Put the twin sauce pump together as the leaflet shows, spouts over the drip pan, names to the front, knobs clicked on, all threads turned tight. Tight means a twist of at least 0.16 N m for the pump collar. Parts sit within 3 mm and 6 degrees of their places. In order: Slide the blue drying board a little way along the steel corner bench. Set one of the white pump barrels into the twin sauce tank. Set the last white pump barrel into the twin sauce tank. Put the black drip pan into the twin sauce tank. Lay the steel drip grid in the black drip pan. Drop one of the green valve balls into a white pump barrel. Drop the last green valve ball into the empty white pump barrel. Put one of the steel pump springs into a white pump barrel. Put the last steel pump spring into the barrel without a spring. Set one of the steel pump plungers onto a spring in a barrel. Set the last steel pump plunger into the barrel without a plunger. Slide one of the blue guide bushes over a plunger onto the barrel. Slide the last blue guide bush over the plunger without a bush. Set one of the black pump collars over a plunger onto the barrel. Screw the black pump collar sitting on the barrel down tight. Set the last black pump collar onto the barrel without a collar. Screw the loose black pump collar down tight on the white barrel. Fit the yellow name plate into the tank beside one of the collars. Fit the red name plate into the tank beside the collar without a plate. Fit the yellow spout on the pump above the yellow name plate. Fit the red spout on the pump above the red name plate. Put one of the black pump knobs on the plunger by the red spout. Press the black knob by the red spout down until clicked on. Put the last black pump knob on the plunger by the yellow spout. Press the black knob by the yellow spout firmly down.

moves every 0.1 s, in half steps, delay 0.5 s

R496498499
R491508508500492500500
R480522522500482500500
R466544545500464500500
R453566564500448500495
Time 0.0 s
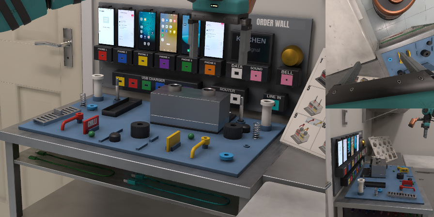C517 R533560535500600500419500558110

R442582579500436500500
R437590586502432500490
R436594588502430500500
R436594588502428500490
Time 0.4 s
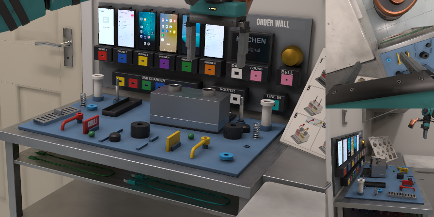C517 R532562537500600500415500553110

R436594590502428500500
R436596590500428500490
R436596590500428502500
R436596588500428502491
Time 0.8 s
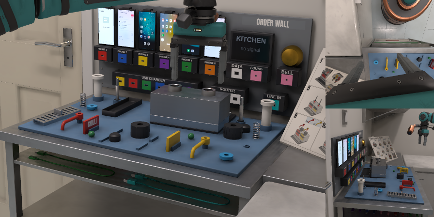C517 R523576550500600500402500519095

R438596588502428502500
R438596588502430502494
R439596585502432502500
R441594583502434500500
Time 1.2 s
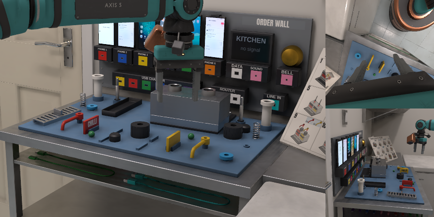C517 R512593565501600499403500477075

R447584574502440500500
R455572562500450500500
R466556545500462502500
R476542531500474502500
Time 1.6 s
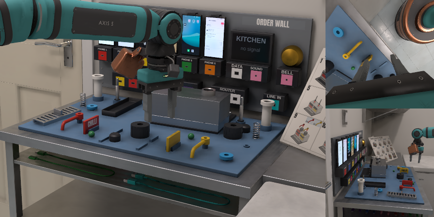C517 R502610580500600499421500439060

R485524517
R493510505502494500500
hold
hold
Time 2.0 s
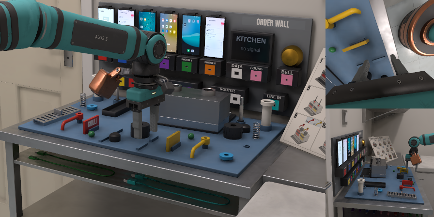C517 R493624592501600499446500416060

hold
hold
hold
hold
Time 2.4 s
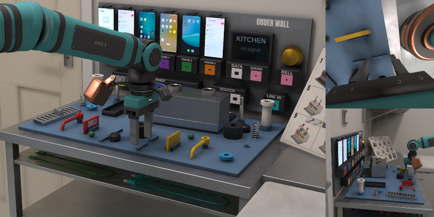C517 R491629595500600500454500411060

hold
R498496498
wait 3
R500508498
R500518498
R500522498
R500520498
R498512498
R498506498
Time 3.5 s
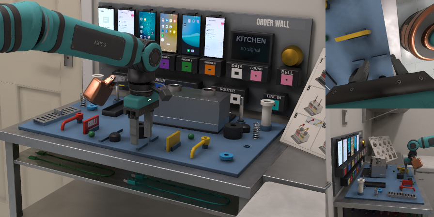C517 R491628595500600500454500411060

hold
R500498498500500502480
R500498498
hold
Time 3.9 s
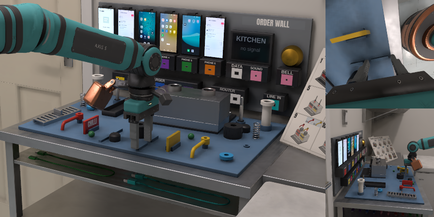C517 R491632595500600500454500411060

hold
hold
hold
R497498494
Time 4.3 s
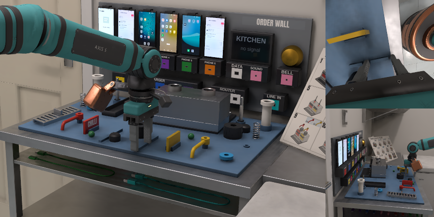C517 R491633595500600500454500411054

R494498491
R491498487
R489498484
R486498480
R485498476498500500500
R483498475
R480498471
R477496468
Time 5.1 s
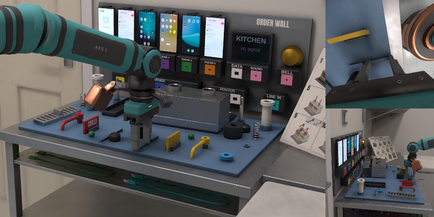C517 R491633595500600501454500411050

R479496467
R482496473
R484496472
R487498474
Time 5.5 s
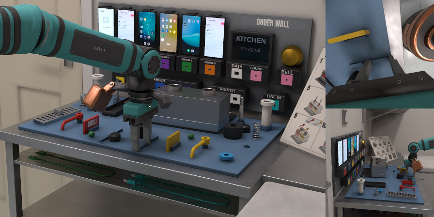C517 R491633595501600503454503411050

R489498474
R489498474
R486498472
R484498469
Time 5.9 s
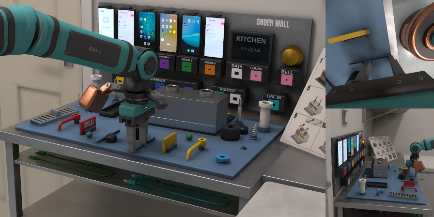C517 R488633592501600502453502412050

R483496467
hold
R489496478
hold
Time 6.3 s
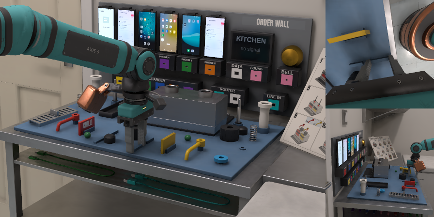C517 R487633592501600503453503412050

hold
R490496480
R487496476
R482496473
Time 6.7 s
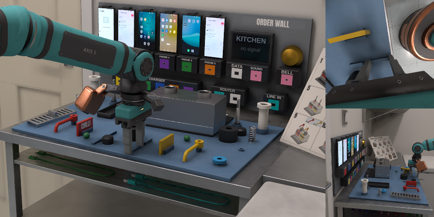C517 R486633589501600503453503412050

R480496471
R478496470
R482496473
R483496477
R488496478
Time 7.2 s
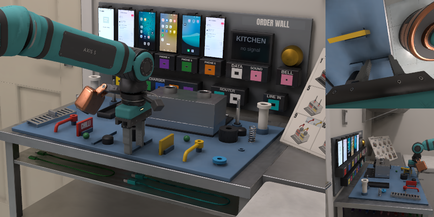C517 R486633589501600503453503412050

hold
hold
R494496489
R497496496
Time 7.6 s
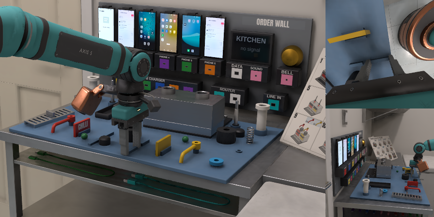C517 R484633587501600503452503412050

hold
R497496496494496501510
hold
hold
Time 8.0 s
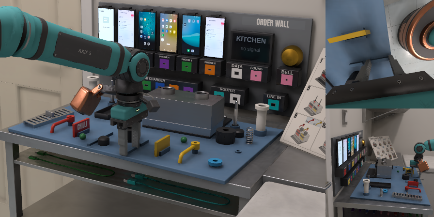C517 R483633587501600503452503412050

hold
R500494500
R500472500
R502448502
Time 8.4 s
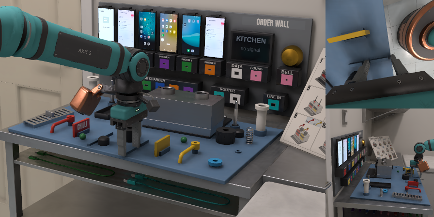C517 R483633586501600501453501412060

R520418508500506500500
R544402518500512500500
R578404532500520500500
R604416543500524500500
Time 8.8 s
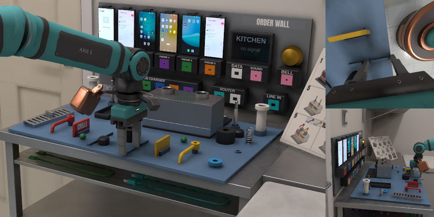C517 R483632587500600500454500411060

R624434551500530500500
R633448555500532500500
R635460557500534500500
R637468557500534500500
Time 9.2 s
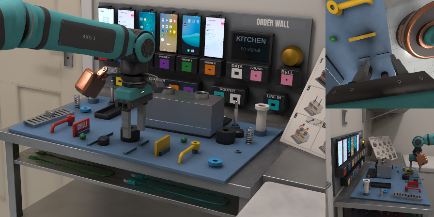C517 R488619589500600500450500413060

R640476558500534498500
R642480558500534498500
R640484558500534498500
R642488558500534498500
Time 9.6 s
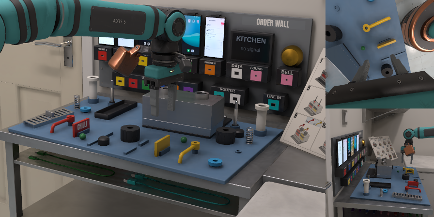C517 R508608598499600500436500423060

R640494560500534498500
R640498560502534498503
R634502557502534498500
R625506553502530498500
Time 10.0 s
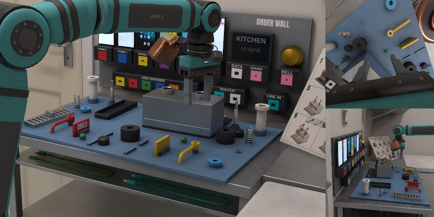C517 R532604608499600500422499437060

R609510546500526498500
R589514538500522498500
R560516527500516498500
R536514517
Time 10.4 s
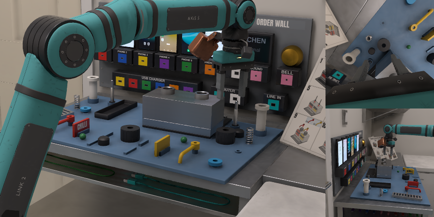C517 R556603618499600500411499454063

R516510507500504500500
R507504503
hold
hold
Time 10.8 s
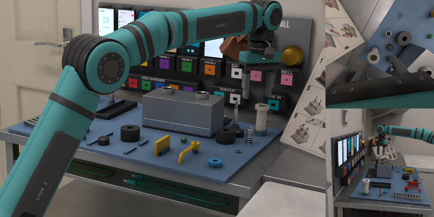C517 R574605626499600500405499468063

hold
hold
hold
hold
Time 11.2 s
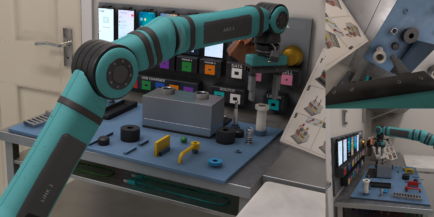C517 R577607628499600500404499471063

R496496499
R494496499
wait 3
R496510501
R494524501
R494530501
R496526499
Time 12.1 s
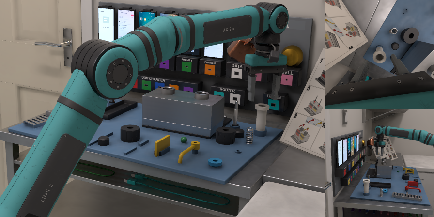C517 R577607628499600500404499471063

R498516498
hold
hold
R498498500500500498473
hold
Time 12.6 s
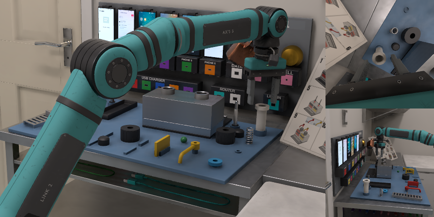C517 R577610628499600500404499471063

hold
hold
hold
R496498499502500500496
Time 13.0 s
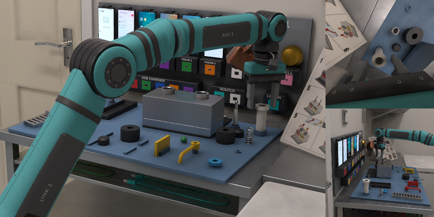C517 R577613628499600500404499471063

hold
hold
hold
R498474500
R496446501
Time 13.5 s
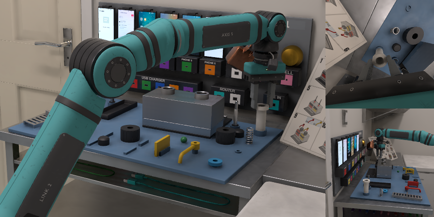C517 R577613628500600500404500471039

R488406500
R474380503
R447374508
R417382512
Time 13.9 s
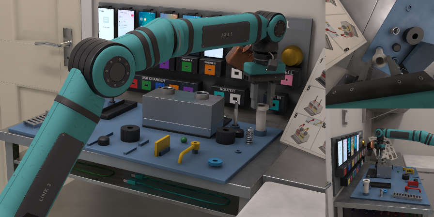C517 R577613628500600500404500471039

R387404518498498500500
R369424519
R363448521
R367464520500498500500
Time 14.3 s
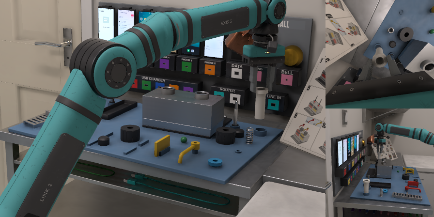C517 R575598628500600501404500471039

R383480517
R401492513500498502500
R429502510500498502500
R454506505
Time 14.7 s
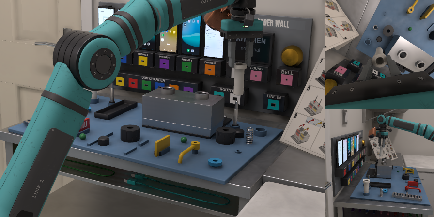C517 R556582631500600500405500470039

R476506503
hold
hold
hold
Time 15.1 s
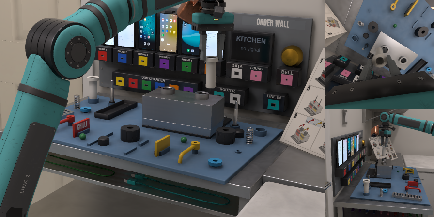C517 R537579634500600499405500469039

hold
hold
hold
hold
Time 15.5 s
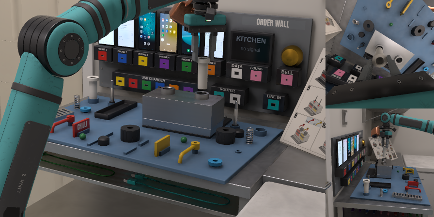C517 R533580635500600500405500469039

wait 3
R500514498
R499532496500500502500
R499552496
R500566498
R500578498
R498584498
R498574498
R498558498
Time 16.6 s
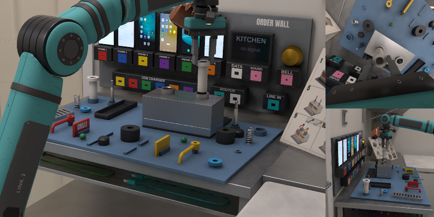C517 R533584634499600500405499469039

R498532498
R498514498
hold
hold
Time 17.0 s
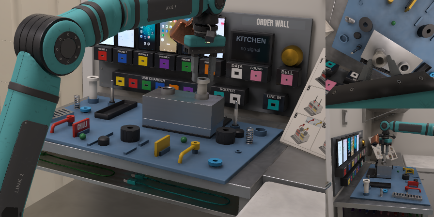C517 R533597634499600500405499469039

hold
R500496498500500500517
hold
hold
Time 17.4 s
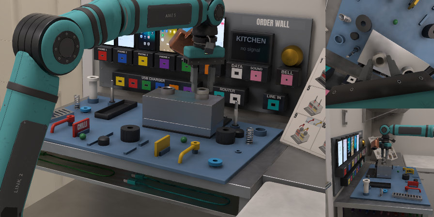C517 R533603634499600500405499469039

hold
R498488500
R496468501
R483456509500490500500
R460452526500476500500
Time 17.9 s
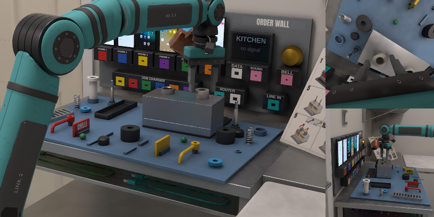C517 R533603634499600500405499469056

R434462550500460500500
R410474569500444500500
R393488580502436500500
R386494585502430500500
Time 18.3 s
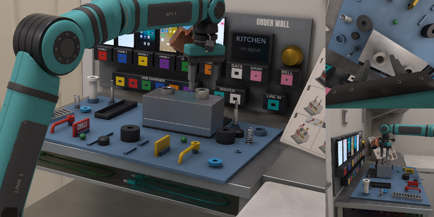C517 R533601634499600500405499468056

R384500586502430500500
R386504585500430500500
R386508585500430500503
R386510585500430502500
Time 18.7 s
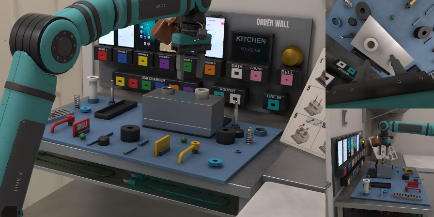C517 R522595643499600499416499446056

R386512585502430502500
R386512585502430502500
R386514583502430500500
R388516583500430500500
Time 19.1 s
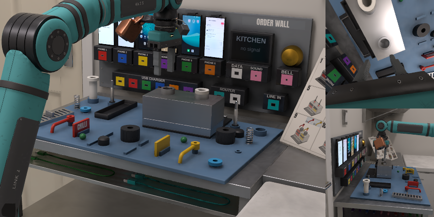C517 R503595658500600499445499417056

R388518585500430500503
R388518585500430502500
R390520583500432502500
R395520578500434500500
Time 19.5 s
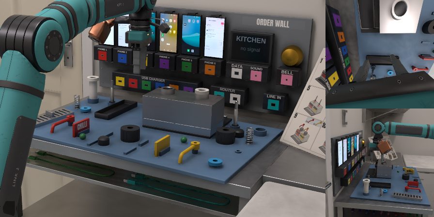C517 R484598672500600500483500401059

R406520569500440500500
R420516559502450500500
R439516544500462502500
R457512531500474502500
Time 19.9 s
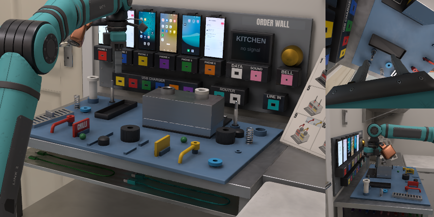C517 R464601687500600500525500403062

R475510517500484500500
hold
hold
R500496498
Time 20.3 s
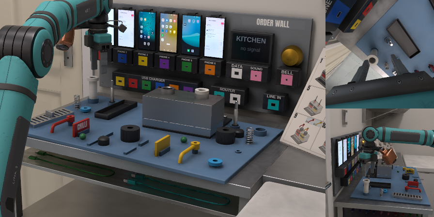C517 R449605699501600500556499417062

hold
hold
hold
hold
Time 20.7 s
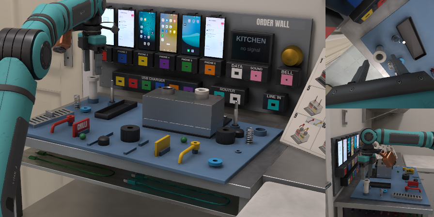C517 R444607702501600499564499423062

hold
hold
R503496495
hold
R503496495
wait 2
R502510498
R504524497500498502500
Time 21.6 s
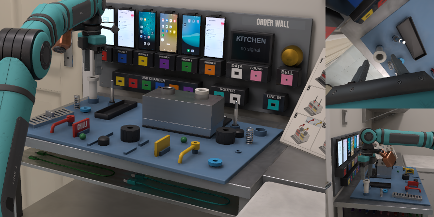C517 R444607703501600500564499423062

R504532497
R502528498
R500516498
hold
hold
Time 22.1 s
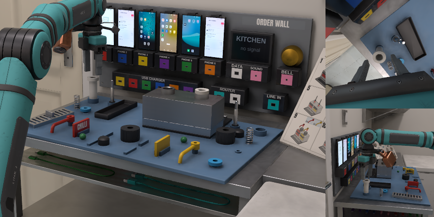C517 R445608702500600500564499423062

R501498496502500500473
hold
hold
hold
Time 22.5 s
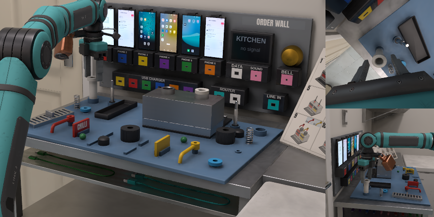C517 R445613703500600500564500423062

hold
R500496498
hold
hold
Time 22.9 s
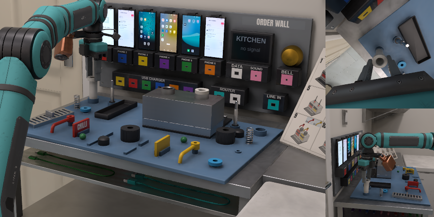C517 R445613702500600500564500423040

hold
R500472498
R501444496500502500500
R508406490500508500500
R520380480500518500500
R539376462500538500500
R558390444500556500500
R574412430500570500500
R581432425500576500500
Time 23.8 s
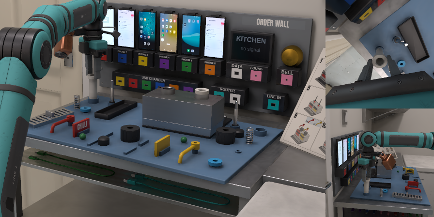C517 R445610702500600500564500423039

R583450423500578500500
R585462422500578500500
R584470420500580500500
R585476422500580500500
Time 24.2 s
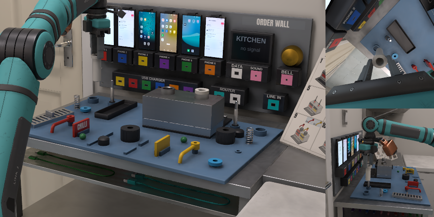C517 R450591698500600500549500413039

R584482420500580498500
R586486420500580498500
R584490420500580500500
R586492420500580500500
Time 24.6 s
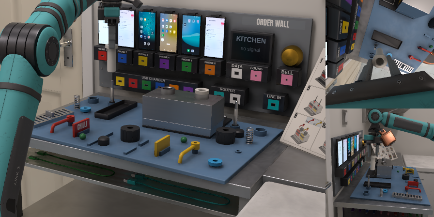C517 R464581685500600500505500400039

R586496420500580500500
R584500420500580498500
R581504423500578498500
R576506428500574498500
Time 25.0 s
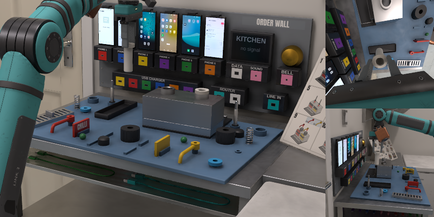C517 R479578672500600500459500409039

R565508438500564500500
R553508449500552500500
R539508462500536500500
R528508474500524498500
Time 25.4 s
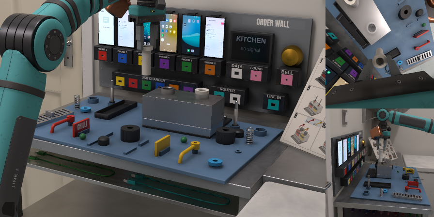C517 R493578660499600500421499438039

R513506485500514498500
hold
hold
hold
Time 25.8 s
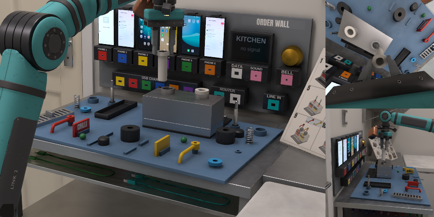C517 R505579649499600500404499473039

hold
hold
hold
hold
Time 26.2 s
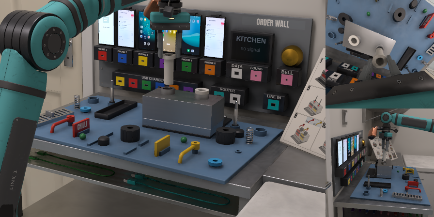C517 R509581646500600500401500485039

hold
R498498498
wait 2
R498514498500500502500
R498530498
R498552498
R498566498
R499578496
R499582496
R500574498
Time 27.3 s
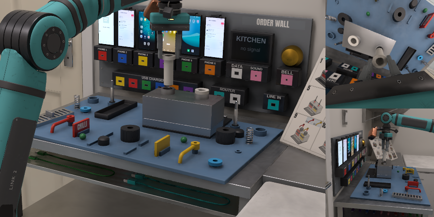C517 R508582646500600500401500485039

R500556498
R498534498
hold
hold
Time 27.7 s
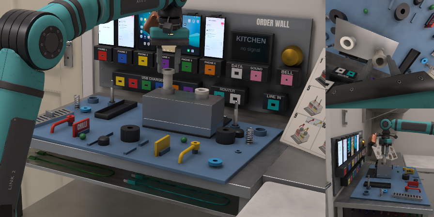C517 R508594646499600500401499485039

hold
R500498498500500500517
hold
hold
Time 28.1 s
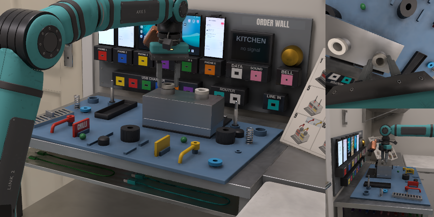C517 R508604646499600500401499485039

hold
R498494498
R496474499
R490454502500504500500
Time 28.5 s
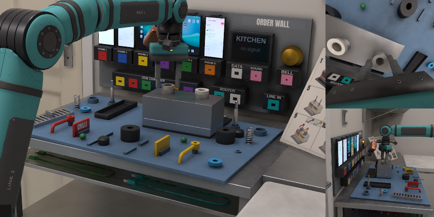C517 R508604646499600500401499485056

R465446511500514500500
R437456521500528500495
R402484531500542500500
R383514539500550500481
R374544543500554500500
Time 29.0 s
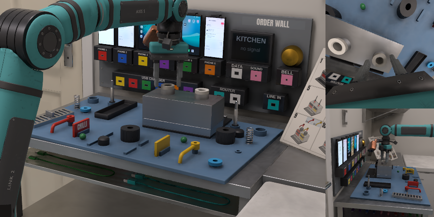C517 R508602646499600500401499485056

R376562541500552500468
R387574536500548500500
R400580532500544500500
R421578526500534500500
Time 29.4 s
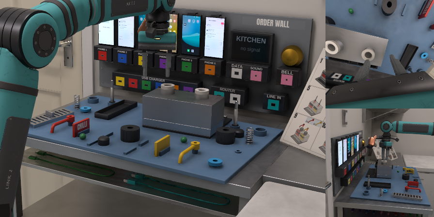C517 R497596650499600500400499502056

R440570518502526500500
R463554509502516500500
R480538504
R492522500
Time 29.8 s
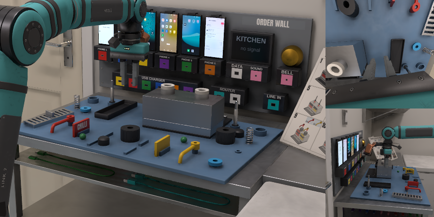C517 R477607657500600500405500532024

R498510498
hold
hold
hold
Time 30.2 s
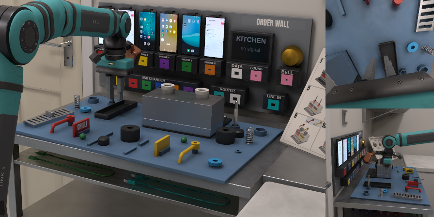C517 R467619660500600500411500546024

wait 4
R502496498
hold
hold
hold
R502522498500502500500
R502544498
R502556498
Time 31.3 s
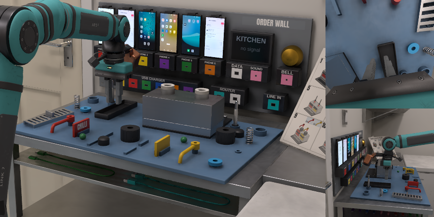C517 R466621660500600500411500546024

R502550498
R499532496
hold
hold
R500498498500500500476
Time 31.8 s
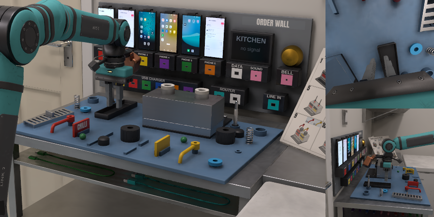C517 R467626660500600500412500547024

hold
hold
hold
hold
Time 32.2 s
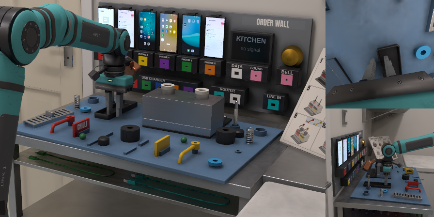C517 R467632660500600500412500547024

hold
R507472496500496500500
R518444497500488500500
R540412498500470500500
R565394499502450502500
R586390500500436502500
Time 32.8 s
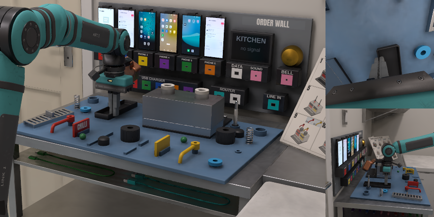C517 R467632660500600500412500547002

R598394499500428500500
R602402500500422500500
R604412500500420500500
R608420499500418500500
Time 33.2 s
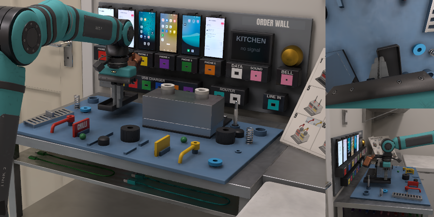C517 R470622660500600500407500537002

R608428499500418500500
R608438501500418500500
R608446501500416500500
R610456501500416500500
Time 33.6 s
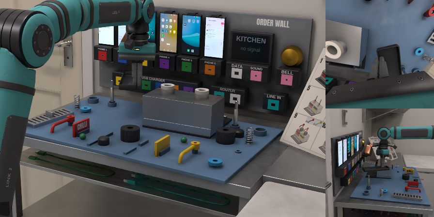C517 R487605661500600500400500495002

R612466500502418500500
R616482500502428500500
R622500500500440500500
R624536500500462498500
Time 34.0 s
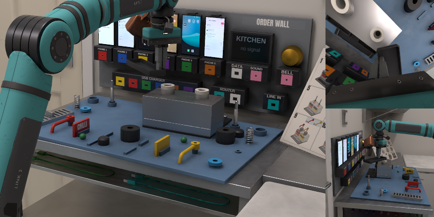C517 R505593661499600500414499449002

R618572501
R594602500500494498500
R565618499
R536614499
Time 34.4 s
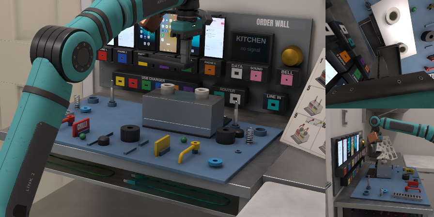C517 R524588662499600501446500416002

R518600499
R508576498
R502552498
R500528498
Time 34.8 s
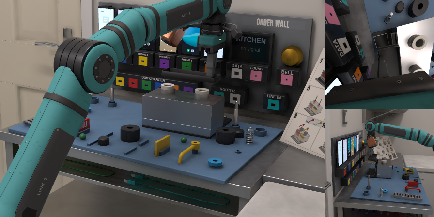C517 R543601663500600500457500410002

hold
hold
hold
hold
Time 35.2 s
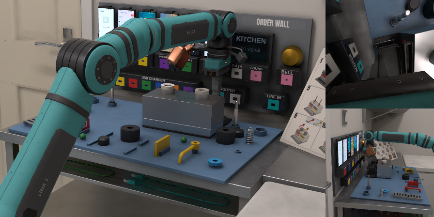C517 R547618663500600500457500410002

hold
hold
hold
hold
R496496501
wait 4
R498520498
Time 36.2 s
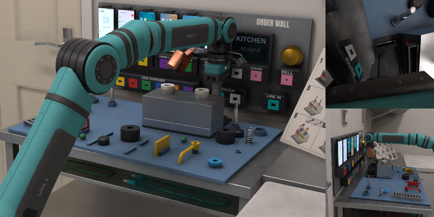C517 R547620662500600500457500410002

R498540498
R498550498
R498544500
R498526498
hold
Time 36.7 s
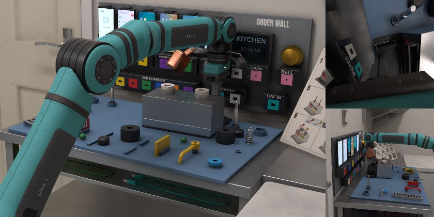C517 R547620663500600500457500410002

R500502498500500500500
hold
hold
R498496498500500500512
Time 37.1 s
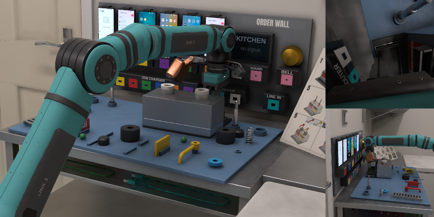C517 R547628663500600500457500410002

hold
hold
hold
R500494500
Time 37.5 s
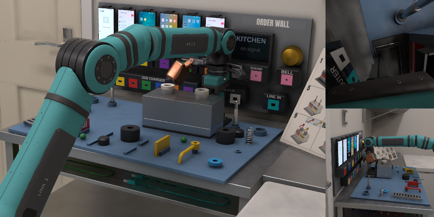C517 R547629663500600500457500410002

R498472498
R496442499500498500500
R481402498500494500500
R462376495500488500500
R431370491500478500500
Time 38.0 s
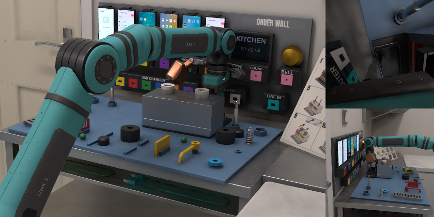C517 R547629663500600500457500410014

R402380489500470500500
R375404486500462500500
R356430485500456500505
R346456483500452500500
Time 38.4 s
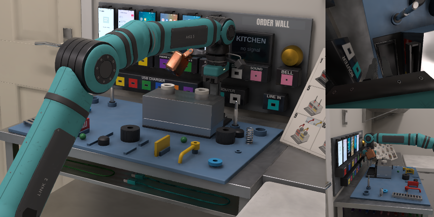C517 R545619663500600500459500409014

R342476482500450500512
R340492483500450500500
R338502483500450502506
R338512483500450502500
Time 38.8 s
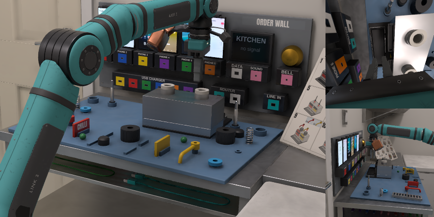C517 R529600661500600500476500403014

R340520483500450502506
R342526482500450500500
R344530482500450500505
R344536482500452502500
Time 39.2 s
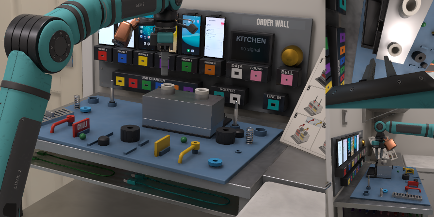C517 R502596658501600500505500400032

R344540482500452502506
R346544481500452502500
R347546481500452502500
R352548482500454502500
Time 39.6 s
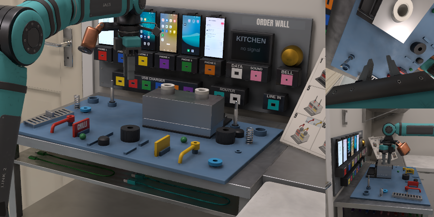C517 R475600656501600500534500406043

R360550485500456502500
R379546485500462500500
R402540487500468500500
R429532490500478502500
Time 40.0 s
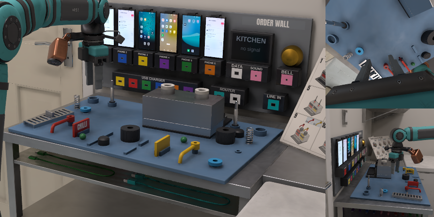C517 R449608653500600500559500420049

R454522493500484502500
R475512495
hold
hold
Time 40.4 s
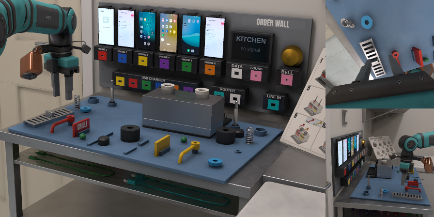C517 R426616650501600501577500437049

hold
R502498498
hold
hold
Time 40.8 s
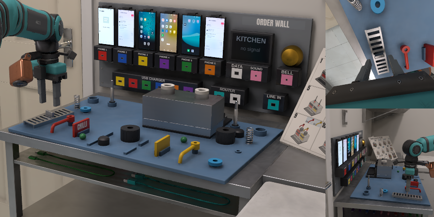C517 R418620649500600501583500444049

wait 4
R502516498
R502534498498502500500
R502544500
R502538500
R502524498
hold
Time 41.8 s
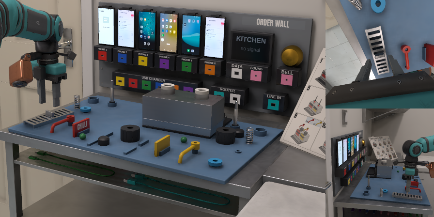C517 R418621649500600501583500444049

hold
R500498498500500500476
hold
hold
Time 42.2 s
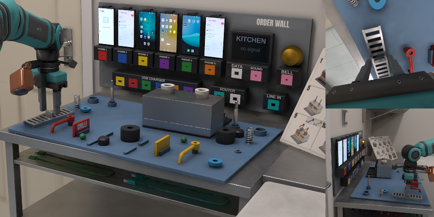C517 R418628650500600500582500443049

hold
hold
hold
R509474502500504500500
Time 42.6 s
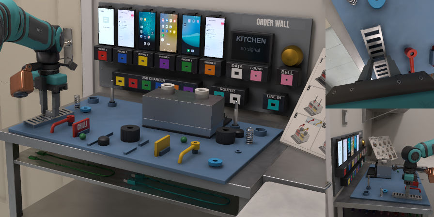C517 R418629650500600499582500443030

R522448508500508500500
R549420521502518500500
R578404532502528500500
R602400541500536500500
R617404546500542500500
R625412545500546498500
R632418541502548498500
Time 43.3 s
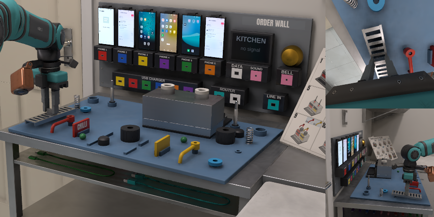C517 R419626650500600499581500442029

R638424536502550498500
R641430532502550500500
R646438526500552500500
R649444522500552498500
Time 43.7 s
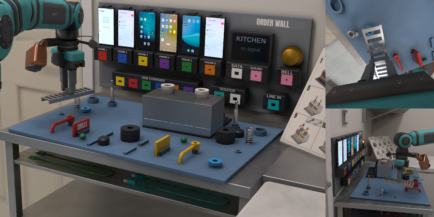C517 R434610657499600499569500428029

R652452515500554498500
R655460508502554498500
R657472500502554498500
R658486494502554498500
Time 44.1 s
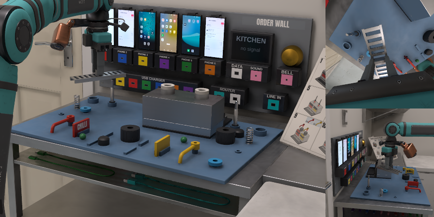C517 R457597664499600500545500411029

R656504486500554500500
R653522480500554500500
R644550476500550500500
R630574475500544498500
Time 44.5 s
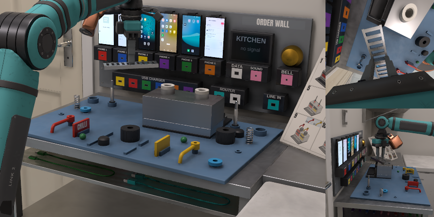C517 R482589668499600500515500401029

R603598476500536498500
R576614481500526498500
R548612486500516498500
R527598491502510500500
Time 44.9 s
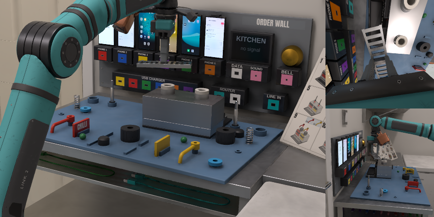C517 R509589667499600500483500401029

R511572494
R503548495
R500526498500500500500
R498510498
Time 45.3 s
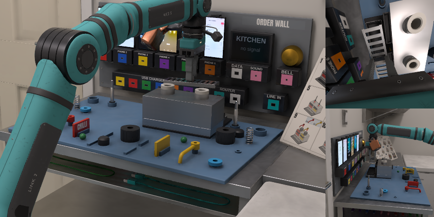C517 R528604663499600500461500408029

hold
hold
hold
hold
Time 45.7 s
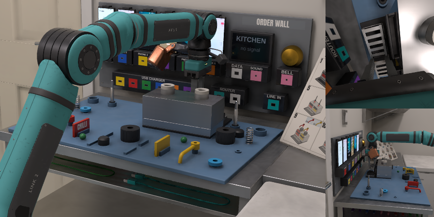C517 R532619662500600501457500410029

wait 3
R498496500
hold
hold
R498498498
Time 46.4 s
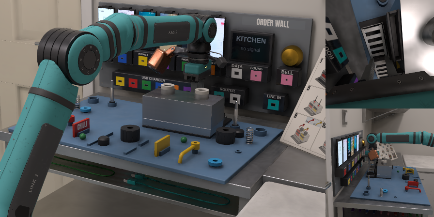C517 R532620662500600500457500410029

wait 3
R498504498502500502500
R498512498503500504500
R500518498
R500518498
R500518498
R500516498
R500510498
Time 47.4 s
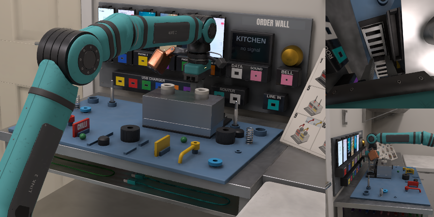C517 R531621662499600501457500410029

hold
hold
hold
R498496498500500500511
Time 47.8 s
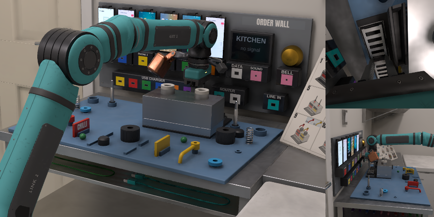C517 R531625662498600501457500410029

hold
hold
hold
R500494498
R500474498
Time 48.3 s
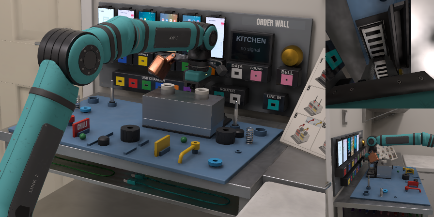C517 R532626662498600501457500410029

R500446498
R498408498502498500500
R496382493502496500500
R492370469500482500500
R488376441500468500500
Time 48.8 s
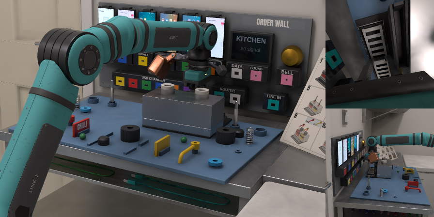C517 R531626662498600501457500410040

R482402410500450498500
R478430388500438498497
R474462377500430498500
R473486373500426498500
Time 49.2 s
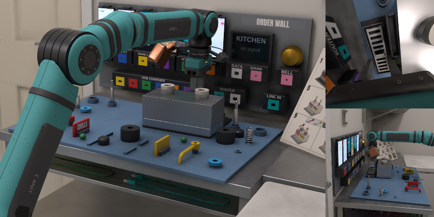C517 R531613662498600502458501409040

R473510373499426496500
R473528373497430496497
R472552377498446498500
R475572383498464498500
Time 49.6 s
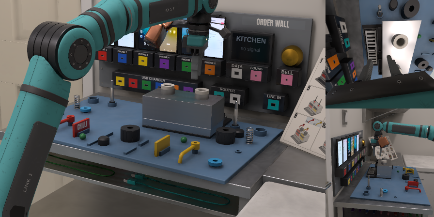C517 R529596650498600502482501402037

R478590398
R482600418498492500500
R487598443498498500500
R491588467
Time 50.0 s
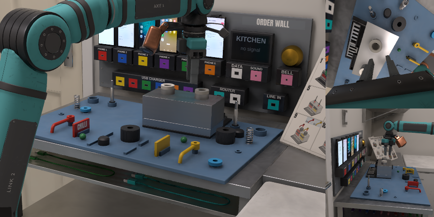C517 R525596628500600501525501403034

R495564483
R496544491
R497524496
hold
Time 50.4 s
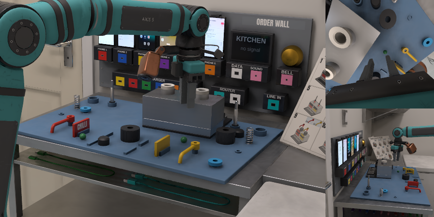C517 R521610611500600501540501408034

hold
hold
hold
hold
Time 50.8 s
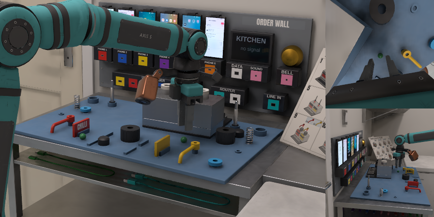C517 R521623606500600500540500409034

hold
R497516496
R497532494
R497542494
R497536496
R498522498
hold
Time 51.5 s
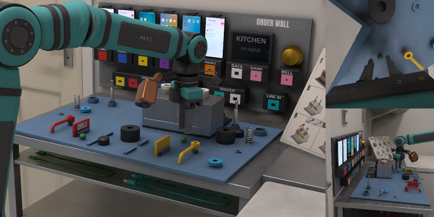C517 R521625606500600500540500408034

hold
R498498500500500500481
hold
hold
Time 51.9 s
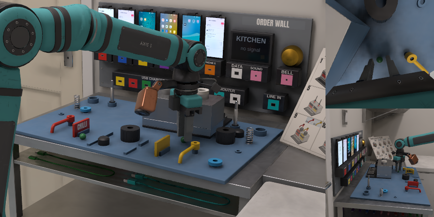C517 R520631606500600500540500408034

hold
hold
R498496498502500500497
hold
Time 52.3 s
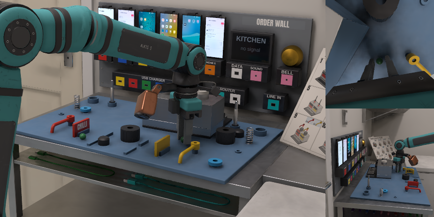C517 R520632606500600500540500408020

hold
R500498498
hold
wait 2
R498472500
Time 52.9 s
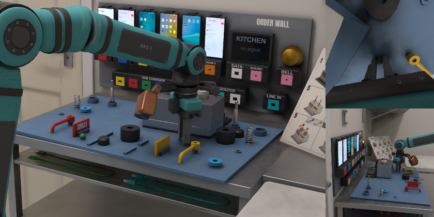C517 R520632606500600500540501408018

R498444500
R501402506500506500500
R505378513500512500500
R515366534500530500500
R525372554498546500500
R533390575498562500500
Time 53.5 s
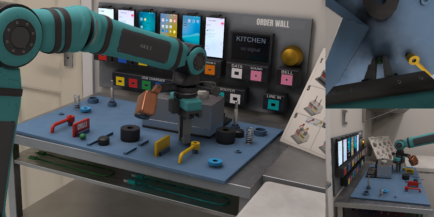C517 R520632606500600501540501408018

R539414586500572500500
R540442590500576498500
R539466586500574498500
R533494577500566500500
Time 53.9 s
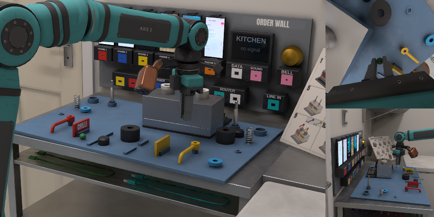C517 R521613608500600501534501406018

R526516562502554500500
R518528541502536500500
R508528521
R502520508502508500500
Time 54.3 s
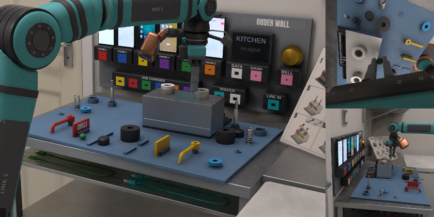C517 R527597621500600500496500400018

hold
R498500500
hold
hold
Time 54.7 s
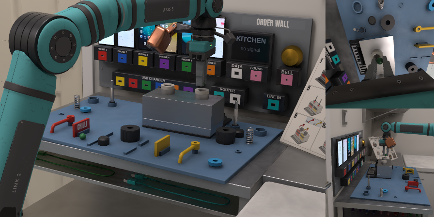C517 R533598633500600500463500407018

hold
hold
R500498498500500500512
hold
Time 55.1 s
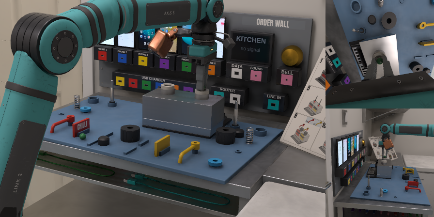C517 R533601634500600500459500409018

hold
R498496498
R489488496
R474476491500504500500
R442472483500512500500
R404478470500522500500
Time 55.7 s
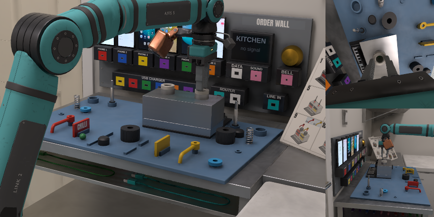C517 R533601634500600500459500409030

R372494460500530498500
R354508453500534500500
R348520452500534500503
R350530452500534500500
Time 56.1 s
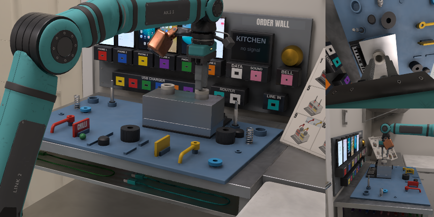C517 R532600634500600500459500409030

R350534454500534500500
R352538454500534502500
R352542454500534502500
R354548453500534502500
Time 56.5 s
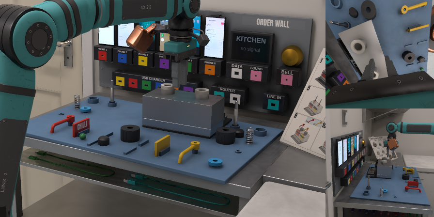C517 R513598628501600500446500416030

R359552454500532502500
R365556455500532502500
R380558460500528502500
R402556468500522500500
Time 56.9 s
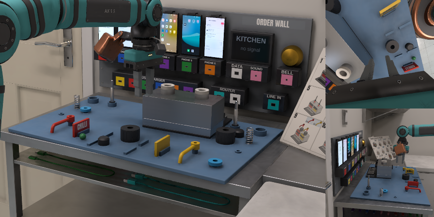C517 R488604620501600500430500429033

R430550477500516500500
R456542484
R478528490
R491514496502502502500
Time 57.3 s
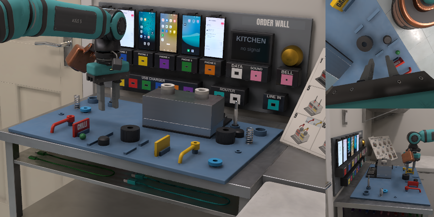C517 R464613613501600500417500444033

hold
hold
R500498498500500500500
hold
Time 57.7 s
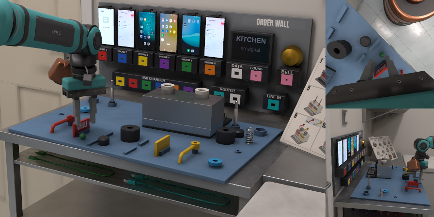C517 R450623608501600499411500454033

hold
hold
R500516498
R499532496
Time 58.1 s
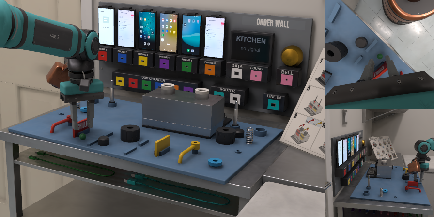C517 R449625608500600500411500454033

R499542496
R499536496
R500522498
hold
R498502498
R498500498500500500482
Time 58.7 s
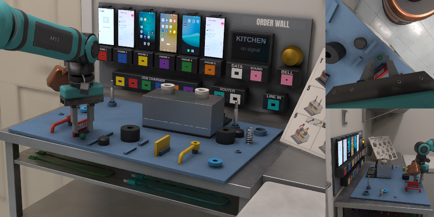C517 R449628608500600500411500454033

hold
R500498498
hold
hold
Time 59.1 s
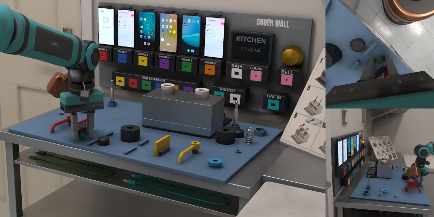C517 R449632608500600500411500454033

hold
hold
hold
R502498498
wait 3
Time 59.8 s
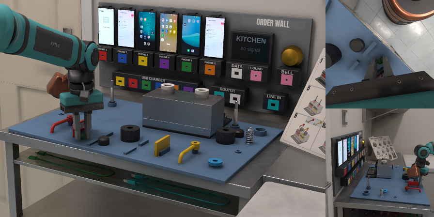C517 R449632608500600500411500454018

R504472501
R511442506
R534410520
R560392537
R588392554
R607400567
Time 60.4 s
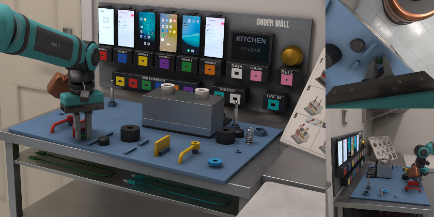C517 R449632607500600500411500454018

R619414575
R626426579
R632440580
R634450582
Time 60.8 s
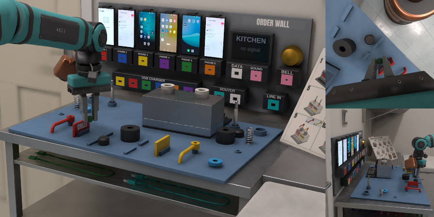C517 R456618612500600500411500454018

R634462582500502500500
R630474581
R614492571
R593508557
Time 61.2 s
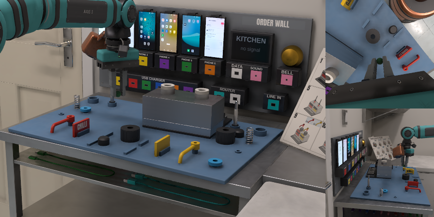C517 R475603625500600500411500454018

R565518538
R537522521
R516516509
hold
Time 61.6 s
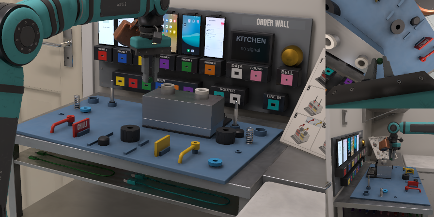C517 R498597639499600500411499455018

hold
R500500498502500500500
hold
R500498498
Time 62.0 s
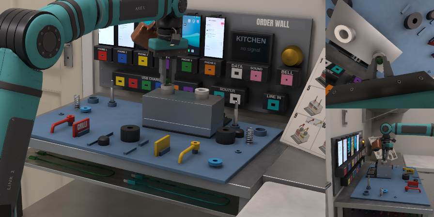C517 R508600645500600499411499455018

hold
hold
R500498498500500500512
hold
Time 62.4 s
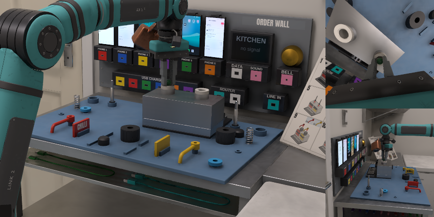C517 R509601646500600500411500455018

hold
hold
R492488502500502500500
R479476508500506500500
R451470522500516500500
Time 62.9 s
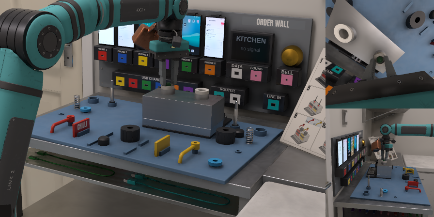C517 R509602646500600500411500455030

R418476539500528500500
R388490554500536500500
R373504561500542500500
R368514565500544500503
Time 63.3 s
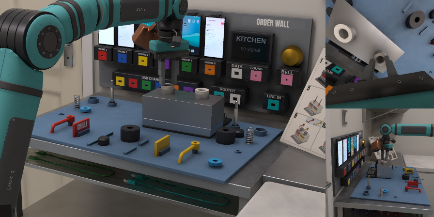C517 R508601646500600500410500456030

R366522565500546500500
R366528563500544500500
R368532563502544500500
R370534562502544500504
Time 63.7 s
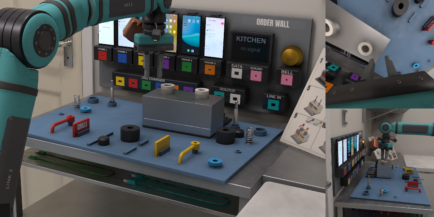C517 R494598653500600500404500471030

R370536562502544502500
R373540561500542502500
R381542556500540502500
R394542549500536500500
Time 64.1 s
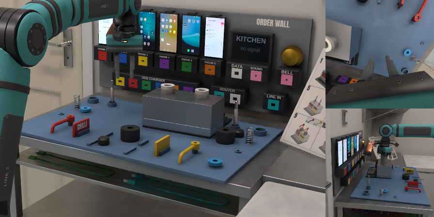C517 R472602664500600499400500497033

R412540542502530500500
R434534529502522500500
R459528518500514502500
R477520509500508502500
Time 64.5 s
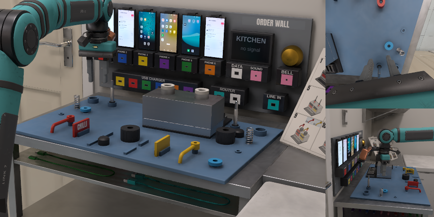C517 R450609675500600500403500522037

hold
hold
hold
hold
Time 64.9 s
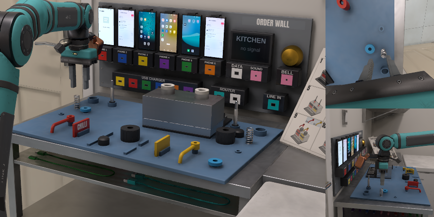C517 R435616682501600500408501539037

hold
hold
hold
hold
hold
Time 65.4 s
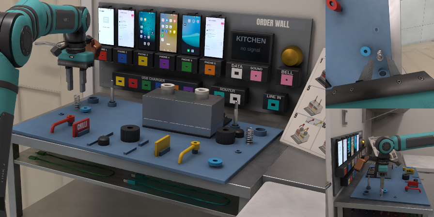C517 R433618683500600500409500541037

hold
hold
R500512498
R500528498
R500536500
R500530500
R502518498
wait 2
R500496498502500500479
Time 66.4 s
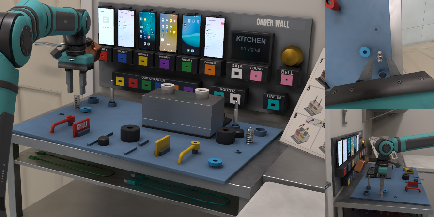C517 R433621683500600500409500541037

hold
hold
hold
hold
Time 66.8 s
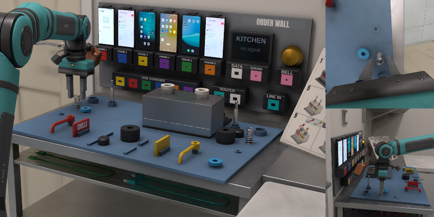C517 R433625683500600500409500541037

hold
R502474498
R501448496
R511418492500500500500
R524404485
R553402471
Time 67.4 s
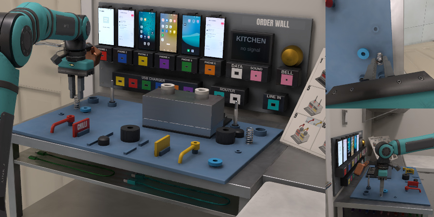C517 R433625683500600500409500541019

R583410455500498500500
R609424442
R622436435500498500500
R627448432
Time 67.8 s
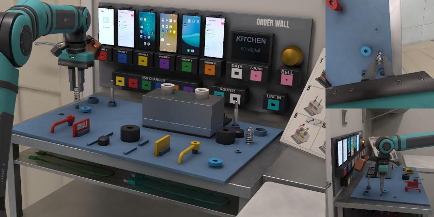C517 R434616683500600500409500541019

R629456432500496498500
R631460431
R633464429500496498500
R633468429
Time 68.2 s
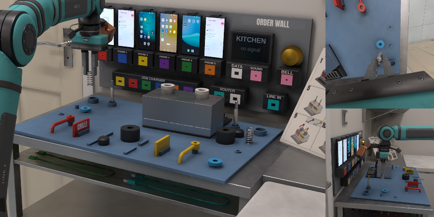C517 R448602676500600500408500540019

R633472429500498500500
R627478432498498500500
R620482436
R603488445500498498500
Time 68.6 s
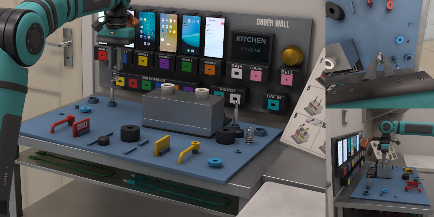C517 R470595665500600500408500538019

R587492454500498498500
R563496465
R540502478
R522502488500498500500
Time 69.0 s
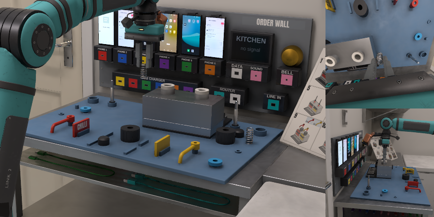C517 R492590653499600500407499537019

hold
hold
hold
hold
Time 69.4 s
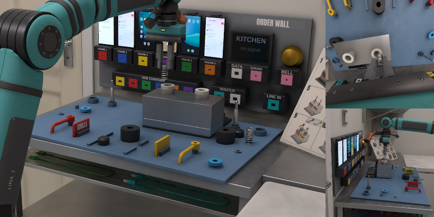C517 R507590646500600500407500536019

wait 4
R498498498
R496498499
hold
hold
hold
R498510498
R498522498
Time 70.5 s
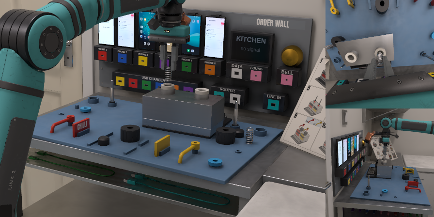C517 R509590646500600500407500536019

R496534499
R498538498
R498542498
R500542498
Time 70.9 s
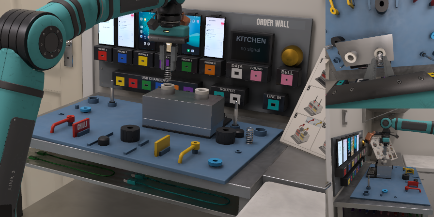C517 R508590646500600500407500536019

R498532498
hold
R498514498
R498512498
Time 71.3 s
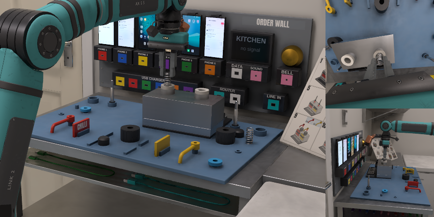C517 R508596646500600500407500536020

hold
hold
R498494498
R498478498
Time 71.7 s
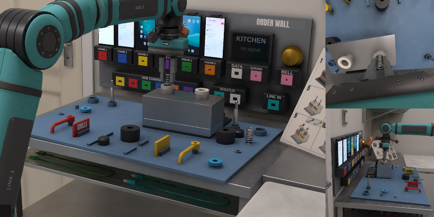C517 R508599646500600500407500536020

R497460496
R497446496
R499450496
R502462500
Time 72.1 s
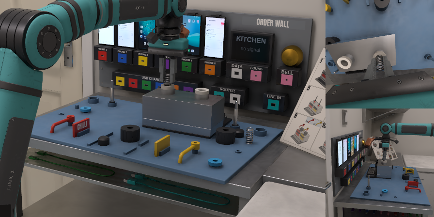C517 R508600646500600500407500536019

R504476497
hold
hold
hold
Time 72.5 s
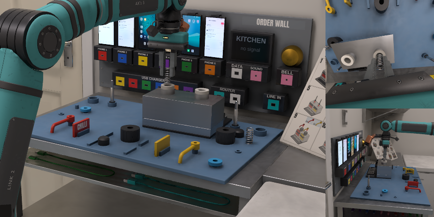C517 R508594646500600500407500536019

R498498498
hold
hold
R497508496
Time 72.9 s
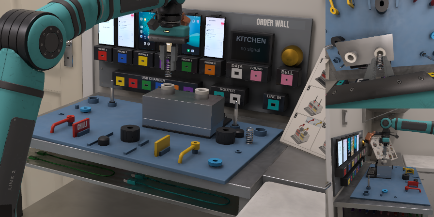C517 R508590646500600500407500536019

R497520494
R497528494
R497530496
R497534496
R498536498
R500538498
R500538498
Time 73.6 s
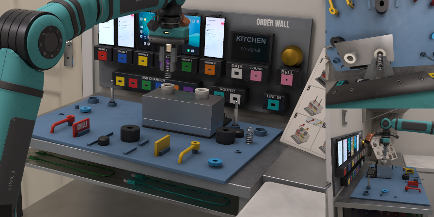C517 R508592645500600500407500536019

R500538498498500500500
hold
hold
hold
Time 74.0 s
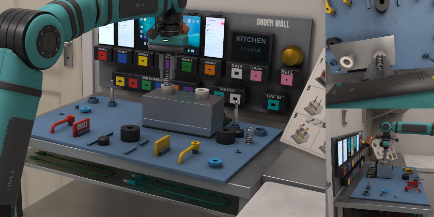C517 R508597645500600500407500536020

R497490496
R497474496
R497456496
R498446498
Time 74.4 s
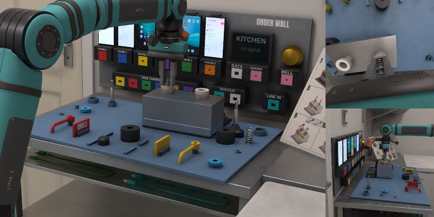C517 R508602645500600500407500536020

R500452498
R500462498
R502476498
hold
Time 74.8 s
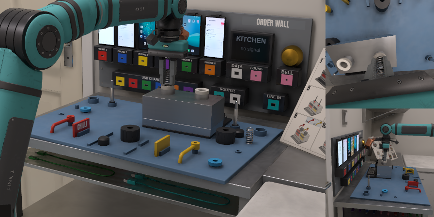C517 R508600645500600500407500536019

hold
hold
hold
hold
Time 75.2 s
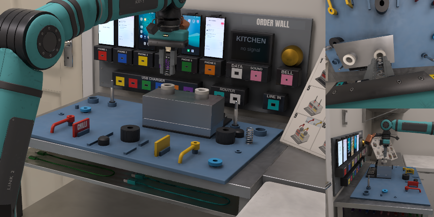C517 R508593645500600500407500536019

hold
R508506486511500496500
R517516472525500491500
R529528451542500484500
R537538440551500480500
R537548442551500480500
R533550451543502481500
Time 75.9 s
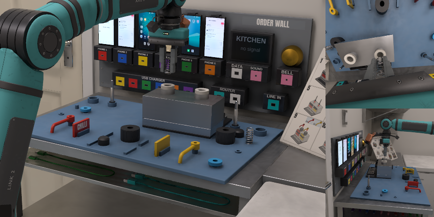C517 R508592645500600500407500536019

R522546467530502486500
R512536479517500493500
R504522489507500496500
hold
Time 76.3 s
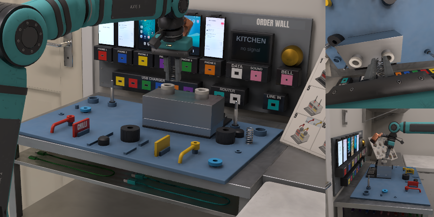C517 R513597638508597523407500536019

hold
hold
hold
R498498498
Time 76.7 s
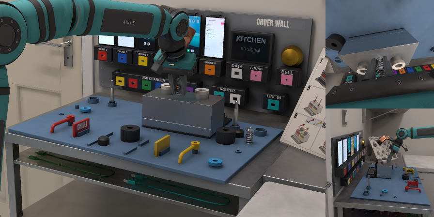C517 R517605633515591539407500536019

R498500498
R498502500
R500502500
R500504498
hold
R498502498
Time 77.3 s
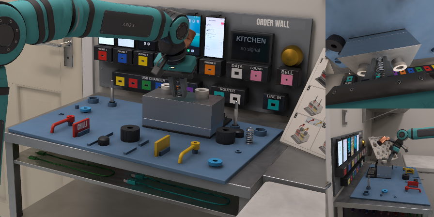C517 R517606632515591539407500536019

hold
hold
hold
hold
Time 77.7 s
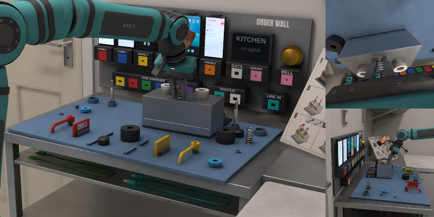C517 R517607632515591539407500536019

R500498498502500500515
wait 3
R498496498496500501500
R498476500485500505500
R498454500470500512500
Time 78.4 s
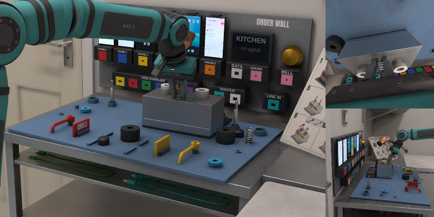C517 R517607632515591539407500536021

R500436502454500517500
R500432500447500521500
R500440500451500520500
R498452498460500516500
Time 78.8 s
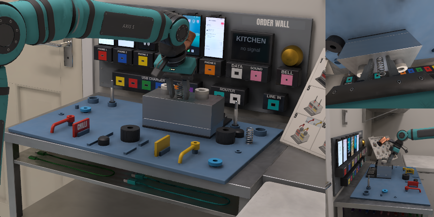C517 R517607632515591539407500536034

R498470498475500509500
R498484498487500505500
hold
hold
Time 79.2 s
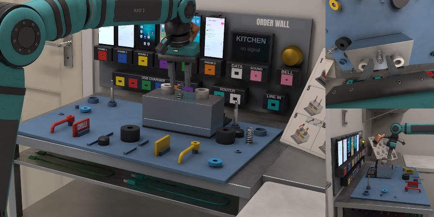C517 R517598633506599515407500536034

hold
hold
hold
R497514496
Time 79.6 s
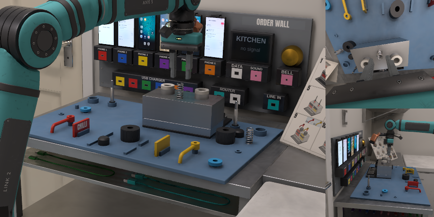C517 R517593633500600500407500536034

R497530496
R497538496
R497532496
R497518496
R498508498
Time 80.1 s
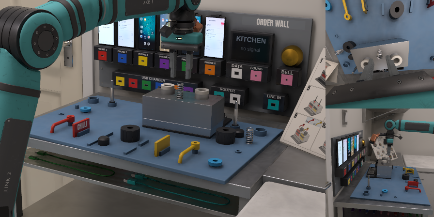C517 R517593633500600500407500536034

hold
R500498498500500500482
hold
hold
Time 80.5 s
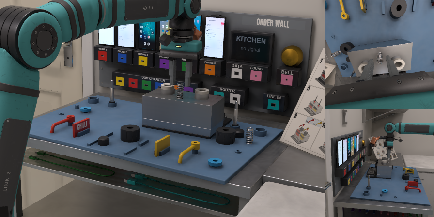C517 R517599632500600500407500536034

hold
hold
R498498498500500500497
hold
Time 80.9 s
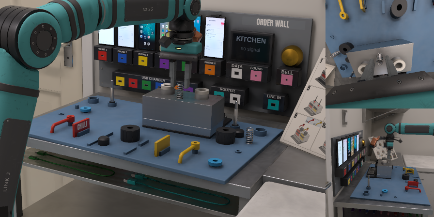C517 R517600632500600500407500536020

hold
R496476503
R492454510
R479440529
R467442549
R459462561
R459484561
R468502545
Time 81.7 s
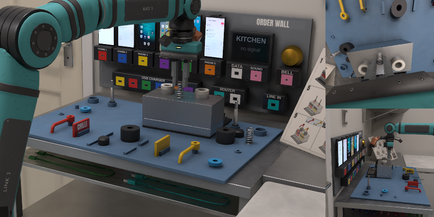C517 R517598632500600500407500536019

R479512529
R489510514
hold
R498500500502500500500
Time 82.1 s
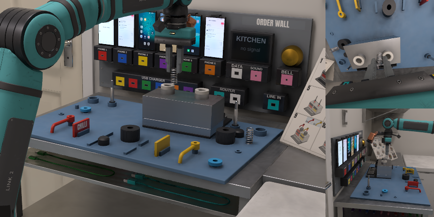C517 R512590641500600500407500536019

hold
hold
hold
hold
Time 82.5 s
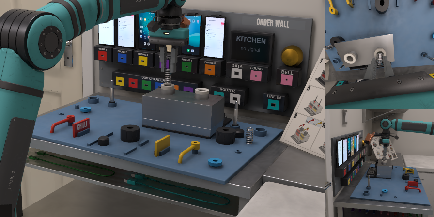C517 R508592646500600500407500536019

R499500496
R499504496
R497506496
R498510498
R498510498
R500510498
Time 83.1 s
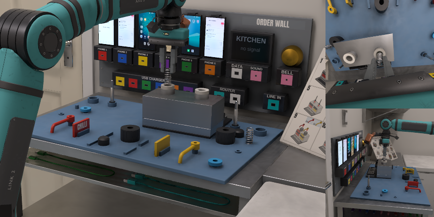C517 R508592646500600500407500536019

R500510498
R500510498
R500510498
R500510498
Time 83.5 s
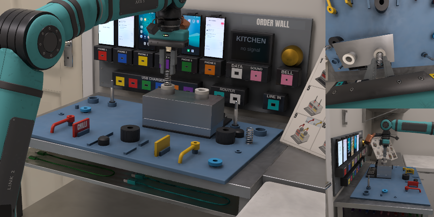C517 R508593646500600500407500536019

R500510498
R500510498
R500510498
R498510498
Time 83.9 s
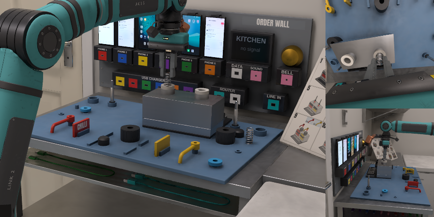C517 R508596646500600500407500536019

R498510498
R498510498
R500508498
hold
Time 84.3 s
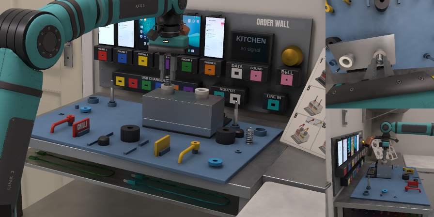C517 R508598646500600500407500536019

hold
hold
hold
R500498498498500500513
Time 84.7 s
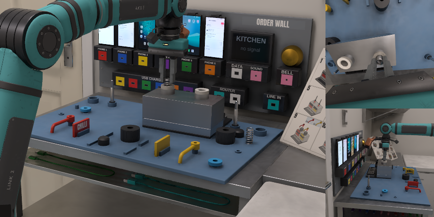C517 R508600646500600500407500536019

hold
hold
hold
R501488496
R505472495
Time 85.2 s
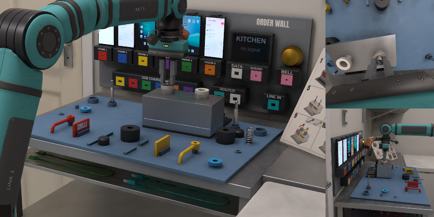C517 R508601646500600500407500536019

R529462480502498500500
R561462457502494500500
R595472434500490500500
R618484418500488500500
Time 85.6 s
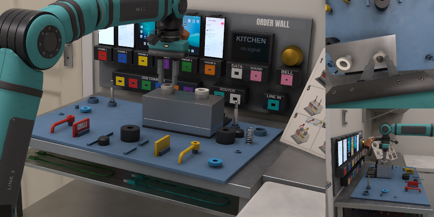C517 R508601646500600499407500536032

R631498411500486500503
R635508406500486500500
R635522406500486500500
R633534409500486500500
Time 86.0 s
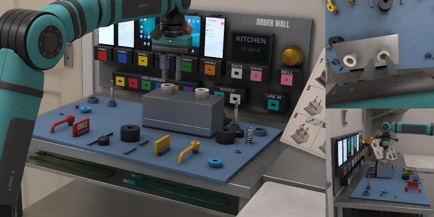C517 R512596643500600500406500535032

R628548414498488498503
R617562420498488498500
R597572432498490498500
R572578449
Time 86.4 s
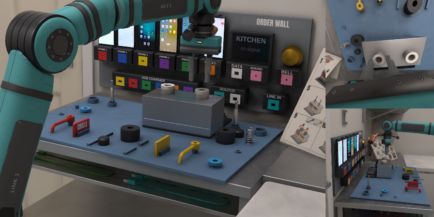C517 R534595629500600500404500527035

R542572467500496498500
R521556484
R507536493
R502518498
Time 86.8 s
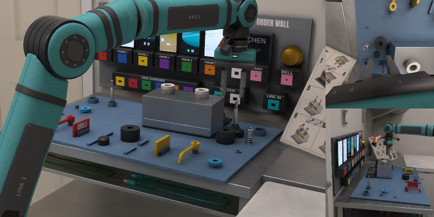C517 R556603615499600500402499520038

hold
hold
hold
hold
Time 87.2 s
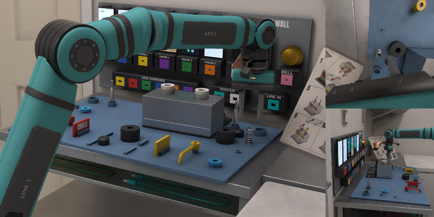C517 R566616608500600500401500517038

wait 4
R496496501
hold
hold
hold
R496512501
R496528501
R496536501
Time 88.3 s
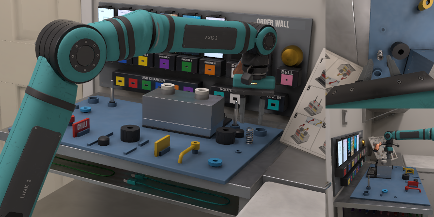C517 R566618608500600500401500517038

R496532501
R496520499
hold
R498500498
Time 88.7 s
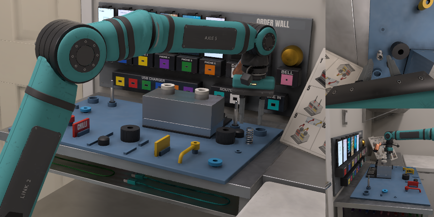C517 R566619608500600500401500517038

R498498500500500500478
hold
hold
hold
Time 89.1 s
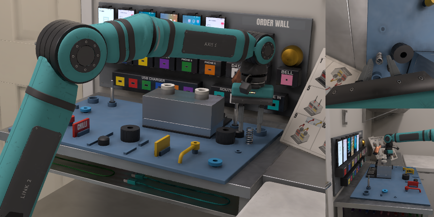C517 R566625608500600500401500517038

hold
R498496498502500500496
hold
hold
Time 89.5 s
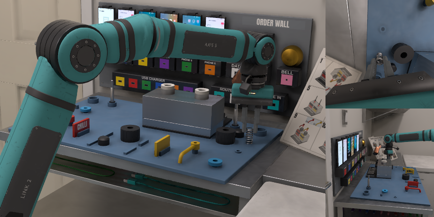C517 R566625608500600499401500517019

hold
R498474500
R496446501
R489408506500498500500
R478382514500494500500
R459372530500490500500
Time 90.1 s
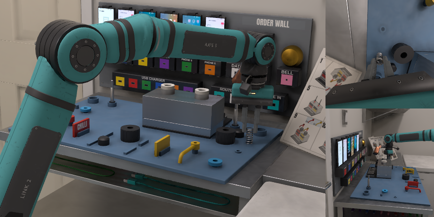C517 R566625608500600500401500517019

R438378547500484500500
R415396566500480500500
R401414576500476500500
R395436580500476500500
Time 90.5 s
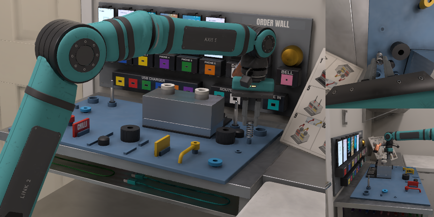C517 R566618608500600500401500516019

R397456579500476500500
R410478569500478500500
R424494558500482502500
R447508539500488502500
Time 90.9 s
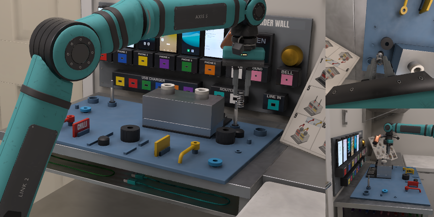C517 R557598615500600500400500508019

R466514523500492502500
R483512509
hold
hold
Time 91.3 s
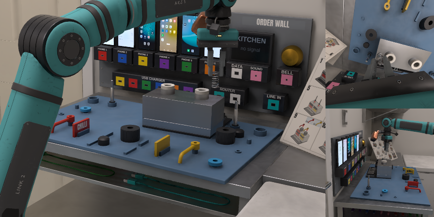C517 R540589628501600500400501494019

hold
hold
hold
hold
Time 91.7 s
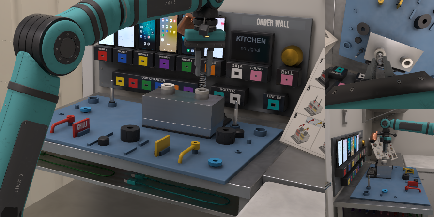C517 R533591634500600500401500488019

hold
hold
R500498498
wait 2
R498500498
R500504498
R500508498
R500510498
R498512498
R498512500
R498498498
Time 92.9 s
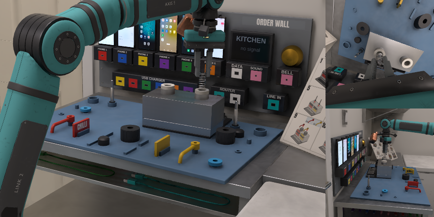C517 R533592634499600500401499488019

hold
hold
hold
hold
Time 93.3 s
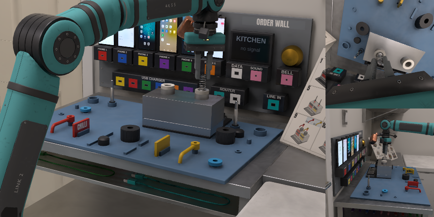C517 R533594634499600500401499488019

hold
hold
hold
R498498500
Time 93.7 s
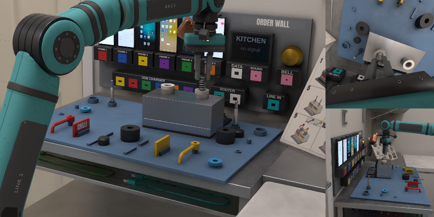C517 R533594634499600500401499488019

R498502500
R498506500
R500510498
R500512498
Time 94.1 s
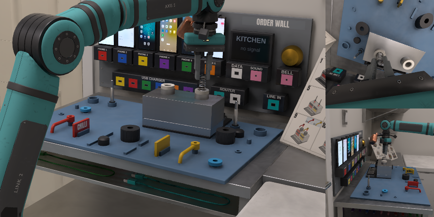C517 R533594634499600500401499488019

R498512498
R498512498
R498510498
R498510498
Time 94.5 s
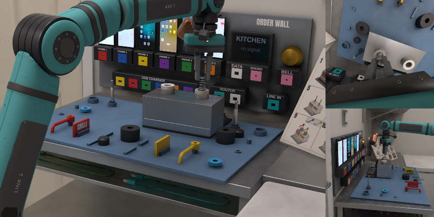C517 R533595634499600500401499488019

R498510498
R498508498
hold
hold
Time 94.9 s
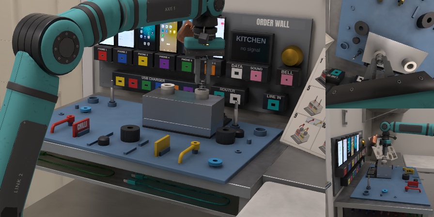C517 R533597634499600500401499488019

hold
R500498500500500500513
hold
hold
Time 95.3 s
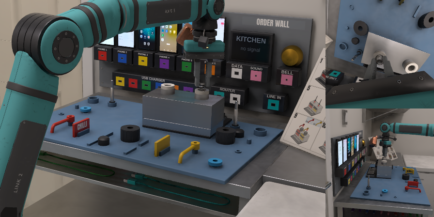C517 R533599634499600500401499488019

R498498498
R498496498
R508488500502496500500
R525480501502490500500
R558480505500476498500
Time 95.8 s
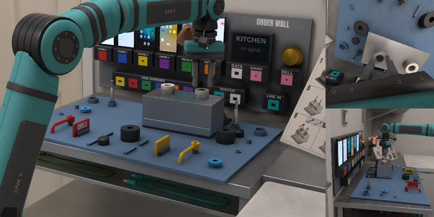C517 R533600634499600500401499488032

R587486509500464498500
R606504512500458498500
R606518512500458500500
R587532509500466500500
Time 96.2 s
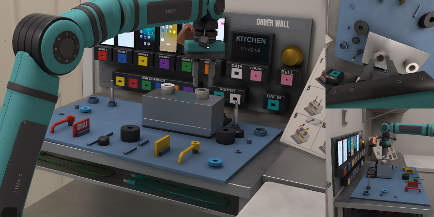C517 R534599634499600500401499487032

R564542506500474500500
R537540503
R516532501500492498500
R506518501
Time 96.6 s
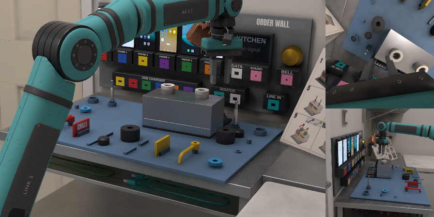C517 R549598636500600500405500467032

R500508500
hold
hold
hold
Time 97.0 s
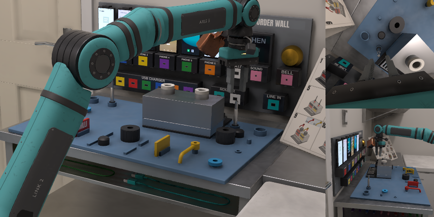C517 R559605637500600500411500454032

hold
hold
R496518499
R496540499
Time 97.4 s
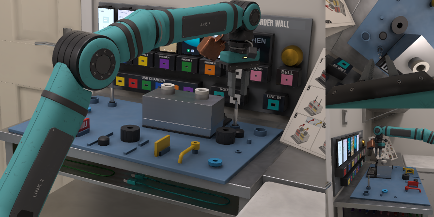C517 R560607637500600500412500453032

R496560499
R498568498
R498562498
R498550498
R498528498
hold
R498502498
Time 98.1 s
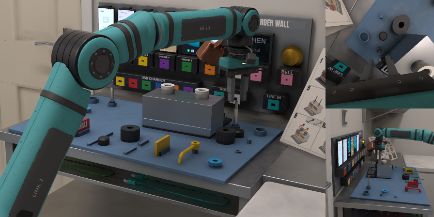C517 R560612637500600500412500453032

R498498498500500500475
hold
hold
hold
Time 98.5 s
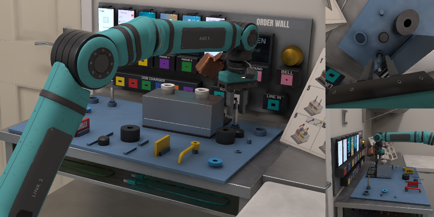C517 R560622637500600500412500453032

hold
hold
R498472500
R498442500
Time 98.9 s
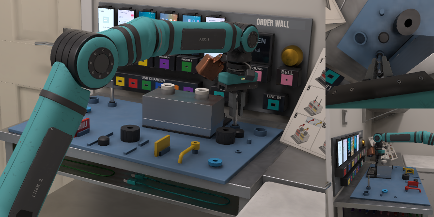C517 R560622637500600500412500453011

R496400499
R491370498
R471356496500502500500
R444358493500504500500
R412380489500506500500
R391408487500506500500
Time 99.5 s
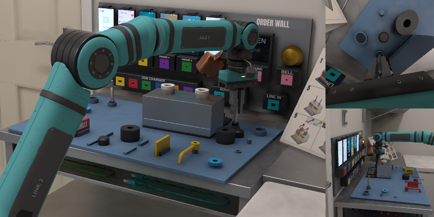C517 R560619637500600500412500453011

R389444487500506500500
R400474489500506502500
R429502491
R456514494
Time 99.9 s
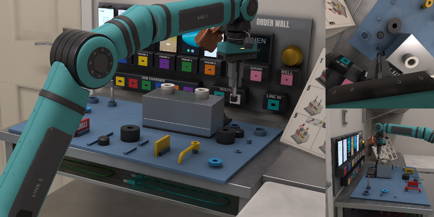C517 R556597637500600500411500454011

R479514496500502500500
hold
hold
hold
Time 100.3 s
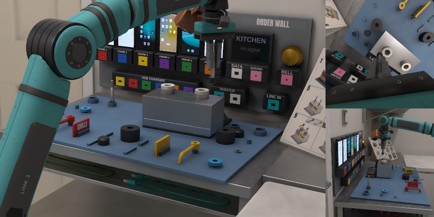C517 R539585635500600500410501457011

hold
hold
hold
R497508496502500498500
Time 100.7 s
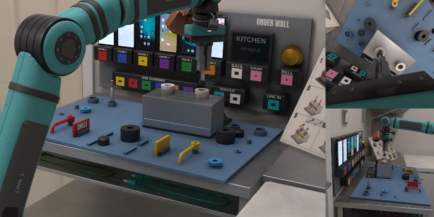C517 R533588634500600500409500459011

R497520494504498497500
R497530494
R497532496504500497500
R500534500
R498534500502502500500
R498526500500510500500
R498516500500524502500
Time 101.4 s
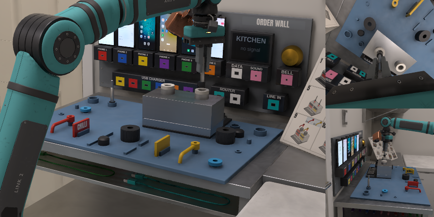C517 R533589634501600501409501459011

R498504498500550502500
R498500498502574502500
R498500498502596502500
R498500500502606502500
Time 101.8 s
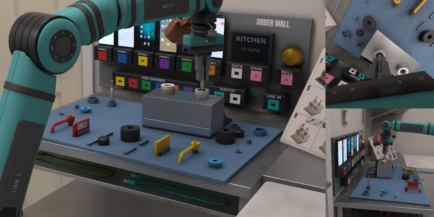C517 R533595634502600502409502459011

R498500500500602502500
R498500500500588502500
R498500498500566502500
R498500498502544502500
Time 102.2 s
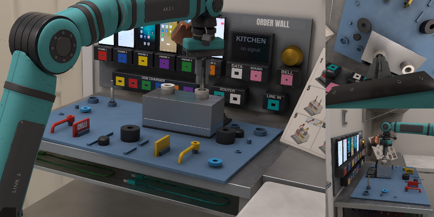C517 R533597634501600502402501482011

R498500498502524500500
hold
R498500500500504500500
hold
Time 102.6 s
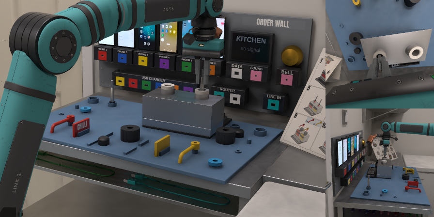C517 R533597634501600502408500540011

hold
hold
R498498498
hold
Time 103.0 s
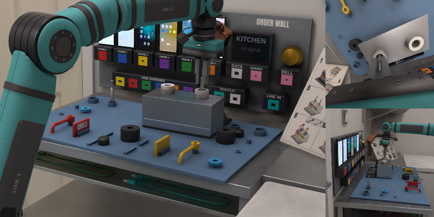C517 R533597634501600502418499557011

hold
hold
R498498498500500500500
hold
hold
hold
R498498498500500500515
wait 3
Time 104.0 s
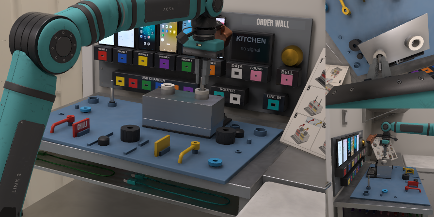C517 R533597634501600502419500558011

R498490498
R500470500
R498446500500498500500
R496424501
R487414507500494500500
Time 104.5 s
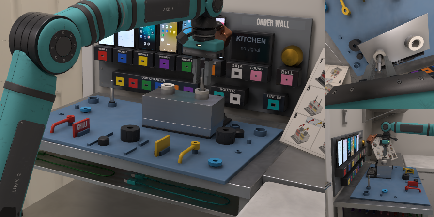C517 R533597634501600502419500558026

R463424528500486500500
R435446552500474500500
R409476575500462498500
R391500587500454498500
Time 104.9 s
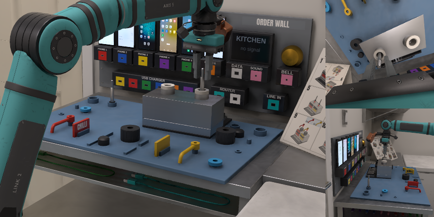C517 R533592634501600502418499558026

R384518592498452500500
R382528594498450500503
R384536594498450500500
R384540594500452500503
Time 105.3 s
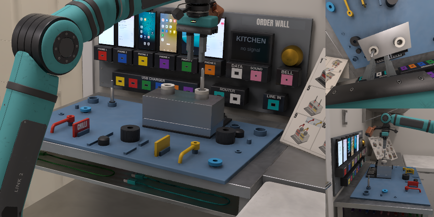C517 R526581639501600502413500550026

R386542592500452502500
R387544591500452502500
R387548591500452502500
R389552591500454502500
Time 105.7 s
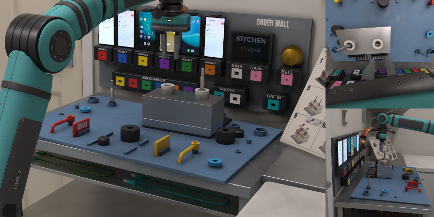C517 R507584655501600501403501523029

R393550586500456502500
R401548578500458500503
R417544567500464500500
R433538554500472500500
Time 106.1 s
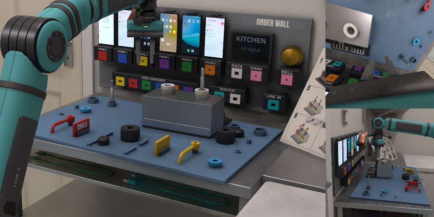C517 R488592671501600501400501494030

R454530536500480502500
R470522522500488502500
R483510509
hold
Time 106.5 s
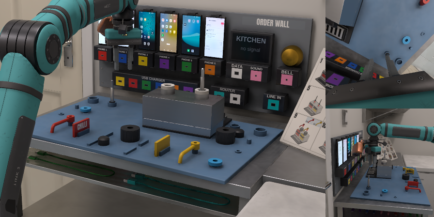C517 R470601686501600500405501469033

hold
hold
hold
hold
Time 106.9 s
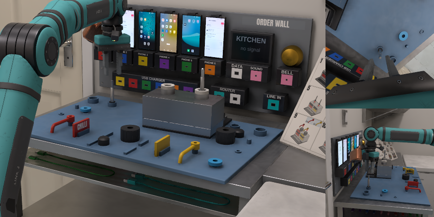C517 R462606692500600500409500458033

R502496498500498500500
hold
hold
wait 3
R501498496
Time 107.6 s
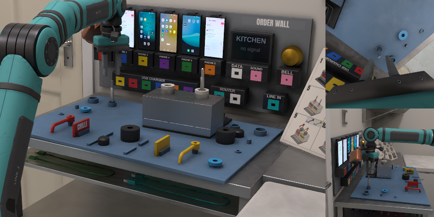C517 R461606693500600500410500457033

hold
hold
R501496496
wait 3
R502518498
R502540498
R502562498
R500568498
R499562496
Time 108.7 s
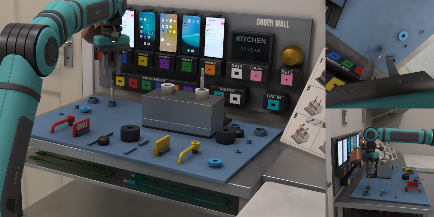C517 R462606693500600500410500457033

R499548496
R499528496
hold
hold
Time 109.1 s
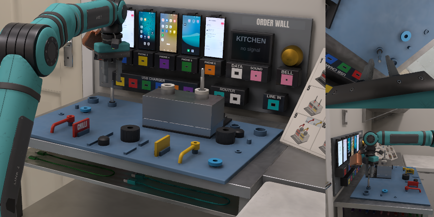C517 R462614693500600500410500457033

R502498498500502500474
hold
hold
hold
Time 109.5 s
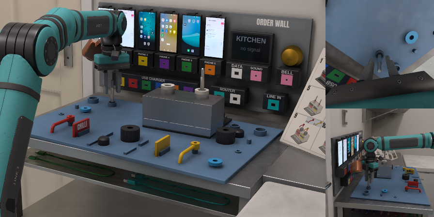C517 R462622693500600500410500457033

hold
hold
R501470496
R505444493
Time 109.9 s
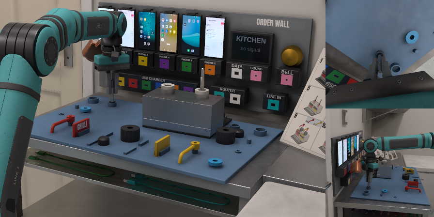C517 R462622693500600500410500457011

R523410473502506500500
R544394453502514500500
R567392428502520500500
R583404412500526500500
R595418402500528500500
R600428397500530500500
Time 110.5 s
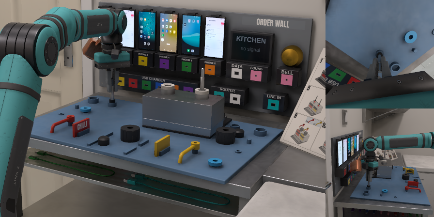C517 R462619692500600500409500457011

R601436393500530500500
R603444392500532500500
R602454394498532500500
R598462397498530500500
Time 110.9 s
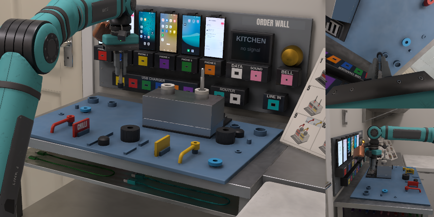C517 R472602683500600501406500467011

R586474410500526498500
R573484425500522498500
R550498445500516498500
R532508465
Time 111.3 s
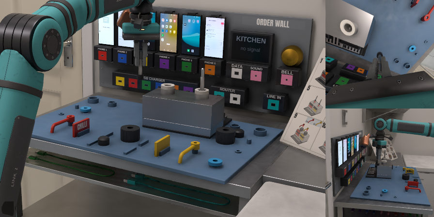C517 R489591665500600501401500484011

R515508481500504500500
hold
R501498496
hold
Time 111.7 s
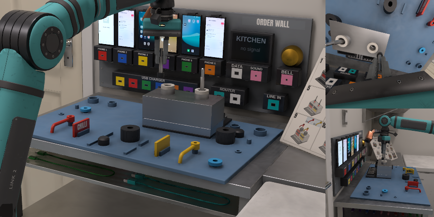C517 R504586650500600501400500501011

hold
hold
hold
hold
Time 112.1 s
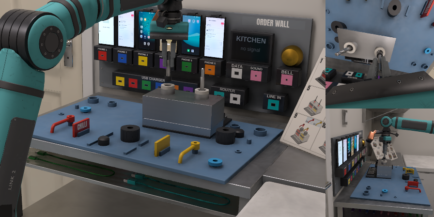C517 R508588646500600501400500505011

hold
R498498500
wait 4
R497508496502500498500
R495520497506500497500
R495530497
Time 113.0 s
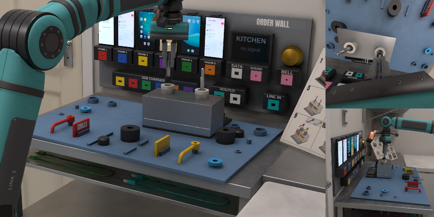C517 R508588646500600501400500505011

R498534498
R500536500
R500536500500502500500
R500526498500512500500
R500514498500526500500
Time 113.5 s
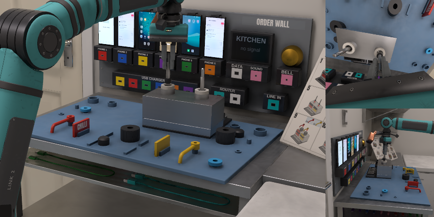C517 R508590646501600502400501505011

R500504498500552500500
R500502498502576502500
R500500500502596502500
R500500498502606502500
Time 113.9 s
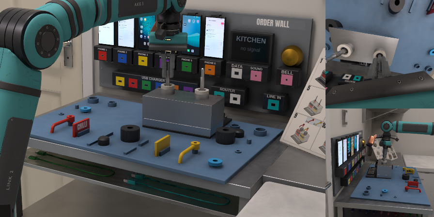C517 R508597646501600503400501506011

R498500500500602502500
R498500498500588502500
R498500498500566502500
R500500498500546502500
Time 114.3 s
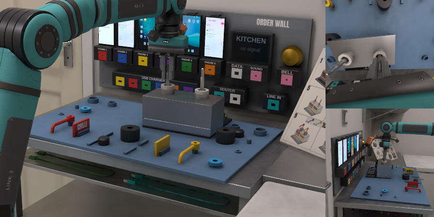C517 R508598646501600503407500537011

R500500498500526500500
R500500498500512500500
hold
hold
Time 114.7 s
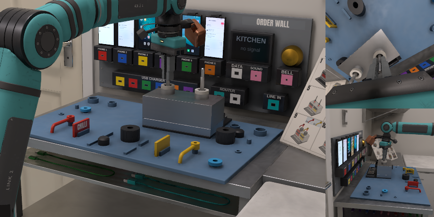C517 R508598646501600503441499581011

hold
R498500498500500500515
hold
hold
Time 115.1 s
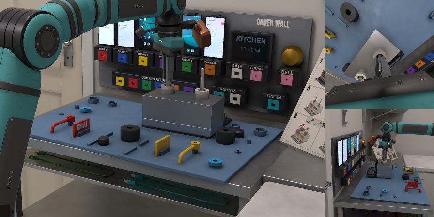C517 R508598646501600503454498589011

hold
R500484498
R500458498
R500428498
R498406498
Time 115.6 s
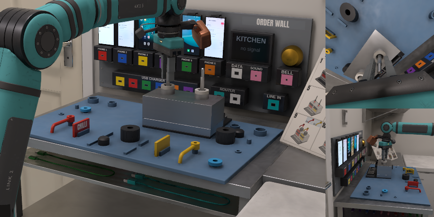C517 R508598646501600502455498589026

R483412505500498500500
R458438516500496500500
R424478529500492500500
R394518541498488500500
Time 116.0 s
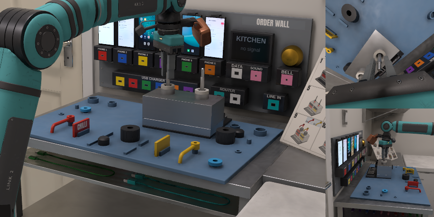C517 R508594646501600502455498589026

R377548549498486500507
R370570552498486500500
R372580552498486502507
R374586551500486502500
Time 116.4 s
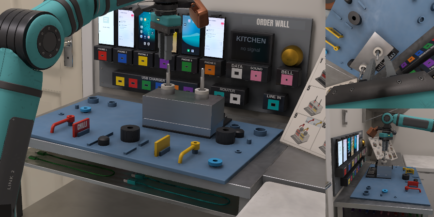C517 R504582648501600503454498589026

R377590551500486502506
R377594549500486502500
R381594546500486500506
R386594545500488500500
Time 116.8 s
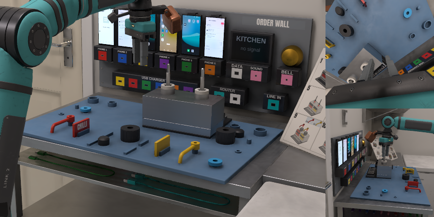C517 R484590656501600501447500585040

R398586540500490502500
R415576533500492502500
R436562525500492502500
R456546515
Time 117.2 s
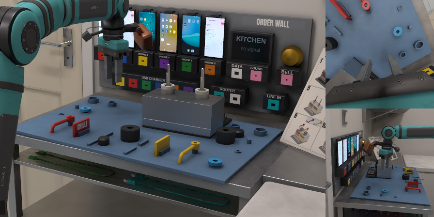C517 R463606665501600501440500580052

R475528507
R488512502
hold
hold
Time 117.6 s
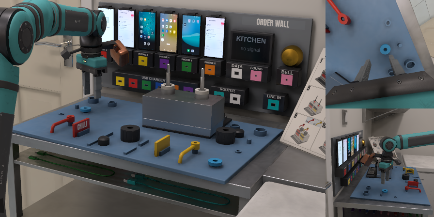C517 R446621672501600500435500576052

hold
hold
hold
hold
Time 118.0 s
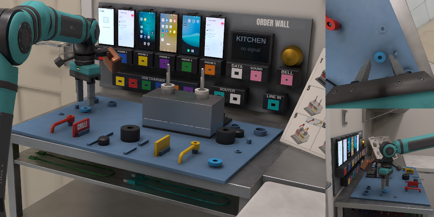C517 R442626673500600500434500575052

hold
hold
R503496495
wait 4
R500510498
R502524498
R502532498
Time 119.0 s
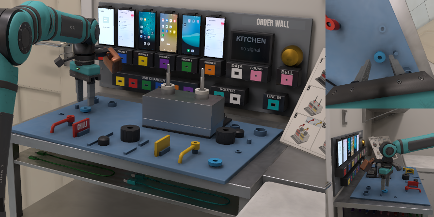C517 R442626673500600500434500575052

R502528498
hold
R500506498
hold
R500498498500500500474
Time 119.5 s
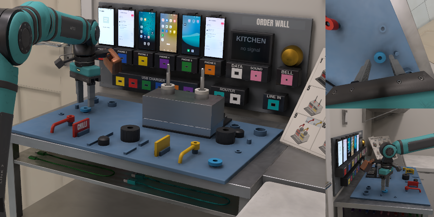C517 R442628673500600501434500575052

hold
hold
hold
hold
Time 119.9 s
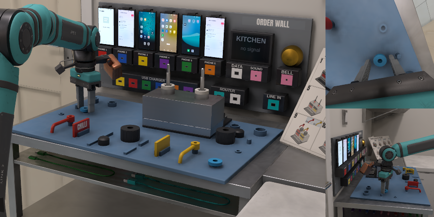C517 R442632673500600500434500575052

hold
R505470495
R513442491
R531406484500498500500
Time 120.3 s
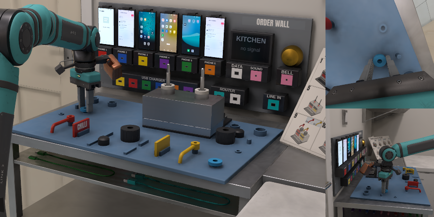C517 R442632673500600500434500575035

R554386475
R577376467
R594378459500498500500
R605384453500496500500
R612392449
R616398449500496500500
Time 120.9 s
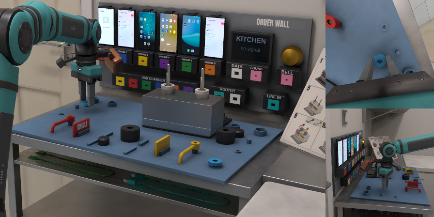C517 R444624673500600500433500575035

R620402446
R622406446498496498500
R626412445
R624418445498496498500
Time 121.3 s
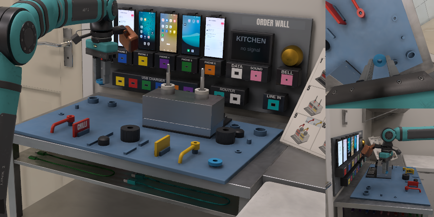C517 R459604667500600500432500574035

R620426448500496500500
R605438453
R588452458
R565470469
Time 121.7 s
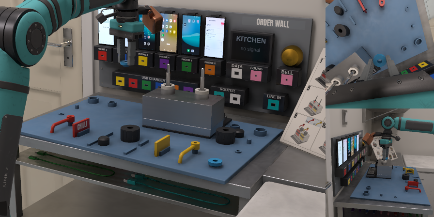C517 R479587658500600500431499572035

R545482479
R526492487500498498500
hold
R501496496
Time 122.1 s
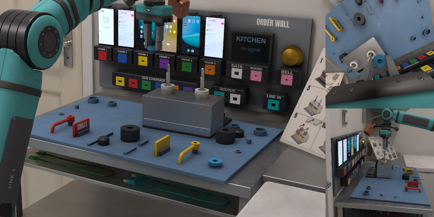C517 R499575650499600500429500571035

R500496498500500500500
hold
hold
hold
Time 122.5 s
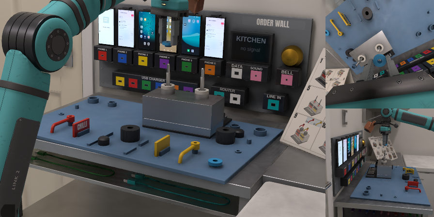C517 R508571646500600500429500570035

hold
hold
R498498498
R496498499
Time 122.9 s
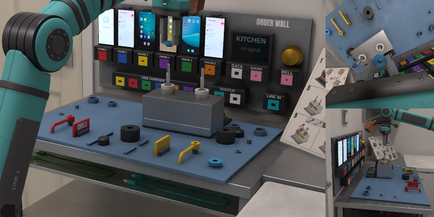C517 R509571646500600500429500570035

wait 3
R499518496
R497538496
R497558496
R497564496
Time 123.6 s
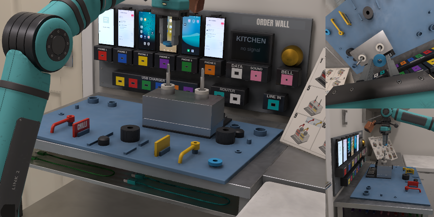C517 R508571646500600500429500570035

R498564498
R498560498
R498562498
R500566498
R500568498
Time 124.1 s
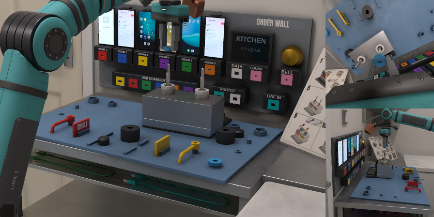C517 R508576646500600500429500570035

R500564500
R500554500
R500544500
R500536498
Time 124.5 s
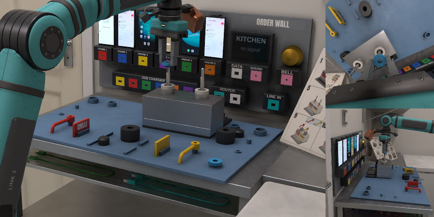C517 R508588646500600500429500570035

R500528498
R500526498
hold
hold
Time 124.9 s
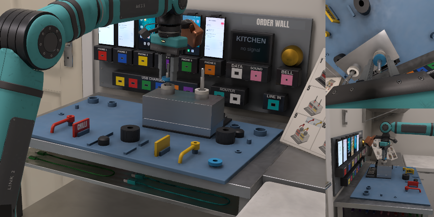C517 R508599646500600500429500570035

hold
R500512498
R500502498
R498500498
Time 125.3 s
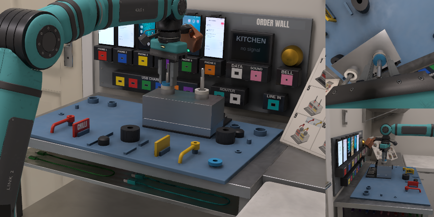C517 R508602646501600501429500570035

R498500498500500500513
hold
hold
hold
R499492496
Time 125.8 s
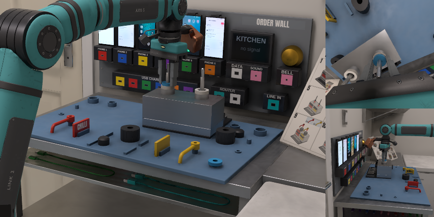C517 R508602646500600500429500570035

R500472498
R500446498
R500416498
R499398496
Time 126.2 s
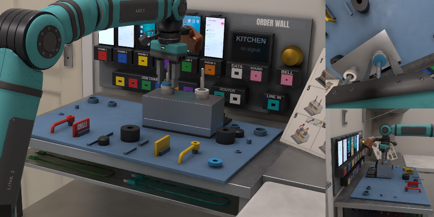C517 R508602646500600500429500570048

R502400489500498500500
R508418476500494500500
R519452443500486500500
R531486410500476500500
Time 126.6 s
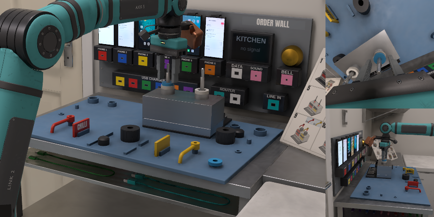C517 R508597646500600500429500570048

R540518384500470500500
R546542373500466500500
R548558370498466500500
R548564370498466500503
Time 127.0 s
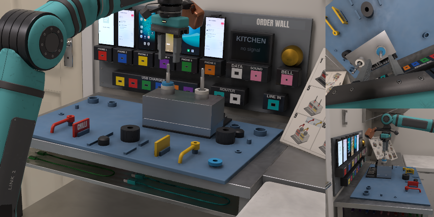C517 R509582644500600500427500569048

R544568373500466500500
R544570373500466500500
R543574375500466500500
R543576377500468498500
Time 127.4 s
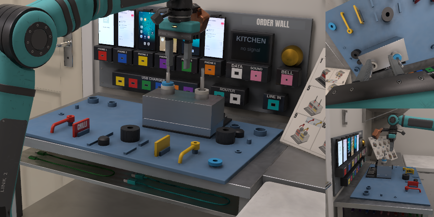C517 R516585625500600501416500555048

R543580377500468498500
R544578379500468498500
R540578384498470500500
R536574395498472500500
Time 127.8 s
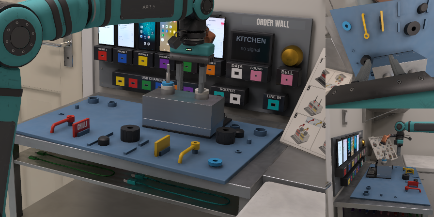C517 R524598604499600500407499537051

R531566410498476500500
R524554426500480498500
R516542448500486498500
R510528466500490498500
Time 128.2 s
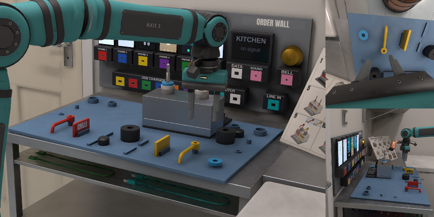C517 R532611584500600501402500518051

R504516481
hold
R498500498500500500500
hold
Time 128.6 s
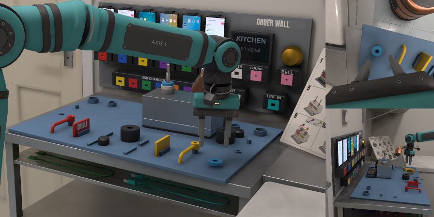C517 R538623569500600500400500505051

hold
hold
hold
hold
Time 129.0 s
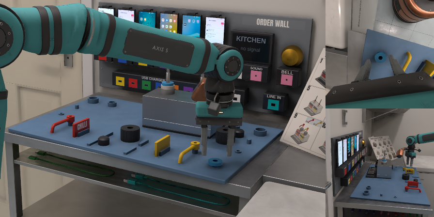C517 R539626566500600500400500501051

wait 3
R496512501
R494524503
R494532503
R494526501
R496516499
hold
hold
R498498500500500500475
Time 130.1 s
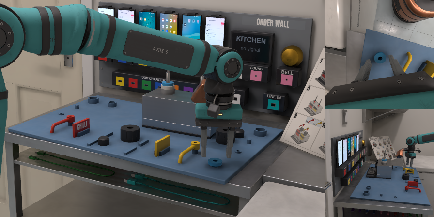C517 R539628566500600500400500501051

hold
hold
hold
hold
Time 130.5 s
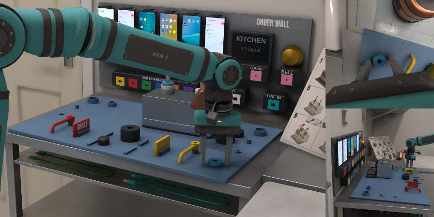C517 R538632566500600500400500501051

hold
R496472503
R496444511500498500500
R496408529500496500500
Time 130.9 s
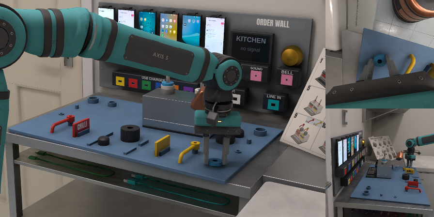C517 R538632566500600500400500501035

R494386554500492500500
R493378577500490500500
R492378593500486500500
R490384606500484500500
R488390616500484500500
R487398623500484500500
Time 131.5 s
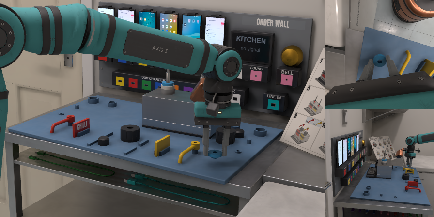C517 R538624568500600500400500500035

R488402627500482500500
R489406629500482500500
R489412631502480500500
R489418629502482500500
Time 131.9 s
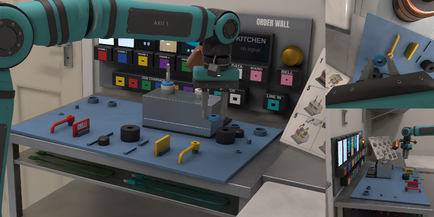C517 R537604582500600500400500493035

R488426625502482500500
R489438610500484500500
R490452594500486500500
R493468569500490500500
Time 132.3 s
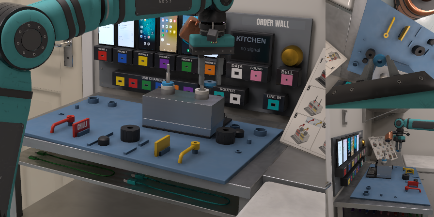C517 R536588603500600499401500483035

R495482546
R497492525500496500500
hold
hold
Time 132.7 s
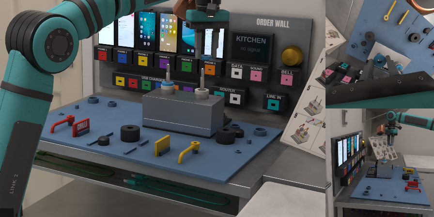C517 R534575624500600500404500473035

hold
hold
hold
hold
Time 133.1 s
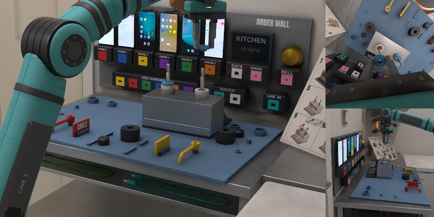C517 R533571634500600500405500469035

hold
hold
hold
R500498498
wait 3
R497516496
R497538494
R499556494
R499564494502500502500
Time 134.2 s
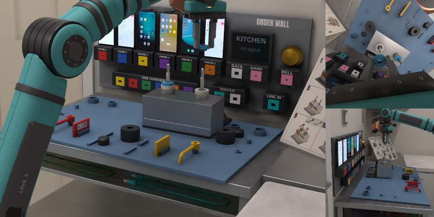C517 R533571634500600500405500468035

R499562494
R497560496
R498562498
R498566500
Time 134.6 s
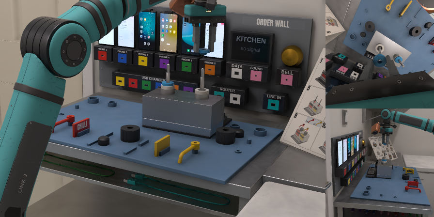C517 R533575634500600499405500468035

R498566502
R498562502
R498554500
R498544500
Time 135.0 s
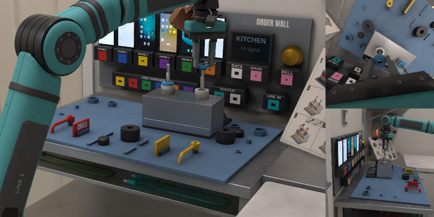C517 R533586633499600500405500468035

R498536500
R498528500
R500526500
R500524500498500500500
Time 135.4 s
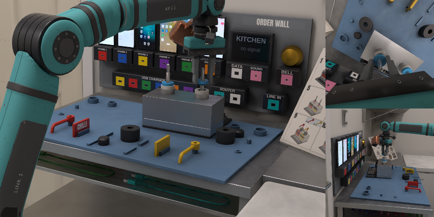C517 R533598634499600500405500468035

hold
hold
R500512500
R498502498
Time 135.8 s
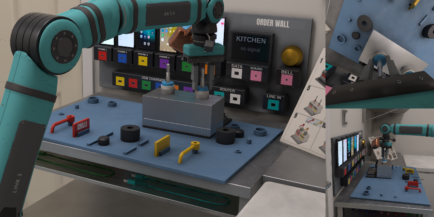C517 R533602634500600501405501468035

R498500498
R498500498500500500513
hold
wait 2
R498490498
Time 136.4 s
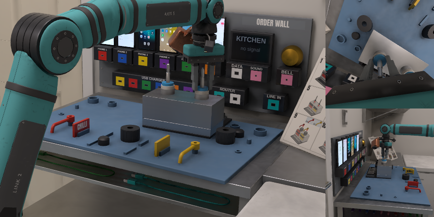C517 R533602634500600500405500468035

R498470498
R500446498
R500424498
R500416498
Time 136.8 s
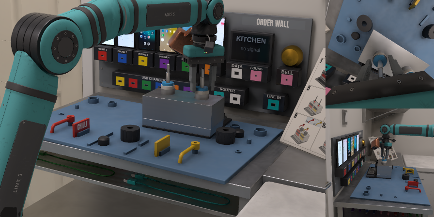C517 R533602634500600500405500468048

R501428496500496500500
R504450491500488500500
R514486477500470500500
R525518460500452500504
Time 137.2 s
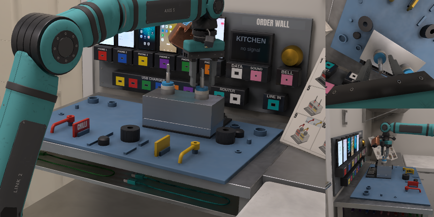C517 R533597634500600500405500468048

R534546446500436500500
R541562439500426500512
R543574437500420500500
R543582437500420500509
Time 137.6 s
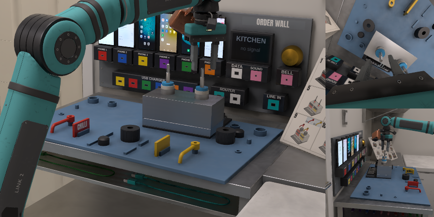C517 R534586633500600501407500464048

R541586439500424500500
R537588442500430498500
R530584453500440498500
R523576463498454498500
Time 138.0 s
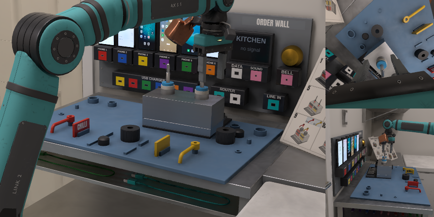C517 R540594625500600501426500432061

R514560477498470500500
R506544487498484500503
R501524494500494500500
hold
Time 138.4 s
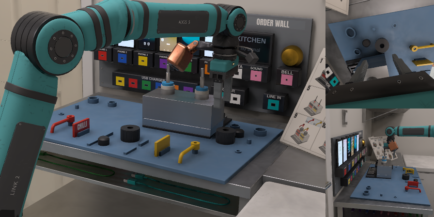C517 R547609615500600501463501407070

hold
hold
hold
hold
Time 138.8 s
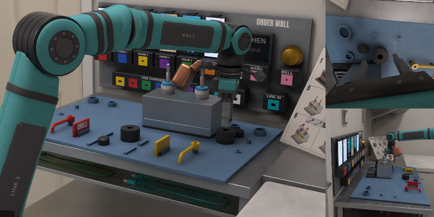C517 R550620611500600500480500402073

hold
hold
hold
R496498501
hold
hold
R498496500
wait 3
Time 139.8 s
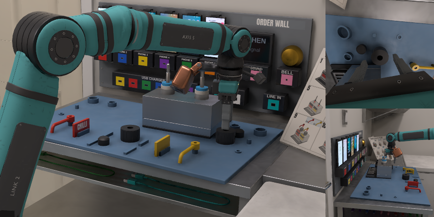C517 R550621611500600500480500402073

R496516499
R495532497
R495540497
R498534498
R498522498
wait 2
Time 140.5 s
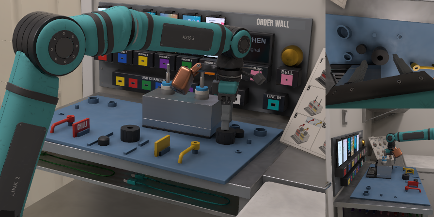C517 R550622611500600500480500402073

R498498498500500500476
hold
hold
hold
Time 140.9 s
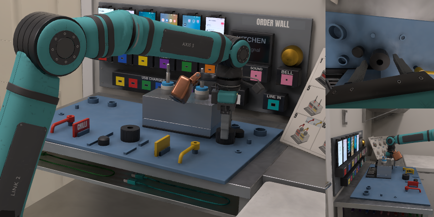C517 R550628611500600500480500402073

hold
R498496500500500498495
hold
hold
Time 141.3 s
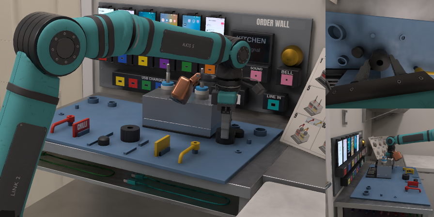C517 R550628611500600500480500402053

R496498499500500500500
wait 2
R498474500
R498448500
R498410500
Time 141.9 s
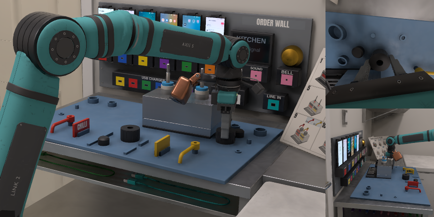C517 R550628611500600500480500402053

R498384500
R494364503500496500500
R492356510500492500500
R483354520500484500500
R476358531500476500500
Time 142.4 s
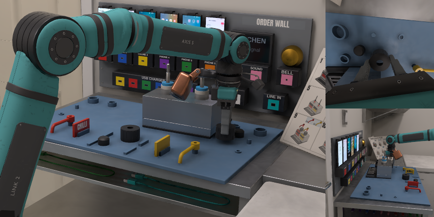C517 R550623611500600500480500402053

R465370548500464500500
R453386562500452500500
R445416574500444500500
R442444577500442500500
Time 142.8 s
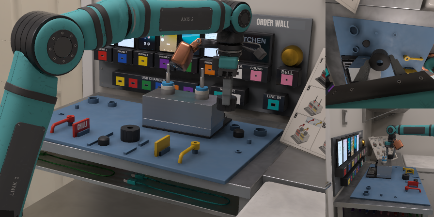C517 R549601612500600500482500402053

R446472570500446500500
R455492560500454500500
R468506543500468500500
R479512529500480500500
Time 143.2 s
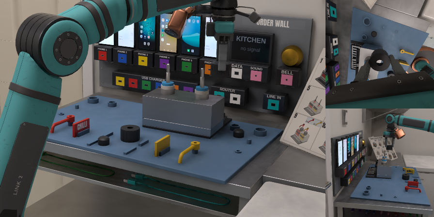C517 R543580620500600500504500400053

R488510513502490500500
hold
hold
hold
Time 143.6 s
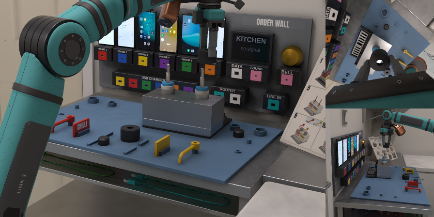C517 R535575631500600500534500406053

hold
hold
hold
R500516500
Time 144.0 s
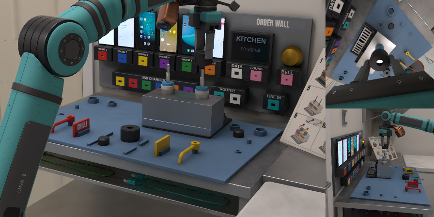C517 R533577634500600500540500408053

R500536500500498500500
R500558500
R498568498
R498566498
R498560500
R498550500
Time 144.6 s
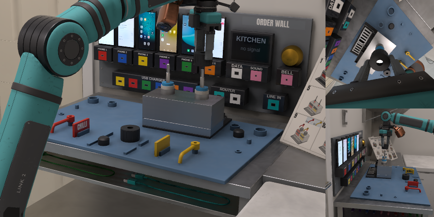C517 R533579634500600500540500408053

R498544500
R498538498
R498530498
R498518498
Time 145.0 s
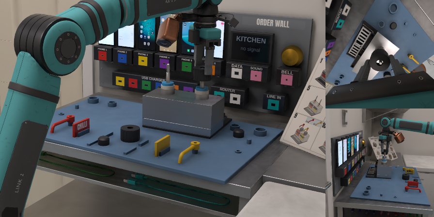C517 R533590634500600500541500409053

hold
R498500498
hold
hold
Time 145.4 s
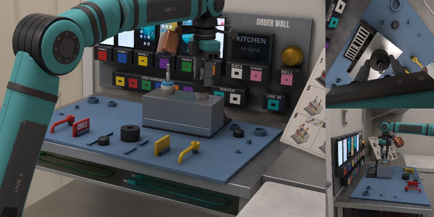C517 R533598634500600500541500409053

R498500498500540500500
R498500498500580500500
R498500498500616500500
R498500498500630500500
R498500498500636500500
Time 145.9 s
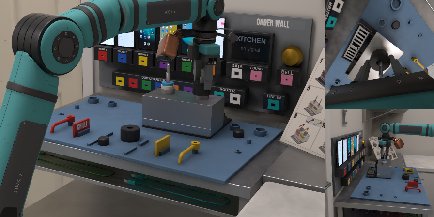C517 R533600634500600500541500409053

R498500498500638500500
R498500498500640500500
R498500498500640500500
R498500500500640500500
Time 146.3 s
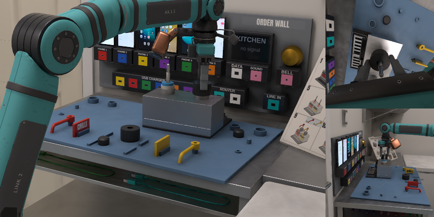C517 R533600634500600500496500400053

R498500500500640500500
R498500500500640500500
R498500500500638500500
R498500500500638500500
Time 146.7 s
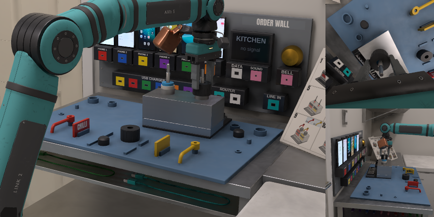C517 R533600634500600500425500434053

R498500500500638500500
R498500500500640500500
R498500500500640500500
R498500500500640500500
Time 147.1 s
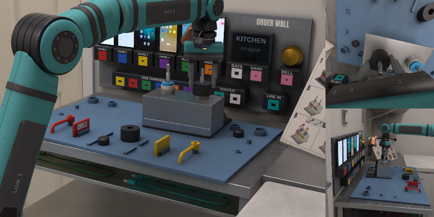C517 R533600634500600500401500510053

R500500500500638500500
R500500500500638500500
R500500500500638498500
R500500500500640498500
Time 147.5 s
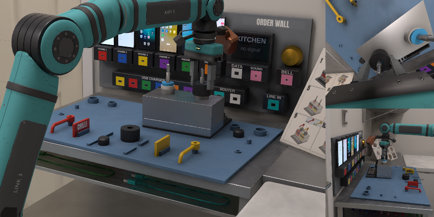C517 R533600634500600500439500579053

R500500500500640498500
R500500500500636498500
R500500500500618500500
R500500498500596500500
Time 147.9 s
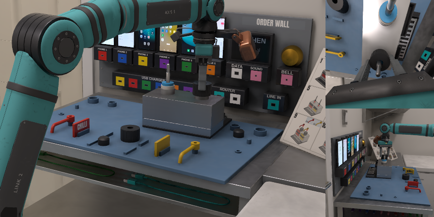C517 R533600634499600500516500599053

R500500498500560500500
hold
hold
hold
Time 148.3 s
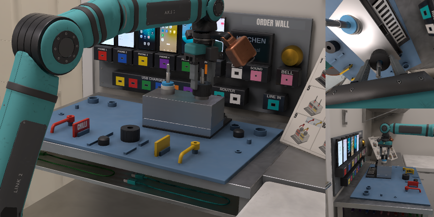C517 R533600634500600500583500556053

hold
R498500498500500500510
hold
hold
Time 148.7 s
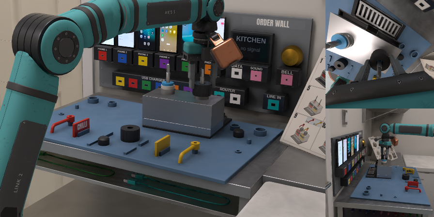C517 R533600634500600500597500526053

hold
R500496498500494498500
R500494498500464500500
R498492498500426500500
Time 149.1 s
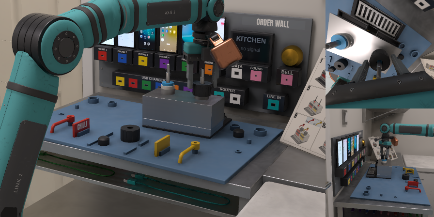C517 R533601634500600500597500525063

R498492498500394500500
R498492498500374500500
R498492498500366500500
R500492500502362500500
R500492500502362500500
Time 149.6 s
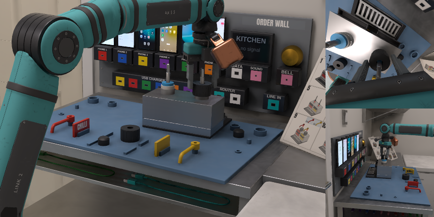C517 R533601634500600500595500530063

R500494498502362500500
R498496498502362500500
R498496498502362500500
R498496498500362500500
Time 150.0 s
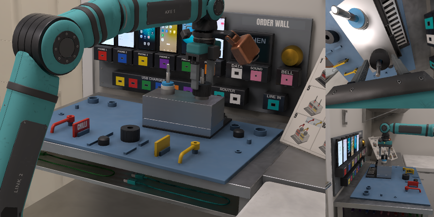C517 R533600634500600499555501584063

R498498498500362500500
R498498498500362500500
R498498498500362502500
R500496498500364502500
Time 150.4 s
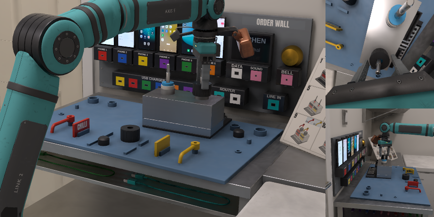C517 R533599634500600500477500597063

R500498498500364502500
R500498498502362500500
R498498498502362500500
R498496498500362500500
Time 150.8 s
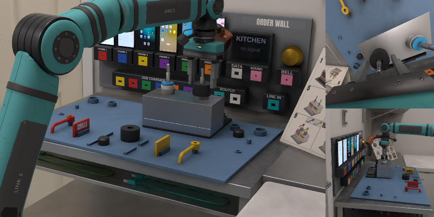C517 R533599634500600499413500550063

R498496500498362500500
R498498500498362500500
R498498498500366502500
R498498498500386502500
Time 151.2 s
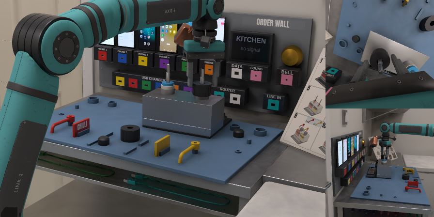C517 R533599634500600500404500471063

R500496498500410500500
R498498500498446500500
R498498498498474500500
R498498498500492500500
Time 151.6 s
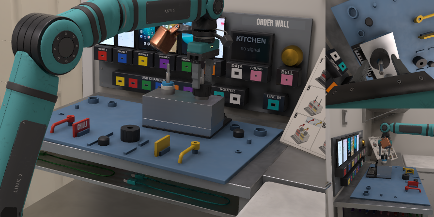C517 R533599634500600500455500411063

hold
hold
hold
R498498498500500500485
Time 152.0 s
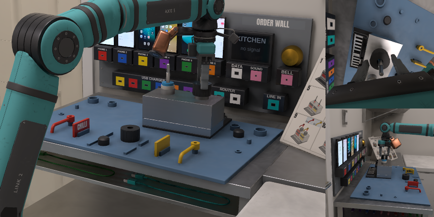C517 R533599634500600500511500401063

hold
hold
hold
R498496500500520500500
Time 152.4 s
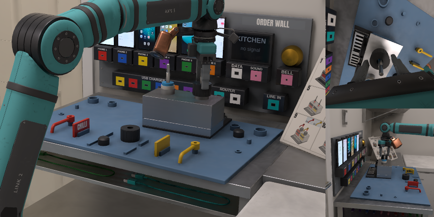C517 R533599634500600500515500401063

R498496500500556500500
R500498500500592500500
R500498500500618498500
R500498498500630498500
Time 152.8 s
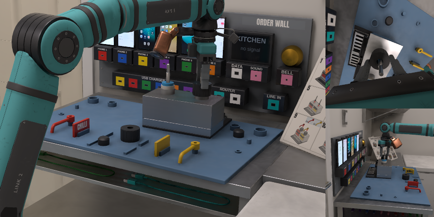C517 R533599634500600500515500401053

R500498498500636500500
R498498500500638500500
R498498500500638500500
R498498500500638500500
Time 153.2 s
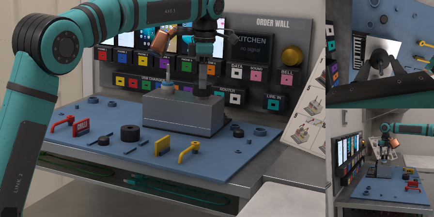C517 R533599634500600500489500401053

R500498500500638500500
R500498500500638500500
R500498500500638500500
R500498500502638500500
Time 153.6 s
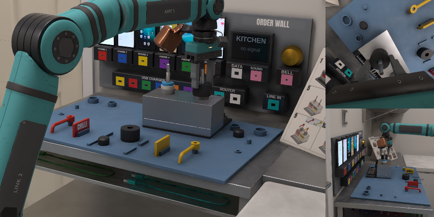C517 R533599634500600500422500437053

R500498500502638498500
R500498500502638498500
R500498500500638498500
R500498500500638498500
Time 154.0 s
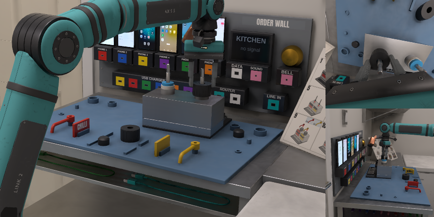C517 R533599634500600499401500513053

R500498500500638498500
R500498500500638498500
R500498500500638498500
R500498500500638498500
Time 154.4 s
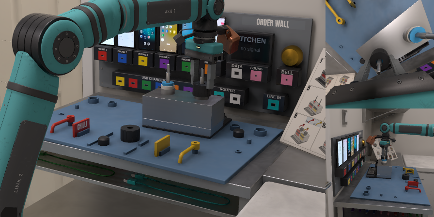C517 R533600634500600500442500581053

R500498498500638498500
R500498498500626500500
R500496498500604500500
R500496500500572500500
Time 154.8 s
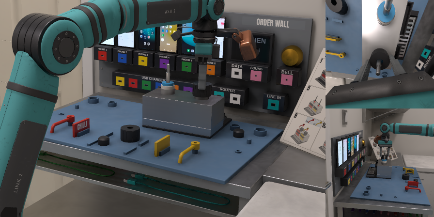C517 R533600634500600500519500598053

R500496500500540500500
hold
hold
hold
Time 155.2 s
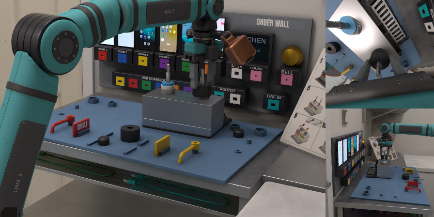C517 R533600634500600500584500554053

hold
R498498498500500500500
hold
hold
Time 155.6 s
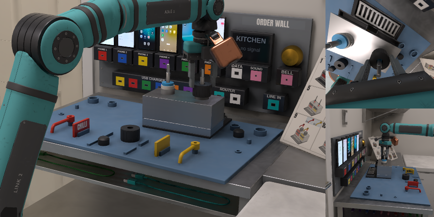C517 R533600634500600500597500525053

hold
R500498498500500500510
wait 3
R498496498500486500500
R498496498500450500500
R498496500500414500500
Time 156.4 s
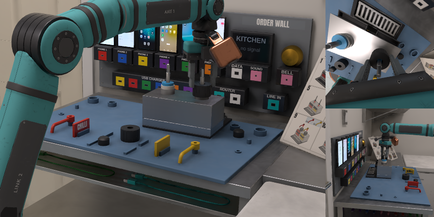C517 R533600634500600500597500524054

R498496500500386500500
R498498500500372500500
R498498498500364500500
R498498498500362500500
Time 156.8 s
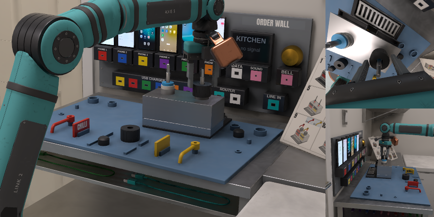C517 R533600634500600500596500528063

R498496498502362500500
R498496498502362500500
R500496498502362500500
R500498498500362500500
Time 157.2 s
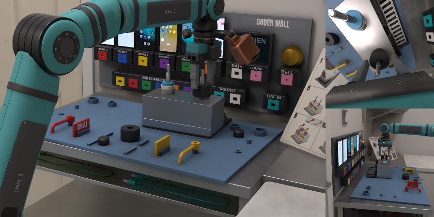C517 R533600634500600499559501581063

R500498498500362500500
R498498498500362500500
R498496498500362502500
R498496498500362502500
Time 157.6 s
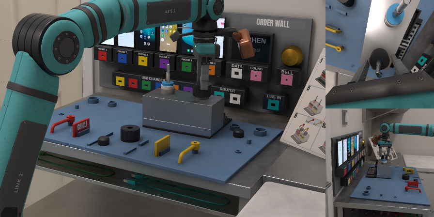C517 R533600634500600500481500598063

R500498498500362502500
R500498498500364500500
R498498498500364500500
R498496498500362500500
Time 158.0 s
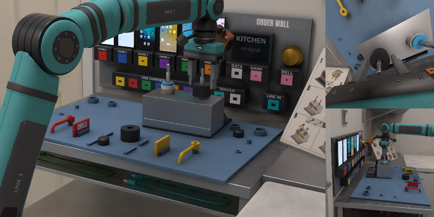C517 R533600634500600499415501553063

R498498498500362502500
R498498498500362502500
R498498498498362502500
R498498500498370500500
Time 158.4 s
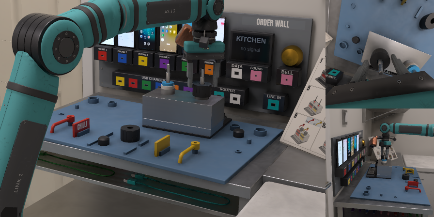C517 R534600634501600500403500475063

R498496500500392500500
R498496500500420500500
R500496498500454500500
hold
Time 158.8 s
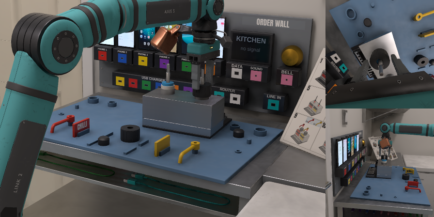C517 R533600634500600500451500413063

hold
R498498498
hold
R498498498500502500485
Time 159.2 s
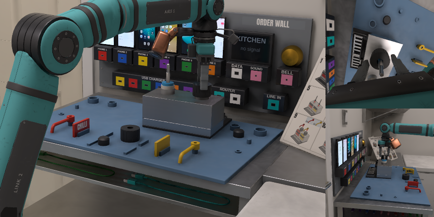C517 R533600634500600500510500401063

hold
R498498498500500500500
hold
R498498498500502500500
R498498498500530500500
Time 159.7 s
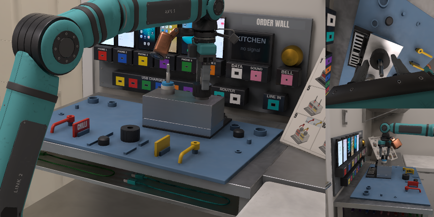C517 R534600634500600500515500401063

R498498498500566500500
R498498498500602500500
R498498498500622500500
R498498498500632500500
R498498498500636500500
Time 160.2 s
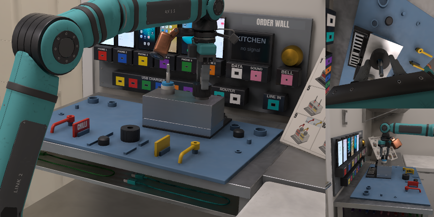C517 R533600634500600500514500401053

R498498498500638500500
R498498500500638500500
R498498500500638500500
R498498500500638500500
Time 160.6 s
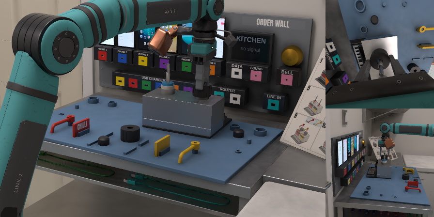C517 R533600634500600500457500410053

R498498500500638500500
R498498500500638498500
R498498500500638498500
R500498500500638498500
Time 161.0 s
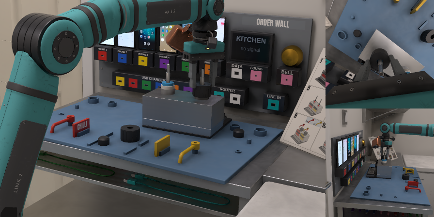C517 R533600634500600500405500469053

R500498500500638498500
R500498500500638498500
R500498500500638498500
R500498500500638498500
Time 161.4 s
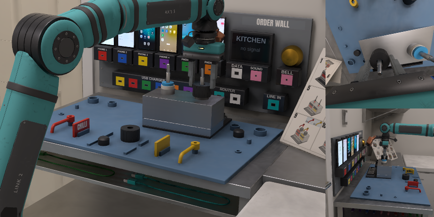C517 R533600634500600499412500548053

R500498498500638498500
R500498498500638498500
R500498498498638498500
R500498498498636498500
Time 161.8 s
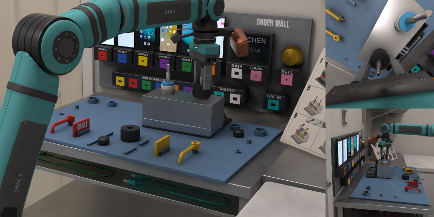C517 R533600634499600500475500597053

R500498498498620500500
R500498498500596500500
R500498498500562500500
R500498498500532500500
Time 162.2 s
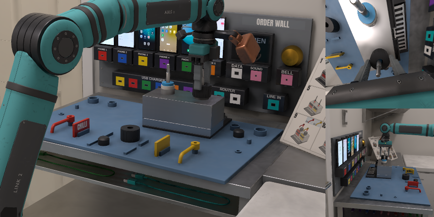C517 R533600634500600500553500585053

hold
hold
hold
R500498498500500500510
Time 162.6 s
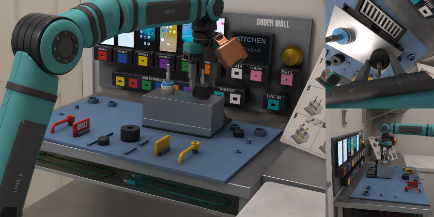C517 R533600634500600500594500533053

hold
hold
R498496498
R498496498500496500500
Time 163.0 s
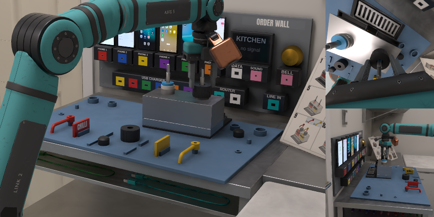C517 R533600634500600500597500524053

R498496498500470500500
R498498498500434500500
R498498498500398500500
R498498498500376500500
R498498498500366500500
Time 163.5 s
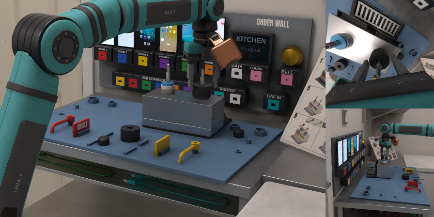C517 R534600634500600500597500524063

R498498498500364500500
R498496498500362500500
R498496498500362500500
R498496498502362500500
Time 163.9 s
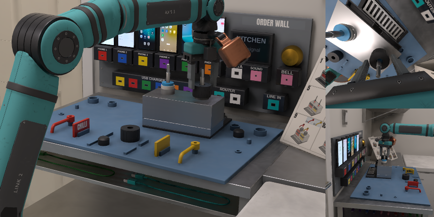C517 R533600634500600500585500553063

R498498500502362500500
R498498498502362500500
R500498498500362500500
R500498498500362500500
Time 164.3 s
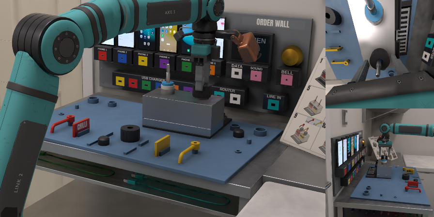C517 R533600634500600499522501598063

R500496498500362500500
R498496498500362502500
R498496498500364502500
R498498498500364502500
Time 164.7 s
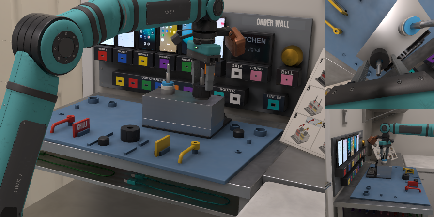C517 R533600634500600500444500583063

R500498500500362500500
R498498498500362500500
R498498498500362500500
R498498498498362500500
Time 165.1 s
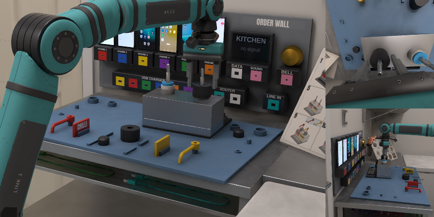C517 R533600634501600500401501516063

R500496500498364500500
R500496500498380500500
R498498500500404500500
R498498498500438500500
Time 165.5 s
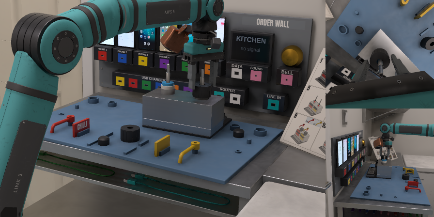C517 R533600634501600500421500439063

hold
hold
hold
hold
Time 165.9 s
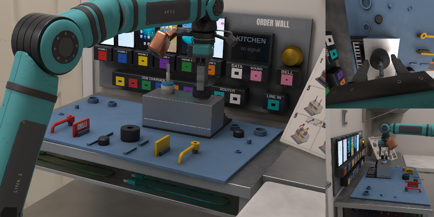C517 R533600634501600500487500401063

R498498498500500500486
hold
hold
hold
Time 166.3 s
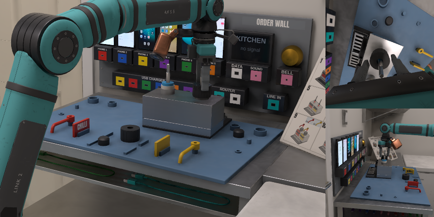C517 R533600634500600500515500401063

R498496498500502500500
R498496498500530500500
R498498498500566500500
R498498498500602500500
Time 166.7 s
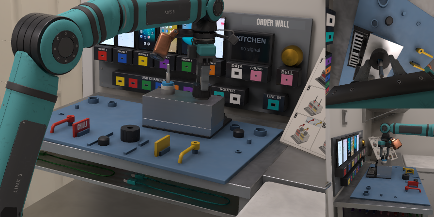C517 R533600634500600500515500401053

R498498498500622500500
R498498498500632500500
R498498498500636500500
R498498498500638500500
R498498498500638500500
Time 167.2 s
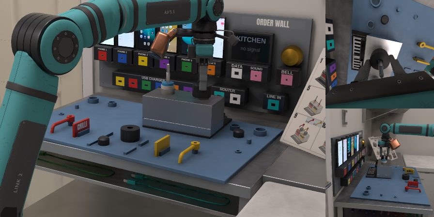C517 R533600634500600500492500400053

R498498498500638500500
R498498498500638500500
R500498498502638500500
R500498498502638500500
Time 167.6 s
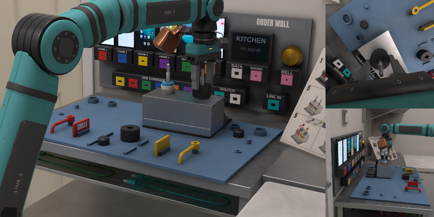C517 R533600634500600499425500434053

R500498498500638498500
R498498498500638500500
R498498500500638500500
R498498498500638498500
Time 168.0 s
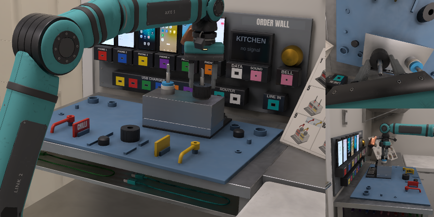C517 R533601634500600499400500510053

R498498498500638498500
R500498498500638498500
R500498498498638500500
R500498498498638500500
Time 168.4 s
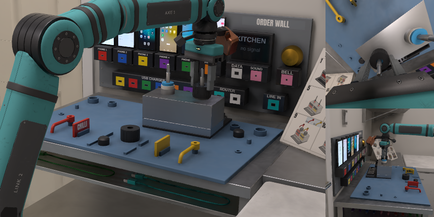C517 R533601634499600500439500579053

R500498498498638500500
R500498498498636500500
R500498498498620500500
R500498498498596500500
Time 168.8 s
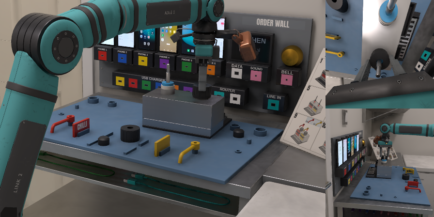C517 R533601634500600500516500599053

R498498498498562500500
hold
hold
hold
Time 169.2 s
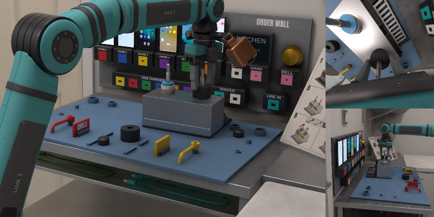C517 R533601634500600501582500557053

hold
R500496498500502500510
hold
hold
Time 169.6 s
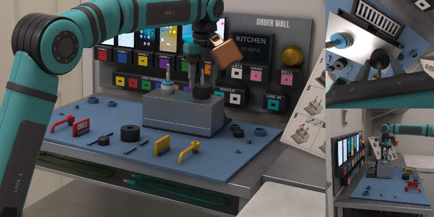C517 R533601634500600500597500526053

hold
hold
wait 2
R498476498
R498448498
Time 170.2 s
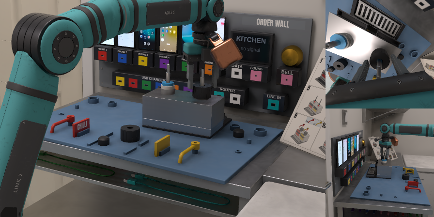C517 R533601634500600500597500525063

R496410499
R493384497500496500500
R476392490500480500500
R455418478500460500500
R428464467500440500500
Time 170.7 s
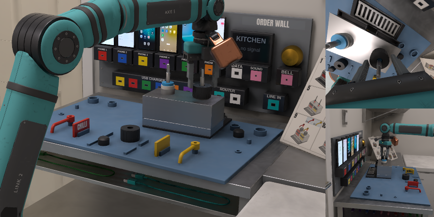C517 R534599634500600500597500525063

R413502460500426500503
R404536458500418500500
R402556456500416500500
R402568456500416500500
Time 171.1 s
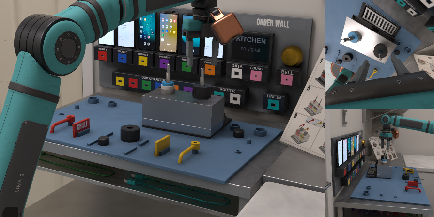C517 R532582634500600500595500531063

R403576454500416500504
R404582456500416502500
R406588455500418502500
R408590459500420500500
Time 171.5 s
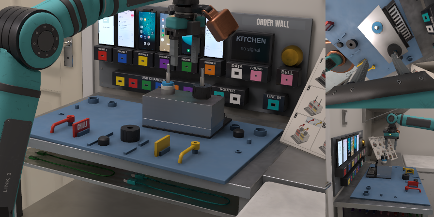C517 R517583627500600500574500568066

R411592460502424500500
R424586464502434500500
R437578470502446502503
R455562478500462500500
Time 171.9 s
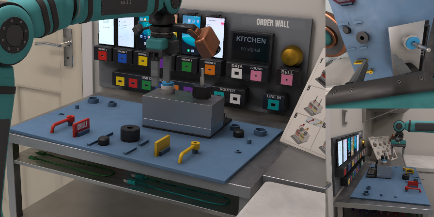C517 R501596620500600499532501595070

R471546485500476500500
R484528493500488500500
hold
R498502498
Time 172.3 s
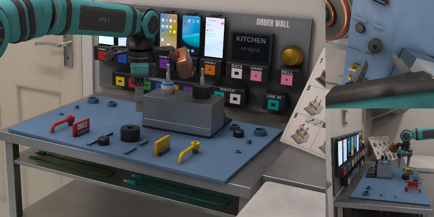C517 R487612613500600500489500599070

hold
hold
hold
hold
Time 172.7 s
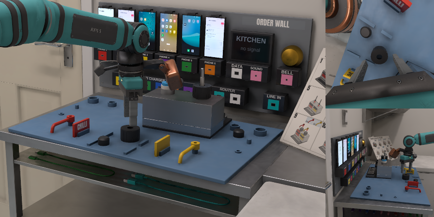C517 R482620611500600500475500597073

R500498498
hold
R502498498
hold
hold
R500498498
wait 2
R497516496500498500500
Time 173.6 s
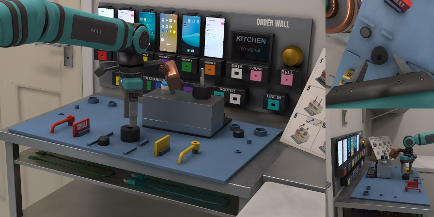C517 R482620611500600500475500597073

R497534496
R498542498
R498538498
R498522498
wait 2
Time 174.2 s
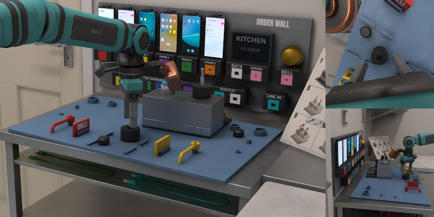C517 R482622611500600500475500597073

R500498498502500500476
hold
hold
R500498498500500500500
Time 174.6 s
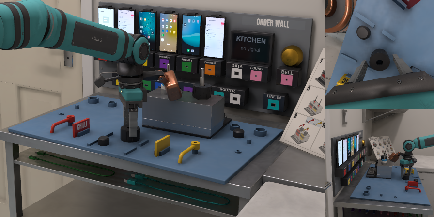C517 R482628611500600500474500597073

hold
hold
R500474500500498500500
R503446504500496500500
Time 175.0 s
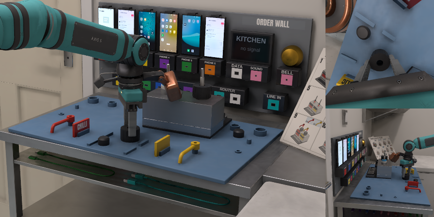C517 R482628611500600500474500597053

R508406511500486500500
R516380521500476500500
R527368533500460500500
R536368546500448500500
R541376555500438500500
R547384562500430500500
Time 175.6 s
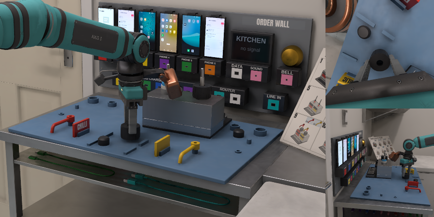C517 R482625611500600500473500596053

R550396566500426500500
R552408567500422500500
R552420569500420500500
R552430569500420500500
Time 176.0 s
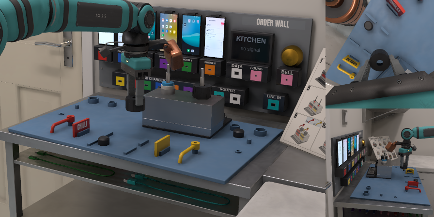C517 R486604616500600500455500589053

R552444567500422500500
R549456564500426502500
R543476555500436502500
R536492546500448500500
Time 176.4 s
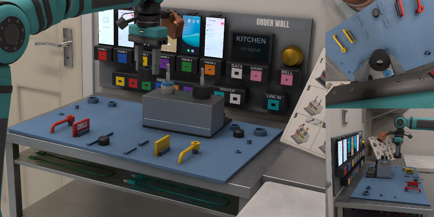C517 R494586627500600500422500563053

R524508530500464500500
R514516518500478500500
R505512507
R502508502
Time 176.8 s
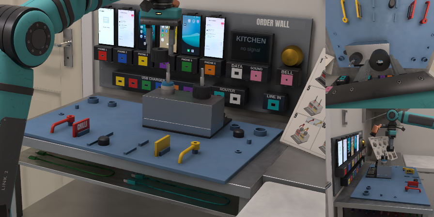C517 R503576639500600500402500522053

hold
hold
hold
hold
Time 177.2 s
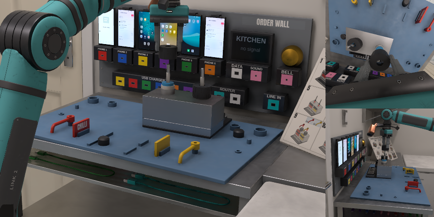C517 R508576645500600499400500497053

hold
R500516498
R500536498502498500500
R500558498
R498566498
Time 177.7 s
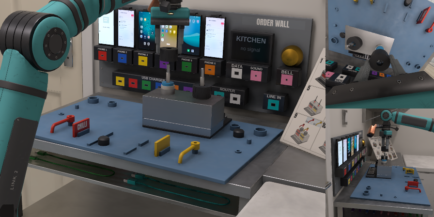C517 R508578646500600499400500495053

R497566496
R500560498
R500550498
R500544498
R500538498
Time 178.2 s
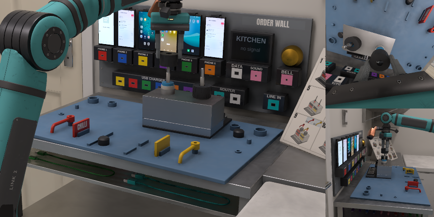C517 R509583646500600500400500495053

R500530498
R500518498
hold
R500500498
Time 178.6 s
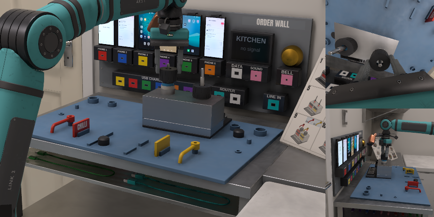C517 R509594646500600500400500494053

hold
hold
R500500498500536500500
R500500498500574500500
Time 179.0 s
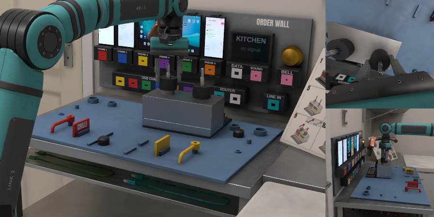C517 R508600646500600500400500494053

R500500498500608500500
R500500498500626500500
R500500498500634500500
R500500498500636500500
R500500498500636500500
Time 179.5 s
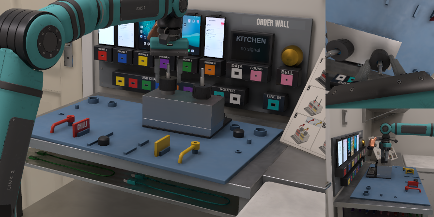C517 R508600646500600500400500499053

R500500498500636500500
R500500498500636500500
R500500498500636500500
R500500498500636500500
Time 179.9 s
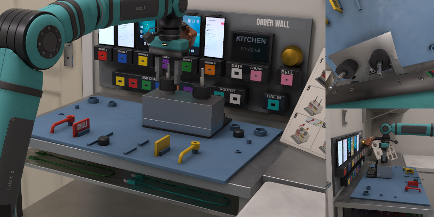C517 R508600646500600500421500562053

R500500498500638500500
R500500498500638500500
R500500498500636500500
R500500498500636500500
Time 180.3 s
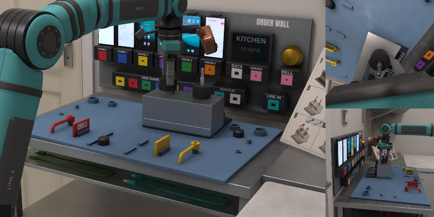C517 R508600646500600500490500599053

R500500498500632500500
R500500498500614500500
R500500498500588500500
R500500498500554500500
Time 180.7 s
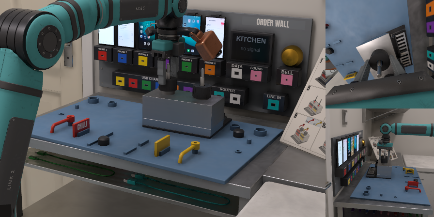C517 R508600646500600500565500576053

hold
R500500498500510500500
hold
hold
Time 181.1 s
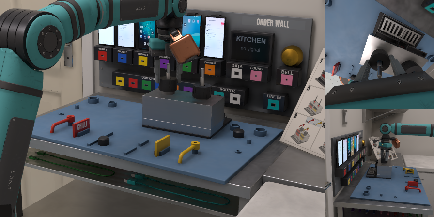C517 R508600646500600500599500510053

hold
R500500498500498500510
hold
hold
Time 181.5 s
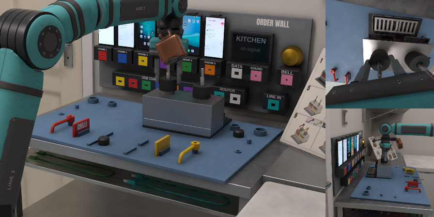C517 R509600646500600500599500487053

hold
R500500498500500500500
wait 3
R498496498500480500500
R498494498500444500500
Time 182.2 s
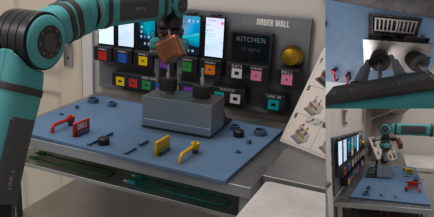C517 R509600646500600500599500486053

R500492498500406500500
R500492498500380500500
R499492496500368500500
R499492496500362500500
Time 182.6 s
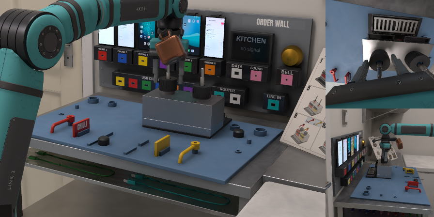C517 R509601646500600500599500487063

R499492496502360500500
R500494498502360500500
R498496498502360500500
R498496498500360500500
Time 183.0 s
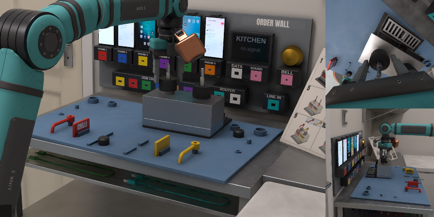C517 R509600646500600500592500540063

R498496498500360500500
R500496498502360500500
R500498498502360500500
R500498498502360500500
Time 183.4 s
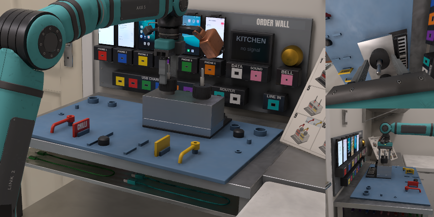C517 R509599646500600500534500594063

R500498498500360500500
R500498498500360500500
R500498498500360500500
R500496498500360500500
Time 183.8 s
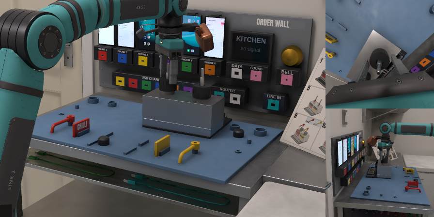C517 R509599646500600500453500588063

R500496498500360502500
R500498498500360502500
R500498498500360502500
R500498498500360500500
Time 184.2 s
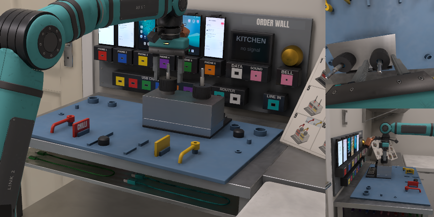C517 R509599646500600500403501525063

R498496498500360500500
R498498498500360500500
R500498498500362500500
R500498498498362500500
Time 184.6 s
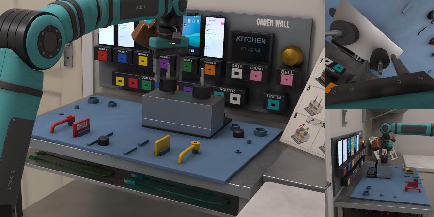C517 R509599646500600500416500446063

R500498498498372500500
R500498498498394500500
R500498498500426500500
R500496498500460500500
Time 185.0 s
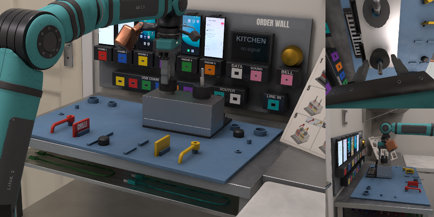C517 R508599646500600501483501401063

hold
hold
hold
hold
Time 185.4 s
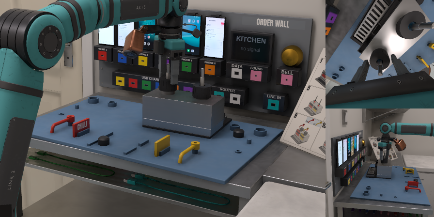C517 R509599646500600500552500414063

R498498498500500500486
hold
hold
hold
R500498498500520500496
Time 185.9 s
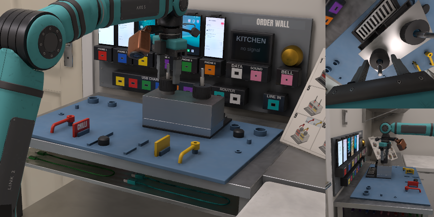C517 R509599646500600500561500421063

R500498498500556500500
R500498498500594498500
R500498498500620498500
R498498498500632498500
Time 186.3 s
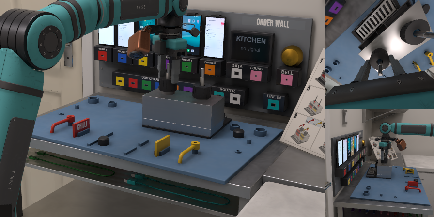C517 R509599646500600500561500421053

R498498498500638500500
R498498498502638500500
R498498498502640500500
R498498498502640500500
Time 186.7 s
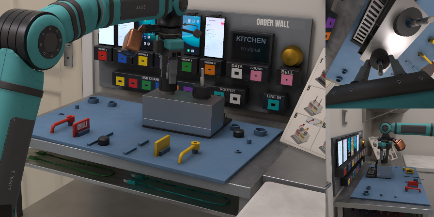C517 R509599646500600500530500405053

R498498498502640500500
R498498498502640500500
R498498498502640500500
R500498498502640500500
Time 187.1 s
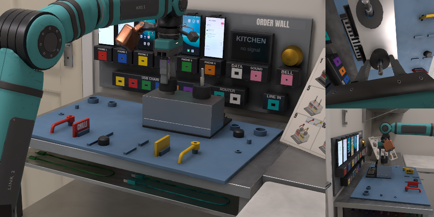C517 R509599646500600500452500412053

R500498498502640500500
R500498498500640500500
R500498498500640498500
R500498498500640498500
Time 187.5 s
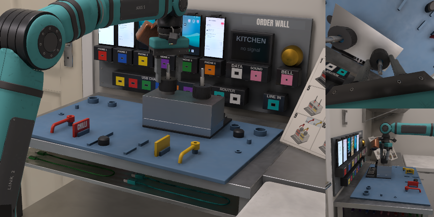C517 R509599646500600500403500476053

R500498498500640498500
R500498498500640498500
R500498498500640498500
R500498498500640500500
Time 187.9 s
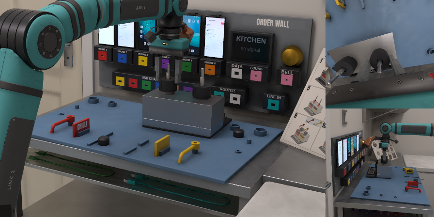C517 R508599646500600500417500555053

R500498498500640500500
R500498498500640500500
R500498498500640500500
R500498498500640500500
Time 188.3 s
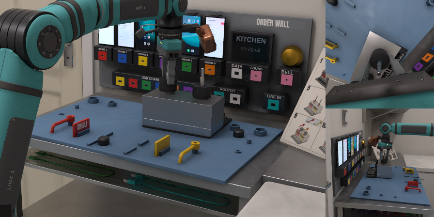C517 R508599646500600500484500599053

R500498498500640500500
R500498498500628500500
R499498496500606500500
R499498496500574500500
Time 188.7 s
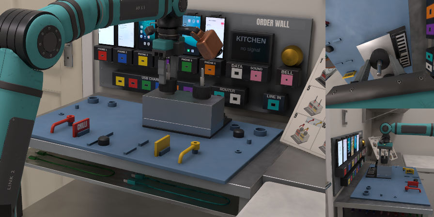C517 R508600646500600500562500579053

R499498496500540500500
hold
hold
hold
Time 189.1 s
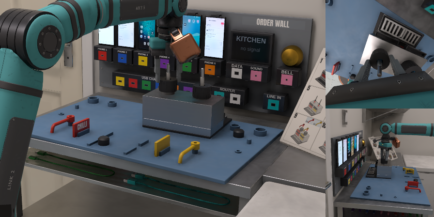C517 R508600646500600500599500511053

R499498496500500500500
hold
R500498498
hold
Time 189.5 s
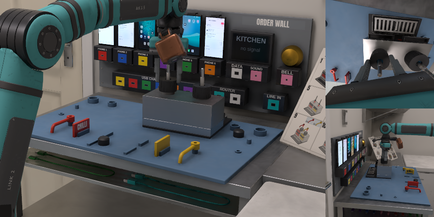C517 R508600646500600500599500486053

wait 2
R500498498500500500510
hold
R500498498500496500500
R498496498500468500500
R497496496500432500500
R497496496500398500500
R500498498500376500500
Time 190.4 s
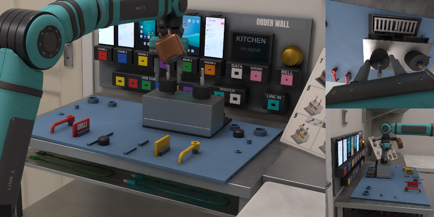C517 R509600646500600500599500486063

R500498498500366500500
R500498498500360498500
R500496498500360498500
R498496498502360500500
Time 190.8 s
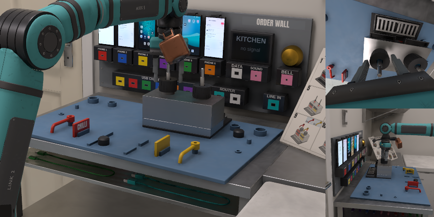C517 R508600646500600500600500502063

R498498498500360500500
R500498498500360500500
R500498498500360500500
R500498498502360500500
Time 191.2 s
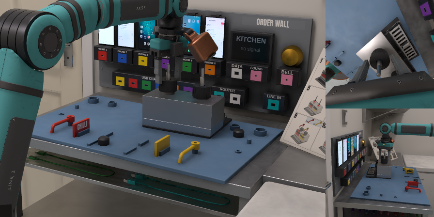C517 R509600646500600500572500570063

R500498498502360500500
R499496496500360500500
R500496498500360500500
R500498498500360500500
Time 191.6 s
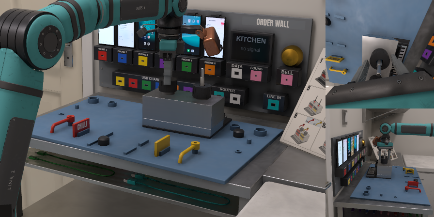C517 R508600646500600499497501600063

R500498498500360502500
R498498498500360502500
R500498498500360500500
R500498498500360500500
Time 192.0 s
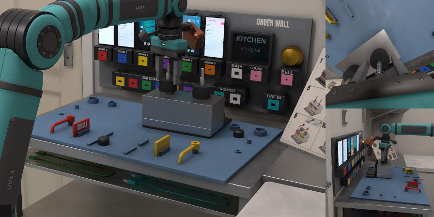C517 R508600646501600500424501565063

R500496498500360500500
R500496498498360500500
R500498498498362500500
R498498498498362500500
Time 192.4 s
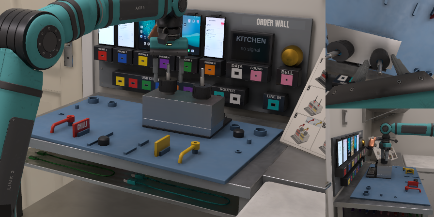C517 R508600646500600500401500488063

R498498498500360500500
R498498498500362500500
R500498498500378500500
R500498498498402500500
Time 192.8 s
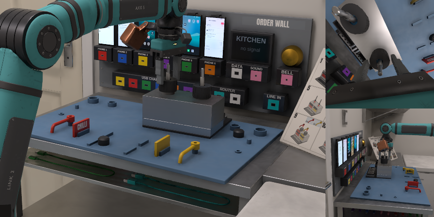C517 R509600646501600500441501419063

R500498498498436500500
hold
hold
hold
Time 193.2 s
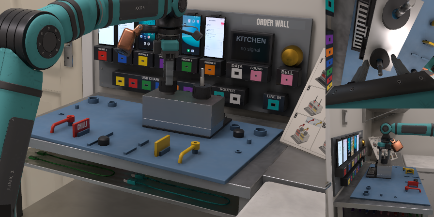C517 R508600646500600501519501402063

hold
R500496498500500500486
hold
hold
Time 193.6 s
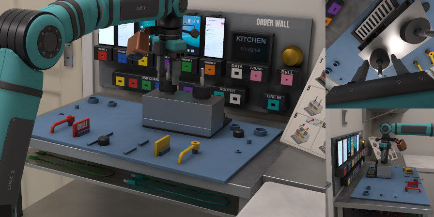C517 R508600646500600500561500421063

hold
R500498498500502500500
R500498498500530500500
R500498498500568500500
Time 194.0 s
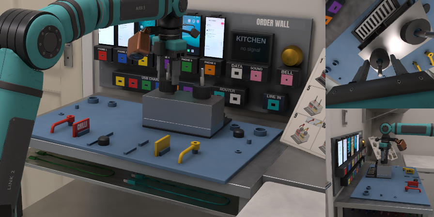C517 R508600646500600500561500421053

R500498498502604500500
R500498498502624500500
R500498498500634500500
R500498498500638500500
R500498498500640500500
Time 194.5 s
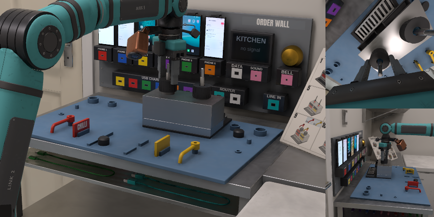C517 R508600646500600500554500416053

R500498498502640500500
R500498498502640500500
R500498498500640500500
R500498498500640500500
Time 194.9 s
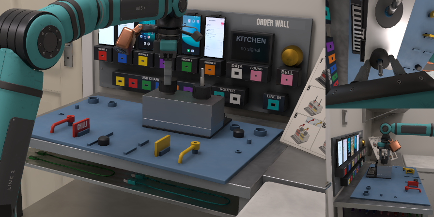C517 R508600646500600500485500401053

R499498496500640498500
R499498496500640498500
R499498496500640500500
R499498496500640500500
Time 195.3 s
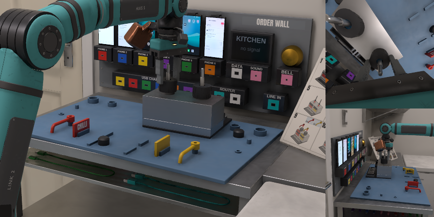C517 R508600646500600500417500444053

R499498496500640498500
R499498496500640498500
R500498498500640500500
R498498498500640500500
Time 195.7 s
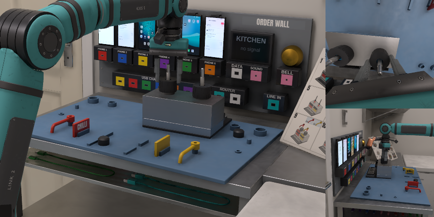C517 R508600646500600500403500523053

R498498498500640500500
R498498498500640500500
R500498498500640500500
R500498498500640500500
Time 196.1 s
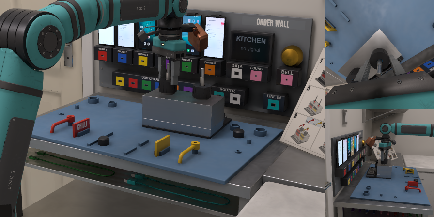C517 R509600646500600500451500587053

R500498498500640500500
R500498498500640500500
R498498498500638500500
R498498498500622500500
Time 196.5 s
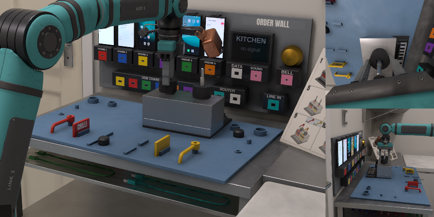C517 R509600646500600500531500595053

R500498498500598500500
R500498498500564500500
hold
hold
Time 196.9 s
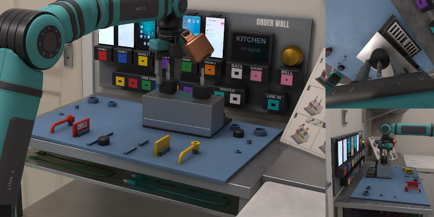C517 R509600646500600500591500542053

hold
hold
R500498498500500500510
hold
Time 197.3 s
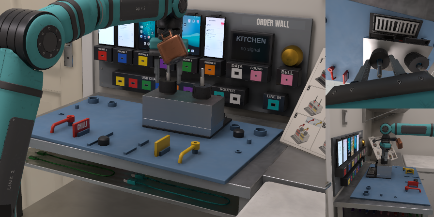C517 R508600646500600500599500489053

R498496498500498500500
R498496498500470500500
R498496498500434500500
R500498498500398500500
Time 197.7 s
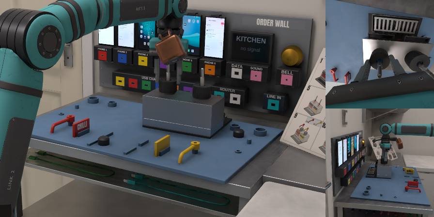C517 R508600646500600500599500486057

R500498498500376500500
R500498498500364500500
R500496498502360500500
R500496498502360500500
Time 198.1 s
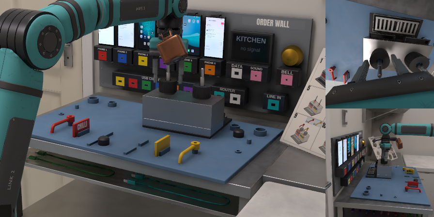C517 R508600646500600500600500495063

R500496498502360500500
R498498498500360498500
R498498498500360498500
R498498498500360500500
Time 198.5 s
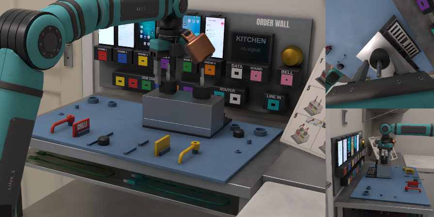C517 R509600646500600500578500562063

R500496498502360500500
R500498498502360500500
R500498498502360500500
R500498498500360500500
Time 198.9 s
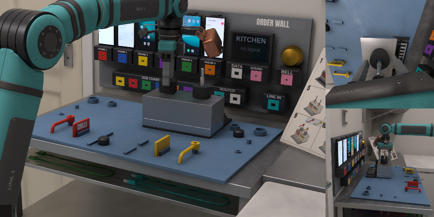C517 R509600646500600500507500600063

R500498498500360500500
R500498498500360500500
R499496496500362500500
R500496498498362500500
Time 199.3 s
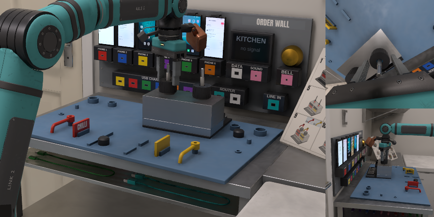C517 R508600646501600500431500573063

R500498498498360500500
R500498498498360500500
R500498498500360502500
R498496498500360502500
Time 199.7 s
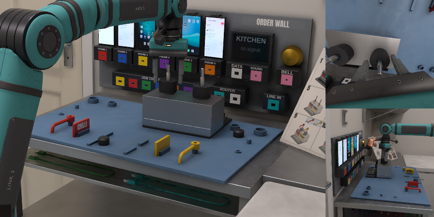C517 R508600646501600500400501499063

R498498498498360500500
R500498498498360500500
R500498498498362500500
R500498498500378500500
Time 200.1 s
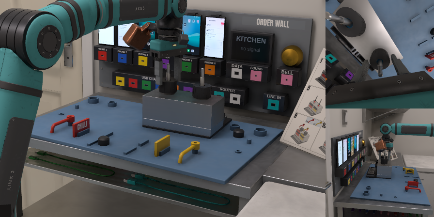C517 R509600646501600500433501426063

R500498498500402500500
R498496498500438500500
R500496498500468500500
hold
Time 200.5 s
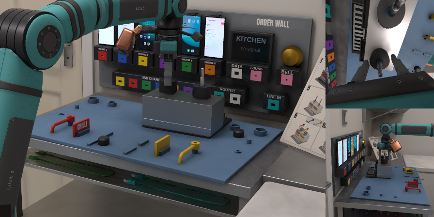C517 R508600646500600500509500400063

R500498498
hold
hold
R498498498500502500486
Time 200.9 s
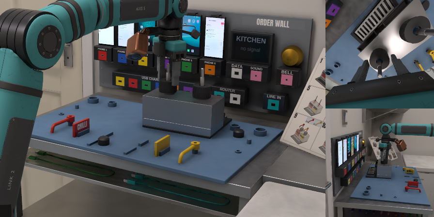C517 R508600646500600500559500419063

hold
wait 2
R500498498500514500500
R500498498500548500500
R500498498500586500500
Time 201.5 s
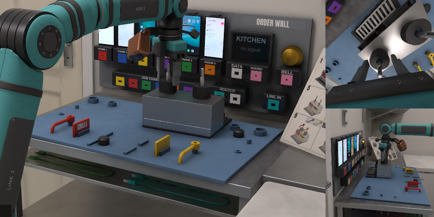C517 R509600646500600500561500421057

R500498498500614500500
R500498498500628500500
R500498498500634500500
R500498498500636500500
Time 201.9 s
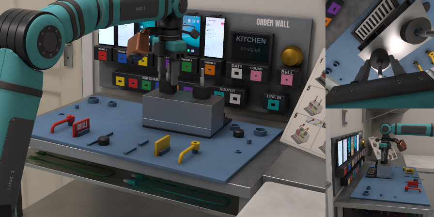C517 R508600646500600500557500418052

R500498498500636500500
R500498498500636500500
R500498498500636500500
R499498496500636500500
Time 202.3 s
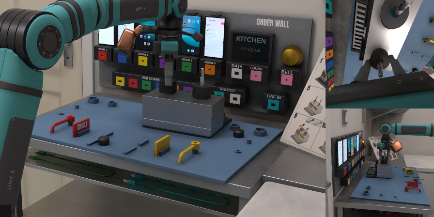C517 R508600646500600500496500400052

R499498496500636500500
R499498496500636500500
R497498496500636500500
R497498496500636500500
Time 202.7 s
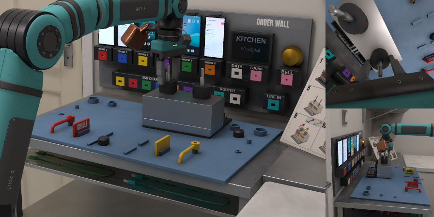C517 R508600646500600500425500434052

R497498496500636500500
R497498496500636500500
R499498496500636500500
R500498498500636500500
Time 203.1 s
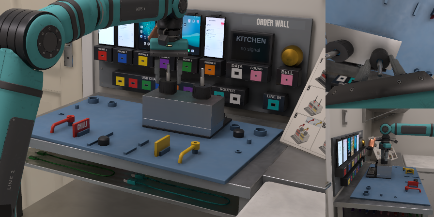C517 R508601646500600500400500508052

R498498498500636500500
R498498498500636500500
R498498498500626500500
R498498498500608500500
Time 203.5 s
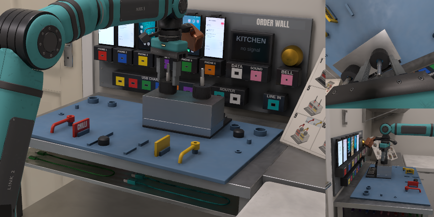C517 R509601646500600500437500577052

R498498498500578500500
R498498498500544500500
R498498498500520500500
hold
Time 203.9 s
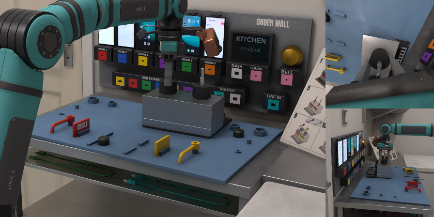C517 R509601646500600500512500599052

hold
hold
R498498498500500500510
hold
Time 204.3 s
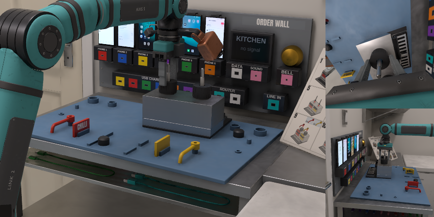C517 R509601646500600500552500586052

R500494498
R500476498
R500450498
R500416498
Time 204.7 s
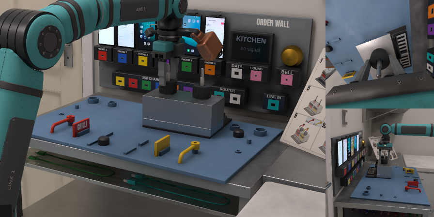C517 R508601646500600500553500585056

R499392494500498500500
R498396480500486500500
R496414460500472500500
R493452434500452500500
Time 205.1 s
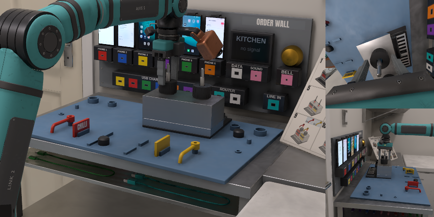C517 R508599646500600500553500585062

R493488414500436500494
R493522403500426500500
R493542400500422500493
R492556398500422500500
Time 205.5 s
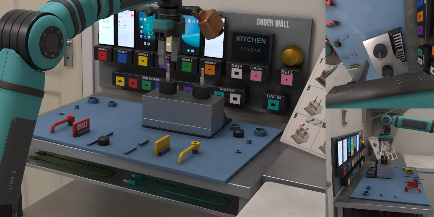C517 R508583645500600500549500587062

R492564398500422500492
R492570398500424500500
R493574400500424500492
R493578402500424500500
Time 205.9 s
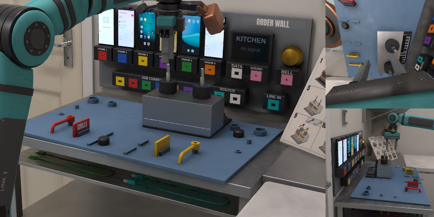C517 R508582631500600500515500599049

R493580402500426500495
R494580405500428500500
R493578412500434500500
R494570426500442500500
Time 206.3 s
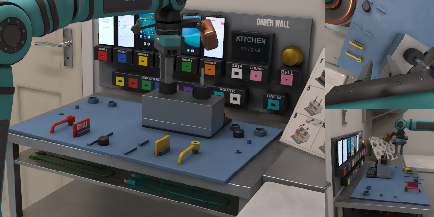C517 R507593614500600500469500595034

R494560438500452498500
R495546456500466498500
R496532470500478500500
R499518484500488500500
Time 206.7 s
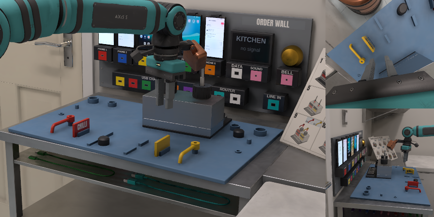C517 R506607597500600500432500573028

R498508492
hold
hold
hold
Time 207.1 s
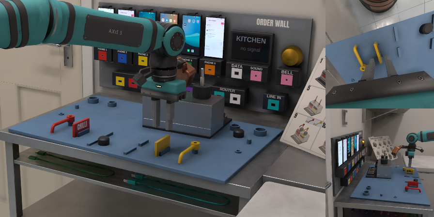C517 R505617588500600500415501552028

hold
hold
R498516500
R498532500502502500500
R498540500
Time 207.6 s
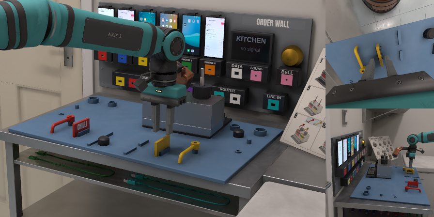C517 R505619586500600500413500549028

R498534498
R498520498500500500500
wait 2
R500498498500500500471
hold
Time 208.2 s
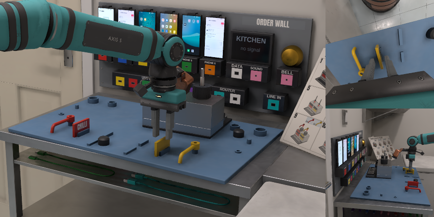C517 R505624586500600500413500550028

hold
hold
hold
hold
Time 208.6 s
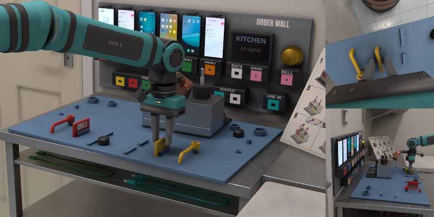C517 R505626586500600500413500550028

R498470500
R499440506500504500500
R501402524500516500500
R505378548500530500500
R508366572500542500500
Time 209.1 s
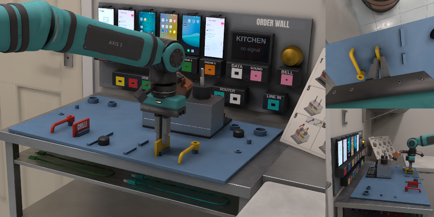C517 R505626586500600500413500550007

R511366588500550500500
R513372599500558500500
R513378608500562500500
R514386611500566500500
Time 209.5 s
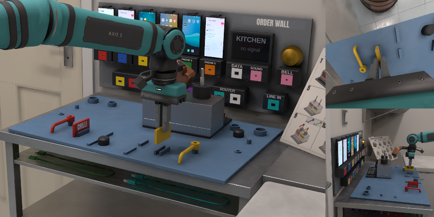C517 R505616589500600500416500554007

R515394617500570500500
R516404621500574500500
R517416627500576500500
R516434631500578500500
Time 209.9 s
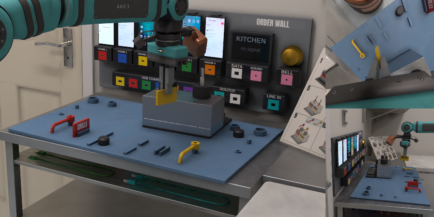C517 R507594603500600500436500577007

R516456633502578500500
R516496633502578500500
R516536625500574500500
R514582601500560500500
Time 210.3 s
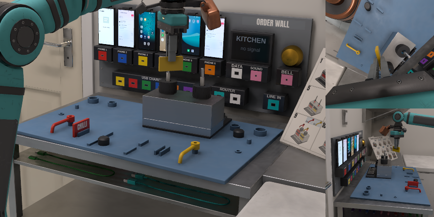C517 R510576623500600500472500596007

R510612573500544500500
R504616542502528500500
R502604522
R500580510
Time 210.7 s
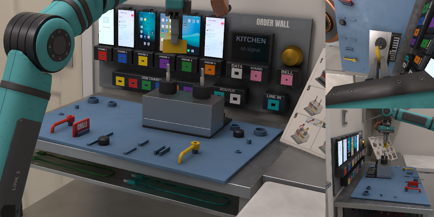C517 R513571646500600500517500599007

R501556504500502500500
R500528500
R500510498
hold
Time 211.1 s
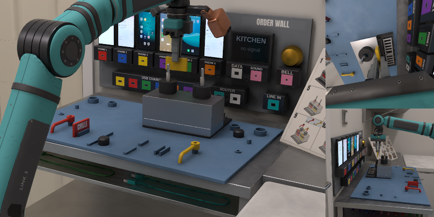C517 R515588658500600500541500591007

hold
hold
hold
hold
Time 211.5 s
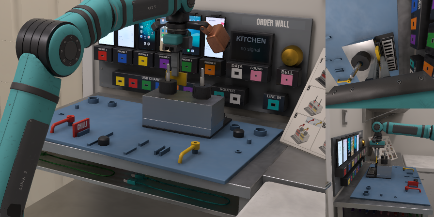C517 R515598659500600500543500590007

R498508498
R498518498
R498526498
R500526498
R500526498
R500522498
hold
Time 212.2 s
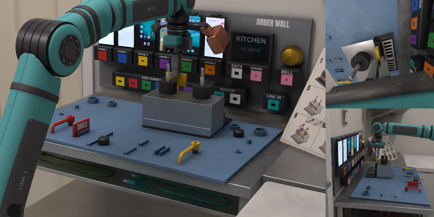C517 R515599659500600500543500590007

hold
hold
hold
R500498498500500500513
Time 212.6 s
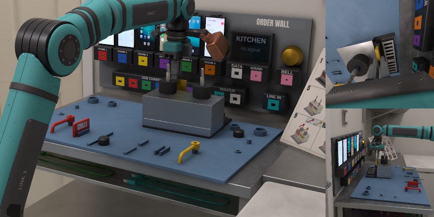C517 R515604659500600500543500590007

hold
hold
hold
R498484498
R498462498
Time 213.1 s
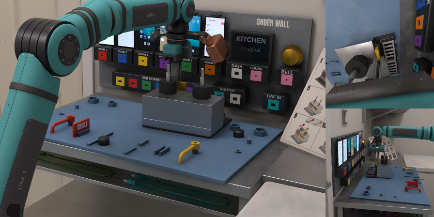C517 R515605659500600500543500590007

R483442497502492500500
R456434496502480500500
R421444491500462500500
R389462485500446500500
R371486476500434500500
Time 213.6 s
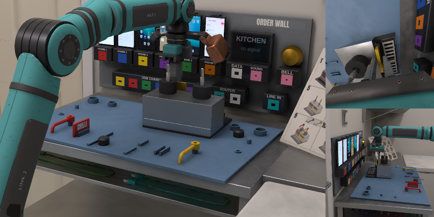C517 R515605659500600500543500590020

R363502468500428500500
R365516457500426500503
R370524448500426500500
R378532438500426502500
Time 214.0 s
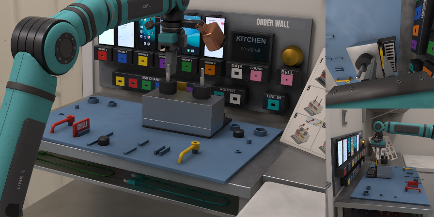C517 R509596659500600500534500594020

R382536429500426502500
R390542420500428502504
R397546410500428500500
R406552404500432500500
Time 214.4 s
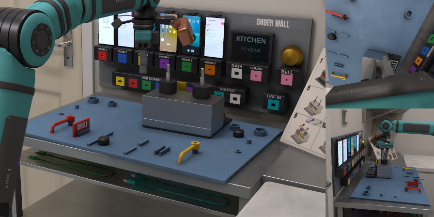C517 R487595654501600500494500600023

R416556402500436502500
R430556412500444502500
R446554423500454502500
R462548442500466500500
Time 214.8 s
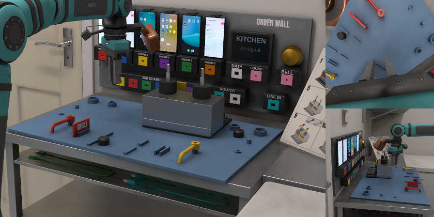C517 R466601643500600500452500588027

R476540462500480500500
R488528480500490500500
hold
hold
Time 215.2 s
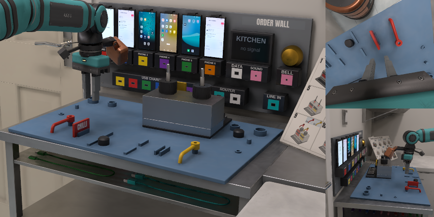C517 R452611628500600500422500563027

R499498496
hold
hold
hold
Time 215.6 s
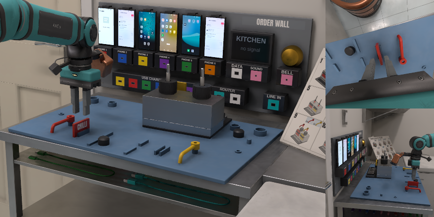C517 R446619620500600500413500550027

hold
R500514498
R500530498500502502500
R500538498
R500532498
R500520498
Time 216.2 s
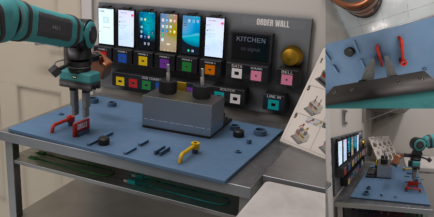C517 R446620620500600500413500549027

hold
hold
R500498498500500500473
R500498498
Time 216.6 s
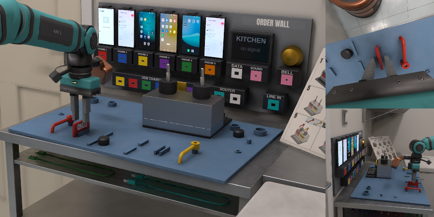C517 R446624620499600500413500550027

hold
hold
hold
hold
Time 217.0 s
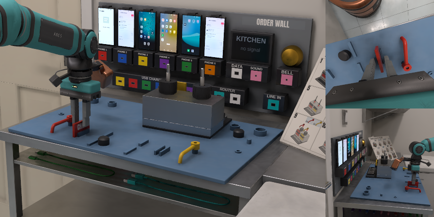C517 R446626620499600500413499550027

R500474498
R506446501502496500500
R525412505502486500500
R549390511500474500500
R575382520500462500500
R591384525500456500500
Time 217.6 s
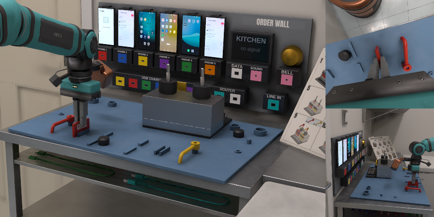C517 R446626620500600500413500550007

R603390527500450500500
R607396528500446498500
R614402531500442498500
R616406532500440498500
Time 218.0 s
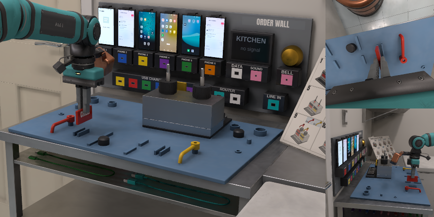C517 R450615621500600501410499544007

R620414531500440500500
R623420533500438500500
R627426534500436500500
R629434536500436498500
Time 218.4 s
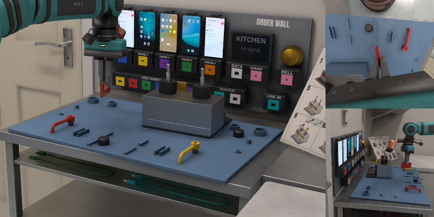C517 R466596626499600500402499517007

R631444535500434498500
R634456537500432498500
R636474537500432498500
R638496538500432500500
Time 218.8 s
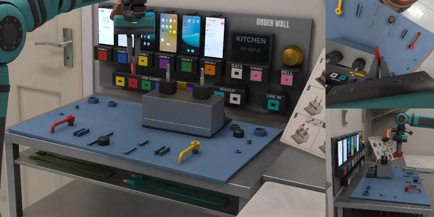C517 R486581631499600501402499482007

R631530535500434500500
R619562534500440498500
R593592527500452498500
R567608518500466498500
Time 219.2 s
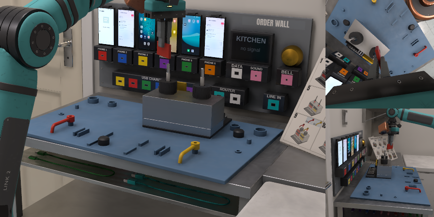C517 R508571638500600501416500446007

R538606509500480500500
R519594504500488500500
R507568503
R502546500
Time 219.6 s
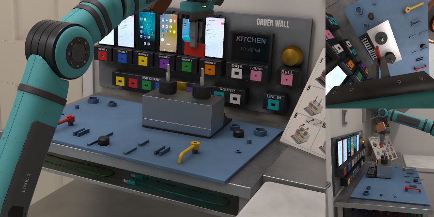C517 R530574645499600501443500418007

R500526500
hold
hold
hold
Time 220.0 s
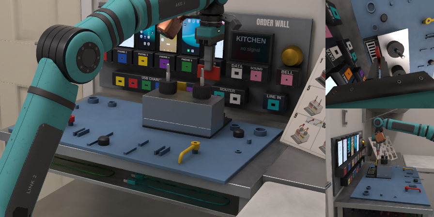C517 R539592647500600500456500410007

hold
hold
hold
hold
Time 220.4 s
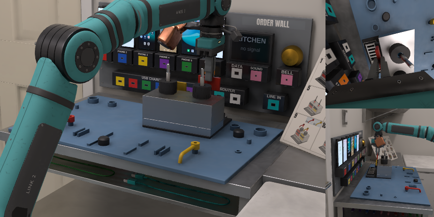C517 R540598647500600500457500410007

R498496498
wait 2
R498506498
R498518498500500498500
R498526498
R498526498
R498524498
R498520498
R498512498
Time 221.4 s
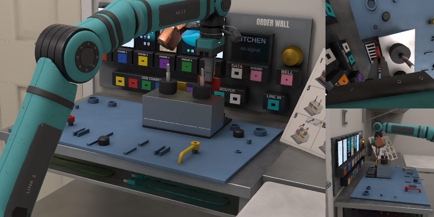C517 R539599647500600500457500410007

hold
hold
hold
R498498500500500500513
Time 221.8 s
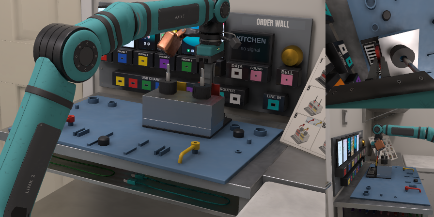C517 R539604647500600500457500410007

hold
hold
hold
R500484498
R500460498
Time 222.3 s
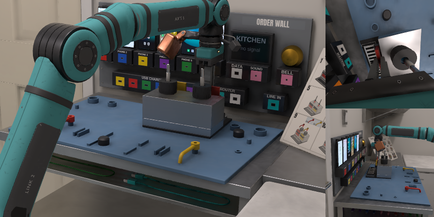C517 R539605647501600500457500410007

R498426492500504500500
R495394483500514500500
R491382465500530500500
R487394445500552500500
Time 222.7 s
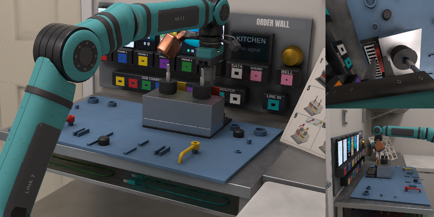C517 R539605648500600500457500410020

R484424428500568500500
R482456418500578500500
R479484414500580500506
R480506416500582500500
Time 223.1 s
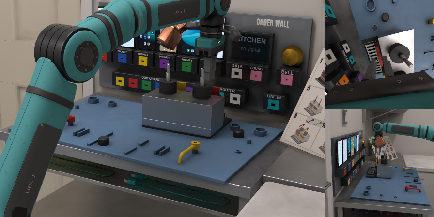C517 R539595647500600500455500411020

R480520416500582500504
R481532416500582500500
R481540414500582500505
R481546414500582500500
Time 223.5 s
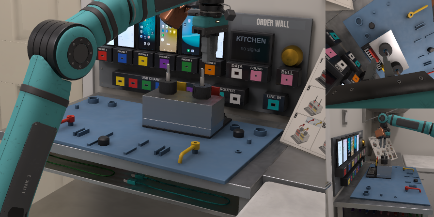C517 R537581636500600500427500432020

R479554414500580500504
R480560416500580498500
R480568418500580498505
R480574418500580498500
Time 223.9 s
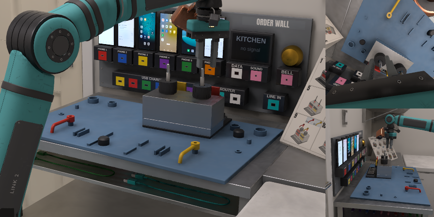C517 R534584622500600500403500474030

R480582420500576500500
R483588424500572500500
R485586436500562500500
R488580449500550498500
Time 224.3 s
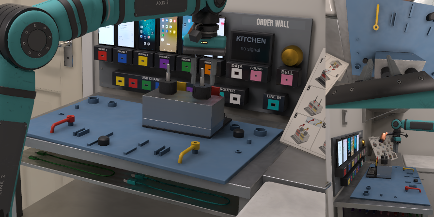C517 R531593608499600500402499521039

R491568465500534498500
R492552479
R494534491500508500500
hold
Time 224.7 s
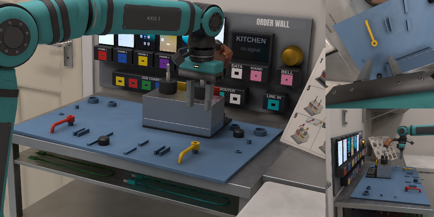C517 R529607594499600500422499563044

R498504498
hold
hold
hold
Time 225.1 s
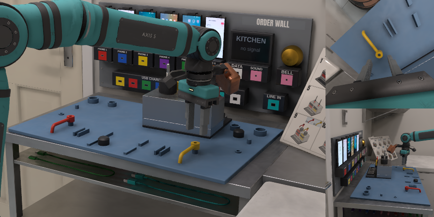C517 R527620587500600500439500579044

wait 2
R498516498
R498532500
R498540500
R498534500
R498522498
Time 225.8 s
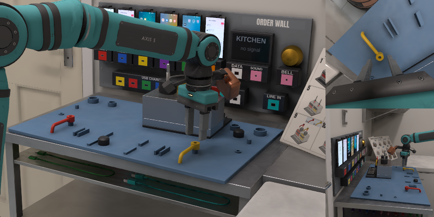C517 R527622587500600500440500580044

hold
hold
R498498498500500500474
hold
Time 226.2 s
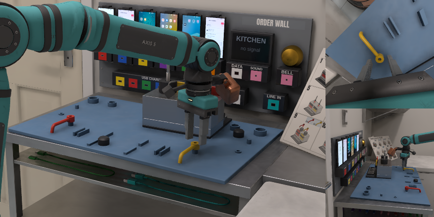C517 R527626587500600500440500580044

hold
hold
hold
hold
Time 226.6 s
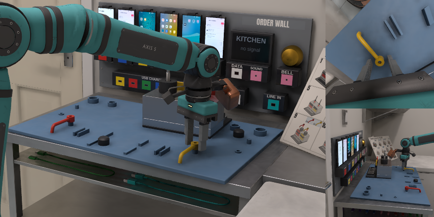C517 R527629587500600500440500580044

R498470500
R496440503500496498500
R494402513500478498500
R489382527500458500500
R485380540500438500500
R483392548500424500500
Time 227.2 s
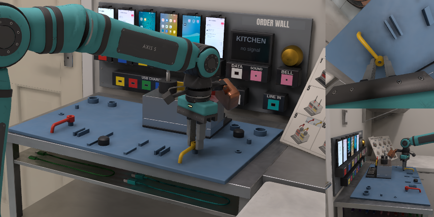C517 R527629587500600500440500580023

R482410552500418500500
R480422555500414502500
R480434555500414502500
R480440555500414502500
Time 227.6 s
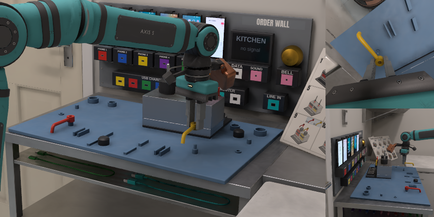C517 R526614590500600500429500570023

R480446555500414500500
R480450555500412500500
R480454555500412500500
R480458555500412500500
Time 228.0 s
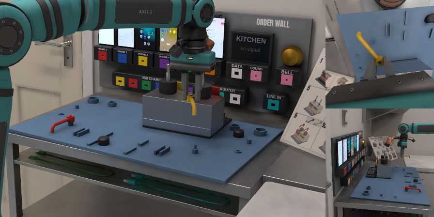C517 R523598599500600500404500529023

R480460555500414500500
R480460555500414500500
R482464554500414502500
R482466554500412502500
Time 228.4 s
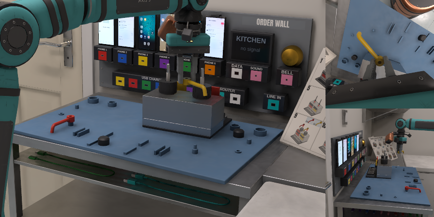C517 R520589608501600500403500478023

R482468554500412500500
R480470555500412500500
R480472555500414500500
R480474555500414500500
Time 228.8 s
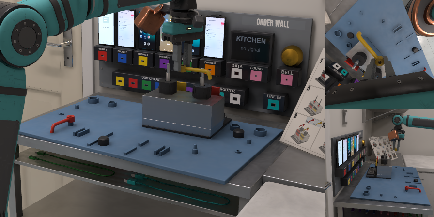C517 R517583618501600500426501433023

R480476555500414500500
R480478553500414500500
R482482552500414500500
R483486550500418500500
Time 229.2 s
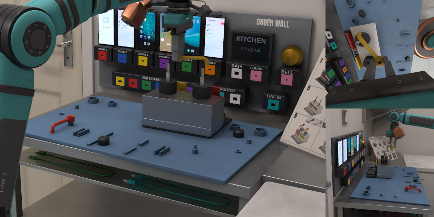C517 R514578627500600500470500405023

R486490543500430500500
R487496535500442500500
R489502525500458498500
R493506516500472498500
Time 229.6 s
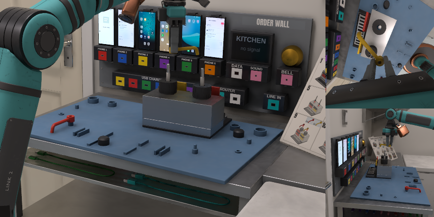C517 R511574637500600500520500402023

R498506509500484500500
hold
hold
hold
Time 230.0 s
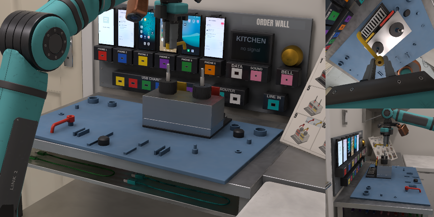C517 R509573644500600500557500418023

hold
hold
hold
R497520496
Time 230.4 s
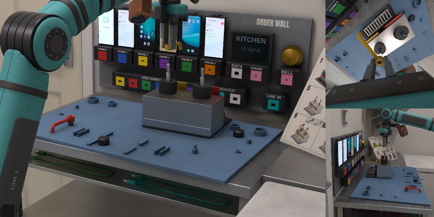C517 R508574646500600500565500424023

R499542494502500498500
R499556494
R499556494
R499550496
R500544498
R500538498
R500532498
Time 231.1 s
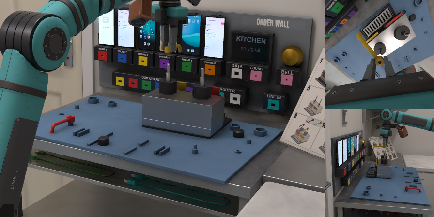C517 R508577646500600500565500424023

R498520498
hold
hold
hold
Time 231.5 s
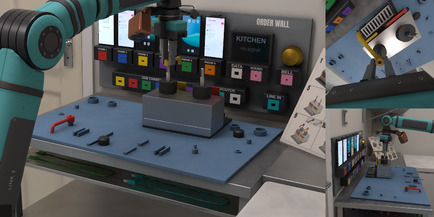C517 R508587646501600500565500424023

R500498498500500500515
hold
hold
hold
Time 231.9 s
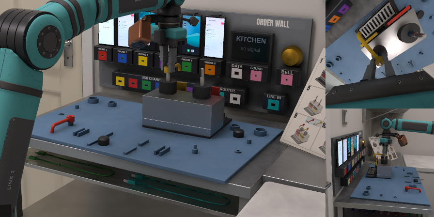C517 R508591646501600500565500424023

R500494498
R500476498
R498456498
R493446497
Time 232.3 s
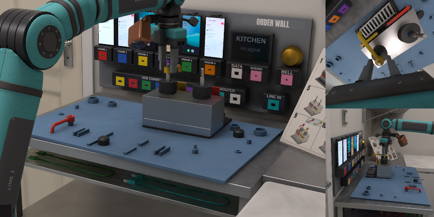C517 R508591646501600500565500424038

R483452497
R454474495500496500500
R421498491500492500500
R387524487500490500500
R369540485500488500503
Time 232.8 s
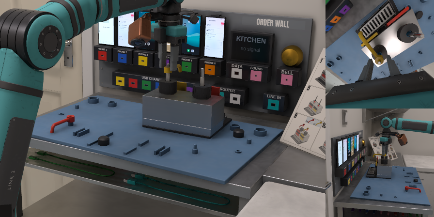C517 R508588646501600500565500424038

R360552485500486502500
R358558485500486502500
R360564485500486502500
R361566487500486502500
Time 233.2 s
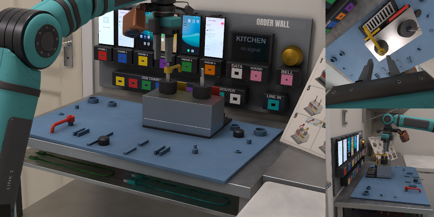C517 R502584645501600500567500425038

R363570486500486502500
R367572485500488502503
R375576486500488502500
R385576486498490502500
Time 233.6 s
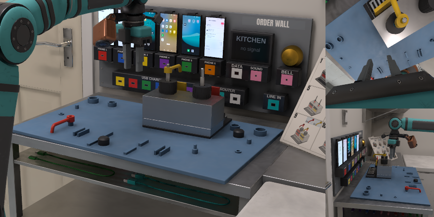C517 R479592643501600500572500431041

R406572488498490502500
R427564490
R454552493500494500500
R473538495
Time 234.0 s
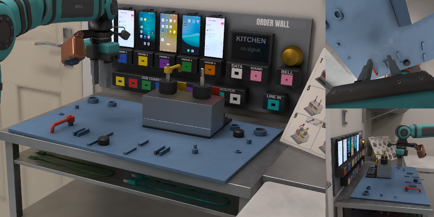C517 R456604641501600501577500436044

R489522496
hold
R500500498
hold
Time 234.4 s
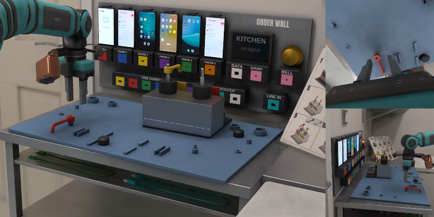C517 R439617639500600500581500441044

hold
hold
hold
hold
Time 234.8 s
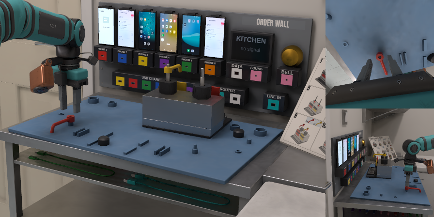C517 R436622639501600500582499442044

hold
R502498498
R504498497
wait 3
R502514498
R502532498500502502500
R502540498
R502534498
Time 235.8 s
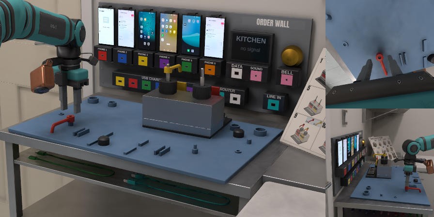C517 R436622639500600500582499442044

R499520496
hold
hold
R502498498502500500474
hold
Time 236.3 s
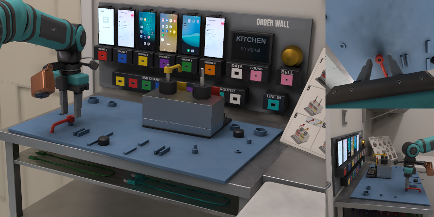C517 R436627639500600500581500442044

hold
hold
hold
hold
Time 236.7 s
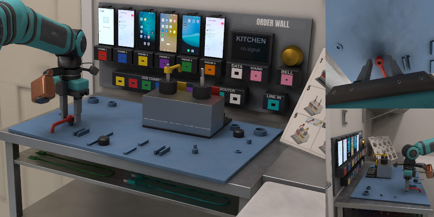C517 R436629639500600500581500441044

R502472498
R507444496500504500500
R526412495500522500500
R550398494500544500500
R570398494500562500500
R582410494500574500500
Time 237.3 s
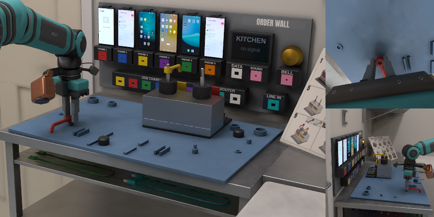C517 R436630639500600501581501441023

R590422493500580500500
R592432492500582500500
R592440492500582498500
R592446492500582498500
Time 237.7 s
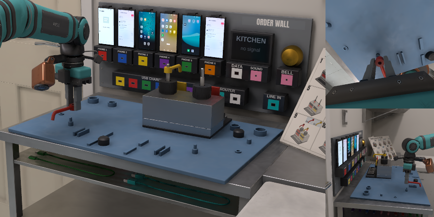C517 R440618638500600500574501433023

R592450492500582498500
R592452492500582500500
R592454492500582500500
R592456492500582500500
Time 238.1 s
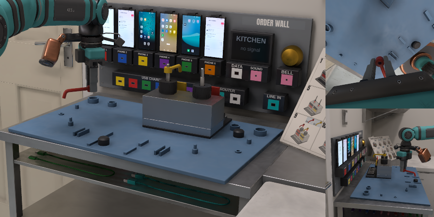C517 R454604638499600500537501407023

R592458492500584498500
R590462493500584498500
R590462493500584498500
R592462492502582500500
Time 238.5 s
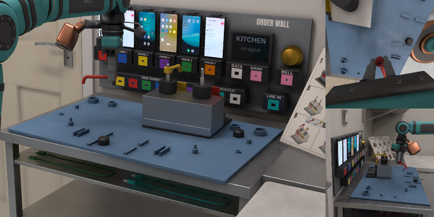C517 R470596637500600500489500401023

R592464492502582500500
R592466492500582500500
R592468492500582498500
R591468494500582498500
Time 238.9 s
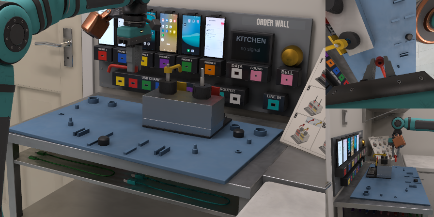C517 R485589636500600500443500418023

R590470493500584498500
R590470493500582500500
R588474493500580500500
R584476494500576498500
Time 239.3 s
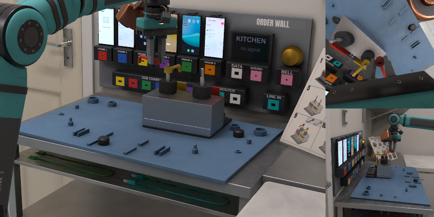C517 R501583635499600500411499454023

R572482494500566498500
R558486495500554498500
R542492496500538500500
R528496497500526500500
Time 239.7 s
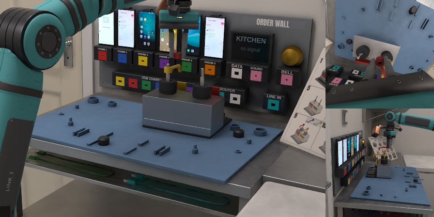C517 R517578635499600500400499502023

R516500497500516500500
hold
hold
hold
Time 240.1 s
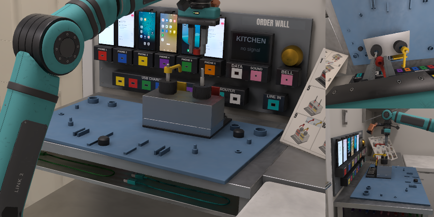C517 R530575634500600500409499541023

hold
hold
hold
hold
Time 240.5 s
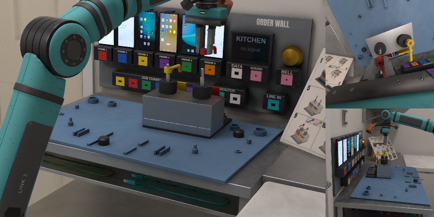C517 R534575634499600500415499552023

hold
R494496501
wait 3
R498498498
hold
hold
R497514496500498500500
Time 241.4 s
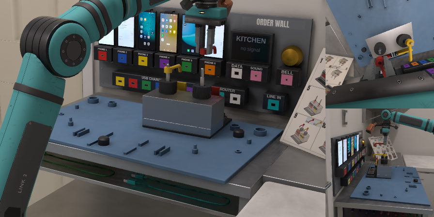C517 R533575634500600500415499552023

R497532494
R495546493500496498500
R495550493
R495544495
R497540496
R498534498
R498530500
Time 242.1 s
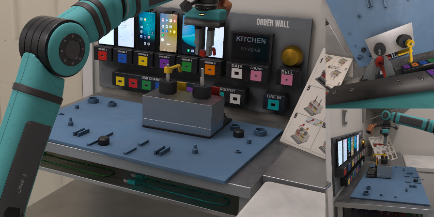C517 R533577634500600500414499552023

R498528500
R500524500
R500516498
R498506498
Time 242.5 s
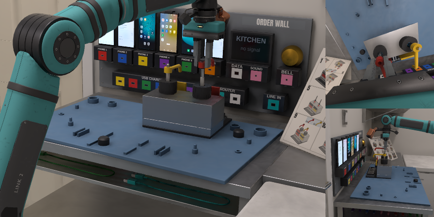C517 R533585633500600500414500551023

R498500498
hold
hold
hold
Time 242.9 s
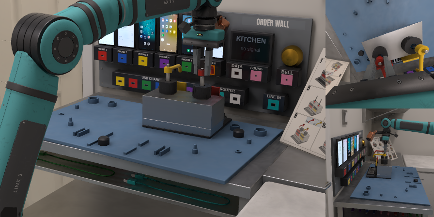C517 R533591633500600500414500551023

R498498498500500500515
hold
hold
hold
R498492498
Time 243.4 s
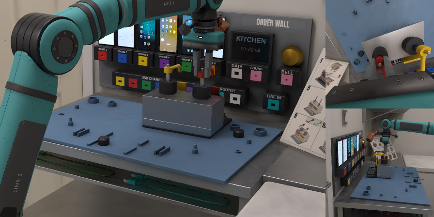C517 R533592633500600500414500551023

R500472498
R502448498
R509434494500508500500
R522434489500518500500
R551456480500540500500
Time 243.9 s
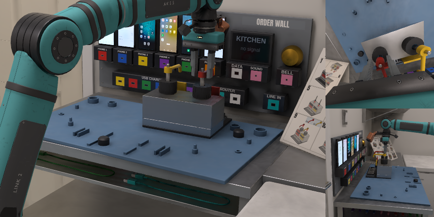C517 R533592633500600500414500551038

R575486469500560500505
R594528461500574500500
R596564459500576500508
R586600463500570500500
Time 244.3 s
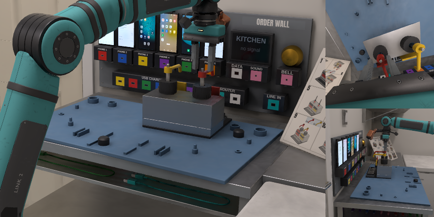C517 R533586633500600500414500552038

R572624470500558500500
R551636478500542500500
R535638483498530498500
R520624490498518498500
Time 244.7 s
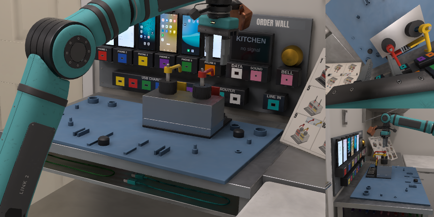C517 R544582629500600500433500575043

R509606494500510498500
R502578498
R500552498
R498528498
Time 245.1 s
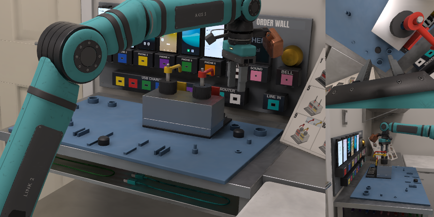C517 R558601624499600501464499593047

R498510498500500500500
hold
hold
hold
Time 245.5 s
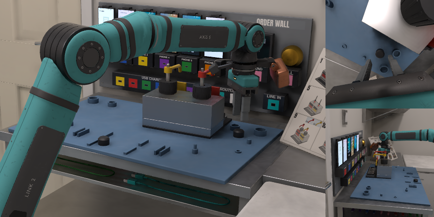C517 R561621622500600500473500596047

hold
hold
R496516501
R496534503
R496544503
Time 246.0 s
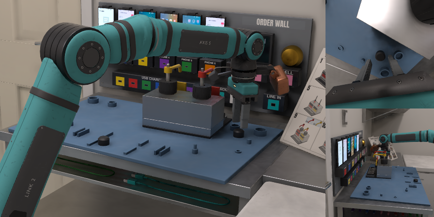C517 R561625622500600500473500596047

R496540503
R496524501
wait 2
R498496498500500500474
hold
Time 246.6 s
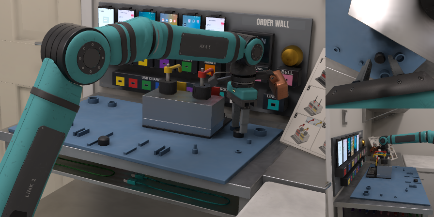C517 R561629623500600500473500596047

hold
hold
hold
hold
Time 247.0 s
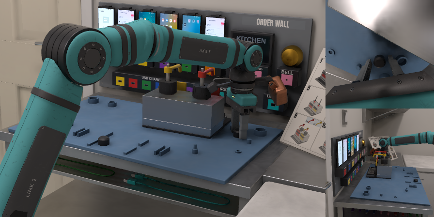C517 R561633623500600500473500596047

R496472501
R492442502500504498500
R481402506500510498500
R468376512500518500500
R453360519500526500500
R443354523500532500500
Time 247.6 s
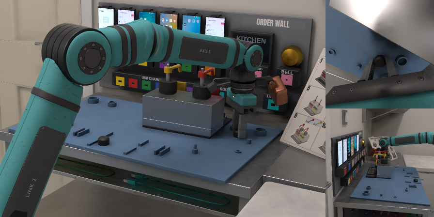C517 R561633623500600500473500596031

R434354527500536500500
R430358528500540500500
R426366529500540500500
R428376528500540500500
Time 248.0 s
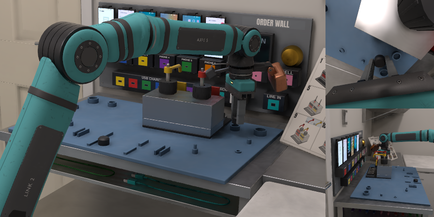C517 R558620624500600500477500597031

R432394528500536500500
R441414524500532500500
R454440517500524502500
R467462510500518502500
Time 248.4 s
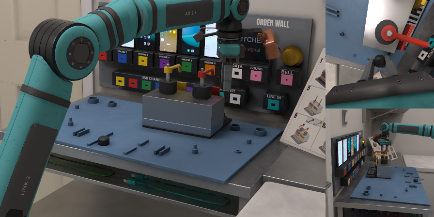C517 R548595628500600500498500600031

R481480506
R490490502500506500500
hold
hold
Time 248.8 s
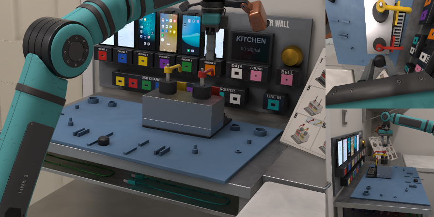C517 R537577633501600500520500598031

hold
hold
hold
R498518498
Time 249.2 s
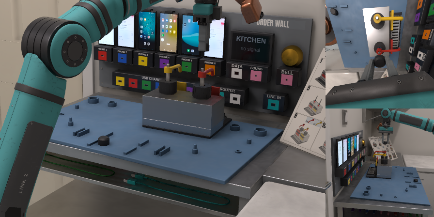C517 R533572634500600500528500596031

R497538496502498500500
R495554497504498497500
R495558497
R495552497504500497500
R498544498
R500536498
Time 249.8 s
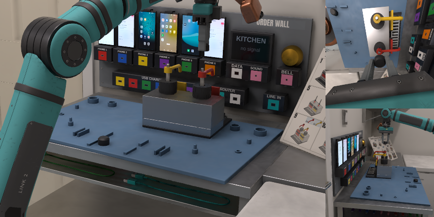C517 R533573634500600500528500596031

R500532498
R500530500
R500528502
R503528504
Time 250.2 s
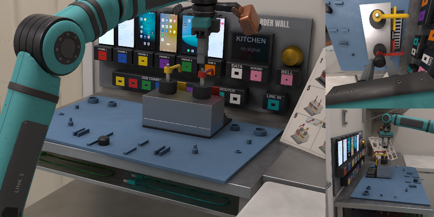C517 R533582634501600502528498596031

R503528504
hold
hold
hold
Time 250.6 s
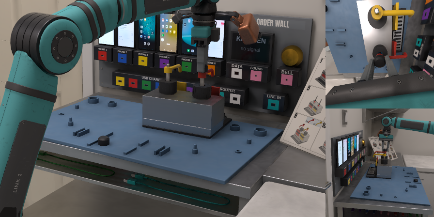C517 R533588634502600502528497596031

hold
R500512500
R498502498
R498502498
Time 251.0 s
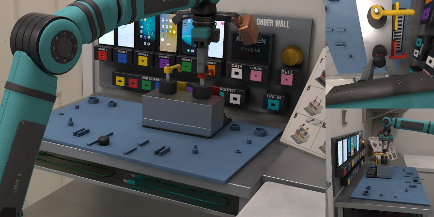C517 R533588634502600503528497596031

R498502498500500500511
hold
hold
hold
R497492496
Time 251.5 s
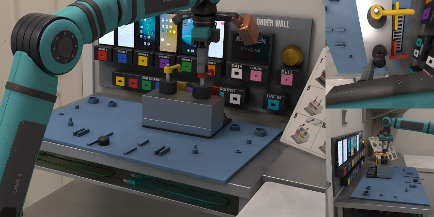C517 R533588634501600502528497596031

R498476498
R498460498
R498454498
R498460498
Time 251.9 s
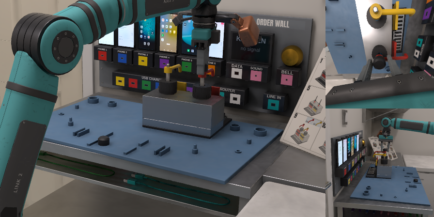C517 R533589634501600502528498596042

R500474500
hold
hold
R498498498500500500470
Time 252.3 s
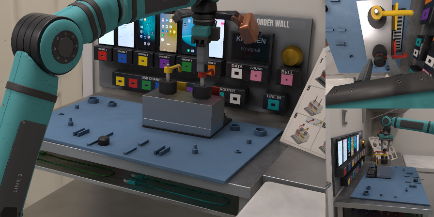C517 R533586634501600502528497596042

hold
hold
hold
R498498498
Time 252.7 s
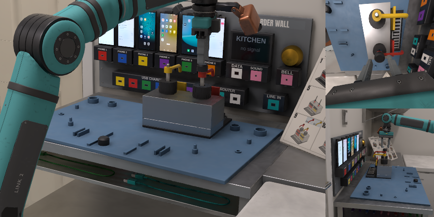C517 R533581634501600502528497596042

R498506498498500502500
R498516500496500503500
R498524500
R500526502496500501500
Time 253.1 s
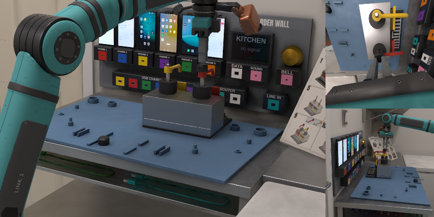C517 R533581634501600502528498596012

R500528502
R503534504
hold
hold
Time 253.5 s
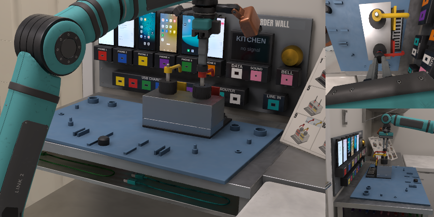C517 R533583634500600501528499596012

R500530502
hold
hold
R500518500
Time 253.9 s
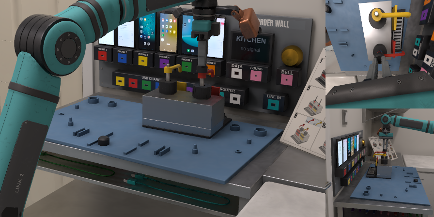C517 R533584634501600500528500596012

R500506498
R498500498
R495492497
R486476491
R470462483500502500500
R436466466502508500500
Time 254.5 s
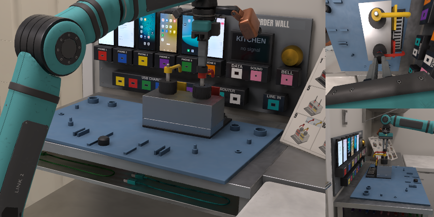C517 R533584634501600500528500596012

R403486452502512500505
R378514438500514500500
R367538434500514500514
R365556435500514500500
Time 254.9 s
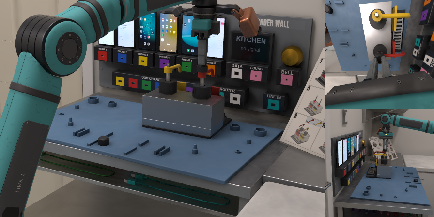C517 R532582634500600499528501596012

R367566436500514500509
R369572436500514500500
R374580437500514500509
R378586438500514502500
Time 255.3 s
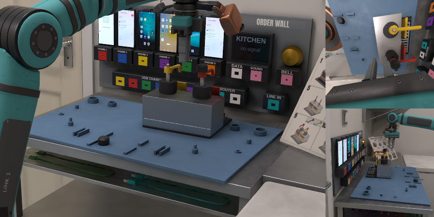C517 R516581626500600500534500594025

R383590441500514502504
R392594446500512502500
R401596450500512500500
R421592459
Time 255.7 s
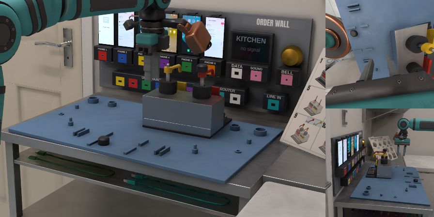C517 R494593615501600500542500591043

R441582469498506500500
R464564481
R480546490
R491524494
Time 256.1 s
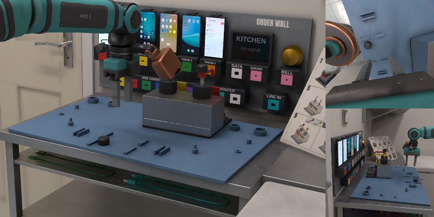C517 R475608606500600500549500587048

hold
hold
hold
hold
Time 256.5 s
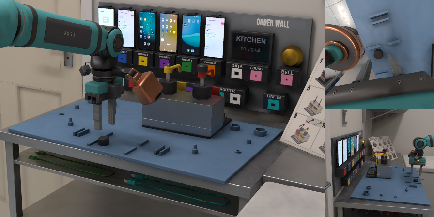C517 R465622601500600499552500585048

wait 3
R500498498502502500500
R502498498
hold
R502498498500500500500
hold
hold
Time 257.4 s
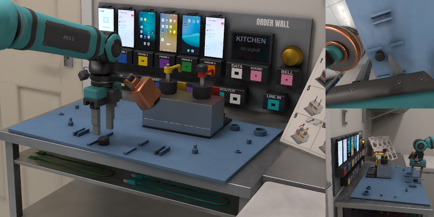C517 R465624600500600499552500585048

R500518500
R500536500
R500546500
R500540498
R500524498
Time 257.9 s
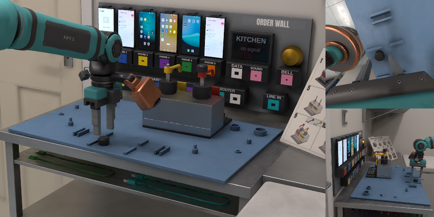C517 R465625600500600500553500585048

hold
R498502498
R498500498500500500473
hold
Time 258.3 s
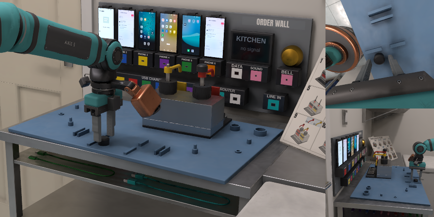C517 R465630601500600500553500585048

R500498498
hold
hold
hold
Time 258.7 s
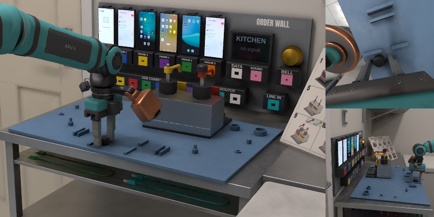C517 R465633600500600500553500585044

R502474500
R505448505500502500500
R518412517500508500500
R533390532500516500500
R548380550500524500500
R559380562500528500500
R567384570500532500500
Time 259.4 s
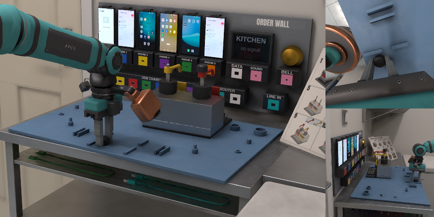C517 R465632601500600500553500585030

R574390575500536500500
R579396578500538500500
R581400582500538500500
R582404586500540500500
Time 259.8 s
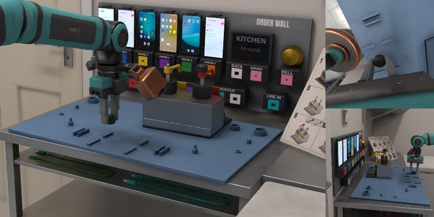C517 R470616605500600500559500581030

R584410587502540500500
R584418587502540500500
R581426582502538500500
R569438572500534500500
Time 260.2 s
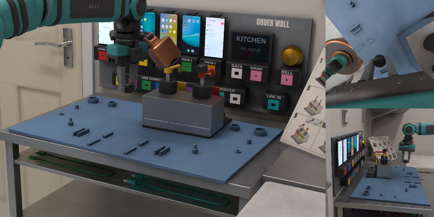C517 R482597618500600500574500567030

R559452560500530500500
R543468544500522500500
R530482531502514500500
R516492517500508500500
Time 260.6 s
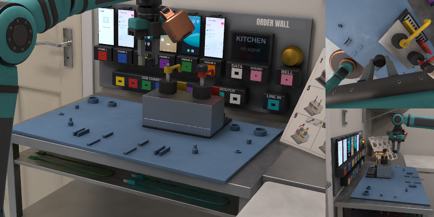C517 R496582633500600500587500549030

hold
hold
hold
hold
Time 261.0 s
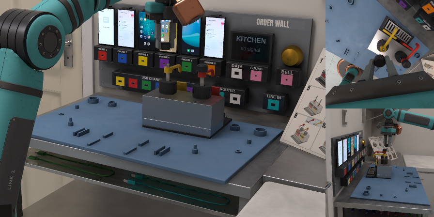C517 R506573644500600500595500532030

hold
hold
R500516498502500500500
R497536496504500499500
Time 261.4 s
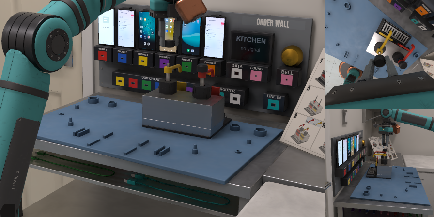C517 R508572646500600499596500529030

R497554496506500497500
R497560496
R497554496504500497500
R498544498
R500534498
R500532498
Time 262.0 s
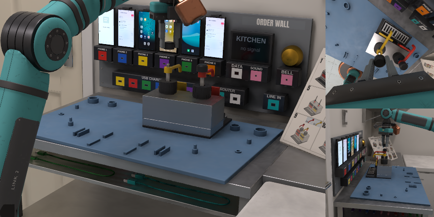C517 R508575646500600500596500529030

R502532500
R502528500
R502530502
R502528502
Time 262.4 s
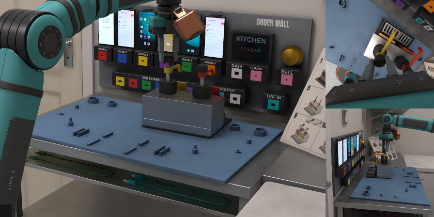C517 R508584646501600503596498529030

hold
hold
R500514500
R500502498
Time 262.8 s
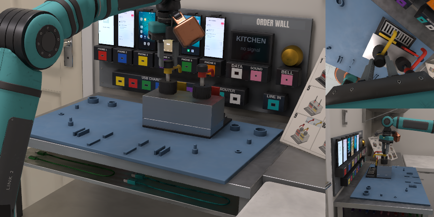C517 R508588646502600503596497529030

R500500498
R500502498500500500512
hold
hold
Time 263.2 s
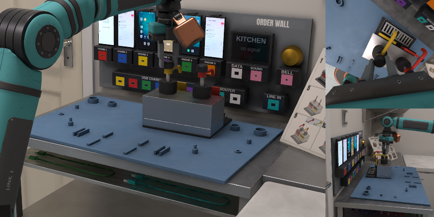C517 R508588646502600503596497529030

R497494496
R497492496
R498478498
R498462498
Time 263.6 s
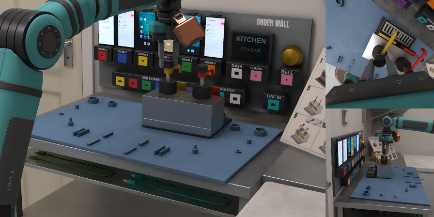C517 R508588646501600502596498529039

R500456498
R500462498
R500476498
hold
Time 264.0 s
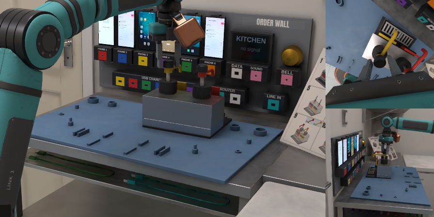C517 R508588646501600503596498529042

hold
R499496496500500500470
hold
hold
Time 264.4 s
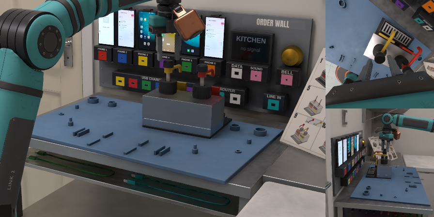C517 R508582646501600503596498529042

R498498498
R498500498
R498508500498500502500
R500516500494500503500
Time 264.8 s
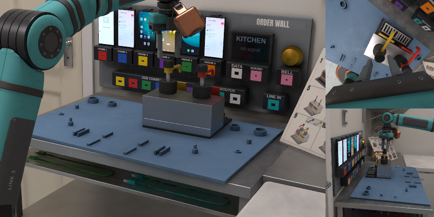C517 R508581646501600503596498529034

R500524502
R500526502
R500526500
R500532502
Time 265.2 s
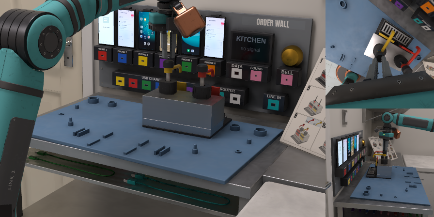C517 R508581646501600503596498529012

R502532502
hold
hold
R500532502
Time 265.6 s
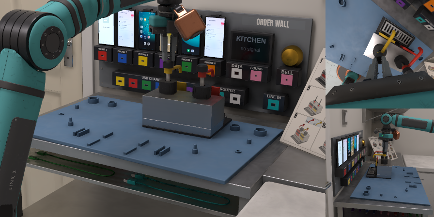C517 R508583646500600501596499529012

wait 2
R500518500
R500508498
R498500498
R497490496
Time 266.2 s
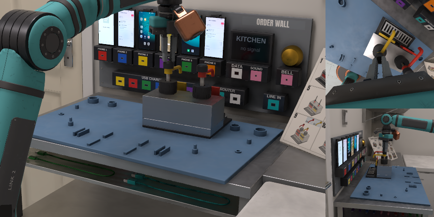C517 R508584646501600501596499529012

R500472498
R504448499
R513420506
R523404514500500500540
R528406519500500500540
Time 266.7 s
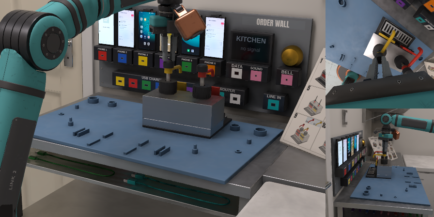C517 R508583646500600500596500529012

R528420519500500500540
R523444514500500500540
R518466509500500500540
R511482504500500500524
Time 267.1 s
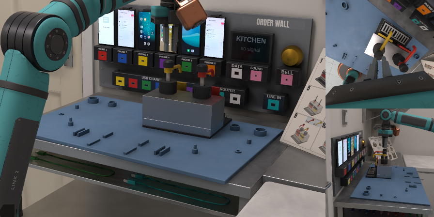C517 R510575647500600500596500529014

hold
hold
hold
hold
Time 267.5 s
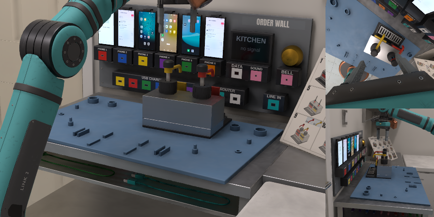C517 R514562650500600500596500528096

hold
hold
hold
hold
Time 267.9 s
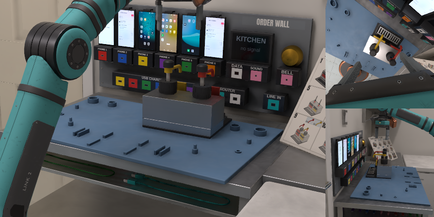C517 R516561651500600500596500528110

hold
hold
hold
hold
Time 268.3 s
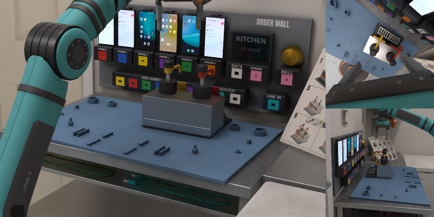C517 R516561651500600500596500528110

hold
hold
hold
hold
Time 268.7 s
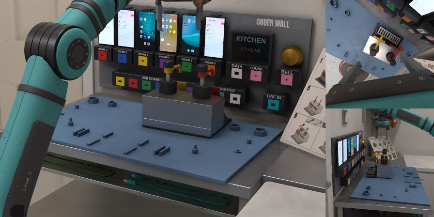C517 R516561651500600500596500528110

done
